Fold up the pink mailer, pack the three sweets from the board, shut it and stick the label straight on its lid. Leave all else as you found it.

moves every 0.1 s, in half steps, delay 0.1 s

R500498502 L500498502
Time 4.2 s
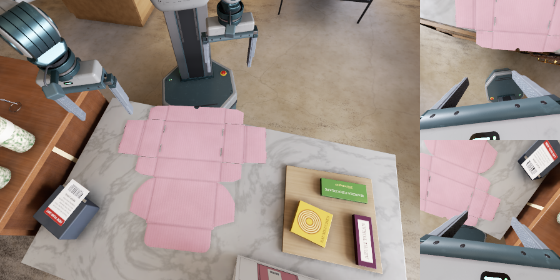C565 R420625329500600500401500489128e357570386 L509640383500600500401500489128e589584410

hold
L497500506502498502500
L492502513505498505500
L484504522508496510500
L476506530512492512500e506508503
L471506540515490517500e507510505
L463506546521486520500e507512505
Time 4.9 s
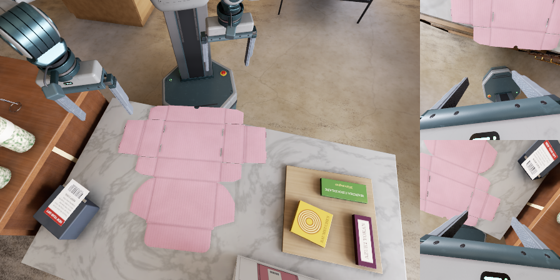C565 R420626329500600500401500489128e357570386 L506641386494600505401495486128e590585411

L456504555526484525500e513520508
L449500562532480528500e511520508
L442492567535478531500e516524511
L437482570541474532500e516528511
L433472572545470534500e516528513
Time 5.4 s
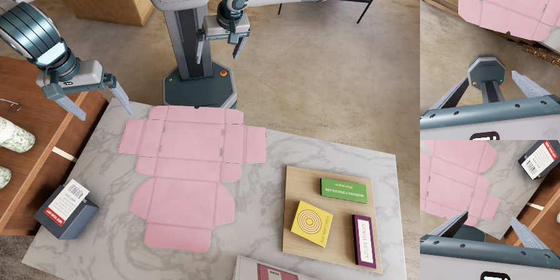C565 R420626329500600500401500489128e357570386 L496641398474594524406482470128e592589413

L428460573551464535500e518530515
L425448568557460536500e519534518
L426434562563458535500e521538518
L426420550569454536500e521536520
L429408534575450535500e526536525
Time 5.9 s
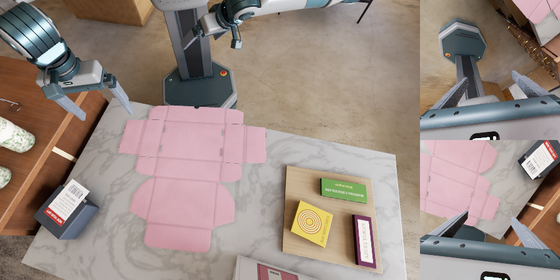C565 R420625329500600500401500489128e357570386 L480632412443569545425479438128e597595416

L434398515581448534500e522538524
L442392494586446531500e524542526
L452390471592444530500e523540528
L463394447596442529500e523540530
L473400420601442528500e523540530
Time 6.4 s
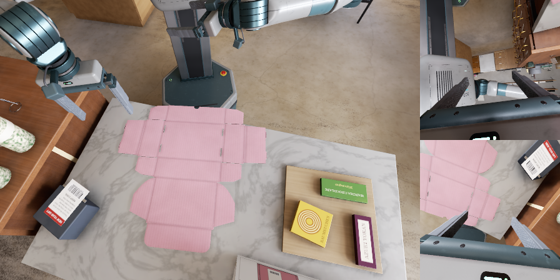C565 R420626329500600500401500489128e357570386 L468610413413523544458514410128e602601422

L484410394603442526500e520540528
L494426371605440524500e516536525
L503444354606440522500e511534520
L511466344604440520500e507532516
L520490341602442518500e504532511
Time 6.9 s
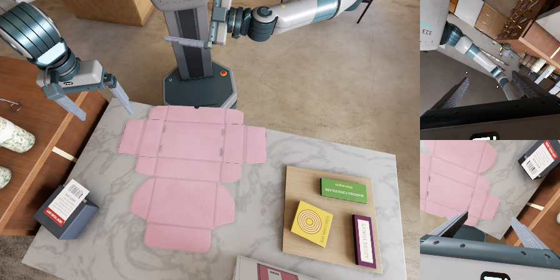C565 R420625329500600500401500489128e357570386 L465594388401486505486573433128e605607427

L526512348601446516500e501528506
L530530361599450513500
L531544378596454509500
L532556396594458506500
L533566416592460506500e488514490
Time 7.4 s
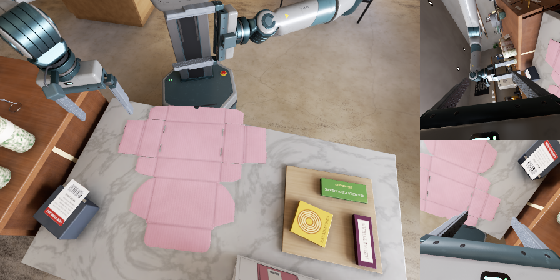C565 R420626329500600500401500489128e357570386 L471598357409491459492600496128e605610428

L531578438591464504500e488520490
L529586462589468501500e490516490
L527592484585472499500e492510490
L525592506584474496500e488506488
L523592522578478495500e492504490
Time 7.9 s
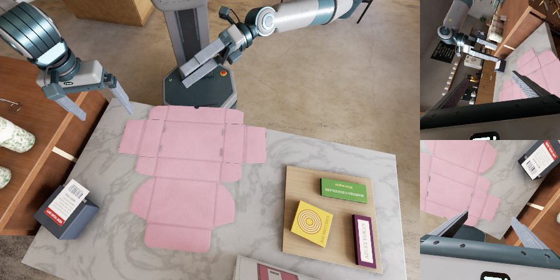C565 R420626329500600500401500489128e357570386 L478616346422524442484581556128e603613426

L522586538574482493500e492502490
L520580548570486492500e492504490
L518570558565488489500e492508490
L517562564561490488500e488504488
L517554568555492489500e493504493
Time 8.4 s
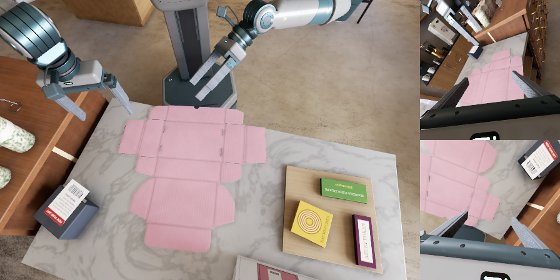C565 R420625329500600500401500489128e357570386 L482634355430556455477543587128e602614425

L517546568551494489500e495502493
L515538566544496489500e493504493
L514530559539498488500e492502490
L513524553532498489500e493504493
L512518547526500490500e497504495
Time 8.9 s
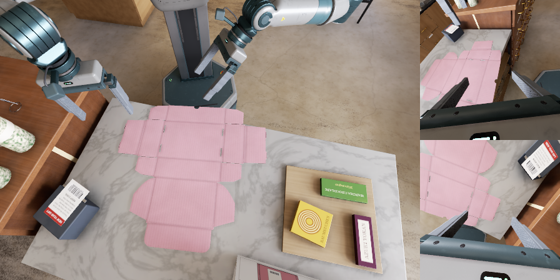C565 R420625329500600500401500489128e357570386 L486643368437573474476513596128e601614424

L511512541521500494500e493504495
L509508530517500495500
L504504521
hold
L501500506502500498500
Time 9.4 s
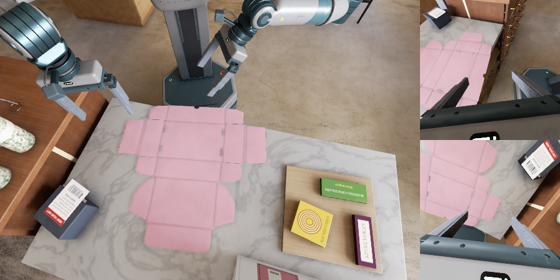C565 R420626329500600500401500489128e357570386 L487645375440578484475500597128e601615423

hold
hold
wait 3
L499496504
hold
hold
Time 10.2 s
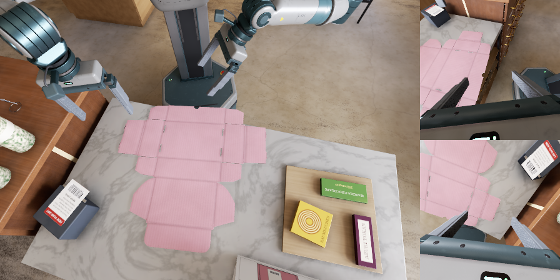C565 R420626329500600500401500489128e357570386 L488645375440579485475500597128e601614423

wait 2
R502498502
R505500505500500498500
R513504506501500494500
R523506510502502488500e501510496
R532510512503502484500e498510498 L498498502
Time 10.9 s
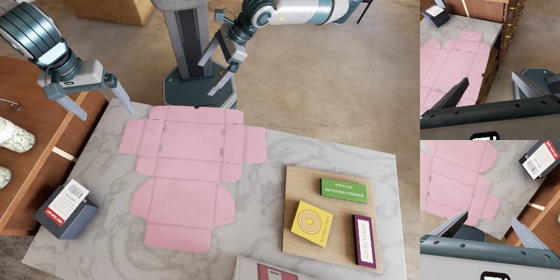C565 R421626330502600501401502489128e356571386 L488645376440579485475500597128e601614423

R544510514506504479500e498508500
R553512519506506475500e496512499
R563510521509508469500e494518499
R573508525510510465500e492522499
R582504529513512460500e492522499 L500498502
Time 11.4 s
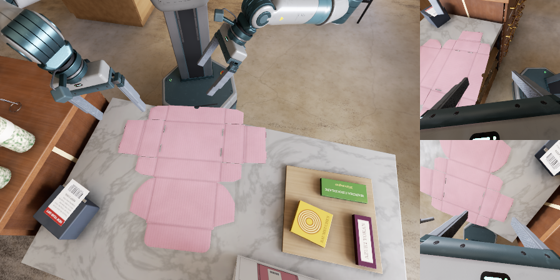C565 R432629333519598505402519494128e355573386 L487645376440579485475500597128e600614423

R588500530516514456500e490524500
R594492531518518452500e487524502
R596482529521522449500e486530502
R599472527524526445500e483530503
R597462523528530444500e483534503
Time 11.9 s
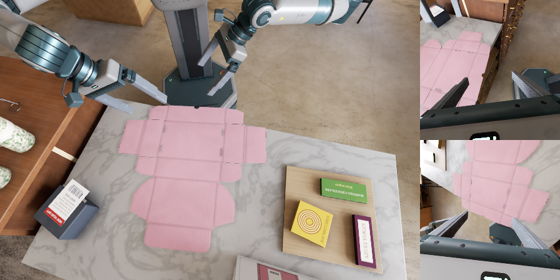C565 R451628339551585512414550510128e352577386 L488645376440579485475500597128e601614423

R593450514533534441500e483530505
R586442505537538441500e481532507
R576434493541544440500e481540505
R565428479545548441500e478538508
R549428464551552442500e478540508
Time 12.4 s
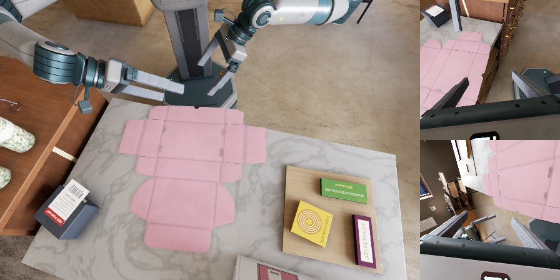C565 R470617340584553511448572546128e347583388 L488645376440579485475500597128e601614423

R534432447555556443500e478538510
R516430442566560445500e476538512
R496434438579562445500e469542517
R478438437591562443500e466536520 Le498496500
R470444438595560443500
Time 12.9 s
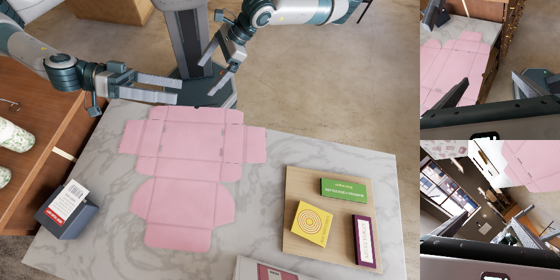C565 R476603329598515487504549587128e341590391 L487645375440579485475500597128e601614423

R470448440596556448500
R473454443596552450500
R474470451597550454500
R468496462599550456500e497496504
R462520473598550462500e497494504
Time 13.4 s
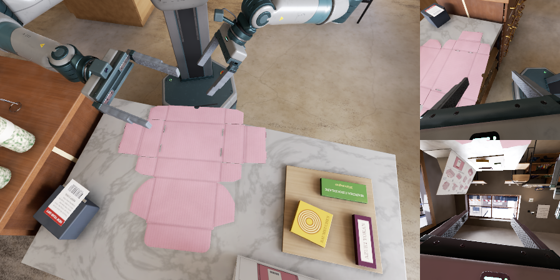C565 R470594316588503452546471584128e338590394 L487645376440579485475500597128e601614423

R457546489599548467500
R457562505599548470500
R455580525596546476500
R454594543593546482500
R451600560589546489500e495492503
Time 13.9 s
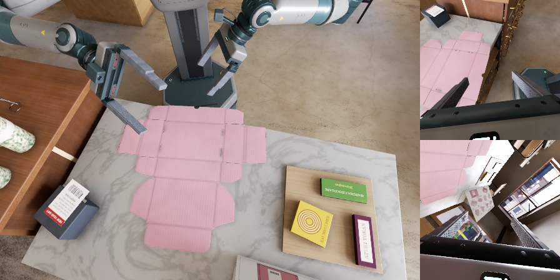C565 R460605316570527434553418521128e336588396 L487645376440579485475500597128e601614423

R448602576586544495500e500490502
R445600592583544500500e498494502
R443598606579542504500
R439590615574540509500
R437580619569536514500
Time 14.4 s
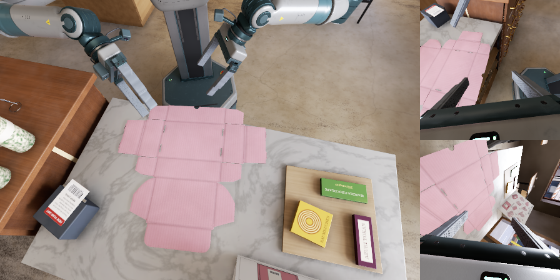C565 R449627333550565443545424453128e334587397 L487645376440579485475500597128e601614423

R436570623562534517500
R434558621557532520500e500496500
R435548619551528523500
R436538613545526524500
R437530605538522525500
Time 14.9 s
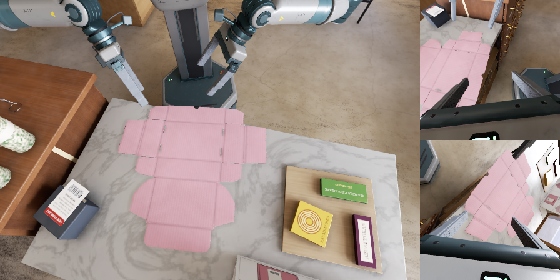C565 R435641359528590467536458416128e333585398 L487645376440579485475500597128e601614423

R441522595534520524500e502494498
R445514584531516522500e504498499
R451508573525514521500e500502498
R457504562519512518500
R465502551516508515500
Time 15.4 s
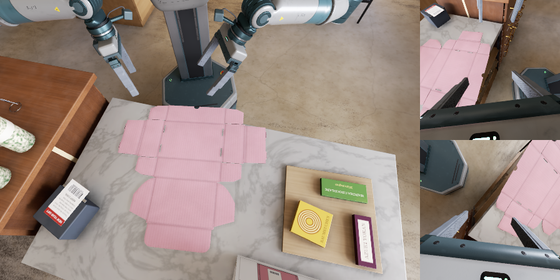C565 R422645377510599486528484405128e332584399 L487645376440579485475500597128e601614423

R471500540512506512500
R479500527508504510500
R489498516
R496498510504502503500
R499498504
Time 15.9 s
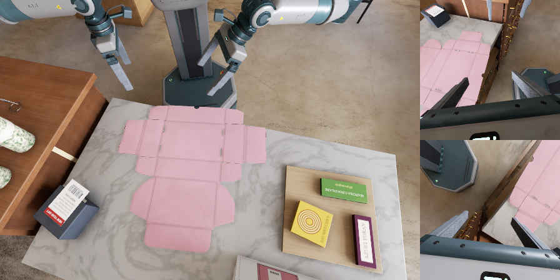C565 R417646384502600493525493403128e332583399 L487645376440579485475500597128e601614423

hold
hold
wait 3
R501496504
hold
hold
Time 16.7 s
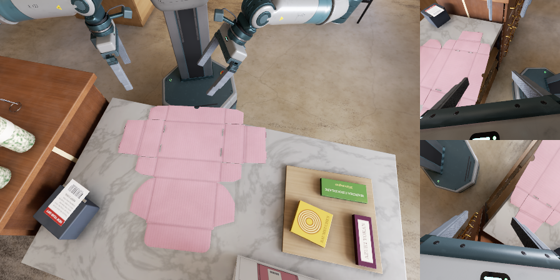C565 R417646384502600494524493403128e332583399 L487645376440579485475500597128e601614423

hold
hold
B502503498
B505511494
B509520489
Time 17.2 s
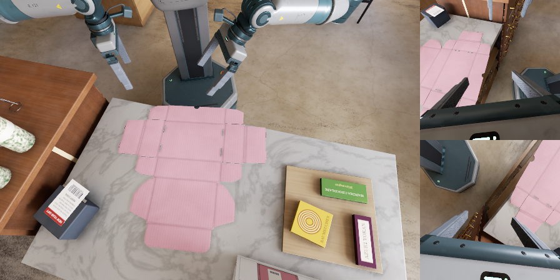C565 R418645384502600493523493403128e333583399 L488645375441579485476500597128e602614421

B513529484
R506498501 B517538480
B521545475
B524551472
B527556469
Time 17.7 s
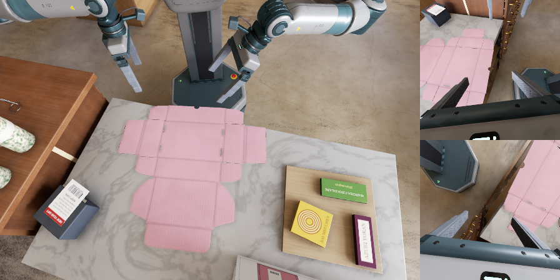C565 R430646380501600493516493401128e347583402 L499645365439579490484500599128e616614403

B529560467
B530562465
B530563465
B530563465
B529562466
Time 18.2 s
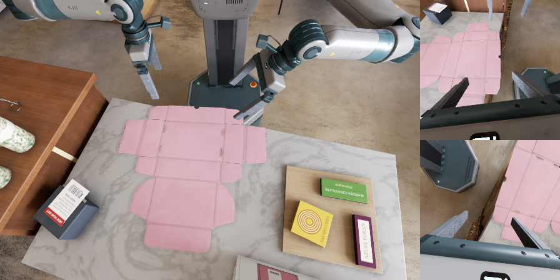C565 R449646372500600493503493400128e369583404 L516645348439579498496500600128e636614371

B528559467
B526554470
B523549473
B520542476
B516535480
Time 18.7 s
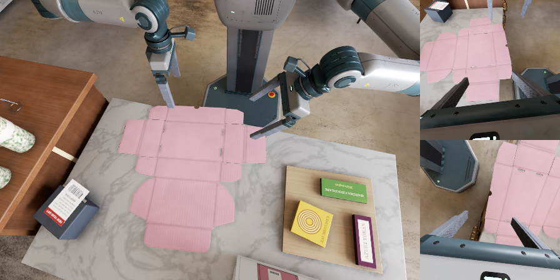C565 R464646363499600494493494400128e387583403 L527645332439579505507500600128e649614342

B512526486
B508517491
B504508495
hold
hold
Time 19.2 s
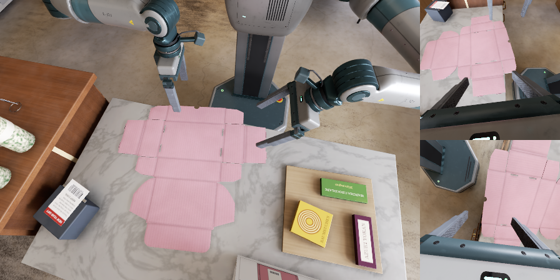C565 R467646360499600494489493401128e392583403 L530645328439579507510500599128e653614333

hold
hold
hold
hold
hold
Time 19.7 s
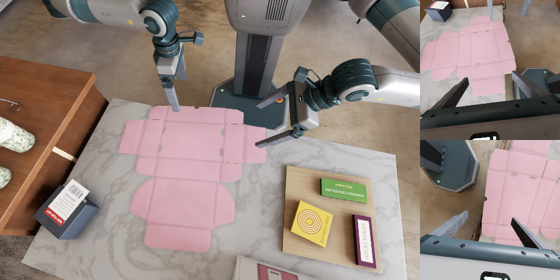C565 R467646360499600493489493401128e392583403 L530645328439579506510500599128e653614333

R500498502500500500460 L460510495500500500460
R500498502500500500460 L421524488500500500460
R500500502500500500460 L387534484500500500460
R498500500500500500472 L379536483500500500460
L379536483498498500460
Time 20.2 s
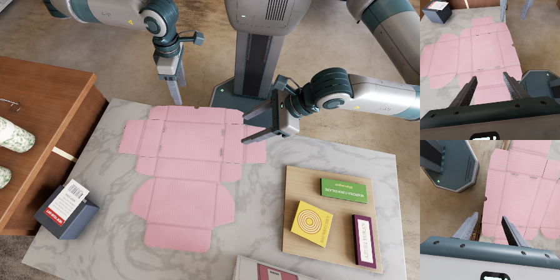C565 R467646360499600494489494401060e392583403 L514650325439579507511499599047e637618327

L379536483498498500487
L379534483
L381534483
L385536482e393518491
L396538484e400516496
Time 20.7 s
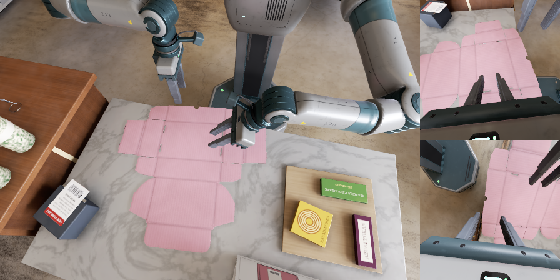C565 R467646360499600494489494401060e392583403 L489658321439579507510499599034e612623323

L423544488e427518501
R504504501 L452548494
R506532499 L479548498
R508564497498498500500 L494544499
R506586499 L500538500
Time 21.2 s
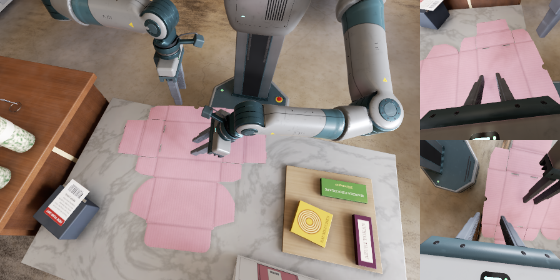C565 R468650360499600493490493401060e393586402 L477669319439579506510500600034e602627324

R503584504 L502532500
R503556506 L502524502
R501528504
hold
hold
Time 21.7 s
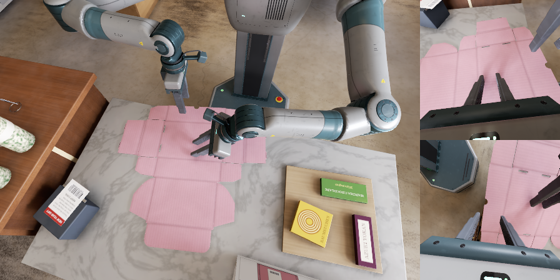C565 R468662360499600493490493401060e392593402 L477670319438578506510500600034e603629324

L502524502
hold
hold
hold
R500498498
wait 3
R498524500 L502526502
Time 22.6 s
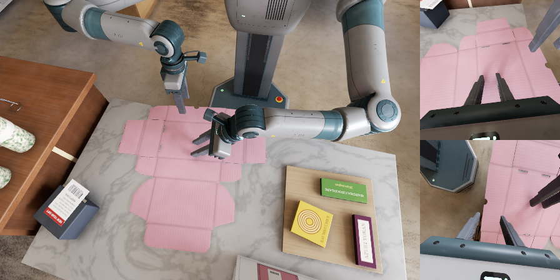C565 R468662360499600493490493401060e392593402 L477670319437578506510500600034e603629324

R496546501
R496556501 L505528503
R498548500
R500532498 L505530503
R501520494
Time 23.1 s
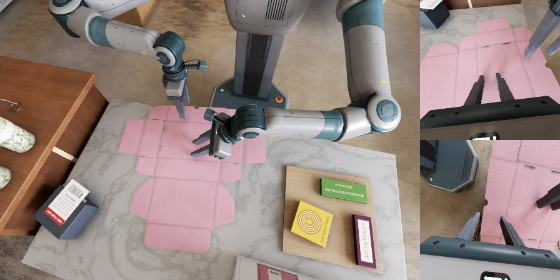C565 R467671360499600493490493401060e392599402 L477670319437578506510500600034e603629324

R499508486e505500493 L505530505
R499502482e506496491
R498500480e504492491 L504530509
R499498486e503496493 L504530513
R499498486 L503530516
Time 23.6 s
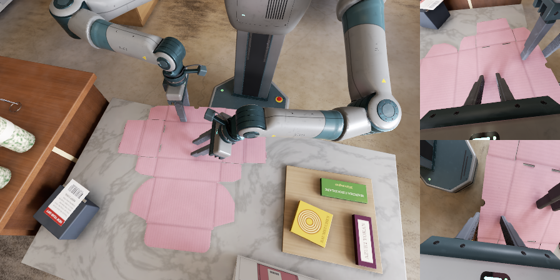C565 R467672358499600493490493401060e393598401 L477670319437577505509501600034e603630324

R499496486 L503532518
R499490486
R500484488
R499472486
R499466484
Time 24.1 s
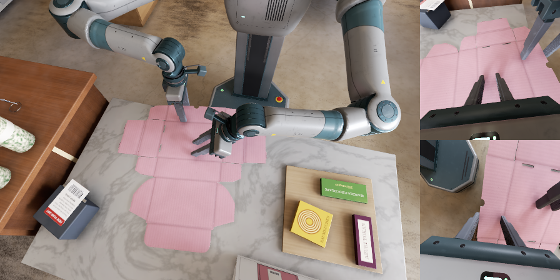C565 R467670358499600495490495401061e393597401 L477670319437577504509502600033e604630324

R498458480
R497454474
R498452466 L502530514
R496452456492500501500
R496456446490500502500 L504530511
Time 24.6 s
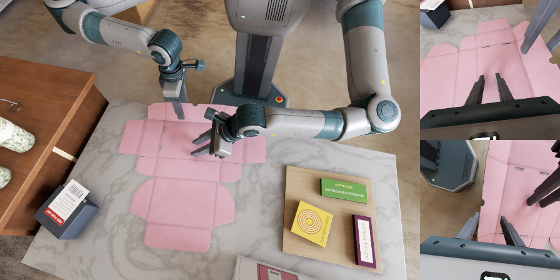C565 R467661354499600495490495401061e394593400 L477670319437577504509501600033e604630324

R495462438486500501500 L504530509
R493470428484500501500 L503530508
R493482426484500501500 L503530506
R493496426482500501500
R493506430484500501500 L505530503
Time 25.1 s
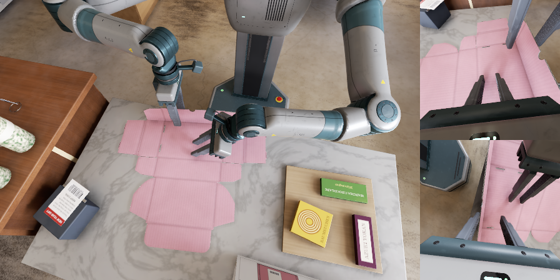C565 R465655341499599487491487401060e396590396 L477670319437577505509501600033e603630324

R495520438484500503500e508508486
R495532448486500502500
R496542458486500502500
R496546468488500500500
R497546474488500500500
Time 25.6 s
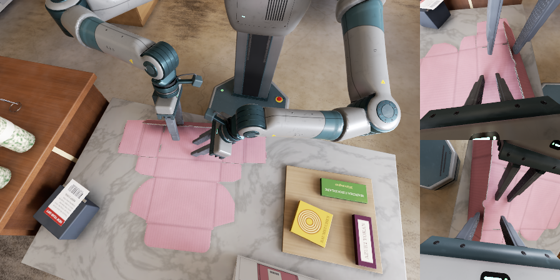C565 R464661330498598478491478403060e397593394 L477670319437577505509500600033e603630324

R498550480488500500500
R499556482490500502500
R499560486490500502500
R498560490
R499558492
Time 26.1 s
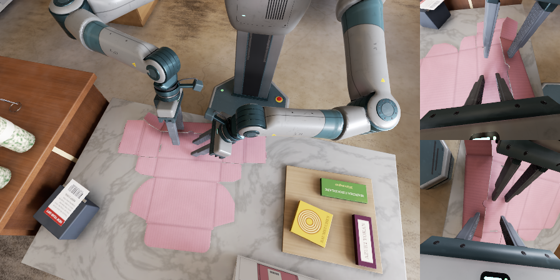C565 R464663328497596474491474404059e397596394 L477670319437577505509501600033e603630324

R499556492 L503530504
hold
hold
R500532500
R502506510502502500500
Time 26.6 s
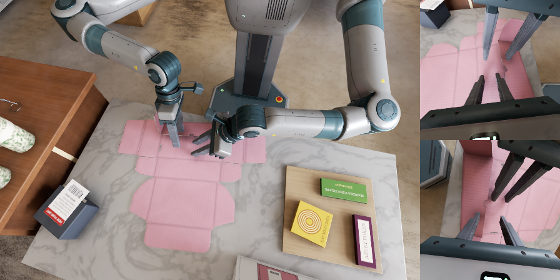C565 R464665327497596473491473404059e397597394 L477670319437577505509501600033e603630324

R500472522509506496500
R494444534515524493500
R484424535516544489500
R474428523514560487500e492458514
R466444504514570487500
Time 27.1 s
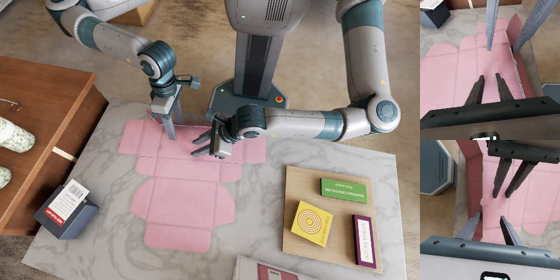C565 R462655333498599483470483406060e396591396 L477670319437577505509500600033e603630324

R460468479512574488500
R452488462512576490500
R448500448510576490500
R445504443508576490500
R445504441508576490500
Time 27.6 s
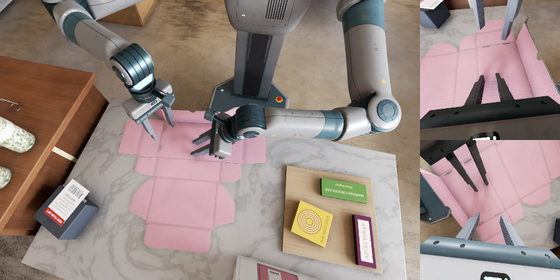C565 R452652325500600492423495436060e397590395 L477670319437577506509500600033e604629325

R444504439508576490500e516502477
R440504438509576492500e518500474
R438504436509576492500e518500476
R438510438507572493500
R441518444507566493500
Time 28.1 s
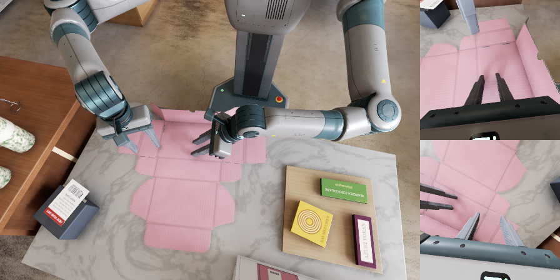C565 R439653312505600498401504487060e400590390 L477670319437577505509500600033e603629325

R452540460505548495500
R467558477502528498500
R482554493
hold
hold
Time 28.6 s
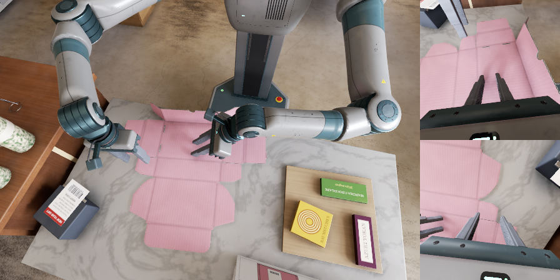C565 R432662306507600499401507510060e402595388 L477670319437577506509500600033e604629325

hold
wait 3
R500502500
hold
hold
R502524498
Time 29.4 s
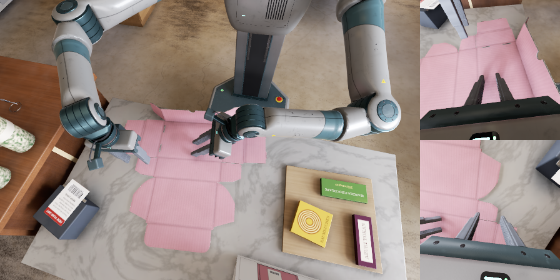C565 R432662306507600499401507509060e402595388 L477670319437577506509500600033e604629325

R502546498
R502556500 L505530503
R502548500e505516493
R504532499e505508493
R508518499e506506491
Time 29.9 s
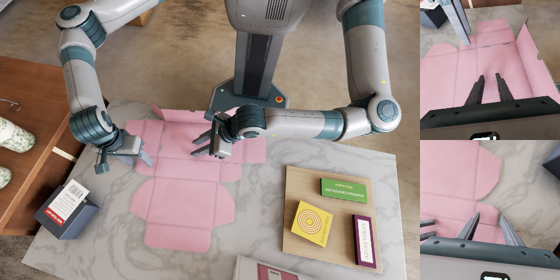C565 R432671306507600499401507509060e402599388 L477670319437577505509500600033e604630324

R514508498
R520506498 L503530504
R522506498 L501530504
R522504498 L499530504
L497530507
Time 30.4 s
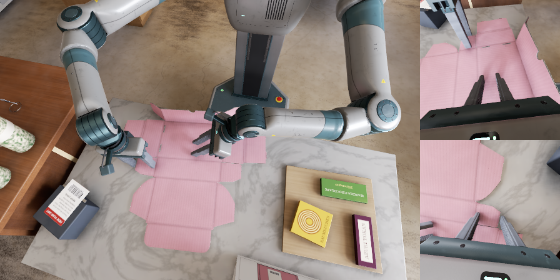C565 R434672306505600499401505509060e403599387 L477670319437578505509500600033e603629324

R514502498
R514496498 L495530507
R514488499
R514478499
R518468499
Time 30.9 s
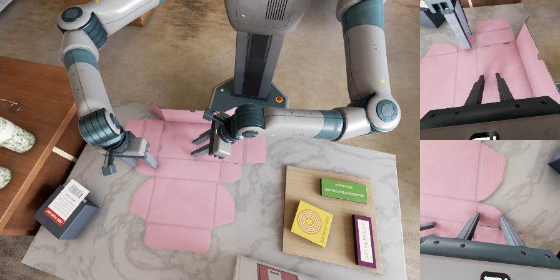C565 R434671306505600499401505510061e403599386 L477670319438578505509500600033e603629324

R522462498
R528458497 L497530505
R536456498
R544458496499500494500 L499530504
R554462494500500490500
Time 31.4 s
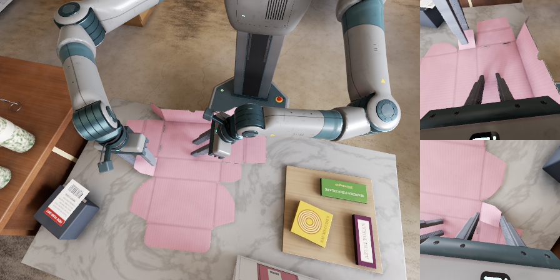C565 R437662306505600499401505510061e404594385 L477670319438578505509500600033e603629324

R562470495499498486500 L501530504
R570480493499498484500e514496485
R574490493499498484500 L503530504
R574506493499500484500
R570522493499500484500 L505530503
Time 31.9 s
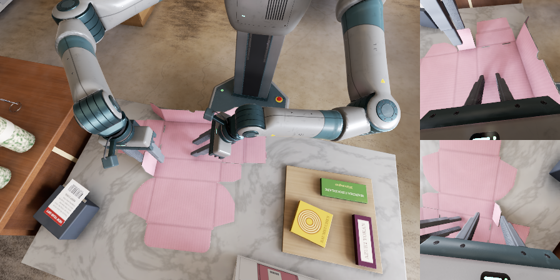C565 R449654305511599498401511510060e407592382 L477670319437578505509501600033e603630324

R562540495499500484500
R550552495499498484500
R534560498499498486500
R522564498499500486500
R522542498498500488500
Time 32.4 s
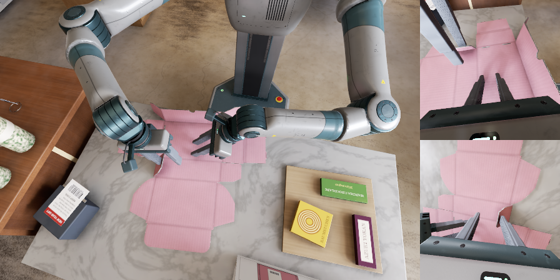C565 R460661303520598499403520509060e409598380 L477670319437577506509500600033e604630324

R520534500496500491500
R514530499499500492500
R510524500499500494500
R504514499499500496500
R500504500
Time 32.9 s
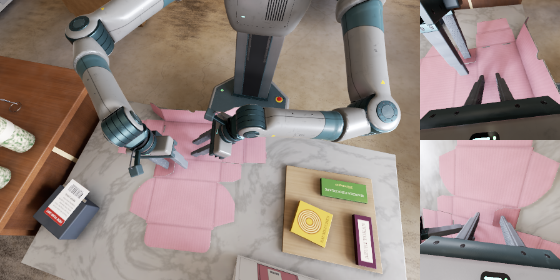C565 R463668303526596497404526509060e408603381 L477670319437577506509500600033e604630324

R490482500501500506500
R472460501504500513500e508462488
R447456501514498522500
R425468503521498527500
R411488504528498532500
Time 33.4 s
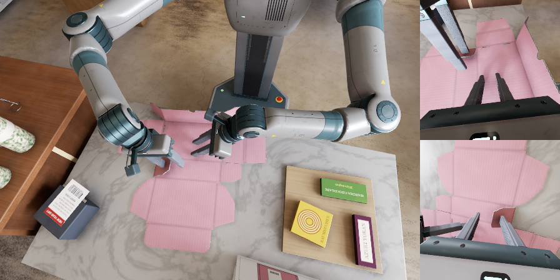C565 R458662303518598501402518510060e410596378 L477670319437577506509500600033e604630324

R409494502530498531500
R435496502522498522500
R466498502513498514500
hold
hold
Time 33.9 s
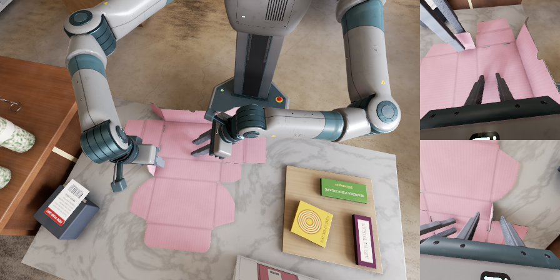C565 R444661304502598517400500510060e416593373 L477670319437577506509500600033e604630324

hold
hold
R500500500500500500460 L500506502499500494513
R500500500500500500460 L499484504
R500498500500500500460 L500472524
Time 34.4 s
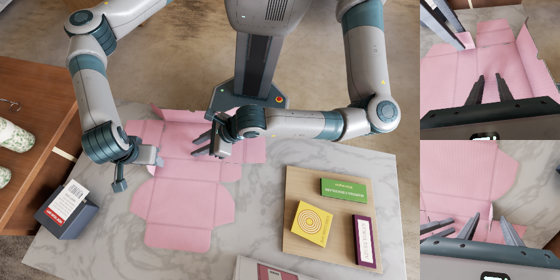C565 R444661304501598517400499510033e416593373 L478670319438578505509500600045e603629324

R500496502500500500480 L501466551
R503494506 L507482570
R505498503 L510500569
R513500494 L518510542
R523500482 L528508507
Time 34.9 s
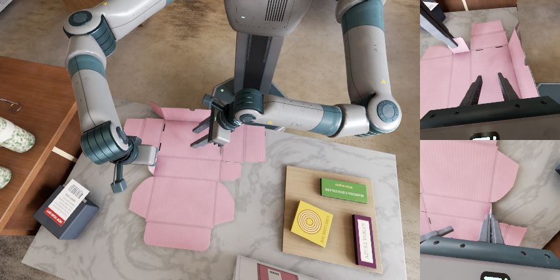C565 R444661304501598518400500510001e416593373 L478667330439579505509501600046e603629324

R541498468 L540504474
R551498458e557498457 L550500461e549492501
R550498461 L550498461e549490501
R541498468 L541500468
R525498483498500500500 L525508483
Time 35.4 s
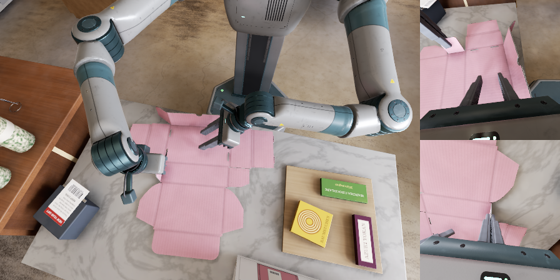C565 R452661296501598518400499509001e426593365 L487667324439579505509500600046e612628324

R511498494496500501500 L511518492
R503496504486500501500 L502526500
R500492512472500503500 L500528502
R501488518462500503500 L500522502
R502488520458500504500
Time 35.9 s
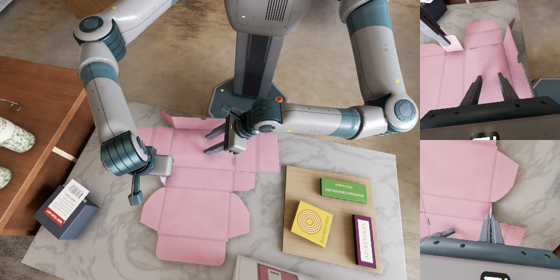C565 R454661296499600507400499509001e419592371 L489670323438578505509501600046e614629325

R502490520460500501500
R502490522458500502500e431500567
R502494522458500502500
R502494524456500504500
R502498524456500504500
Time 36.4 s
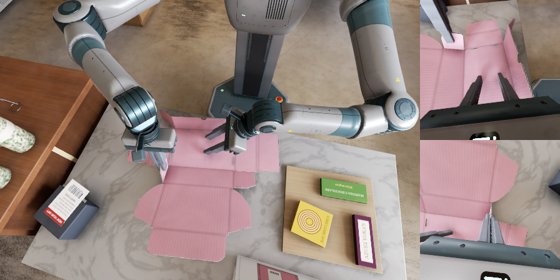C565 R454658300497597474400499510001e403592386 L489670323438578506510500600046e614629326

R502500524456500504500
R503504528460500503500
R504508534464500502500
R505514540468500502500
R504520544472498503500
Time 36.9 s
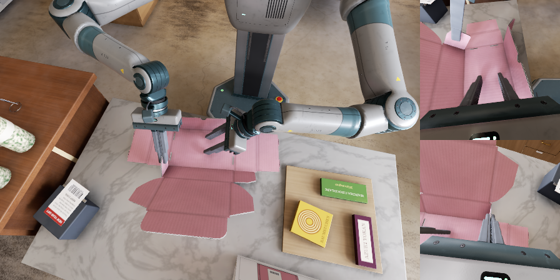C565 R455657305494582443401499510001e394599399 L488670323438578506510500600046e614629326

R505528548478498502500e476534545
R507534548482498501500 L502516502
R508540545484498501500 L506494499
R507546541490500502500 L518470497499498496500
R506550535492498501500 L557460492499498494500
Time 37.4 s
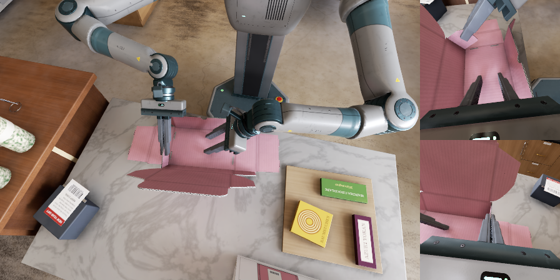C565 R455659311492563423401500510002e389608409 L489670323438579506510500600046e614629325

R505552530494498501500 L603458485499500492500
R504546522502498500500 L641472481498500490500
L659482477500500488500
L660486473499500486500e625460528
L652488464499500484500
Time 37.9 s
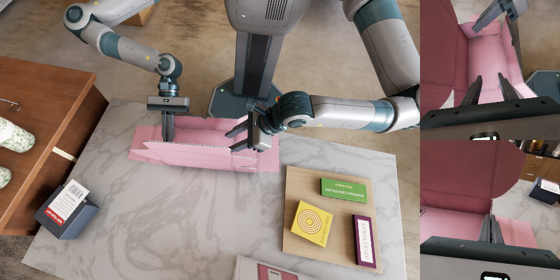C565 R456662315492555417401501510002e388613413 L513663319443582504509501600046e637622328

L625492441500500480500
L595496418500502480500
L551500401
L508504401500500498500
L455508429502500520500
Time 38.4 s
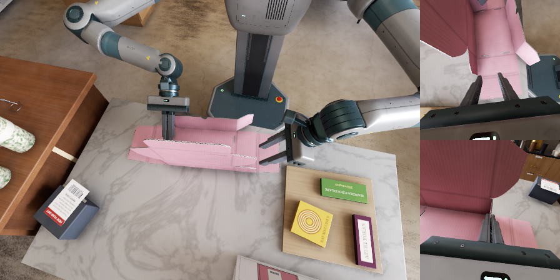C565 R456662316492555417401501510001e389613413 L535662304453588505510500600046e644616330

L412512463504500544500
L381514493505500562500e481590518
L373514507506498568500
L390514508504498556500
L416514507503498538500
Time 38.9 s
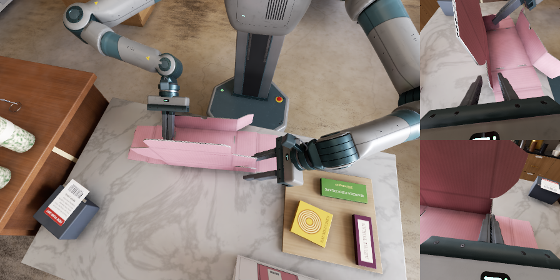C565 R456662316492555417401501510001e388613413 L515664298426567508510499599046e639632332

L450510505500498520500
hold
hold
L498500500
hold
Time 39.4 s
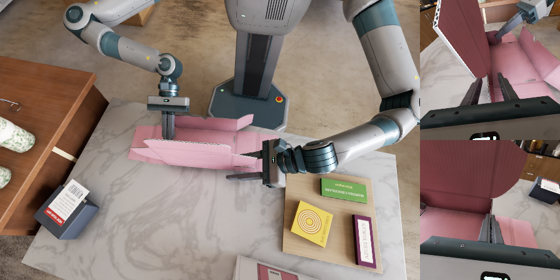C565 R456662316492555417401501510001e388613413 L506666299418557507509500600046e636637333

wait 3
R503528504 L500500498
hold
hold
L502500500
hold
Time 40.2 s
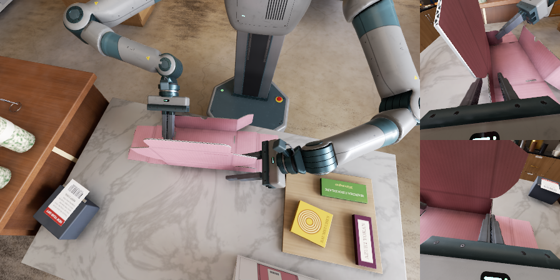C565 R456662316492555417401501510001e388613413 L506666299418557507509500600046e636637333

hold
L500500500500500500460
L500500500500500500460
L500500500500500500460
hold
R502524500
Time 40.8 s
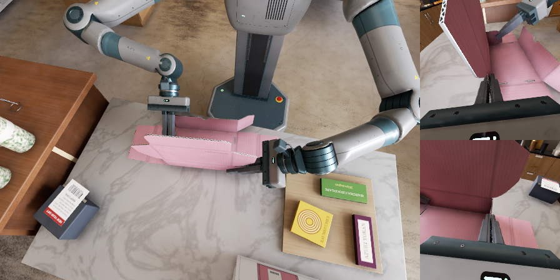C565 R456663316492555417401501510002e389614413 L507666299419558509510499600003e636637333

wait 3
L500504498
L500510498
L500512498
hold
hold
R502518500510498500512
hold
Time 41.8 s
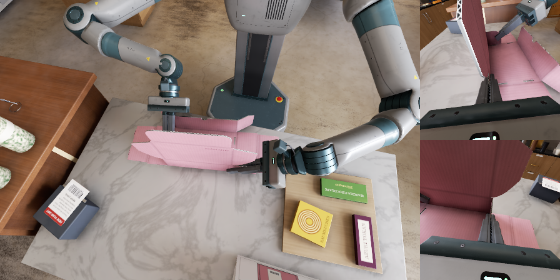C565 R456664316492556417401501510004e389614413 L507666299419558509510499599002e635637333

hold
hold
R500496502506500501500
R499478504521498502500
R499454508539494503500
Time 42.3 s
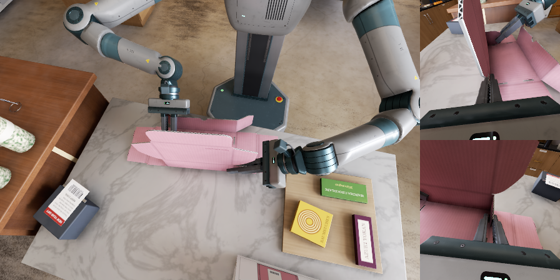C565 R456666316492560420400500509013e389612411 L507666299418557509510499600002e636637334

R501434514553490503500e507388462
R504426520560486503500e515388457 Le498510502
R507426529564482505500e519414458
R516442556560468505500
R526464585556452506500
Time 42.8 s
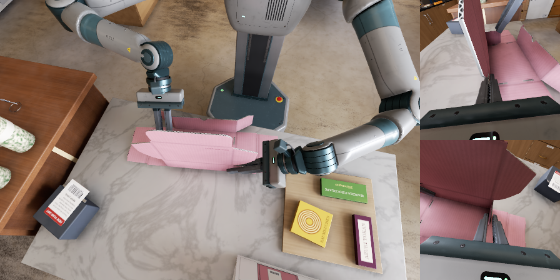C565 R457651321497588452400494496013e391592404 L507666299418557509510499600002e636638334

R529482606550440507500
R531488614548436506500
R531494612546438506500
R527504603542442507500
R518534578534458506500
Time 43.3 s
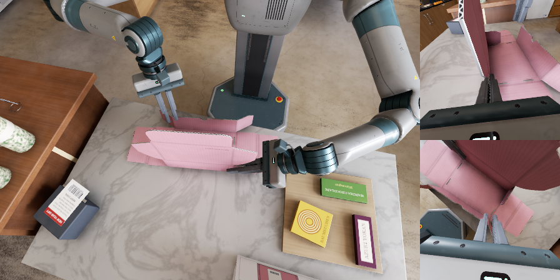C565 R462648341506598482410497456013e391587404 L507666299418557508510499600002e636638334

R507564552523476506500
R497588529515490505500e502538489
R487590519e498538500
R470574516504500501500
R450554513502500498500
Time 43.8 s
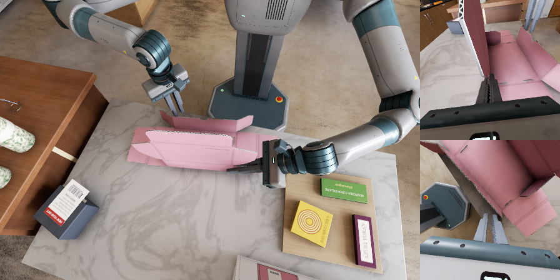C565 R463663351504600497418501443013e391593403 L507666299418557508510499600002e636637334

R436534504499500494500
R431520490496500489500
R437510469493500485500
R450502450493500485500
R470500434494500487500
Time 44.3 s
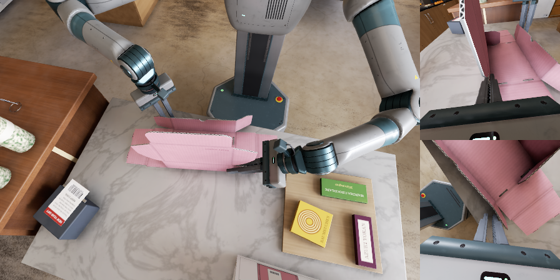C565 R450669349511599495418506443013e386597415 L507666299418557508509500600002e636637334

R491500426496500489500
R510500423498500490500 L500512498
R525498426
R544498441502500500500e537494424
R561498456505500505500
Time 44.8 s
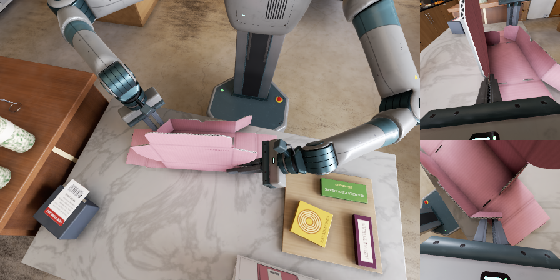C565 R449669334519598495419512443013e390598406 L506666298418557507508500600002e636637334

R575498474506500509500
R578498492506500511500
R571498510504500511500
R559498522504500509500
R541498523503500508500
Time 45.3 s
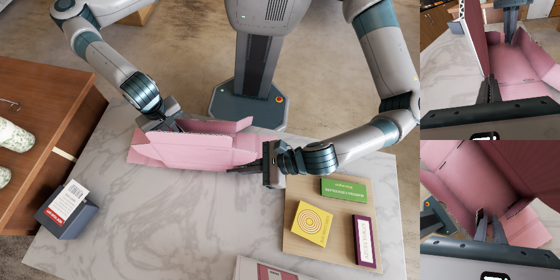C565 R464669330512599499418509443013e398596392 L506666298418557508510500600002e636638333

R526500520505500505500
R513500514
R505496507
R501478496500504498500
R496454487497510496500
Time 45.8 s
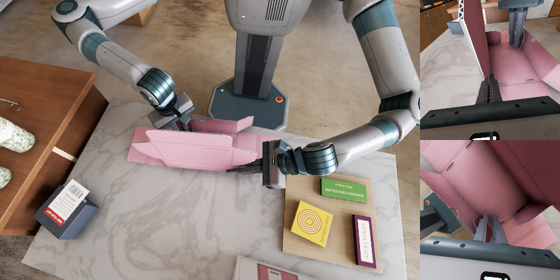C565 R468669333508600501418507443013e400596390 L506666299418557508510500599002e636638333

R491424475495516495500
R482408469495520493500
R458414471498528488500e479466530
R429434476501534482500e468478548
R392462485508542474500
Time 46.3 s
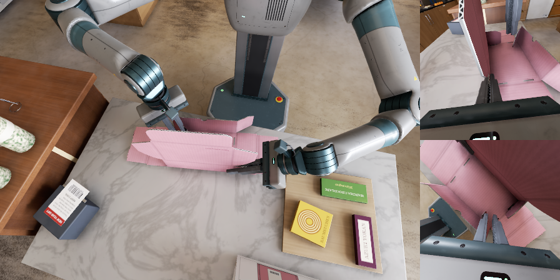C565 R464653328514599497411511455013e397589395 L506666298418557508510500600002e636637334

R364484492511546472500
R351498495515548469500
R351512498513546471500
R366532502511540474500
R379556506511534480500e481530542
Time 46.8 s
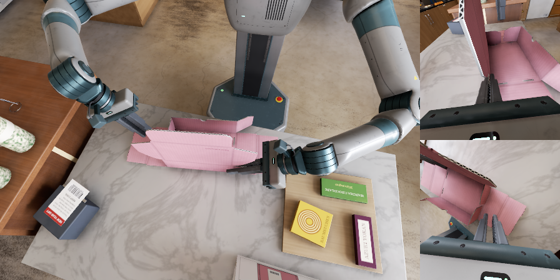C565 R435651326534594497406533488013e388594410 L506666298418557508510500600002e636638334

R394576507509530484500
R406582509508524488500
R438562507505516493500
R468532504
hold
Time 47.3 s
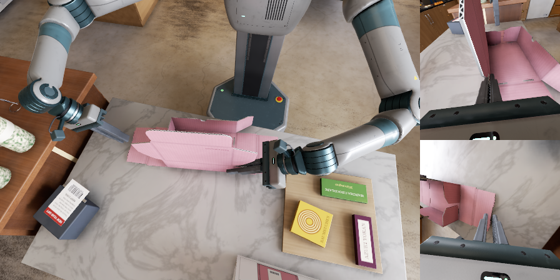C565 R415666327544590496411544508013e386601415 L506666298418557508510500600002e636638334

hold
hold
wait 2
R502496502
hold
hold
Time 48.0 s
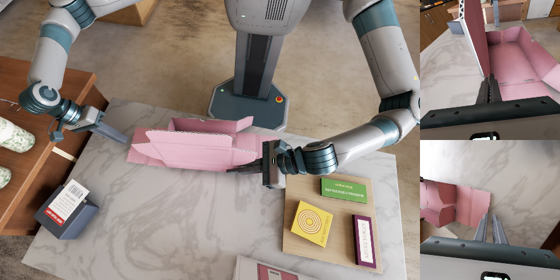C565 R414666327543590496410544508013e386600415 L506666298418557508510500600002e636638334

hold
R505502503500502500486 L500504502501500506500
R505504505 L502498502502500512500
R507510505 L502496502501500516500
R509514503 L504494501501498516500
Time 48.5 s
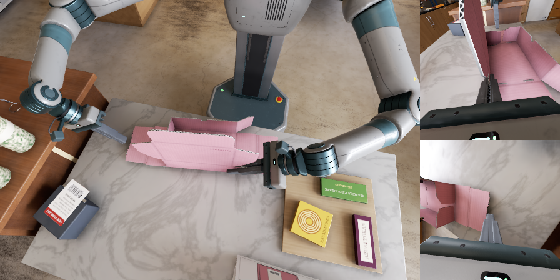C565 R415667327543590495410544509000e386601416 L507666298416554509510499600002e637639335

R514518501 L504498501499498514500
R520516498 L502500502
R528510497500500498500
R534502498501500496500
R538486497501500492500 L500506502500500502500
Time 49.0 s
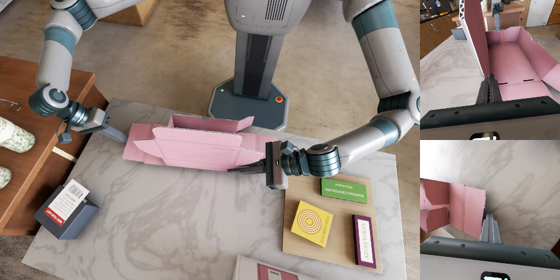C565 R419670327544590495411545509000e386602415 L507665298414550508509500600002e638641336

R542468496498500486500 L500506502500500500500
R550450495493502483500 L499506504499500494500
R560440493491502483500 L493506505499500492500
R568434494488502488500e494484513 L491510506498500490500e485484486
R572432493485504497500 L492512503498498490500
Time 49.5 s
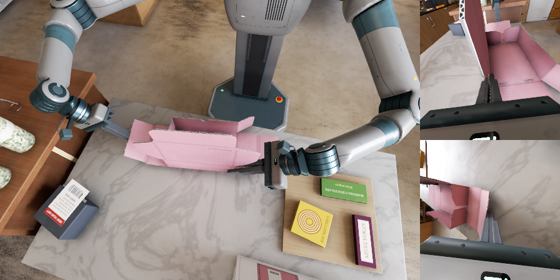C565 R428661326553585491416553508000e385601417 L507666298418556508510500600002e637638334

R574434495485504507500 L496514503
R572442495484506515500
R574450493486506523500
R576458492485506527500
R578462492487506531500
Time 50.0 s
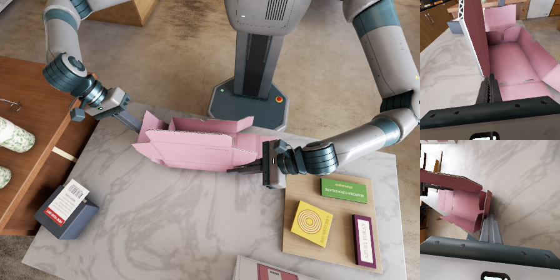C565 R444649324542588479410544506000e385595418 L507666298419558508510500600002e636637333

R578466492488506533500
R576476494492504526500e525462445
R573488497497502517500
R565508498500500510500
R557524498502500510500
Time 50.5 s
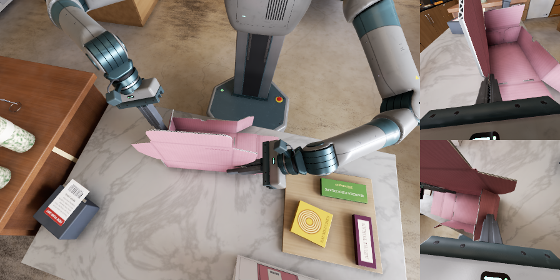C565 R459645323524593473404527507000e390588407 L507666298418557508510500600002e636637333

R548536497501502516500
R542544496502502522500
R534550498503504528500
R524554500506504531500
R514558501506504533500
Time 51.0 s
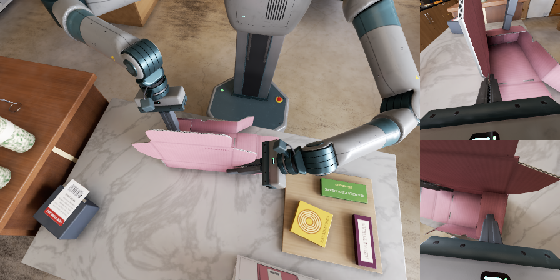C565 R467654323508596474401511509000e397588394 L507666298419558508510500600002e636636333

R506562501506504535500
R498560502504504534500
R490554502503504530500
R476542504502502524500e525504471
R462528505503502518500
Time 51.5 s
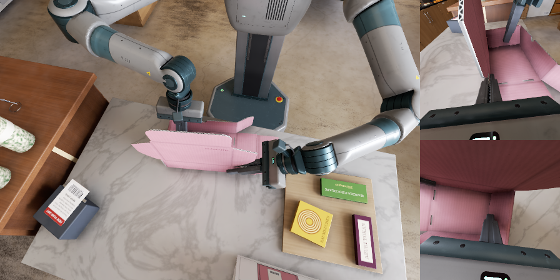C565 R467665323485596477402487512000e406589383 L506666298419559508509500600002e636636333

R450516505 L505512503
R446506506 L513512502500500500500
R444504506 L523512502
R442504506 L534512498
R447508508 L539512493
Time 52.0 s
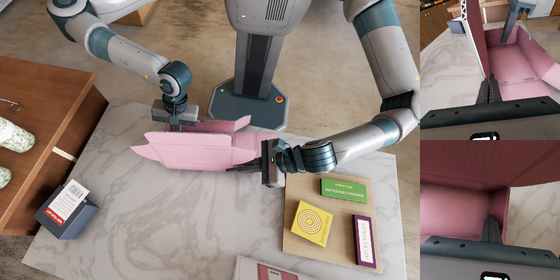C565 R460666322483596476402486511000e403589387 L506666299419558507509500600002e636636333

R457512508 L541512491
R467520506
R469530508
R469538510
R469546510
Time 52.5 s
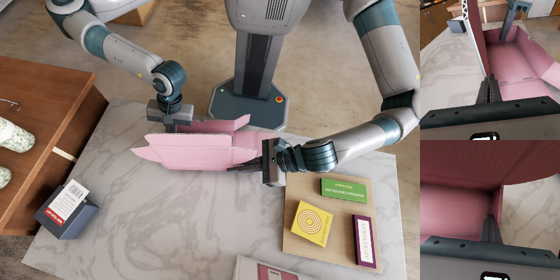C565 R458666322483595475402485510000e402589388 L507666300419558507509500600002e636636333

R469546510
hold
R469538508 L533512490
R475532507 L529512491
R495520507 L515512491
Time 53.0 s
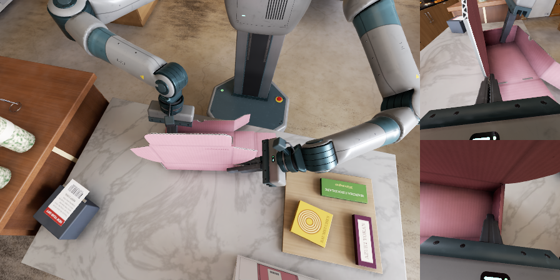C565 R458668322482595475402485511000e402591387 L507666300419558507509500600002e636637333

R518506507506504501500 L501512494
R538494507503502495500e517492481 L499512494
R549482503503500491500 L497512496
R541478501
hold
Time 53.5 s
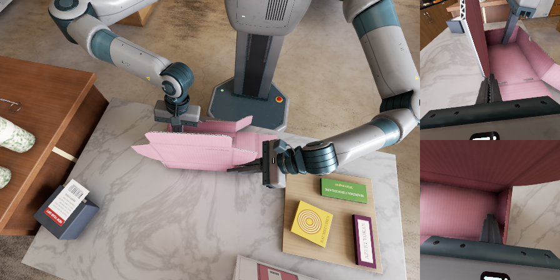C565 R465667323485596477401487511000e405589384 L507666299419558508510499600002e636637333

hold
hold
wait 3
R498500502
hold
hold
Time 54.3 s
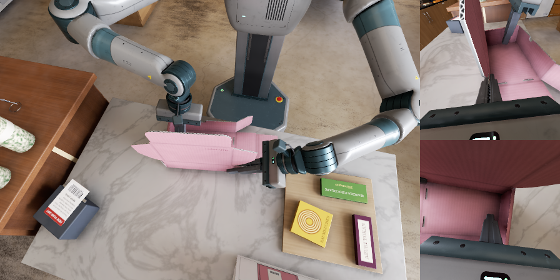C565 R466666323485596477401488511000e405589384 L507666299419558508510499600002e636637333

R498500500
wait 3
R515468503498500486536
R527434505498498476500
R523402504496498476500
R505400503
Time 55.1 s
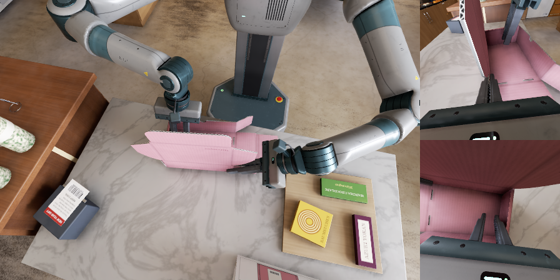C565 R468660323493597476401496511036e402587388 L507666299419558508510500600002e636637333

R476430504
R458470506e477486533
R460508505
R476528504
R492538501
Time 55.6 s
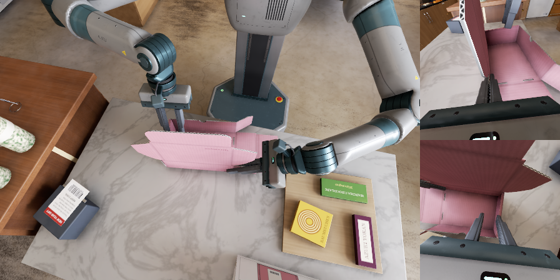C565 R463650324497597475401500511036e398584393 L506666299419558508510500600002e636637333

R498536502
R500526500
R500520502
R500502502
R496486503
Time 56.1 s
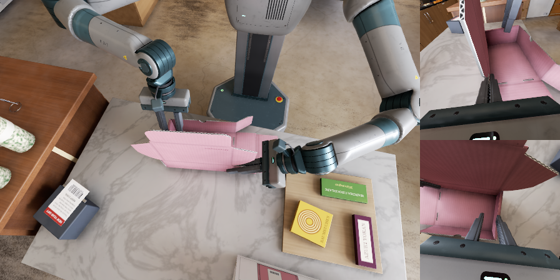C565 R463654324496597475401499511036e398585393 L506666299419558508510500600002e635637333

R481480507
R463484511498500498500
R466518512
R477554508e487526517
R491582504
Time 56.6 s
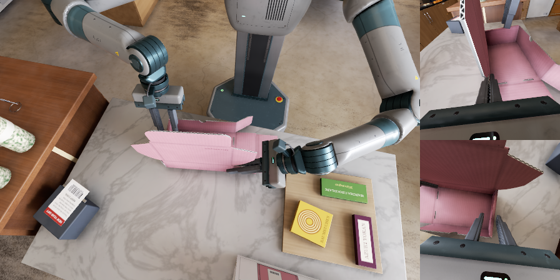C565 R458653326497597475401500511036e395587398 L506666299419558508510500600002e636637333

R498586500
R500562502
R500532502
hold
hold
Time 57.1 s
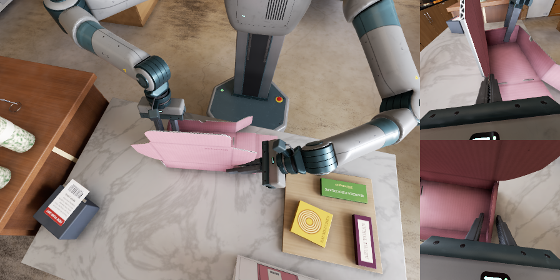C565 R457667326497597475401499511036e395592398 L506666299419558508510500600002e636637333

hold
R502498500498500500464 L500506500500500500512
R502500500 L500502500500500502500
R500508500 L498494500
R500516502500500500500 L506490501498500500500
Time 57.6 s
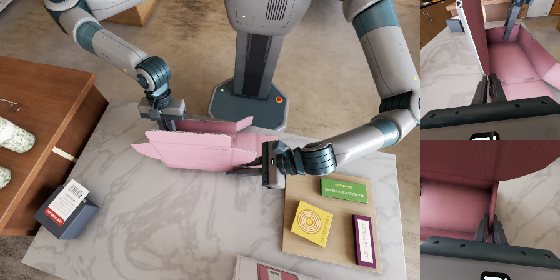C565 R457667326497597474401500510009e395593398 L506667298419558508510499600014e635637333

L533490500498500488500
R500518502 L564490494496500476500
L596488489495500462500
L616490487496502456500e540420487
L621490486495502452500
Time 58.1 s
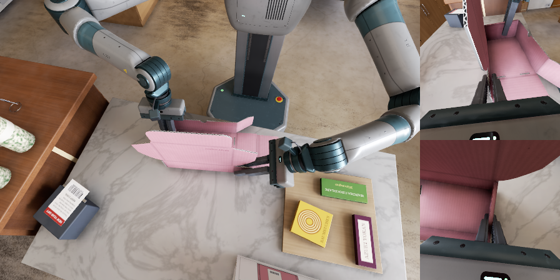C565 R457667326497597474401500510008e395593398 L517665298428569507510501600014e642628332

L614492488496500454500
L580494483499496462500
L542496476503494471500
L505500459507488484500
L478504445509484496500
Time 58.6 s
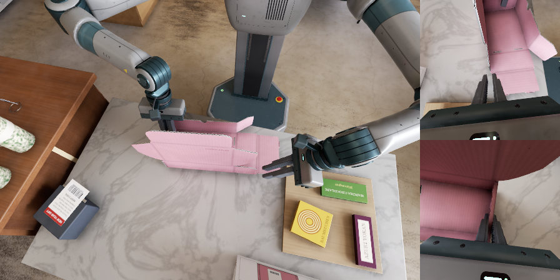C565 R457667326497597474401499510008e395593398 L536664294449586505508499600014e643617329

L455506455514478512500
L436510483519474525500
L431512512517470540500
L441512533512466543500e539566536
L469508552504462532500e558544538
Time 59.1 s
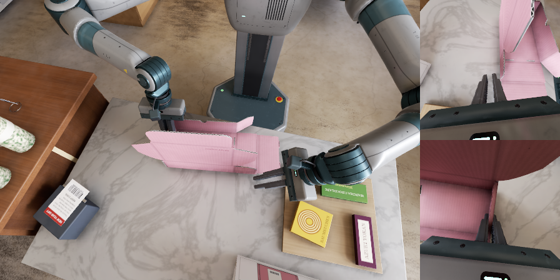C565 R457667326497597474401499510008e395593398 L525666289437577505491487599014e640625330

L492502567500460512500
L500500577498456498500
L492500579496452491500
L473500574494450487500
L456498563493450485500
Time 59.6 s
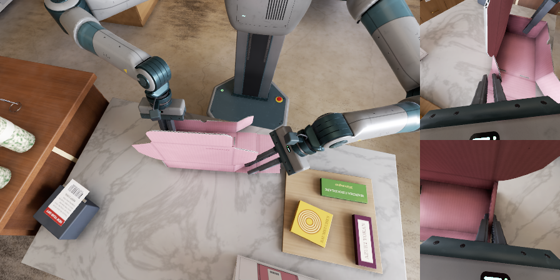C565 R457667326497597474400499510008e395593398 L522667303435574482461487591014e647628334

L439496544493454485500
L429496525493460483500
L423496504491470481500
L425498487491478481500
L437500475491482483500
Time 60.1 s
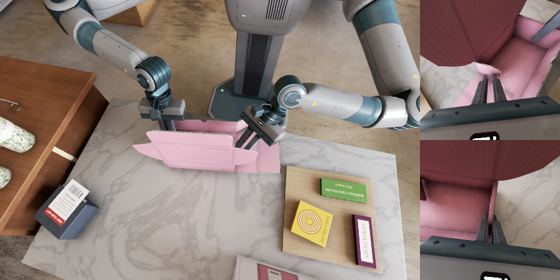C565 R457667326497597474400500510008e395593397 L509667309453579460435499576014e620630326

L452498470492484487500
L473498476494490491500
L488498488
hold
L500494500500500500500
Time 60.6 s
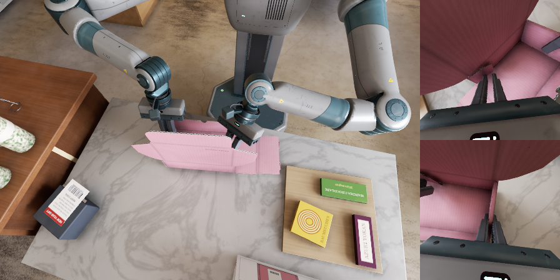C565 R457667326497597474401500511008e395593398 L501667305463580453429508570014e608628324

L501470514507500495500
L503442528516500489500
L506420546525500483500
L510416557531502478500
L516430578532502476500e452426484
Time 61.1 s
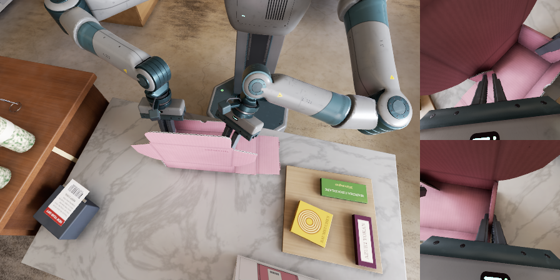C565 R457667326497597474401500511008e395593398 L501657310468587461429505570014e602619322

L524450597532502476500e463420486
L531470614532500476500e470414489
L537482623532500476500e474416492
L537492623532502476500e481420493
L535504616532502476500e475446498
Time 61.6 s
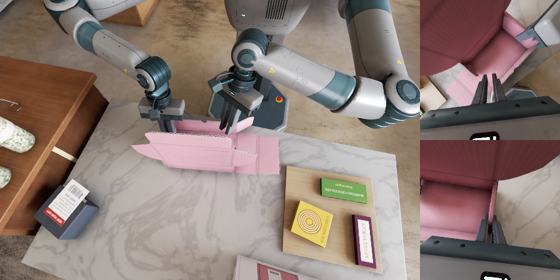C565 R457667326497597474401500511008e395592397 L506648331483597482430501572014e596602319

L528532586525500481500e482486499
L520560555518500487500
L516588532512500490500
L511588516509500492500
L506564509
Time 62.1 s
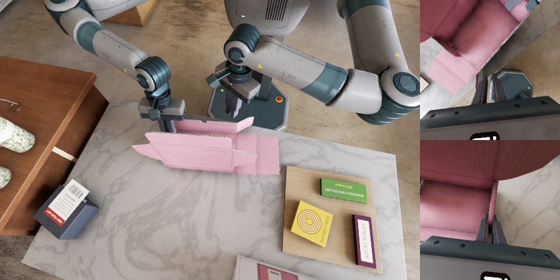C565 R457667326497597474401500511008e395593398 L511659346495600497430499572014e593605320

hold
hold
hold
L502500502
hold
L516504497500500500486
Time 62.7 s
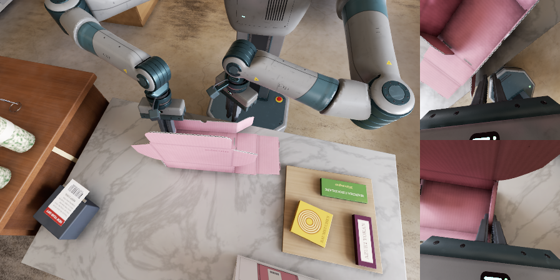C565 R457667326497597474401500511008e395593398 L511665347496600498430498572014e593608320

L537514489
L558520481501500504500
L568522473499502508500
L562516462498502513500
L550508448497500517500
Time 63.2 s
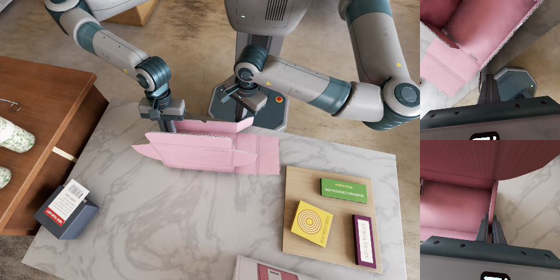C565 R457667326497597474401500511008e395593398 L521668343493600498431497572000e608612320

L531502435497500519500
L509500427497500517500
L487500427500500512500
L466500433501500508500
L450498446503500504500
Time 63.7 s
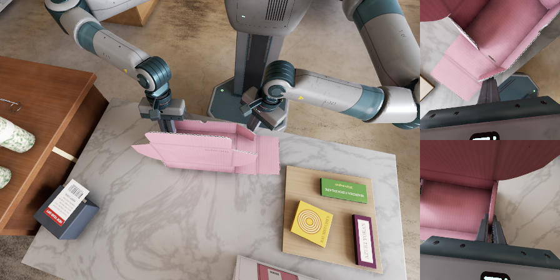C565 R457667326497597474401499511008e395593398 L524669329482598497432490572000e619614322

L435498465504500499500
L428498485503500493500
L426498505502500489500e405486493
L431498523502500489500e404482495
L445500534504500489500
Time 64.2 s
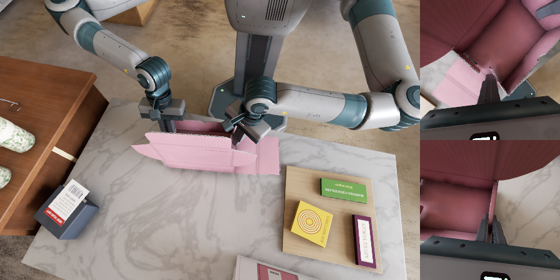C565 R457667326497597474401499511008e395593397 L511669324485599500432490572000e602612320

L462500535504500489500
L476498527
L487498519
hold
L500488500500498500500
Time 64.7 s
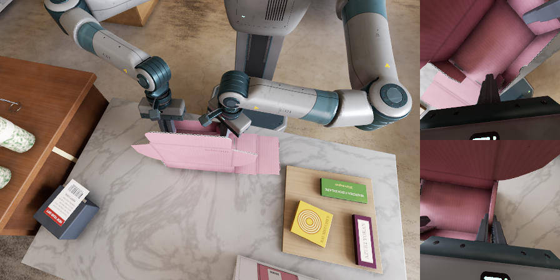C565 R457667326497597474401500510008e395593398 L503669330491600502431492572000e593610320

L502466487498492502500
L504436475497486505500
L507414462495482507500
L525412457498476511500
L551426456503470516500
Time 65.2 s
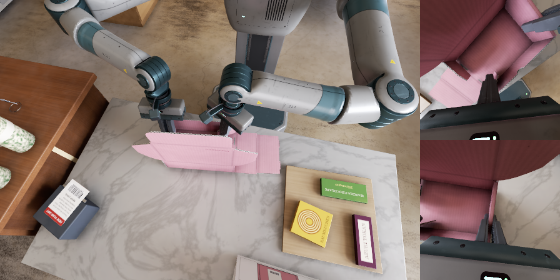C565 R457667325497596474401500510008e395593398 L504658326488599500426492566000e596604319

L586450460510462521500
L621474460516456523500
L642494462519452527500
L648506465521452527500e696540548
L641522470519456525500
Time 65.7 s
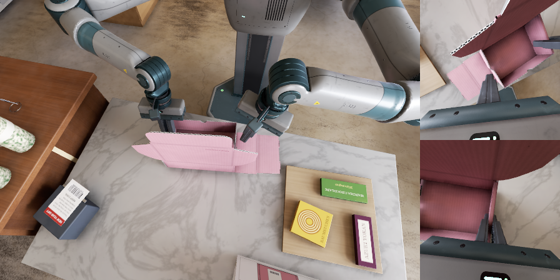C565 R457667325497596474401500510008e395593398 L525650317472596502412473540000e630608323

L626544477518464519500
L611568484515470516500
L601584488514474512500
L580574492510480510500
L548546495
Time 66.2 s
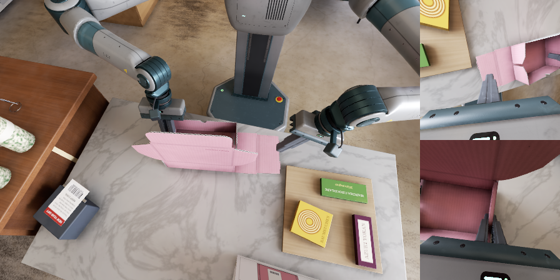C565 R457667325497596474401499510008e395593398 L551662313458591505410458513000e660618338

hold
hold
L500500500
hold
R498516502
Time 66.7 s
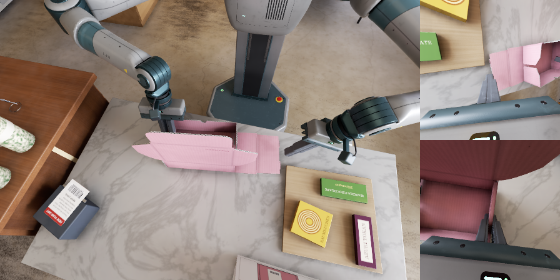C565 R457667325497596474401499510008e395593398 L555666312456590504411456510000e662619341

R498506502501500494500 L499502506500498500500
R496496503500500488500 L498506511
R496494503499500482500 L496510511
R496494503499500482500 L493514507500498500500
L487516506
L481516506
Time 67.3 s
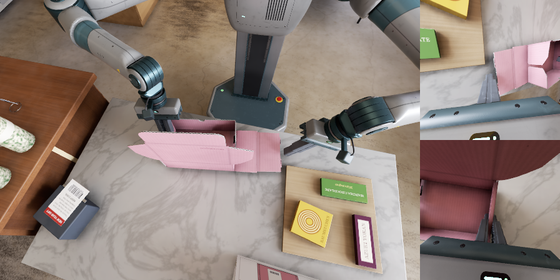C565 R456667326506596474401509510008e392594403 L554668313456590504411456508000e662620341

L474512505
L468504504501500504500
L462488505499500508500
R500498502499500504500 L461470507501500514500
R502498502500500510500 L455450508497500517500
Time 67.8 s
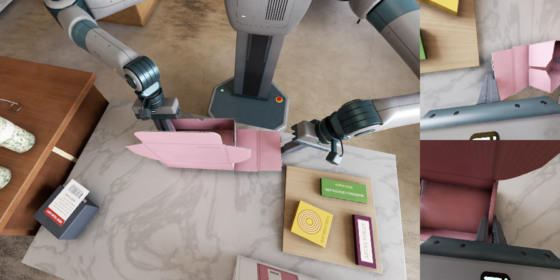C565 R456667326506596474401509510008e392594403 L548669314454589504412454508000e659622339

R510498500501500514500 L447438508493498519500e486490488
R512508500500500512500 L438434507488496514500
R510516500500500510500e519500470 L432434508485496509500
R507516503e513500481 L429436511483496497500
R505516503 L426442509483496487500
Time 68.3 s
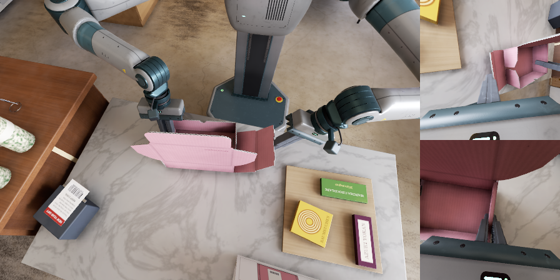C565 R457667325497596474401499510008e395592398 L537656315446584497416446510000e652618334

L424450508482494479500
L424456508481494475500
L424462508479494471500
L425468510481494471500
L425476510486496476500
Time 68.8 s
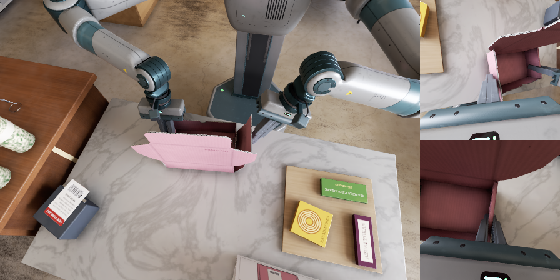C565 R457667325496596474400499510008e395592398 L521647316461590484408462512000e626607322

L429488511493496485500
L439506509498498488500
L447522510498498488500
L453534509499498484500
R505516503500500502500 L459542507498498478500
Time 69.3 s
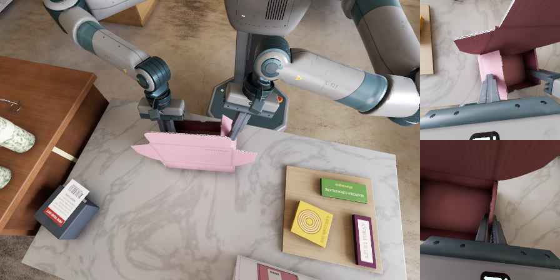C565 R457667325496596474400499510008e395592398 L507647318474594478404476512000e605603319

L469550506497496472500
L478554504496496468500e412494506
L488558502496496466500e416498509
L496560501498496466500e421496510
L504558501498496468500e431490511
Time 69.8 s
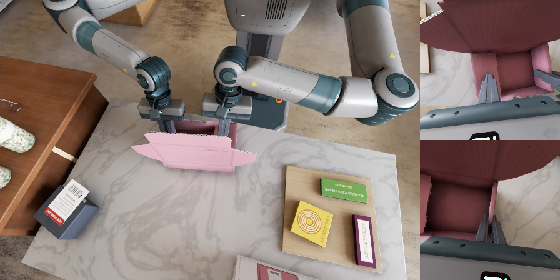C565 R457667325496596474400499510008e395592397 L501658319495597476400498509000e586602320

L514554499499496470500e445482510
L526538497498498476500e470484505
R503516504 L538528495497498484500e496492501
R497516505 L550516495499500492500
R491518504 L554506494499500496500
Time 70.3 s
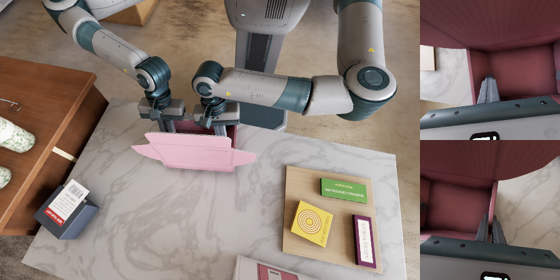C565 R457667325496596474400499510008e395592397 L505667319514596474402516507000e580599321

R479518506 L560504493
R465518506 L561504491
R459518507 L553506490
R460518505 L541510493
L541518491
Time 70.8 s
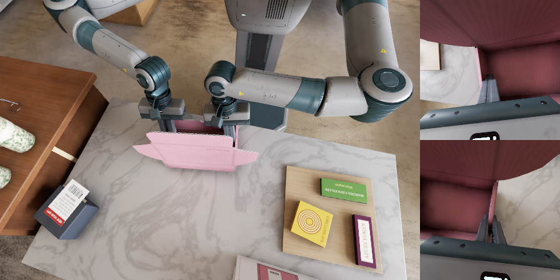C565 R457667325498596474400500509009e395592398 L510666319511596474401514508000e586599320

L539528491
L539536491
L539544491
L539546491
hold
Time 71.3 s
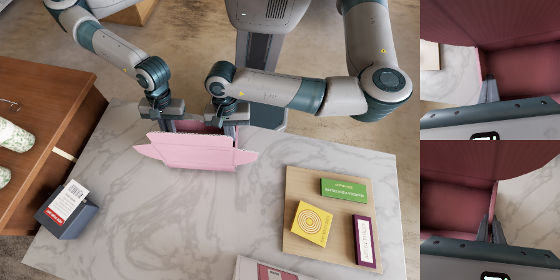C565 R457667325498596474400500509009e395592398 L510667319512596474401514508000e586600320

hold
R464518504 L533538492
R478518504 L513526494503496495500
R492518503 L491514496504496497500
R496518503 L471502497502498502500
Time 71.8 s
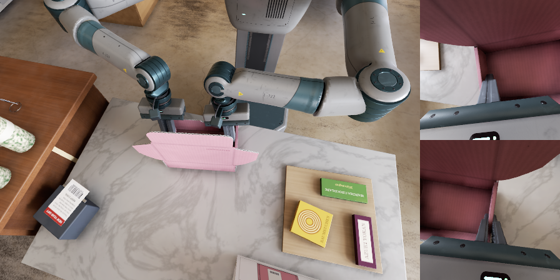C565 R457667325498596474400500509008e395592398 L510668319513596474401515508000e584601321

R498518502 L459490499501500506500e472494505
L462480505e480488502
Re507508493 Le488490502
L494494503500500502500
L500496498500500502500
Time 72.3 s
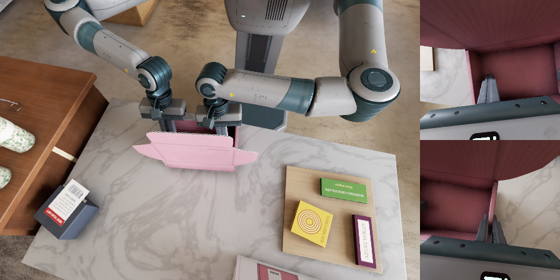C565 R457667325497596474400499509008e395592397 L504667319511596475401513507000e580599321

hold
hold
L511468502501502514500
L521434504502502524500
L525402502502502524500
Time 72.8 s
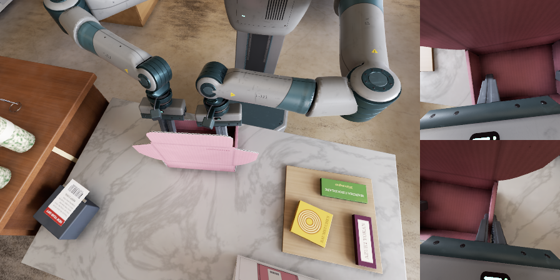C565 R457667325497596474400499509008e395592397 L505662319504597475401506508000e586598320

L523400502
L532430498
L544470496e546480498
Re503510493 L542508496
L526526497
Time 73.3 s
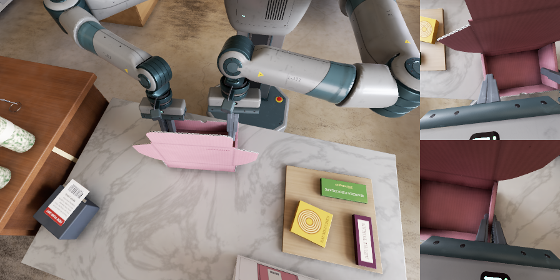C565 R457667325496596474400499509008e395593397 L512650318498597476400500509000e597592319

L508534501
L502540502
L500528500
L504520499
L512492498502504500500
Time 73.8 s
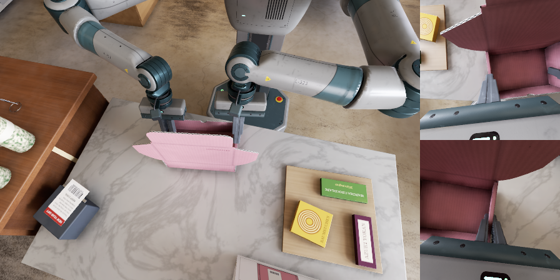C565 R457667325497596474400499509008e395592397 L513653318498597475400500509000e598593319

L523464494503514504500
L542452482504534509500
L556452474507554517500
L565466468510568521500
L569474463510572523500
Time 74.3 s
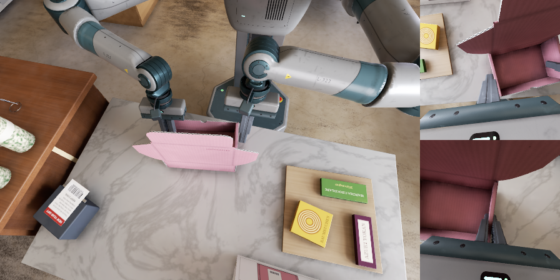C565 R457667325497596474400499509008e395592397 L520647315487597480405493530000e616593320

L566476460509572525500
L560476452509572525500
L547474433506568523500
L531474411502562524500
L512478398500556524500
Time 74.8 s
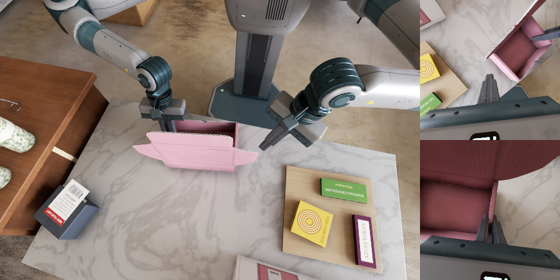C565 R457667325497596474400499509008e395592397 L533641305464593500435475572000e637599325

L498482399498548525500
L471494432497536527500
L448504469497522531500
L431512498498512535500
L429514511498506535500
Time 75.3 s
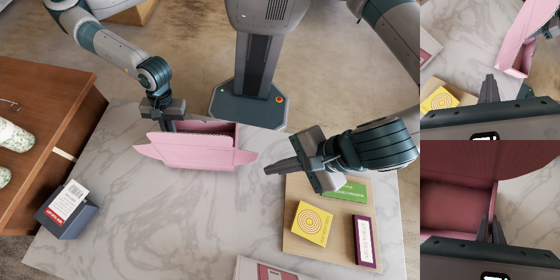C565 R457667325496596474400499509008e395592397 L529639289448584512465465587000e633607324

L449510532489500526500e521542513
L473506556478492514500e546520518
L488500571470482501500
L491498575469476495500
L490498555477480496500
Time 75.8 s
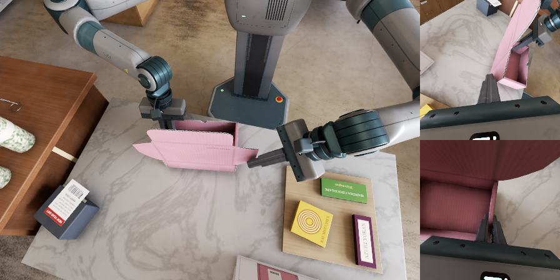C565 R457667325497596474400499509008e395592398 L521641298437578499465473590000e641611327

hold
hold
hold
hold
L480500522490486492500
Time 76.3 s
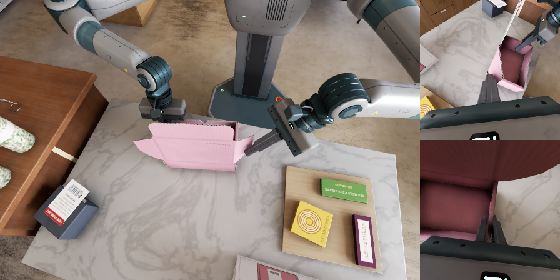C565 R457667325497596474400499509008e395592397 L520641303439578488458480589000e641610327

L460500538479470484500
L438498542472460479500
L426498528474460482500
L423498502477462486500
L427498481481464487500
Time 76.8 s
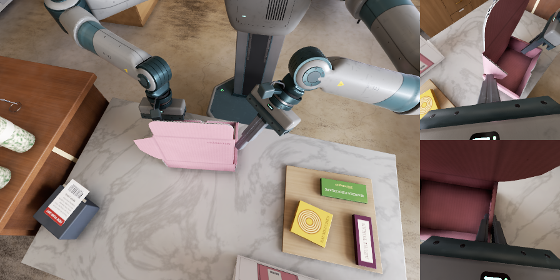C565 R457667325497596474400499509008e395592397 L510641308453581465438499579000e621604321

L441498466482472489500
L458498457484482491500
L473500452484490491500
R498516502502500502500 L481500453486494492500
L485498464489496494500
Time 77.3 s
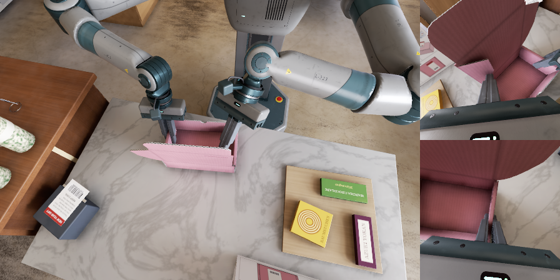C565 R457667325496596474401499511008e395592397 L500641301467579448427513567000e604601319

L492496477491498497500
L496498489
R501516504
hold
hold
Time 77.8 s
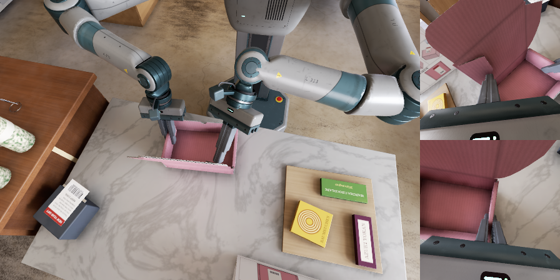C565 R457667325496596473401500512008e395592397 L498641297469578445426517565000e602600319

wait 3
L498498502500500500500
L497498519504500497500e494492499
L495498540509502494500e482484499
L493500562515506491500
L495508576520508488500
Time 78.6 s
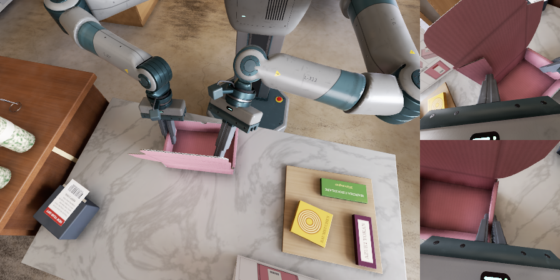C565 R457667325496596474401499512008e395593397 L498641301471580447427517566000e599598319

L499528584524514486500
L505556586527520483500
L510582579527522481500
L514596567523522484500
L510602545516514489500
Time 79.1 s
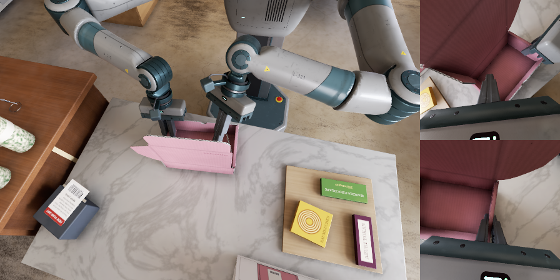C565 R457667325496596474401499512008e395593397 L498651317475590465437513577000e596603319

L506600523e505560507
L503584508e505548507
L502566502
L502552502
L500542500
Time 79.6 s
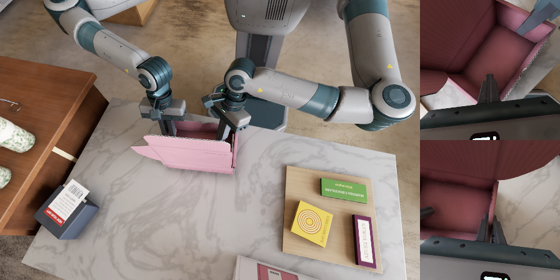C565 R457667325496596474401499512008e395592397 L499670321477593471441510580000e597613320

L500528500
hold
hold
hold
R501506504502496500510
R501492504502496498509
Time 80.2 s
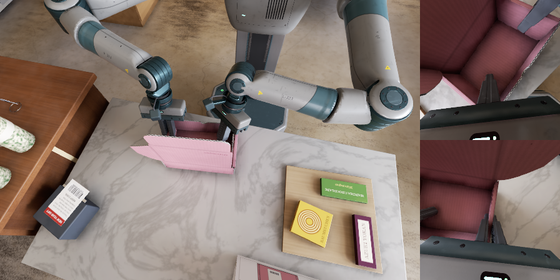C565 R457667325496596474401499512008e395592397 L499671321477593470441511580000e597614321

R498452500502498498500
R495404493
R486386490501492496500
R475398486503478493500
R454428482506458487500
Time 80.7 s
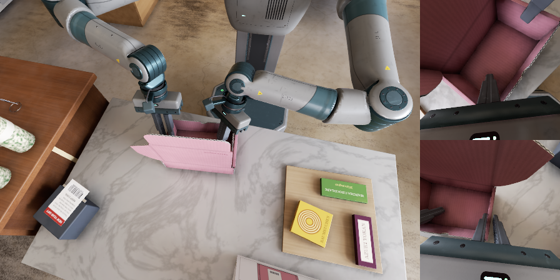C565 R456653325499597474400501508018e394586400 L499671321477593471441511580000e597614321

R435454479507442481500
R423470477506432477500e476510545
R420476476506428475500
R425476467504426475500
R433476455502428475500
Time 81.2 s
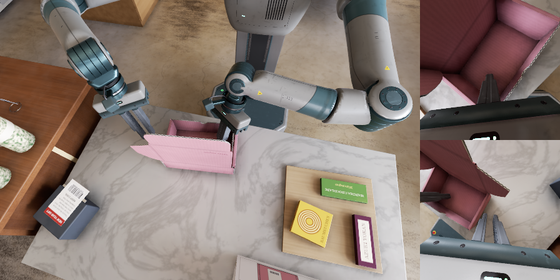C565 R441644320523596484408516466017e390587407 L499671321477593470441511580000e597614321

R446478435500436478500
R458480416496444480500
R477484409494452481500
R492486408492458479500
R517496428492468477500
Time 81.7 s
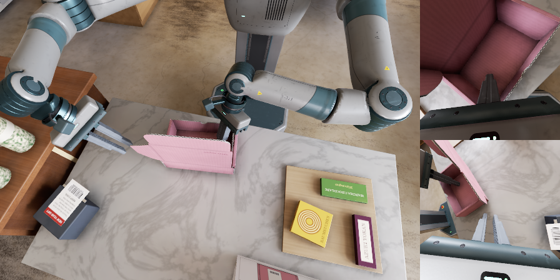C565 R431639305544590498435530430017e402590388 L499671321477593471441511580000e597614320

R544504451493480473500e554520439
R563514476493490471500e524532475
R568514492491494471500e500536500
R551514513484500479500
R529506537478504490500
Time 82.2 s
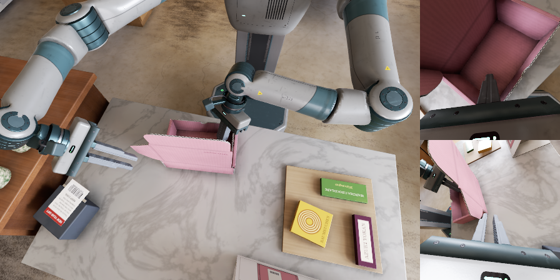C565 R441641297561579500452537420017e406596383 L499671321477593471441511580000e597614321

R515502558474512501500
R514498567473520509500
R522498565474528515500
R537498560475534519500
R554498551476538523500
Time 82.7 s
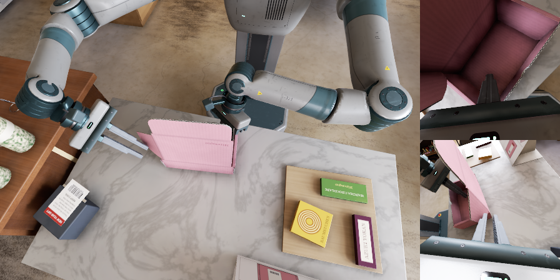C565 R445641308557579477441519422017e389599408 L499671321477593471441511580000e597614321

R569498534480536522500e477474551
R580498516481534520500
R580498492485532517500
R574498472484532513500
R557496457486526513500
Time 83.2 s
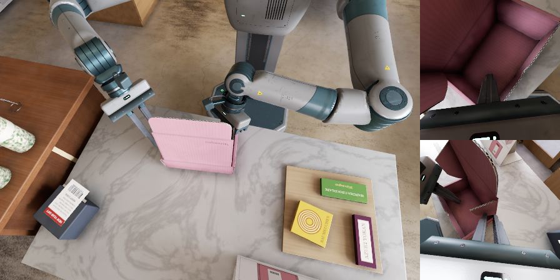C565 R459641313534581452420498439017e387594412 L499671321477593471441511580000e597614321

R542498450486518511500
R525498449486512513500
R517500450486508511500
R509500462490504510500
R507498472493502505500
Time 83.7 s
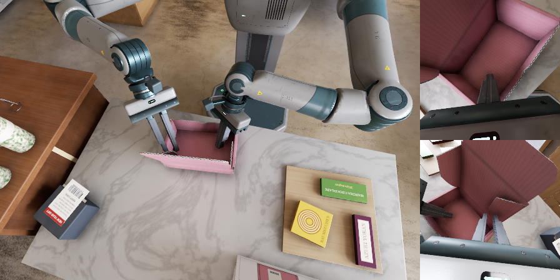C565 R466641303520578441414485451017e392594401 L499671321477593471441511580000e597614321

hold
hold
hold
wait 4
R504498499
R509496517507494503500
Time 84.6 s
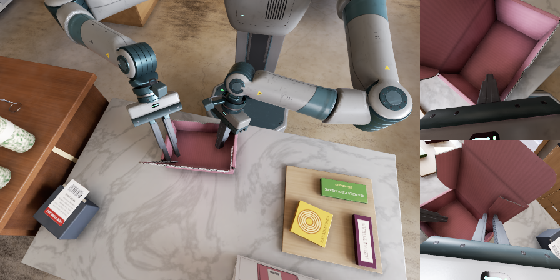C565 R466641301518577439414483452018e393594400 L499671321477593470441511580000e597614321

R517494536513490506500
R524494557522486510500e506464491
R526494566526486510500
R519494551522488508500
R511496528
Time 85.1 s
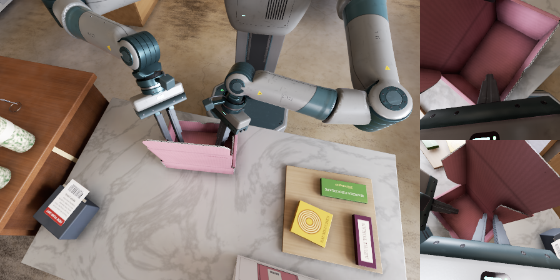C565 R470640311518586452419485443018e394588399 L499671321477593470441511580000e597614321

hold
hold
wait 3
R504502499
hold
hold
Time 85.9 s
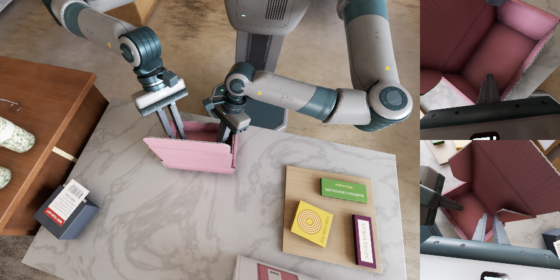C565 R471640312518587454420486442018e395587398 L499671321477593470441511580000e597614321

hold
hold
R495502541511482504500 L498488500502502500540
R486506582520466509500 L498450502502506498540
R466504606526458511500 L501412508504512497540
R446498605528464511500 L510380512503518493540
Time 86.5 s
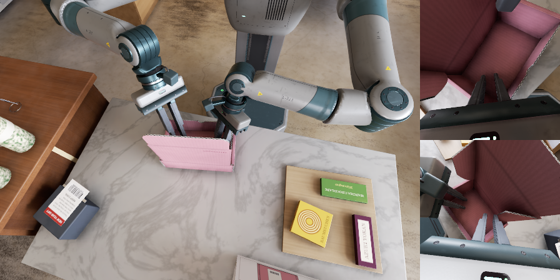C565 R469641319520590462428488432017e392587403 L499667321477593472443510581049e596610320

R414490587530478509500 L530378511506526489540
R386488565530494509500e474488558 L547392502509534484540
R365488549530504507500e476488557 L571428467511540484533
R355488542528510507500e481490550 L589462431509542484500
R353486541528510507500e482492548 L606492400507544484500
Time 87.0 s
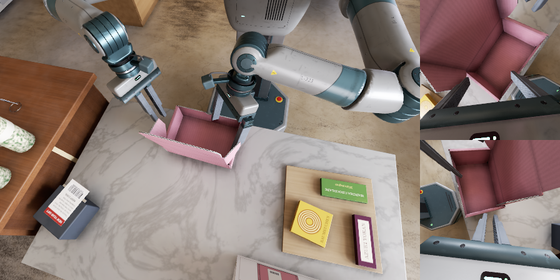C565 R448639335518597484436499423017e386584416 L507646320481596482463510593121e605596319

R361486539526510508500 L612506386505544485500
R399488528 L615512382503544485500
R446492516509504504500 L614512380504544487500
R483498507 L614512380504544487500e554496508
L616512377504544487500e540492507
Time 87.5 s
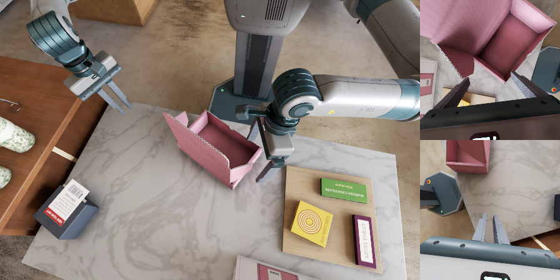C565 R425637341514599496432507427017e384584422 L530647295487599492497507600121e622596321

L616514379501544486500
L614512380501544486500
L612512380501546486500
L609516383501544486500
L590534404500536488500
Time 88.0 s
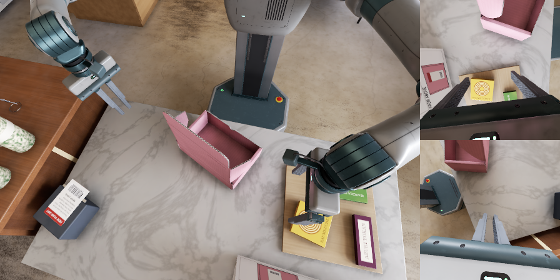C565 R425638341513599496432507427017e384584421 L555650269495600499530502595121e625595321

L567550431500526490500
L538544463
hold
hold
hold
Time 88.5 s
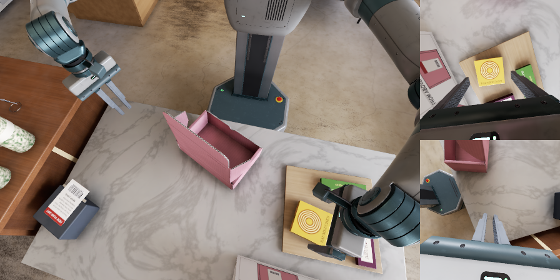C565 R425638341513599496432507427017e384584421 L566657257500600501544499590121e622597321

L500498502498500500500
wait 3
R502496502
L501498504
hold
hold
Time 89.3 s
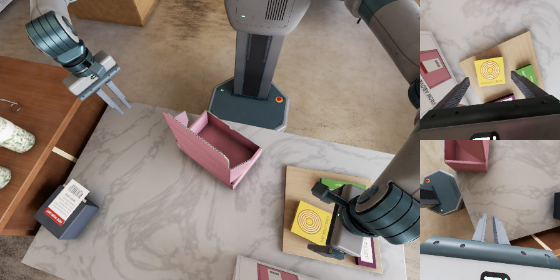C565 R425637341513599496432507427017e384584421 L566657257500600500544500590121e623597321

hold
L494528509
L486556515e494524499
L486572515e492534499
R502498502 L493562507
L499540504
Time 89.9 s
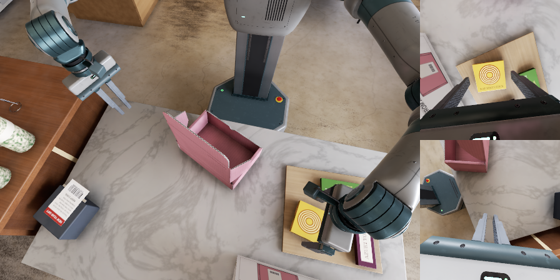C565 R425637341513599496432507427017e384584421 L564666259500600500544500590121e623601321

hold
hold
hold
hold
L502498502500500500465
hold
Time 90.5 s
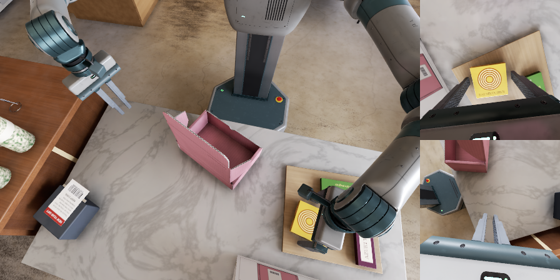C565 R425637341513599496432507427017e384584421 L563670259500600500544500590121e623603321

hold
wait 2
L500498502500500500492
L500478502
L500442502
L497412515498502500500
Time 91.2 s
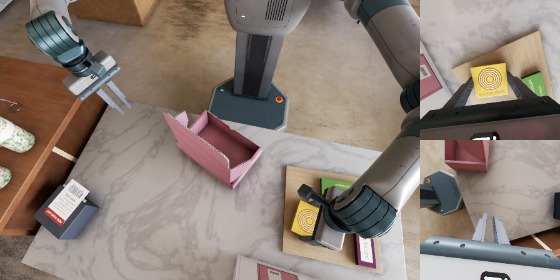C565 R425637341513599496432507427017e384584421 L563668259500600500544500590092e623602321

L487404539500506500500
L473420576500512500500
L459440611500518500500e527476505
L448456638500524500500e528486507
L442462653502526502500e515486503
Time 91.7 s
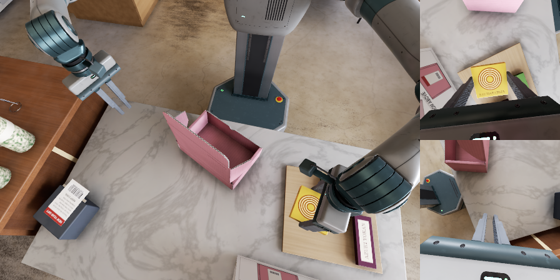C565 R425637341514599496432507427017e384583421 L558652272500600499550501586092e628595322

L434468650502524502500e496494499
Re501498496 L420476643502520502500e468492494
L402488630
L385496618
L374500612502502500500
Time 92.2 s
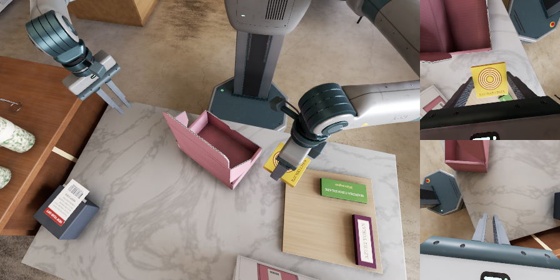C565 R425637341513599496432507427017e384583421 L541647302499600498562502578092e621593321

L369504607502502500500
L372506592e373502493
L378506567e382498499
L390508532
L398510498
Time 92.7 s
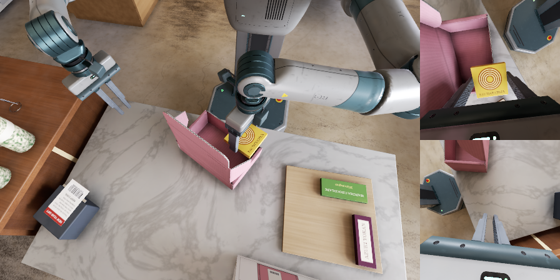C565 R425637341513599496432507427017e384583421 L513648321500600499563501578092e595593319

L421510482
L454506484
hold
hold
hold
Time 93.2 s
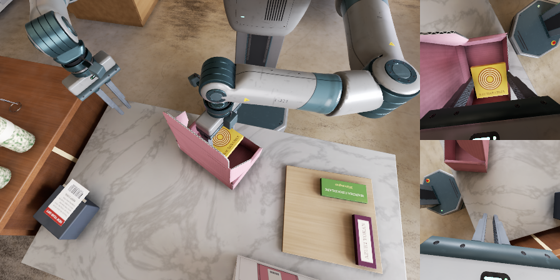C565 R425637341513599496432507427017e384583421 L501650318500600499563501578092e586593320

hold
L495520493
L490542488
L492566489
L497576494
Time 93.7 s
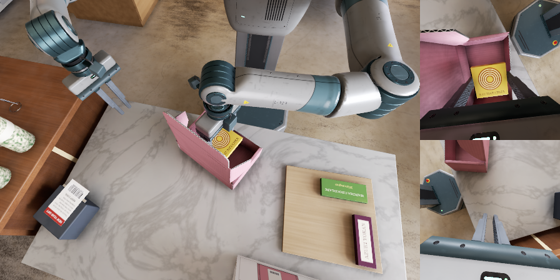C565 R425637341513599496432507427017e384584421 L499654317500600500563500578092e584597320

L502576500
L502568500
L502554502
L502538502
L502520502
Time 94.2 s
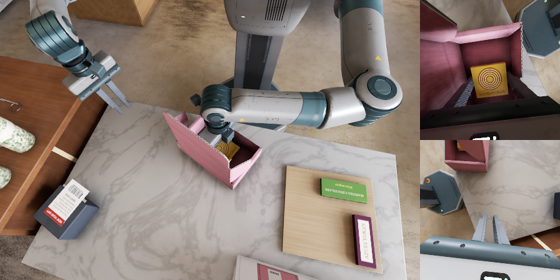C565 R425637341513599496432507427017e384583421 L499669317500600500563501578092e585606321

hold
L502500502
hold
hold
L502500502500500500511
hold
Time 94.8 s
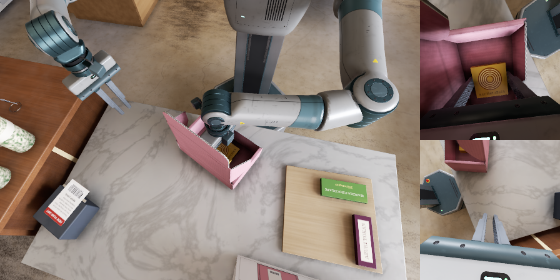C565 R425637341513599496432507427017e384583421 L499671317500600500563500578092e585606321

hold
hold
L502476502e498480498
L502434502
L505396503
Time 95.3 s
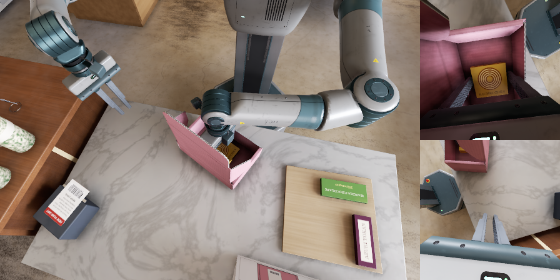C565 R425637341513599496432507427017e384584421 L499668316500600500563501578103e585603320

L509380506
L536394518
L577424535
L617454528500500500500
L636472498
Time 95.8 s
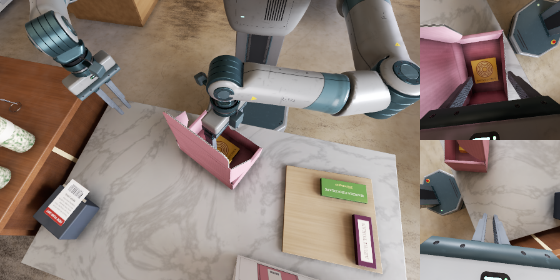C565 R425637341514599496432507427017e384584421 L509648321499600499563501578103e594593319

L640482456e634496500
L639486426e629492507
L639490412502496500500
L642496411502488498500
L648502418500478498500
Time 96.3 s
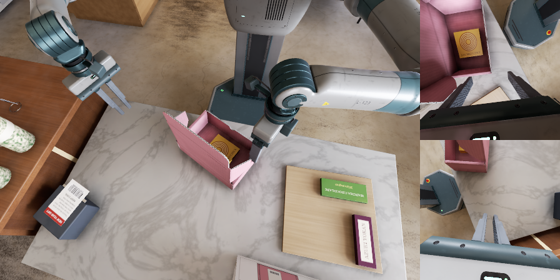C565 R425637341514599496432507427017e384583421 L539645307499600500561501579103e622592321

L651510426500468498500
L654514431500462500500
L657518435500460500500
L657518435500458498500e601508541
L655518435500458498500e589502541
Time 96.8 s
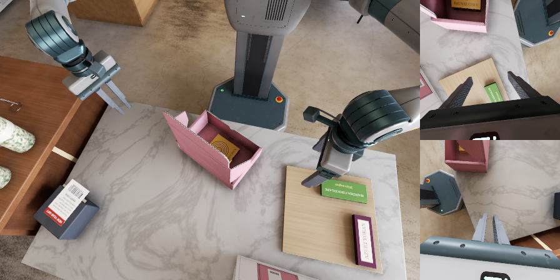C565 R425637341513599496432507427017e384583422 L571649291499600500538500592103e648595329

L638528442500462498500
L608546456500472500500
L568550473500482498500
R500498502 L534536488
L511514496
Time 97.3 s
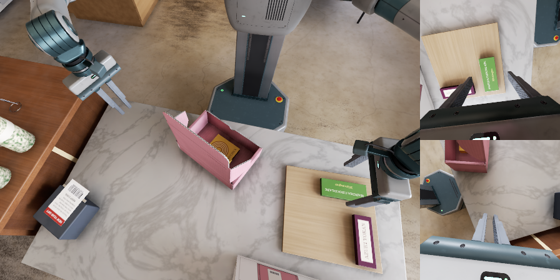C565 R426637341513599496432507427017e384583421 L593657282500600500519500598103e659598335

hold
hold
hold
L502528500500500500476
L502556498
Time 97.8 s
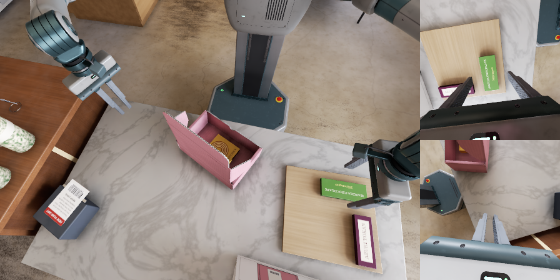C565 R425637341513599496432507427017e384583421 L593658282500600500519500598092e659599335

L504572499
L502562500
L502538502
hold
hold
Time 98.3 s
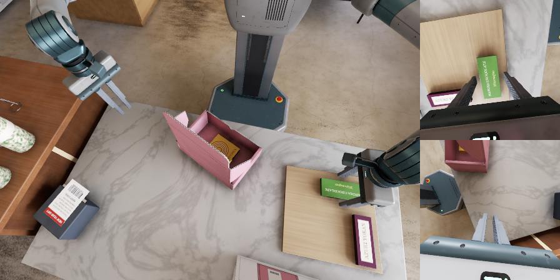C565 R426637341513599496432507427017e384583421 L593670282500600500519500598079e659604336

hold
L500498502500498500466
hold
hold
hold
hold
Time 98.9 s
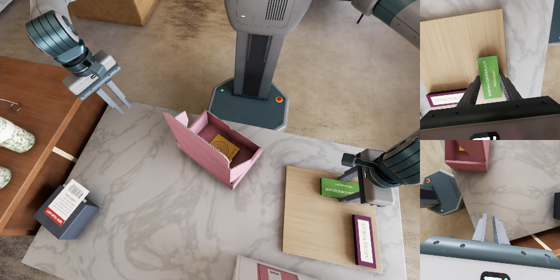C565 R425637341513599496432507427017e384583421 L593670282500600500518500598054e659604336

hold
L500494500
L500468500
L498440502
L487418506498504500500
L469416510500510500500e479462485
L430430519500522500500e454464472
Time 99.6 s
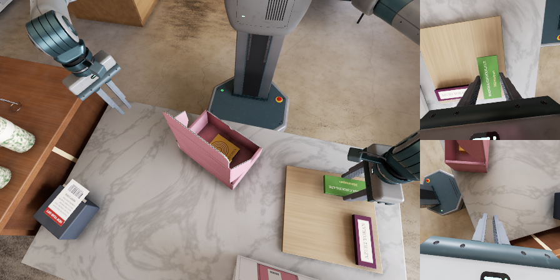C565 R426637341513599496432507427017e384583421 L591659282500600500520500598054e658600335

L395446527500532500500
L368462534500540500500
L356468536500542500500
L355472539500542502500
L353472541498542502500e389488461
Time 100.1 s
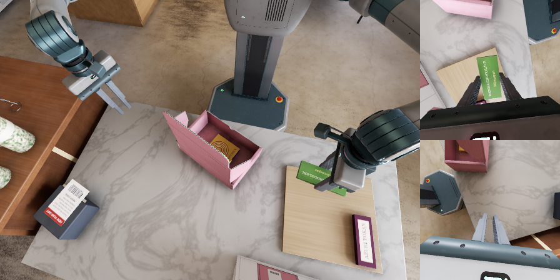C565 R425637341513599496432507427017e384584421 L565650288500600500546500589054e640595326

L356476548498536502500e386486466
L360480558498530502500e387486472
L367490573500518502500e394492478
L373498586
L377502593
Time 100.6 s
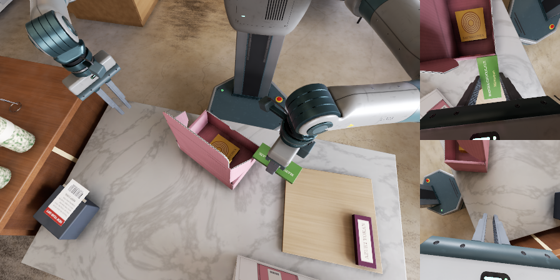C565 R425638341513599496432507427017e384584421 L535647301500600499562501578054e617593320

L379502595500502500500
L382504590
L384506580
L393510550
L406512521
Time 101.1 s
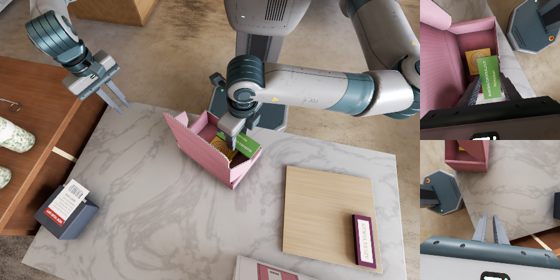C565 R425637341513599496432507427017e384584421 L509648318500600499563500578054e593593319

L440510503
L471506499
L494500499
hold
hold
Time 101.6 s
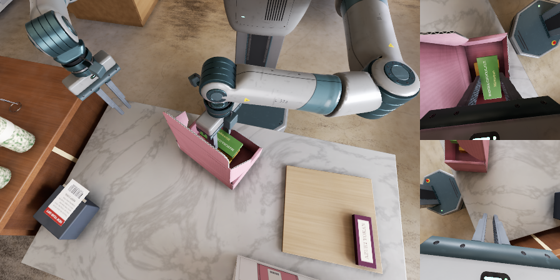C565 R425637341513599496432507427017e384583421 L501650318500600499563501578054e585594320

hold
L495524495e496508501
L492550487
L492574487
L497580492
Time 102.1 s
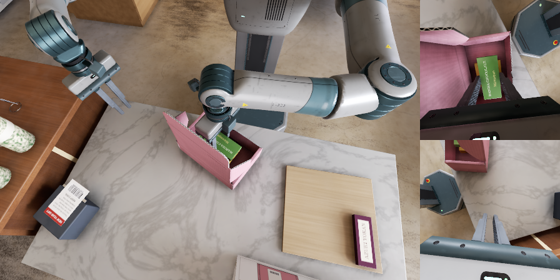C565 R425637341513599496432507427017e384583421 L499657317500600500563500578054e584597320

L500568500
L502548502
L502524502
L502508502
hold
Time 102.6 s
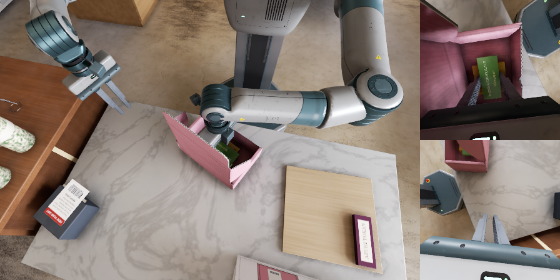C565 R425637341513599496432507427017e384583421 L499667316500600499563501578054e584603321

hold
L502502502500500502524
hold
hold
hold
L502478502
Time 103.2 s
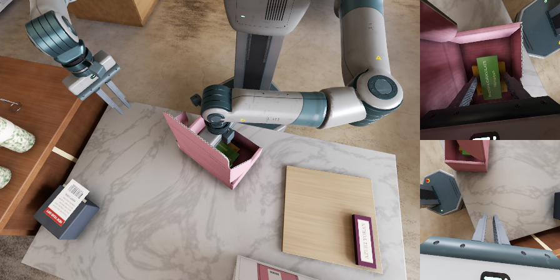C565 R425637341513599496432507427017e384583421 L499667316499600500563501578078e585604321

L503442504
L509410504
L518396509
L545410514
L587438519e572468491
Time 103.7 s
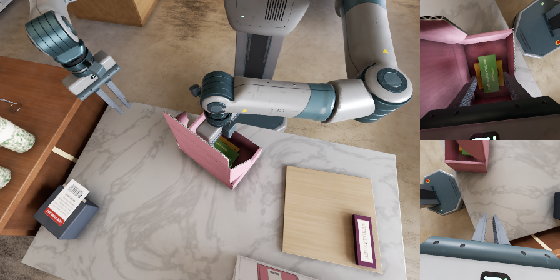C565 R425637341514599496432507427017e384583421 L501653317499600499563501578078e587595320

Re501506494 L618464503e606482493
L633478470e623488496
Re501508496 L633486437
L629486416
L626488408502508498500
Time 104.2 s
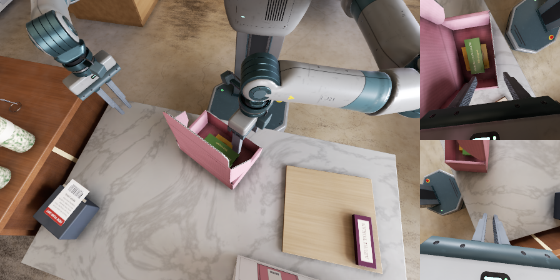C565 R425637341513599496432507427017e384584421 L525646312498600499563502577078e612592319

L625496404500520498500
L622502401500534498500
L620506397500548498500
L617510395500556500500
L615510396498560500500
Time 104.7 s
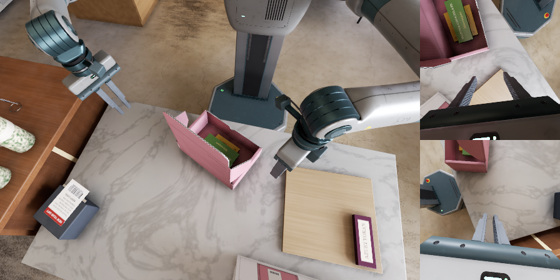C565 R425637341513599496432507427017e384584421 L551646291499600500578500562078e630593323

L615512396498560500500
L615510396498560498500
Re501500496 L617512395498560498500e522496508
L617510395498560498500
L617510395498560498500
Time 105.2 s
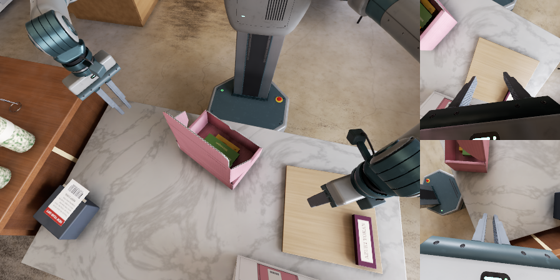C565 R425637341513599496432507427017e384584422 L575649269499600501597500522078e638594325

L615510394496560499500
L599522407496554499500
L575542430498540498500
L545548459498526498500
L523536480
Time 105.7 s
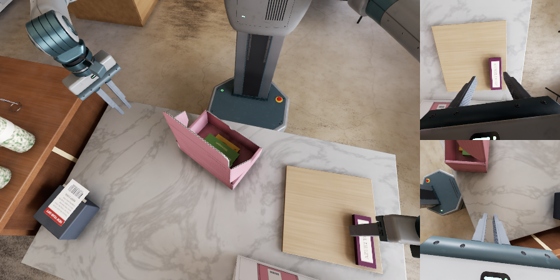C565 R425637341513599496432506427017e384584422 L596654249499600502599501484078e635595324

hold
hold
hold
hold
L500528502500500500492
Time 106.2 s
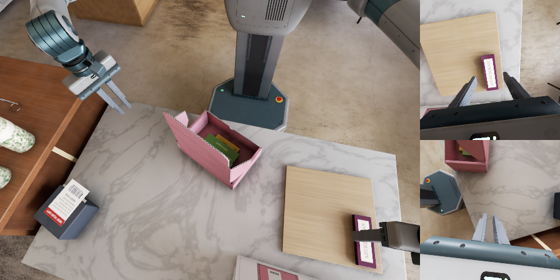C565 R425637341513599496432507427017e384584422 L598657247500600500598500481078e635596324

L502556502
L503570504e494532499
L502562502
L502538502
hold
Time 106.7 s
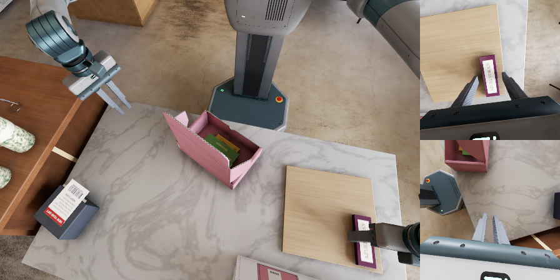C565 R425637341513599496432507427017e384584422 L598669247500600501598500481070e635602324

hold
hold
L501498504500500500466
hold
hold
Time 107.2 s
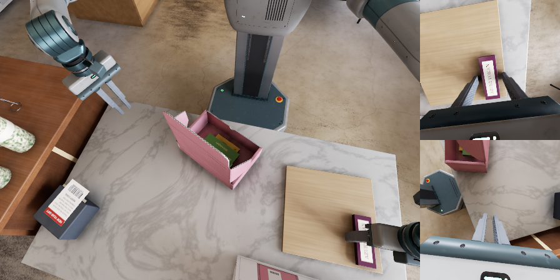C565 R425637341513599496432507427017e384584422 L598670247500600500598500481044e635602324

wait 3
L500492502
L500466502
L499434504
L486414515498492500500
L469412530500482500500
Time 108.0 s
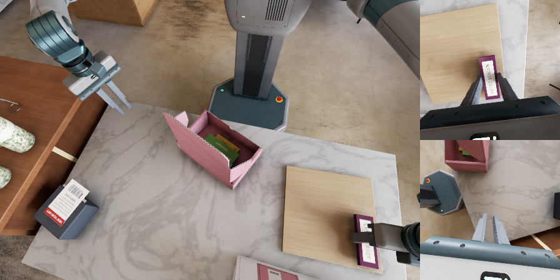C565 R425637341513599496432507427017e384584422 L598664247500600500598500481044e636598324

L437434556500464500500
L409454580500448502500e504488499
L390472597500436502500e500496500
L380478603502430502500e487496496
L377478606502428502500e472498491
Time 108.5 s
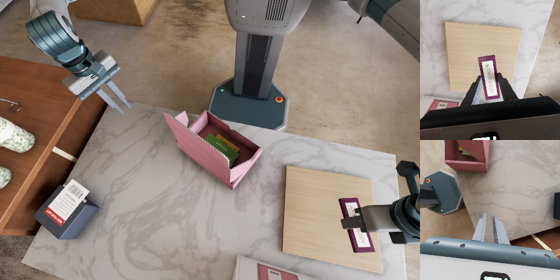C565 R425637341513599496432507427017e384584422 L582652261500600499599500514044e638595325

L377480606502428502500e461500487
L377480606502430502500e453498486
L377480606502430502500e442494484
L377480606500436502500
L377484606500444502500
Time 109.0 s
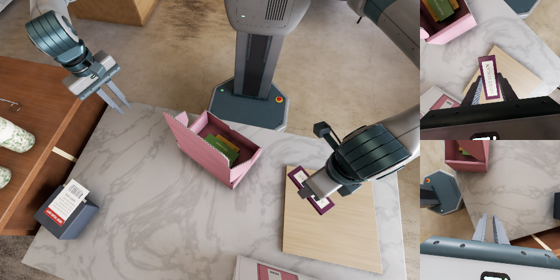C565 R425637341513599496432507427017e384584421 L555648283500600499579501562044e629594322

L375490604500462502500
L374496602502478502500
L374500602
L374502600
L375504598e387498496
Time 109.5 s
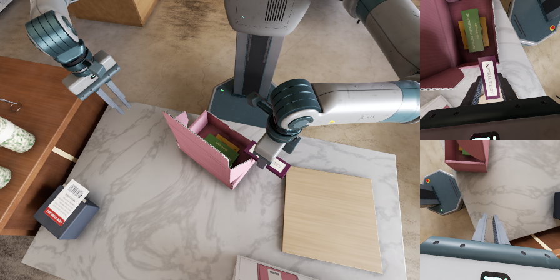C565 R425637341513599496432507427017e384584421 L528647304500600499563501578044e609594319

L378506589
L387510563
L401514534
L435510512
L468504504
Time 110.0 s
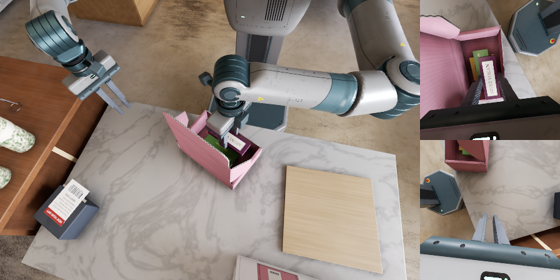C565 R425637341513599496432507427017e384584421 L503649318500600500563500578044e586594320

hold
L502498502
hold
hold
hold
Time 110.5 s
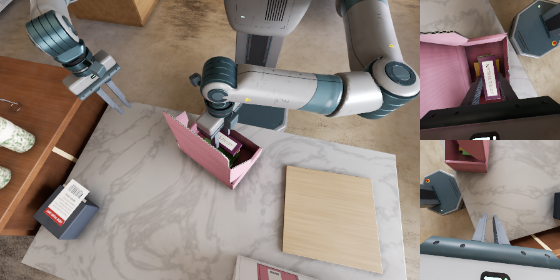C565 R425637341513599496432507427017e384584421 L501650319499600500563501578044e586594320

L497520492
L492542487
L492562487
L495562495
L500552500
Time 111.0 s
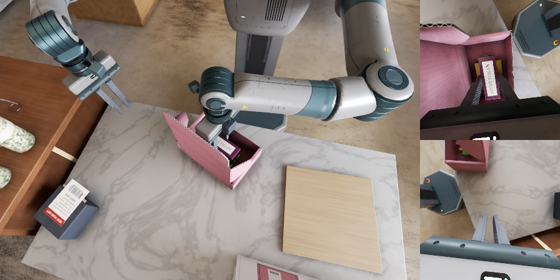C565 R425637341513599496432507427017e384584421 L499657317499600500563500578044e584600320

L502538502
L502520502
hold
hold
L502498502
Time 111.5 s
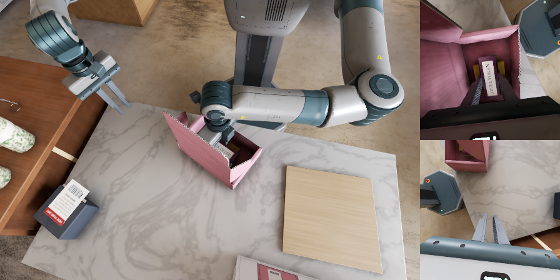C565 R425637341513599496432507427017e384584421 L499664316499600500563501578044e585603320

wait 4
L504498501
hold
hold
R530500509500526500518 L502498502500500500524
R555502514500550500500 L502492502
R577504519498568500500 L502460502
R581504520498572500500 L509424504
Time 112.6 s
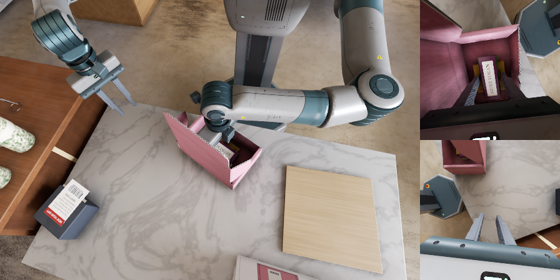C565 R430638342512599494420506440035e384584421 L499664316500600500563501578068e585602320

R581504522498574500500e507488482 L530408511e523446494
R581504522498574500500e510484476 L558418518500498502500e551452491
R583504522498574500500e516480465 L581442512503486506500
R583506522498574500500e520482456 L594464501508474513500
R583504520498574500500e523480449 L586478482514456522500
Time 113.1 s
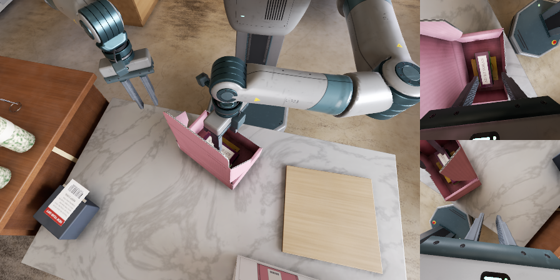C565 R447639347506599487401505490035e387580416 L509648318497600500560502580068e598594319

R581506520500574500500 L571484467517444527500
R582508518500572500500 L560486459520438531500
R583510511498568500500 L557486455520436533500
R588514494498558502500 L557486455520434533500
R593522477499548504500 L557486455520434533500
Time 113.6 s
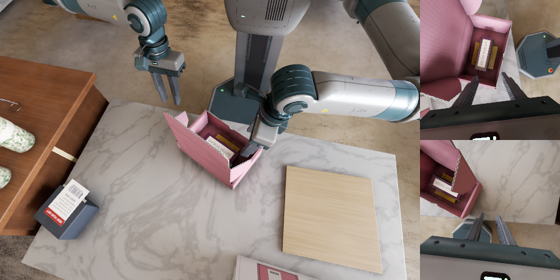C565 R465641350497599485409504542035e395575401 L523645311475596506522499598068e624601321

R597530462501536506500e592490378 L557486455520434533500
R593540455501528508500e593498384 L555486455520434533500
R569556465501518506500e573516412 L555484455520434533500
R539574481 L551484458518438531500
R515586495 L535488471512458522500
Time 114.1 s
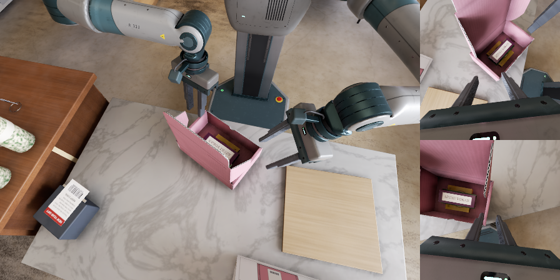C565 R483650342489599487422499562035e412576379 L535642301450586501475484595068e647608330

R502586502 L516494487506478513500
R498562502
L500498500
R500508500498500500500
hold
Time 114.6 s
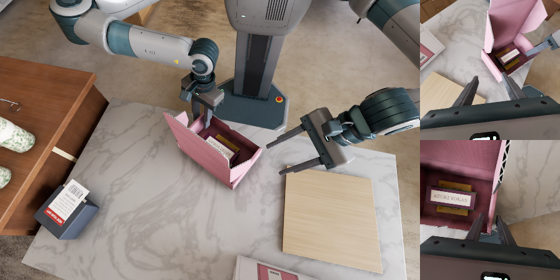C565 R484664341489599487422500563035e412584377 L538641298443582497463477590068e652610332

hold
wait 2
L498498502
R496498503 L496498503
L494498503
hold
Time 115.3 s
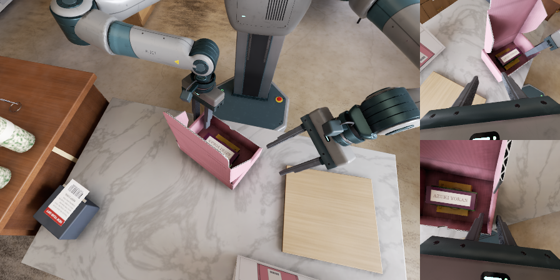C565 R484664342489598487422499563035e412584377 L538641298443582497463477590068e652610332

hold
hold
hold
R500498502500500500464 L500498502500500500460
L500498502500500500460
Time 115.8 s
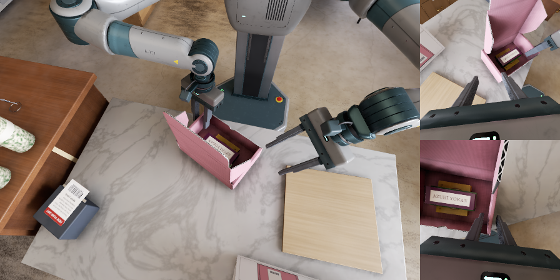C565 R484664342489598487422499563021e412584377 L538641298443582497463478590050e651610332

L500498502500500500460
L501498504500500500472
hold
hold
hold
hold
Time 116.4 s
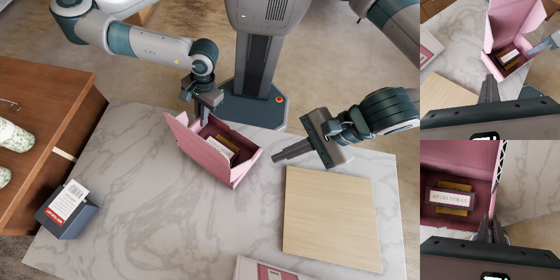C565 R484664342489598487422500563008e412584377 L538641298443582497463477590000e651610332

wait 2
R498498502
R494496501500496500500
R486496501500492500500
R479496498500486500500
R471498495500482500500
R464498492500476500500
R459498489500472500500
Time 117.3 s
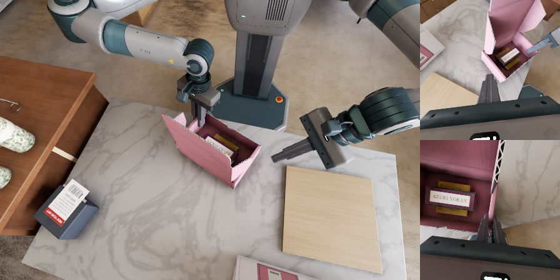C565 R480664341490598486417500556008e408585382 L538641298443582497463477590000e651610332

R457498487500468500500
R455498486500466500500
R454498484500464500500e470498538
R458498483500466500500
R462498482500468500500
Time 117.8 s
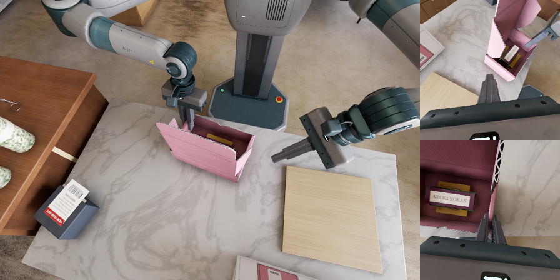C565 R470664337494598484406500534008e401585390 L538641298443582497463477590000e651610332

R466498482500472500500
R470496483500474500500
R477498488500480500500 L487498506496498501500
R484498493500486500500 L464498515494496503500
R491502497500492500500 L441498523491494506500e469500485
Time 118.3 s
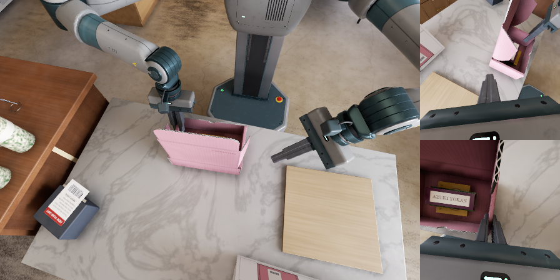C565 R464664333497598483401500516008e397586394 L537641298443582496462478590000e650611332

R496512501 L430498529491494506500e462502482
R498516502 L429498533486490502500
R498518502 L431500537481482497500
L431500537478474492500
L431498533475466488500
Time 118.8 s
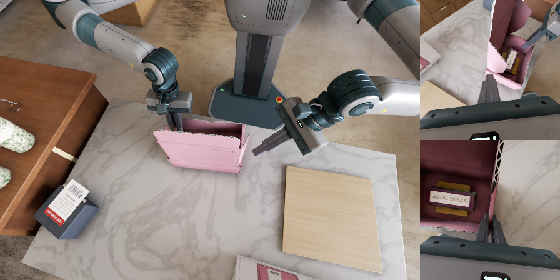C565 R463664333498598483401500513008e397586395 L523641305443580483455487588000e640610327

L428496519477464486500
L427496501477462486500
L434496484479466487500
L446498469482474491500
L460498460484482491500
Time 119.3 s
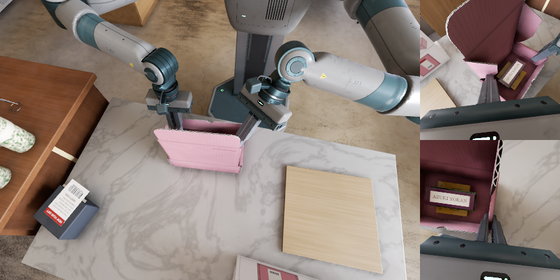C565 R463664333498598483401500513008e397586395 L508641306459580457433506574000e615605320

L471500454484490493500
L478498459486494492500
L484498466489496494500
L488498478
L494498487496500499500
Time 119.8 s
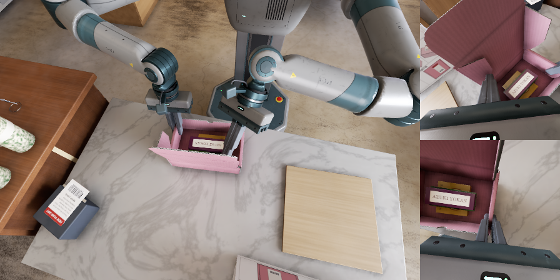C565 R463664333498598483401500514008e397586395 L503641298467578447429517568000e607603319

hold
hold
hold
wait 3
L498498502
L498498511504502497500
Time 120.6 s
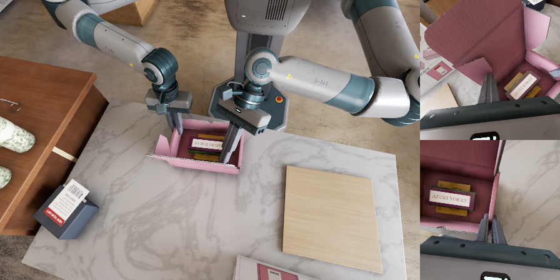C565 R463664333498598483401500515008e397586395 L502641297467577446429518568000e606603319

L497496529509506494500
L495494554516512489500
R500518502 L499494575521518484500
L507496592525526481500e487474498
L524500599527534479500
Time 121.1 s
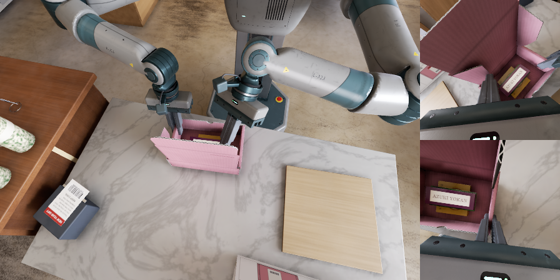C565 R463664333498598483401500514009e397586394 L502640308470585457437515576000e603600319

L543504604527542481500
L569506591528542485500
L599506561526536495500
L623508529523528506500
L643508503523520514500
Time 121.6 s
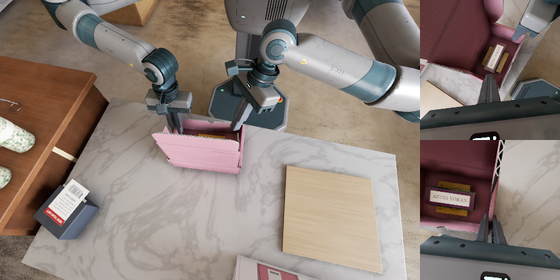C565 R463664333498598483401500514008e397586394 L517641324468593482460505592000e618601320

L625506494517512515500
L580504494512506510500
hold
hold
hold
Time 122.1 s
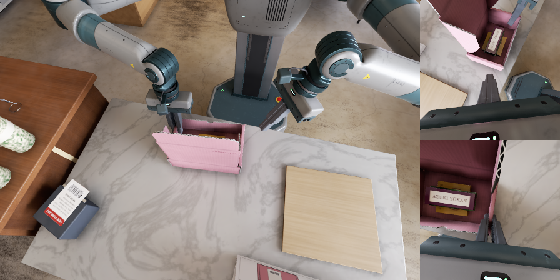C565 R463664333498598483401500514008e397586395 L533642323461592491466494594000e640606326

R498518502500498500500
hold
hold
L502500500
L502500498
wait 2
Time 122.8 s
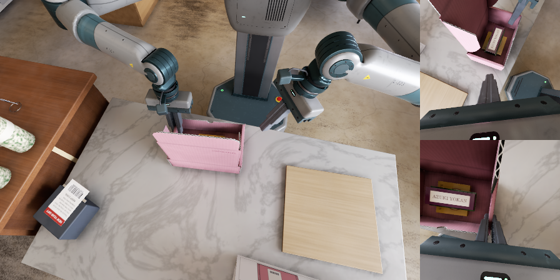C565 R463664333498599483401500513008e397586395 L533642323461592491466494594000e640606326

hold
R498508502500498500540 L504504487494524503500
R498500502500500500540 L507508472487548504500
R500488500498500500540 L511510461483566507500e529512515
R503478504498500500540 L514506463481572507500e527512513
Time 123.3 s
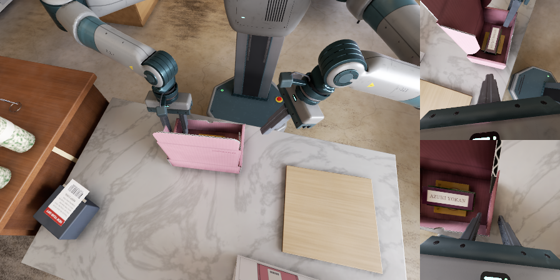C565 R463665333498599483401500513069e397586395 L534644319458591495487499599000e643608328

R501448504 L514508463481574507500
R500412502500498500500 L511510461481574507500
R502378498502490502500e507434505 L509510460481572507500
R505364493505480503500e514424499 L511510459481572509500
R508356486507462505500 L509512460481572509500
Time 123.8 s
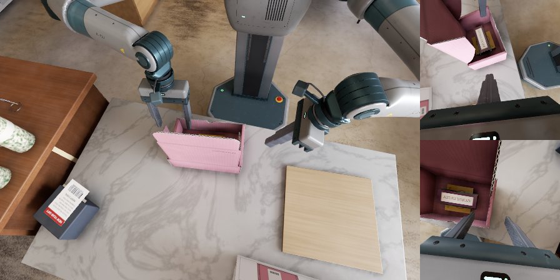C565 R463646332498599483400499508088e398576396 L536646310454588508540512591000e645611329

R509350482509446506500 L502514457480572512500
R511346480511434506500 L487518452480570514500
R512346476513432506500 L472522448479570518500
R518356462513432506500e559438455 L457528445480568524500
R525370445513434506500e576440439 L447530441481568528500
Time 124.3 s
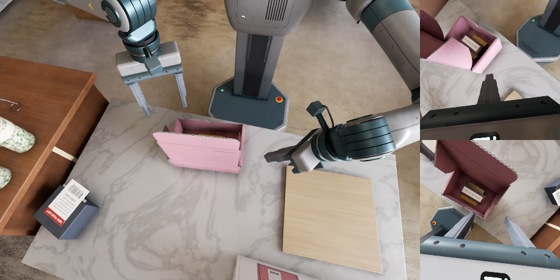C565 R465614327500600491407497464088e405562392 L533650300452585521577530556000e637616327

R536386420513438504500e598448421 L440532438481566530500
R547406400513442502500e618446414 L438534438481566530500
R552436383509450503500e632454409 L436532440481566530500
R556466372504458501500e639474406 L441530444483562528500
R557494368500468502500e643500405 L457518463487544519500
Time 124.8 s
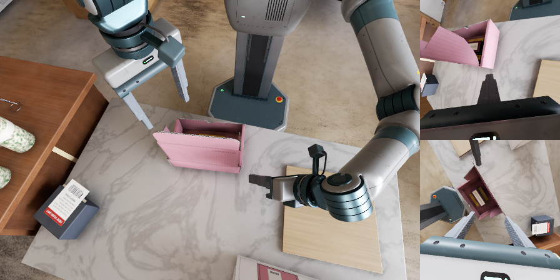C565 R475596306501600500430501429088e429551375 L520657286448577537585552510000e613620322

R556510370498474502500e648516410 L476508482492522510500
R540514405496482503500
R524510451 L502498502
hold
hold
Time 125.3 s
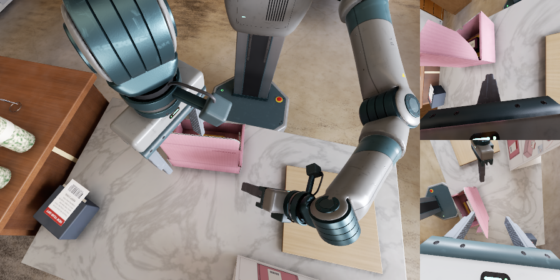C565 R483597288500600501439500420088e449553363 L518659283448576540583556500000e607619322

hold
hold
hold
hold
R502498502 L501496504
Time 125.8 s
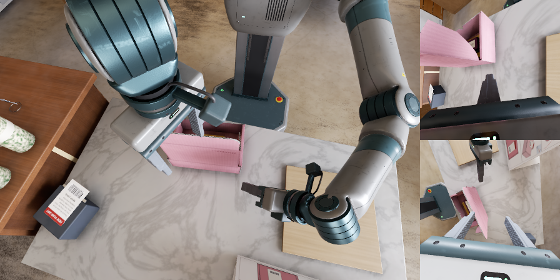C565 R482597288500600500439500421088e449553363 L518659283448576539583556500000e607619322

hold
hold
L501498504
hold
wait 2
R499516504
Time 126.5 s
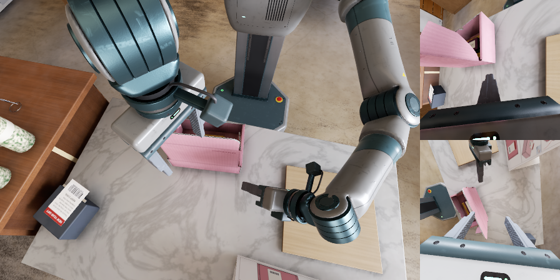C565 R483597287500600500439500421088e449553363 L518658284448576539583556500000e608619322

R499530504
R497534509
R498524513
R502512520
R503510526
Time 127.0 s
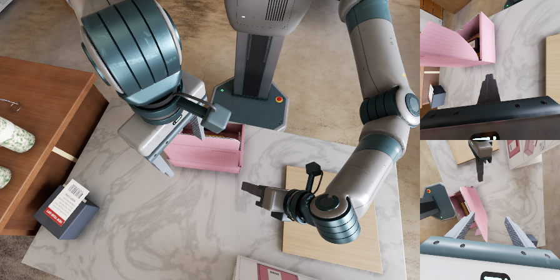C565 R482602289500600500439500421088e445555364 L518658284448576539583556500000e608619322

R503510528
R503512530
R503514530
R504516532
R504518532e474502513
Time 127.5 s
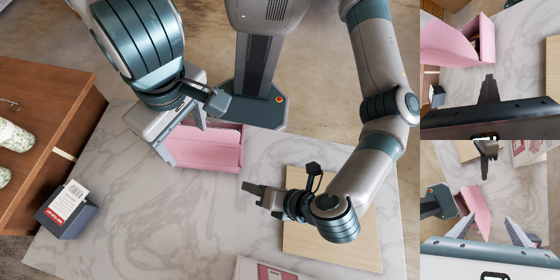C565 R483602295501600500439501421088e440555366 L518658284448576539583556500000e607619322

R504520534 L494498503
R504524536498502502500 L466504512
R505530540 L433510522
R506542542 L406514531
R506554542 L398516533
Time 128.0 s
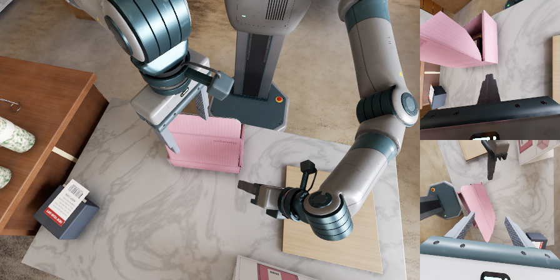C565 R484604303501600501439501421089e434555370 L511659286448576539583556500000e601620322

R505568538 L399516535e423502504
R504574534 L401516534e424500506
R505570538 L417510535498500500500
R506564542 L435506536
R506560544e472526511 L462504535
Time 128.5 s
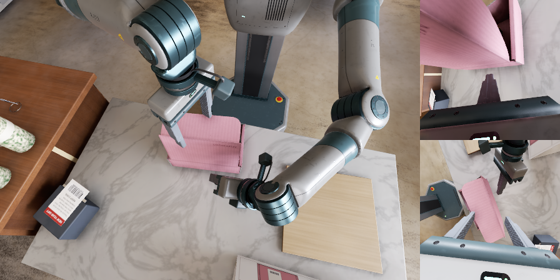C565 R485617311500600500439501421089e426561372 L490663293449576540583556499000e588621323

R506560546e474524511 L479500532
R506562544 L492500524
R505564542
R505566538
R504568534
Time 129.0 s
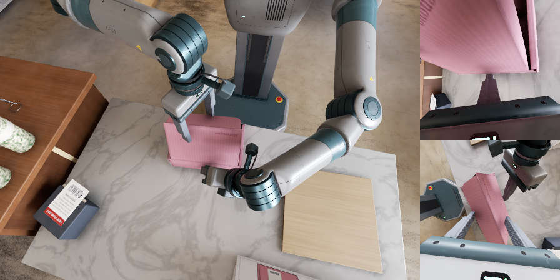C565 R487630320500600500439500421089e421566374 L486664298449577539583556499000e588623323

R503568526
R504564520 L502498502
R503560516
R502550514e495524497
R502540514
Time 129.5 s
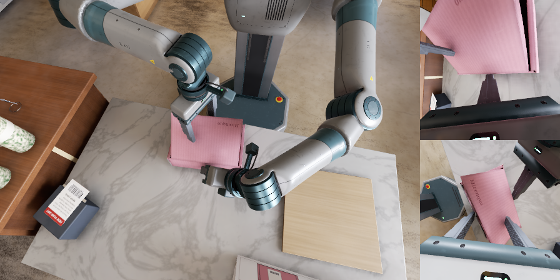C565 R487643325500600500439499421089e418573374 L486663298449576539583556499000e588623323

R501532516
R501528518
R502526520
R502526522
R502526524
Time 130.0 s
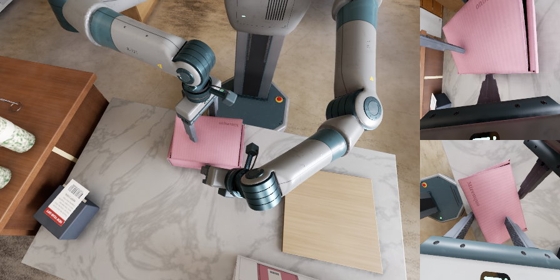C565 R488649328498600498440498420090e417574375 L486664298449576539583556499000e588623323

R504526522
R505526517
R504526513
R504526511
R501518508
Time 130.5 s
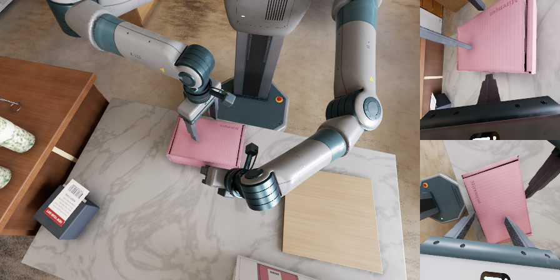C565 R488654331500600499439499421089e416578375 L486664298449576539583556499000e588623323

hold
R501514506
hold
hold
hold
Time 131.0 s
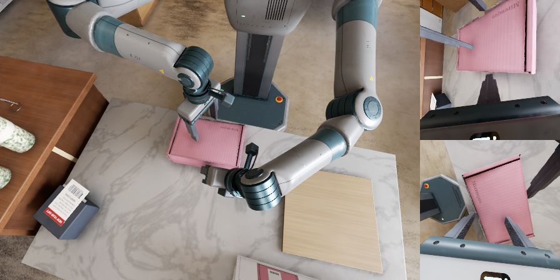C565 R488654331501600499439500421088e415578375 L486664298449576539583556499000e588623323

R501490504500504502500 L518488476500506500540
R500468502500506502500 L540478452500512500540
R494446501500498502500e503468506 L580464439500512500540
R489430498500486502500e500460510 L614456443500506500513
R481426495500470500500 L637452449500498500500
R479432494500458500500 L640452456502492498500e593472487
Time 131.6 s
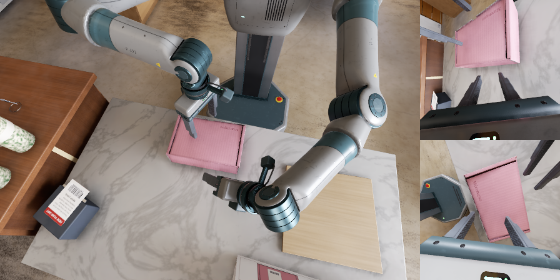C565 R487646331500600500441500419088e415572377 L500658288451576542583556495050e594617321

R481452495500466500500 L624460476504478491500
L603466496509462484500
L586472517512446477500
L576476527516436475500
L571478534515432473500
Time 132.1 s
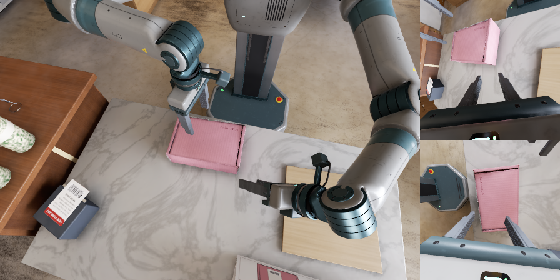C565 R484639330500600500456500410088e414570379 L524650285449579533586548518050e620615322

L570480536517430472500
L568480537517430472500
L567478535517428472500e581468520
L567478535515428473500
L567478535515428473500
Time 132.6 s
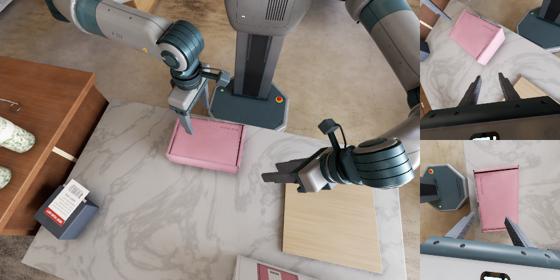C565 R484639330500600500456500410088e414570379 L539646292453587516571526566050e640610327

L568480537517430472500
L567478535517430472500
L567480535517430472500
L569478534517430470500
L567480535517430470500
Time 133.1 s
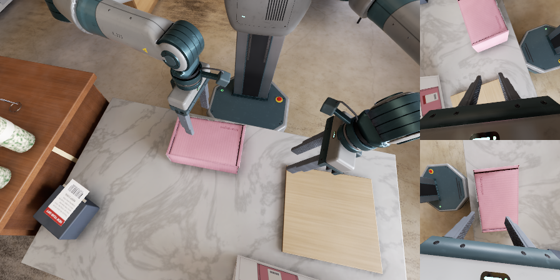C565 R484639330500600500456500410088e414570379 L553642299466594505530506595050e651603331

L567478535515428471500
L567480535515428471500
L565480533515432473500
L545484524511452482500e506476501
L523492514e503482504
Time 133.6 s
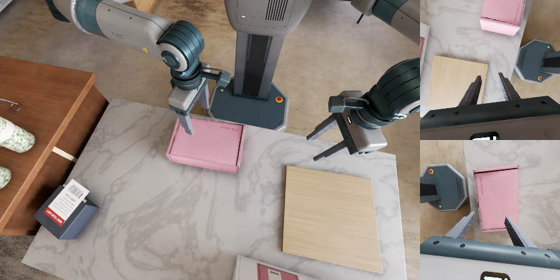C565 R484639330500600500456500410088e414570379 L568638306484599502478494597050e655596333

Le498494498
hold
hold
hold
hold
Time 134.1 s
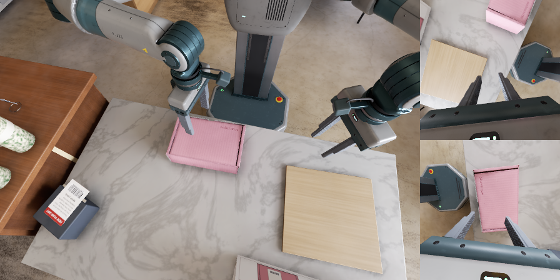C565 R484639330500600500456500410088e414570379 L569638306486599503472493596050e655595333

hold
R499496504 L498498502
hold
hold
L498498502
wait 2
B501497502
B503486508
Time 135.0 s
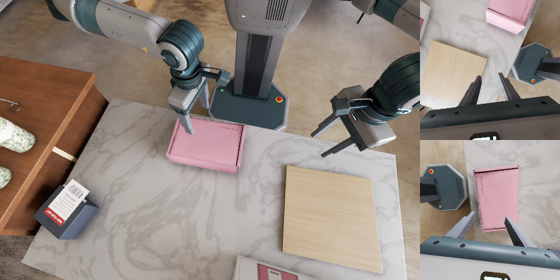C565 R484638330500600500457500410088e413570379 L569638306486599503472493596050e655595333

B506472515
B509458523
B512448528
B514442532
R500500500500498500500 B514441532
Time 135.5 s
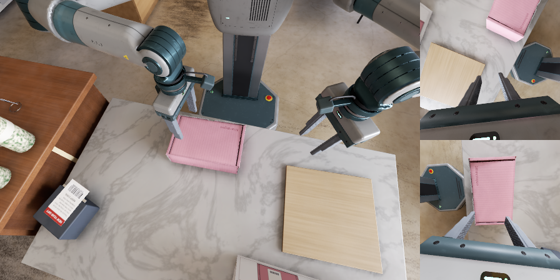C565 R471639326500600500464500407088e397570368 L558637309486599502464493593050e642595342

B513444531
B512451528
R502496504 B509461522
B506475514
B502489506
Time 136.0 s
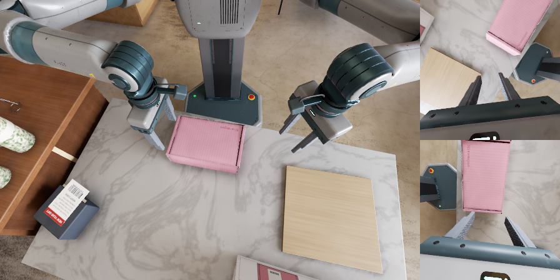C565 R459639319501600500473500404088e383570354 L547637310486599500456494589050e628595351

hold
hold
hold
hold
hold
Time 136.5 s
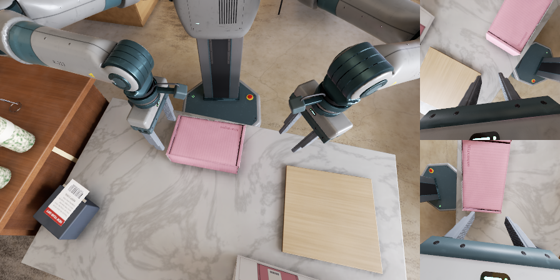C565 R460638319500600500474500404088e382570354 L548638310486599500456493589050e628595351

hold
hold
hold
R456494480494506502460
R414492456486510506460
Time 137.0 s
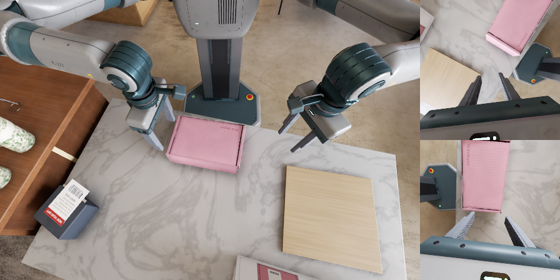C565 R459638318500600499473499404077e382570354 L548638310486599500456493589050e628595351

R378490438482514508460
R370488434480516508483e442502546
R368488434480516510500e444502546
R370486434480516510500e450502544
R372488434480516510500e454510540
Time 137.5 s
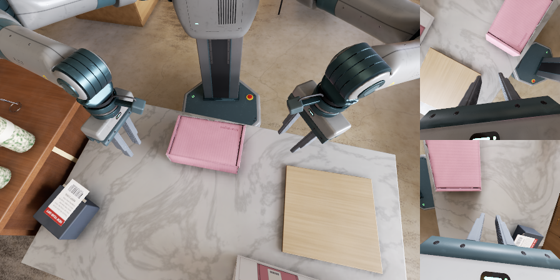C565 R432636304493599486463485408031e369571364 L548637310486599500456493589050e628595351

R372488434478516510500e460508538
R372488432478516510500
R372488434478514510500
R376492436478514510500
R388500444478514512500
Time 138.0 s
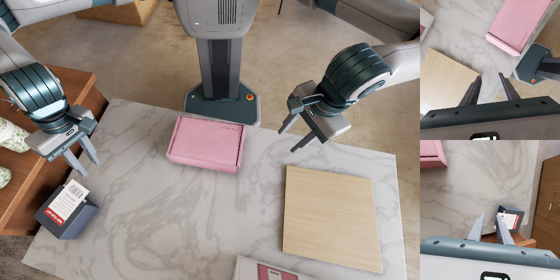C565 R405634289485595473455469416031e360573373 L548637310486599500456493589050e628595351

R420526460476510514500
R454548478474506514500e482528514
R484546492480502512500
hold
hold
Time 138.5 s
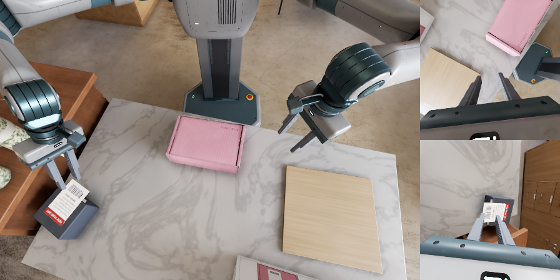C565 R394641283476588460454453425031e356578376 L548637310486599500456493589050e628595351

R502500502
hold
hold
R498520506488500506500
R498542508478500514500
R496558508472500518500
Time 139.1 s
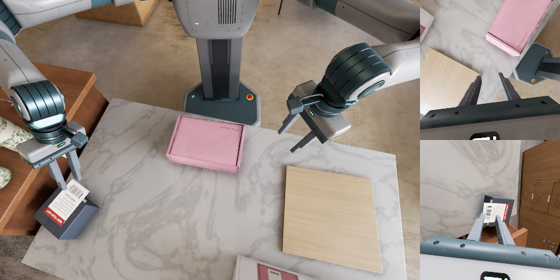C565 R394643284474586457455450426031e355580377 L548638310486599500456493589050e628595351

R496556500474500516500
R494546492482500510500
R492534484
R488518480496500502500
R484506478
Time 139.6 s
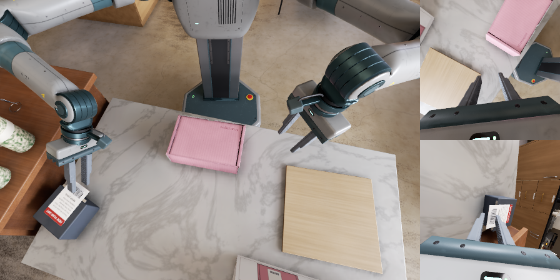C565 R392654282466577446460436434031e354586377 L548638310486599500456493589050e628595351

R488492482
R492482488
R496476492e504488496
R496476494e504486496
R496482496
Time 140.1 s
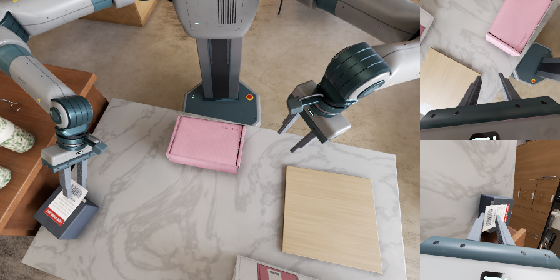C565 R390652279466577445460436435031e355585376 L548637310486599500456493589050e628595351

hold
hold
hold
R500498500500500500468
hold
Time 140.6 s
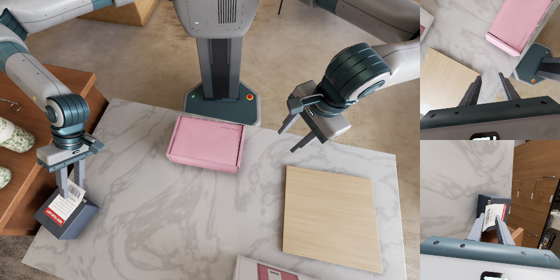C565 R390651278466577445460436435031e355584376 L548638310486599500456493589050e628594351

hold
hold
hold
hold
R498496500
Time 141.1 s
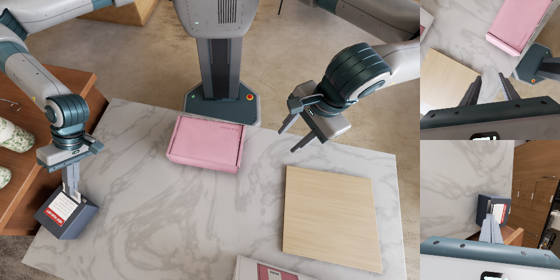C565 R390651278467577446460436434000e355584376 L548637310486599500456493589050e628594351

R496482496508500496500
R492464490516500490500
R486448480524500484500
R482444472530500482500
R480440466532500480500
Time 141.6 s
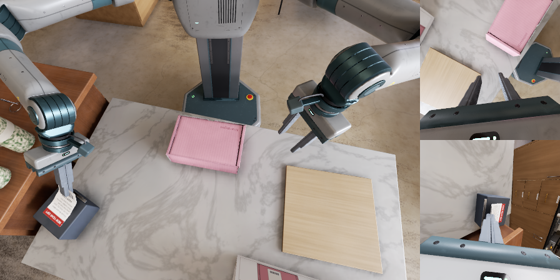C565 R388645276472584454456446428000e357580374 L548637310486599500456493589050e628594351

R478436464534500478500
R476426460532500480500
R480418460530500480500
R504422474524498484500
R536434494518496488500e560464458
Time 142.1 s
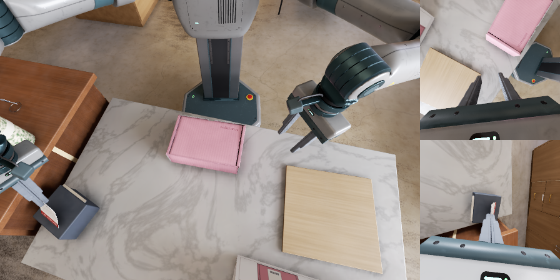C565 R383631267486596476450472418000e369573364 L548638310486599500456493589050e628594351

R580456524510492496500
R616474548504488500500
R640488566500486500500
R648492570500486500500
R650494570500486500500e518486490
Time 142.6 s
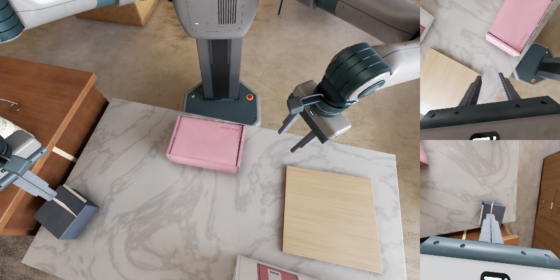C565 R404623274490598481455479413000e372568363 L548637310486599500456493589050e628595351

R650494570500486500500e528480484
R652494572500486498500e536478478
R652494572502486498500e544478474
R652494572502486498500
R650494570502484498500
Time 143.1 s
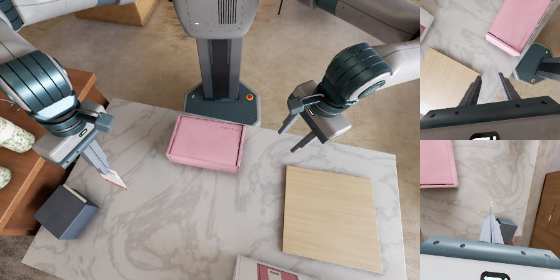C565 R436622289492598480465479409000e379563359 L548637310486599500456493589050e628595351

R650494570500484498500
R650494570500486498500e578478460
R650494572500486500500e588474460
R646496570502486500500e594478460
R622514560502488498500e580494464
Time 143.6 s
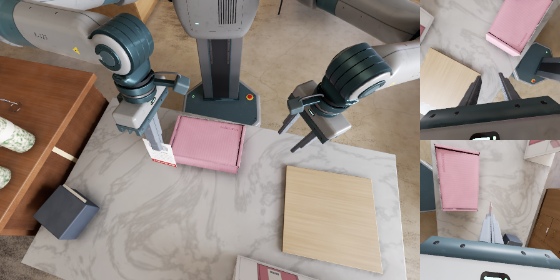C565 R468621304494598479475478406000e396557351 L548637310486599500456493589050e628595351

R590530544502490498500e560508470
R548530526
R520518512
hold
hold
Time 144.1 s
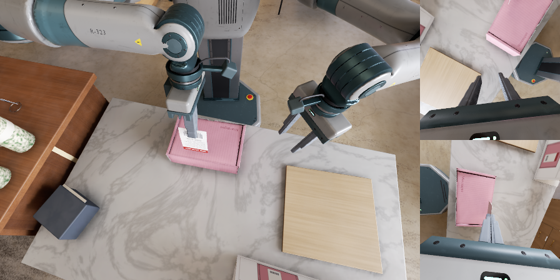C565 R483626311495598480480479404000e404558347 L548638310486599500456493589050e628595351

hold
R498516506
R496532508
R498538514
R500530520
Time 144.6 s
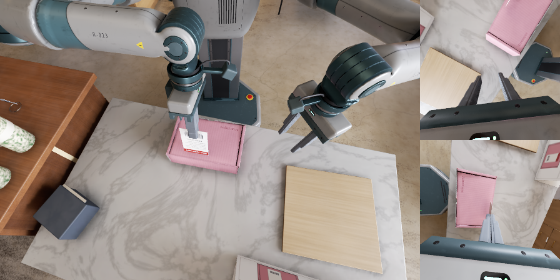C565 R483629311496598480480479404000e404560346 L548638310486599500456493589050e628595351

R502520526
R504516532
R504516532
R504518532
R504522532
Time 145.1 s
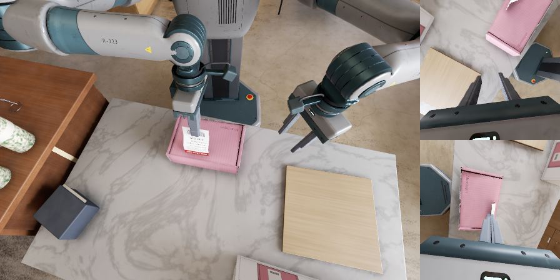C565 R484634317496598480480479404000e403562346 L548638310486599500456493589050e628595351

R506524532
R506526530
R504528528
R502530526e504510496
R502532524
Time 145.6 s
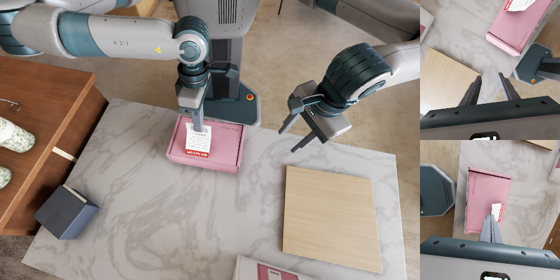C565 R485640323496598480480479404000e404564345 L548638310486599500456493589050e628595351

R502532520
R502532518
R502532516
R502530512
R500522508
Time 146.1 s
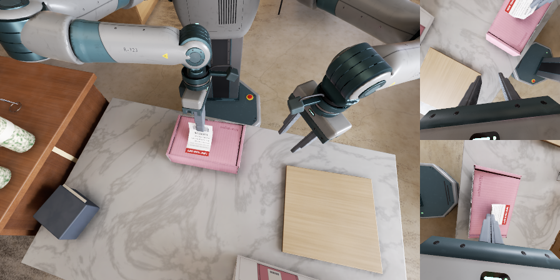C565 R486647326496598480480479404000e405568343 L548638310486599500456493589050e628595351

hold
hold
hold
hold
hold
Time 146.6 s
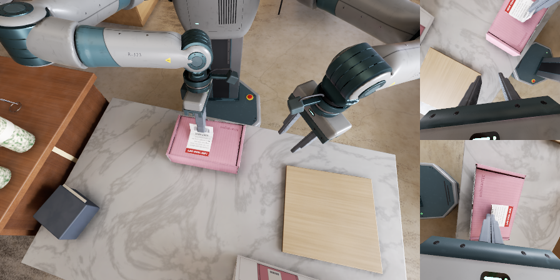C565 R486649327496598480480480404000e405569343 L548638310486599500456493589050e628595351

R500498502500500500530
hold
hold
hold
R500500510
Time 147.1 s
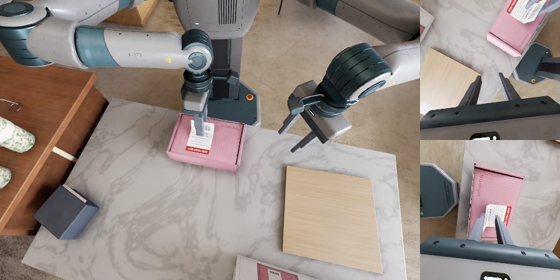C565 R486649327495598480480480404030e406569343 L548638310486599500456493589050e628595351

R502502522
R506498534
R508486540
R506474530504500498500
R500466510514500496500
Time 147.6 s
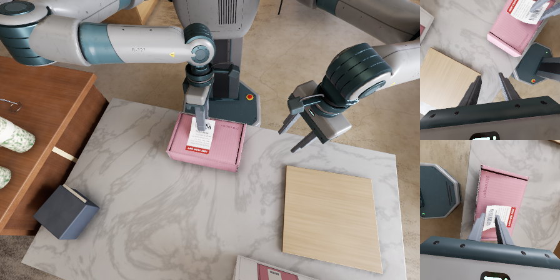C565 R487648332496598480480480404030e407567343 L548638310486599500456493589050e628595351

R494478484524500494500
R488502464528500494500
R490528462524500494500
R492544474514500496500
R496550488506500498500
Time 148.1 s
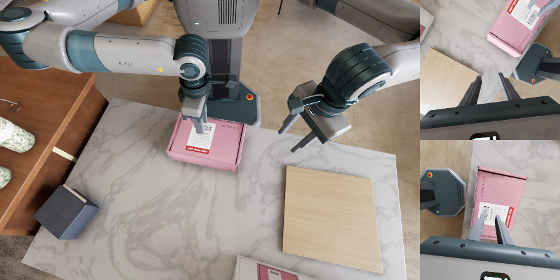C565 R486649327499600497480497402030e403573343 L548638310486599500456493589050e628595351

R498544498e502526494
R498524500
R498494502
R496476488
R490474464
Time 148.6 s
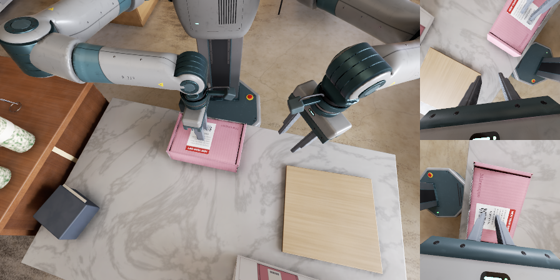C565 R486653326500600497480497402030e403575342 L548638310486599500456493589050e628595351

R488486450
R486502450
R490518464
R494528482
R498528496
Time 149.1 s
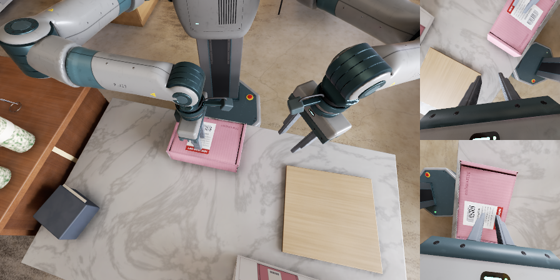C565 R484654317500600498480498402030e403577342 L548638310486599500456493589050e628595351

hold
hold
hold
hold
hold
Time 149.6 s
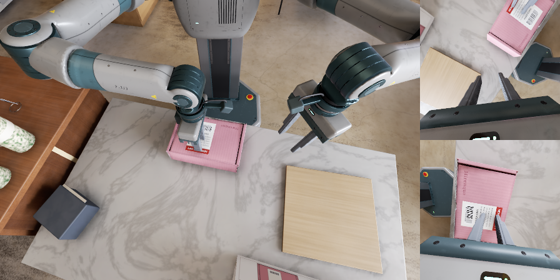C565 R484654317500600497480497402030e403577342 L548638310486599500456493589050e628595351

R498484502502500500530
R498454500
R492414494e496450512
R486388490
R480376484
R478380482
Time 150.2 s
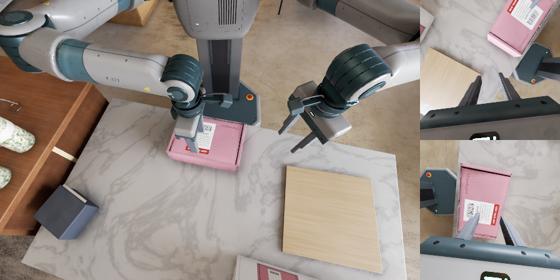C565 R483640315500600498480498402060e402568344 L548638310486599500456493589050e628595351

R482414486
hold
hold
hold
R498498502
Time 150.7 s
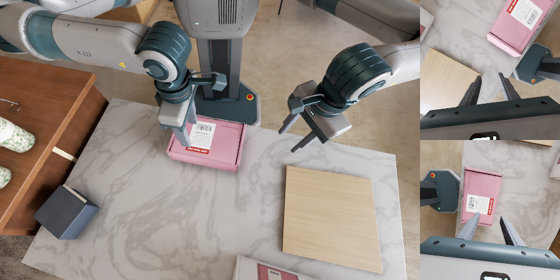C565 R480627313500600498480498402060e402563346 L548638310486599500456493589050e628595351

hold
hold
hold
hold
R498500502
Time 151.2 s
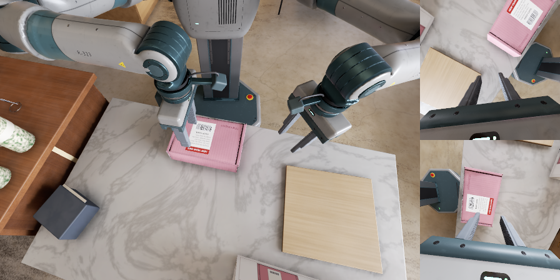C565 R480627313499600498480498402060e402563346 L548638310486599500456493589050e628595351

hold
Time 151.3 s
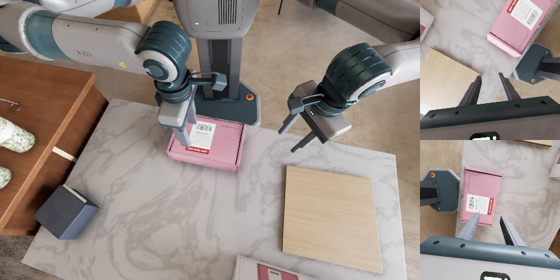C565 R480627313499600498480498402060e402563346 L548638310486599500456493589050e628595351

hold
hold
hold
hold
hold
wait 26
done
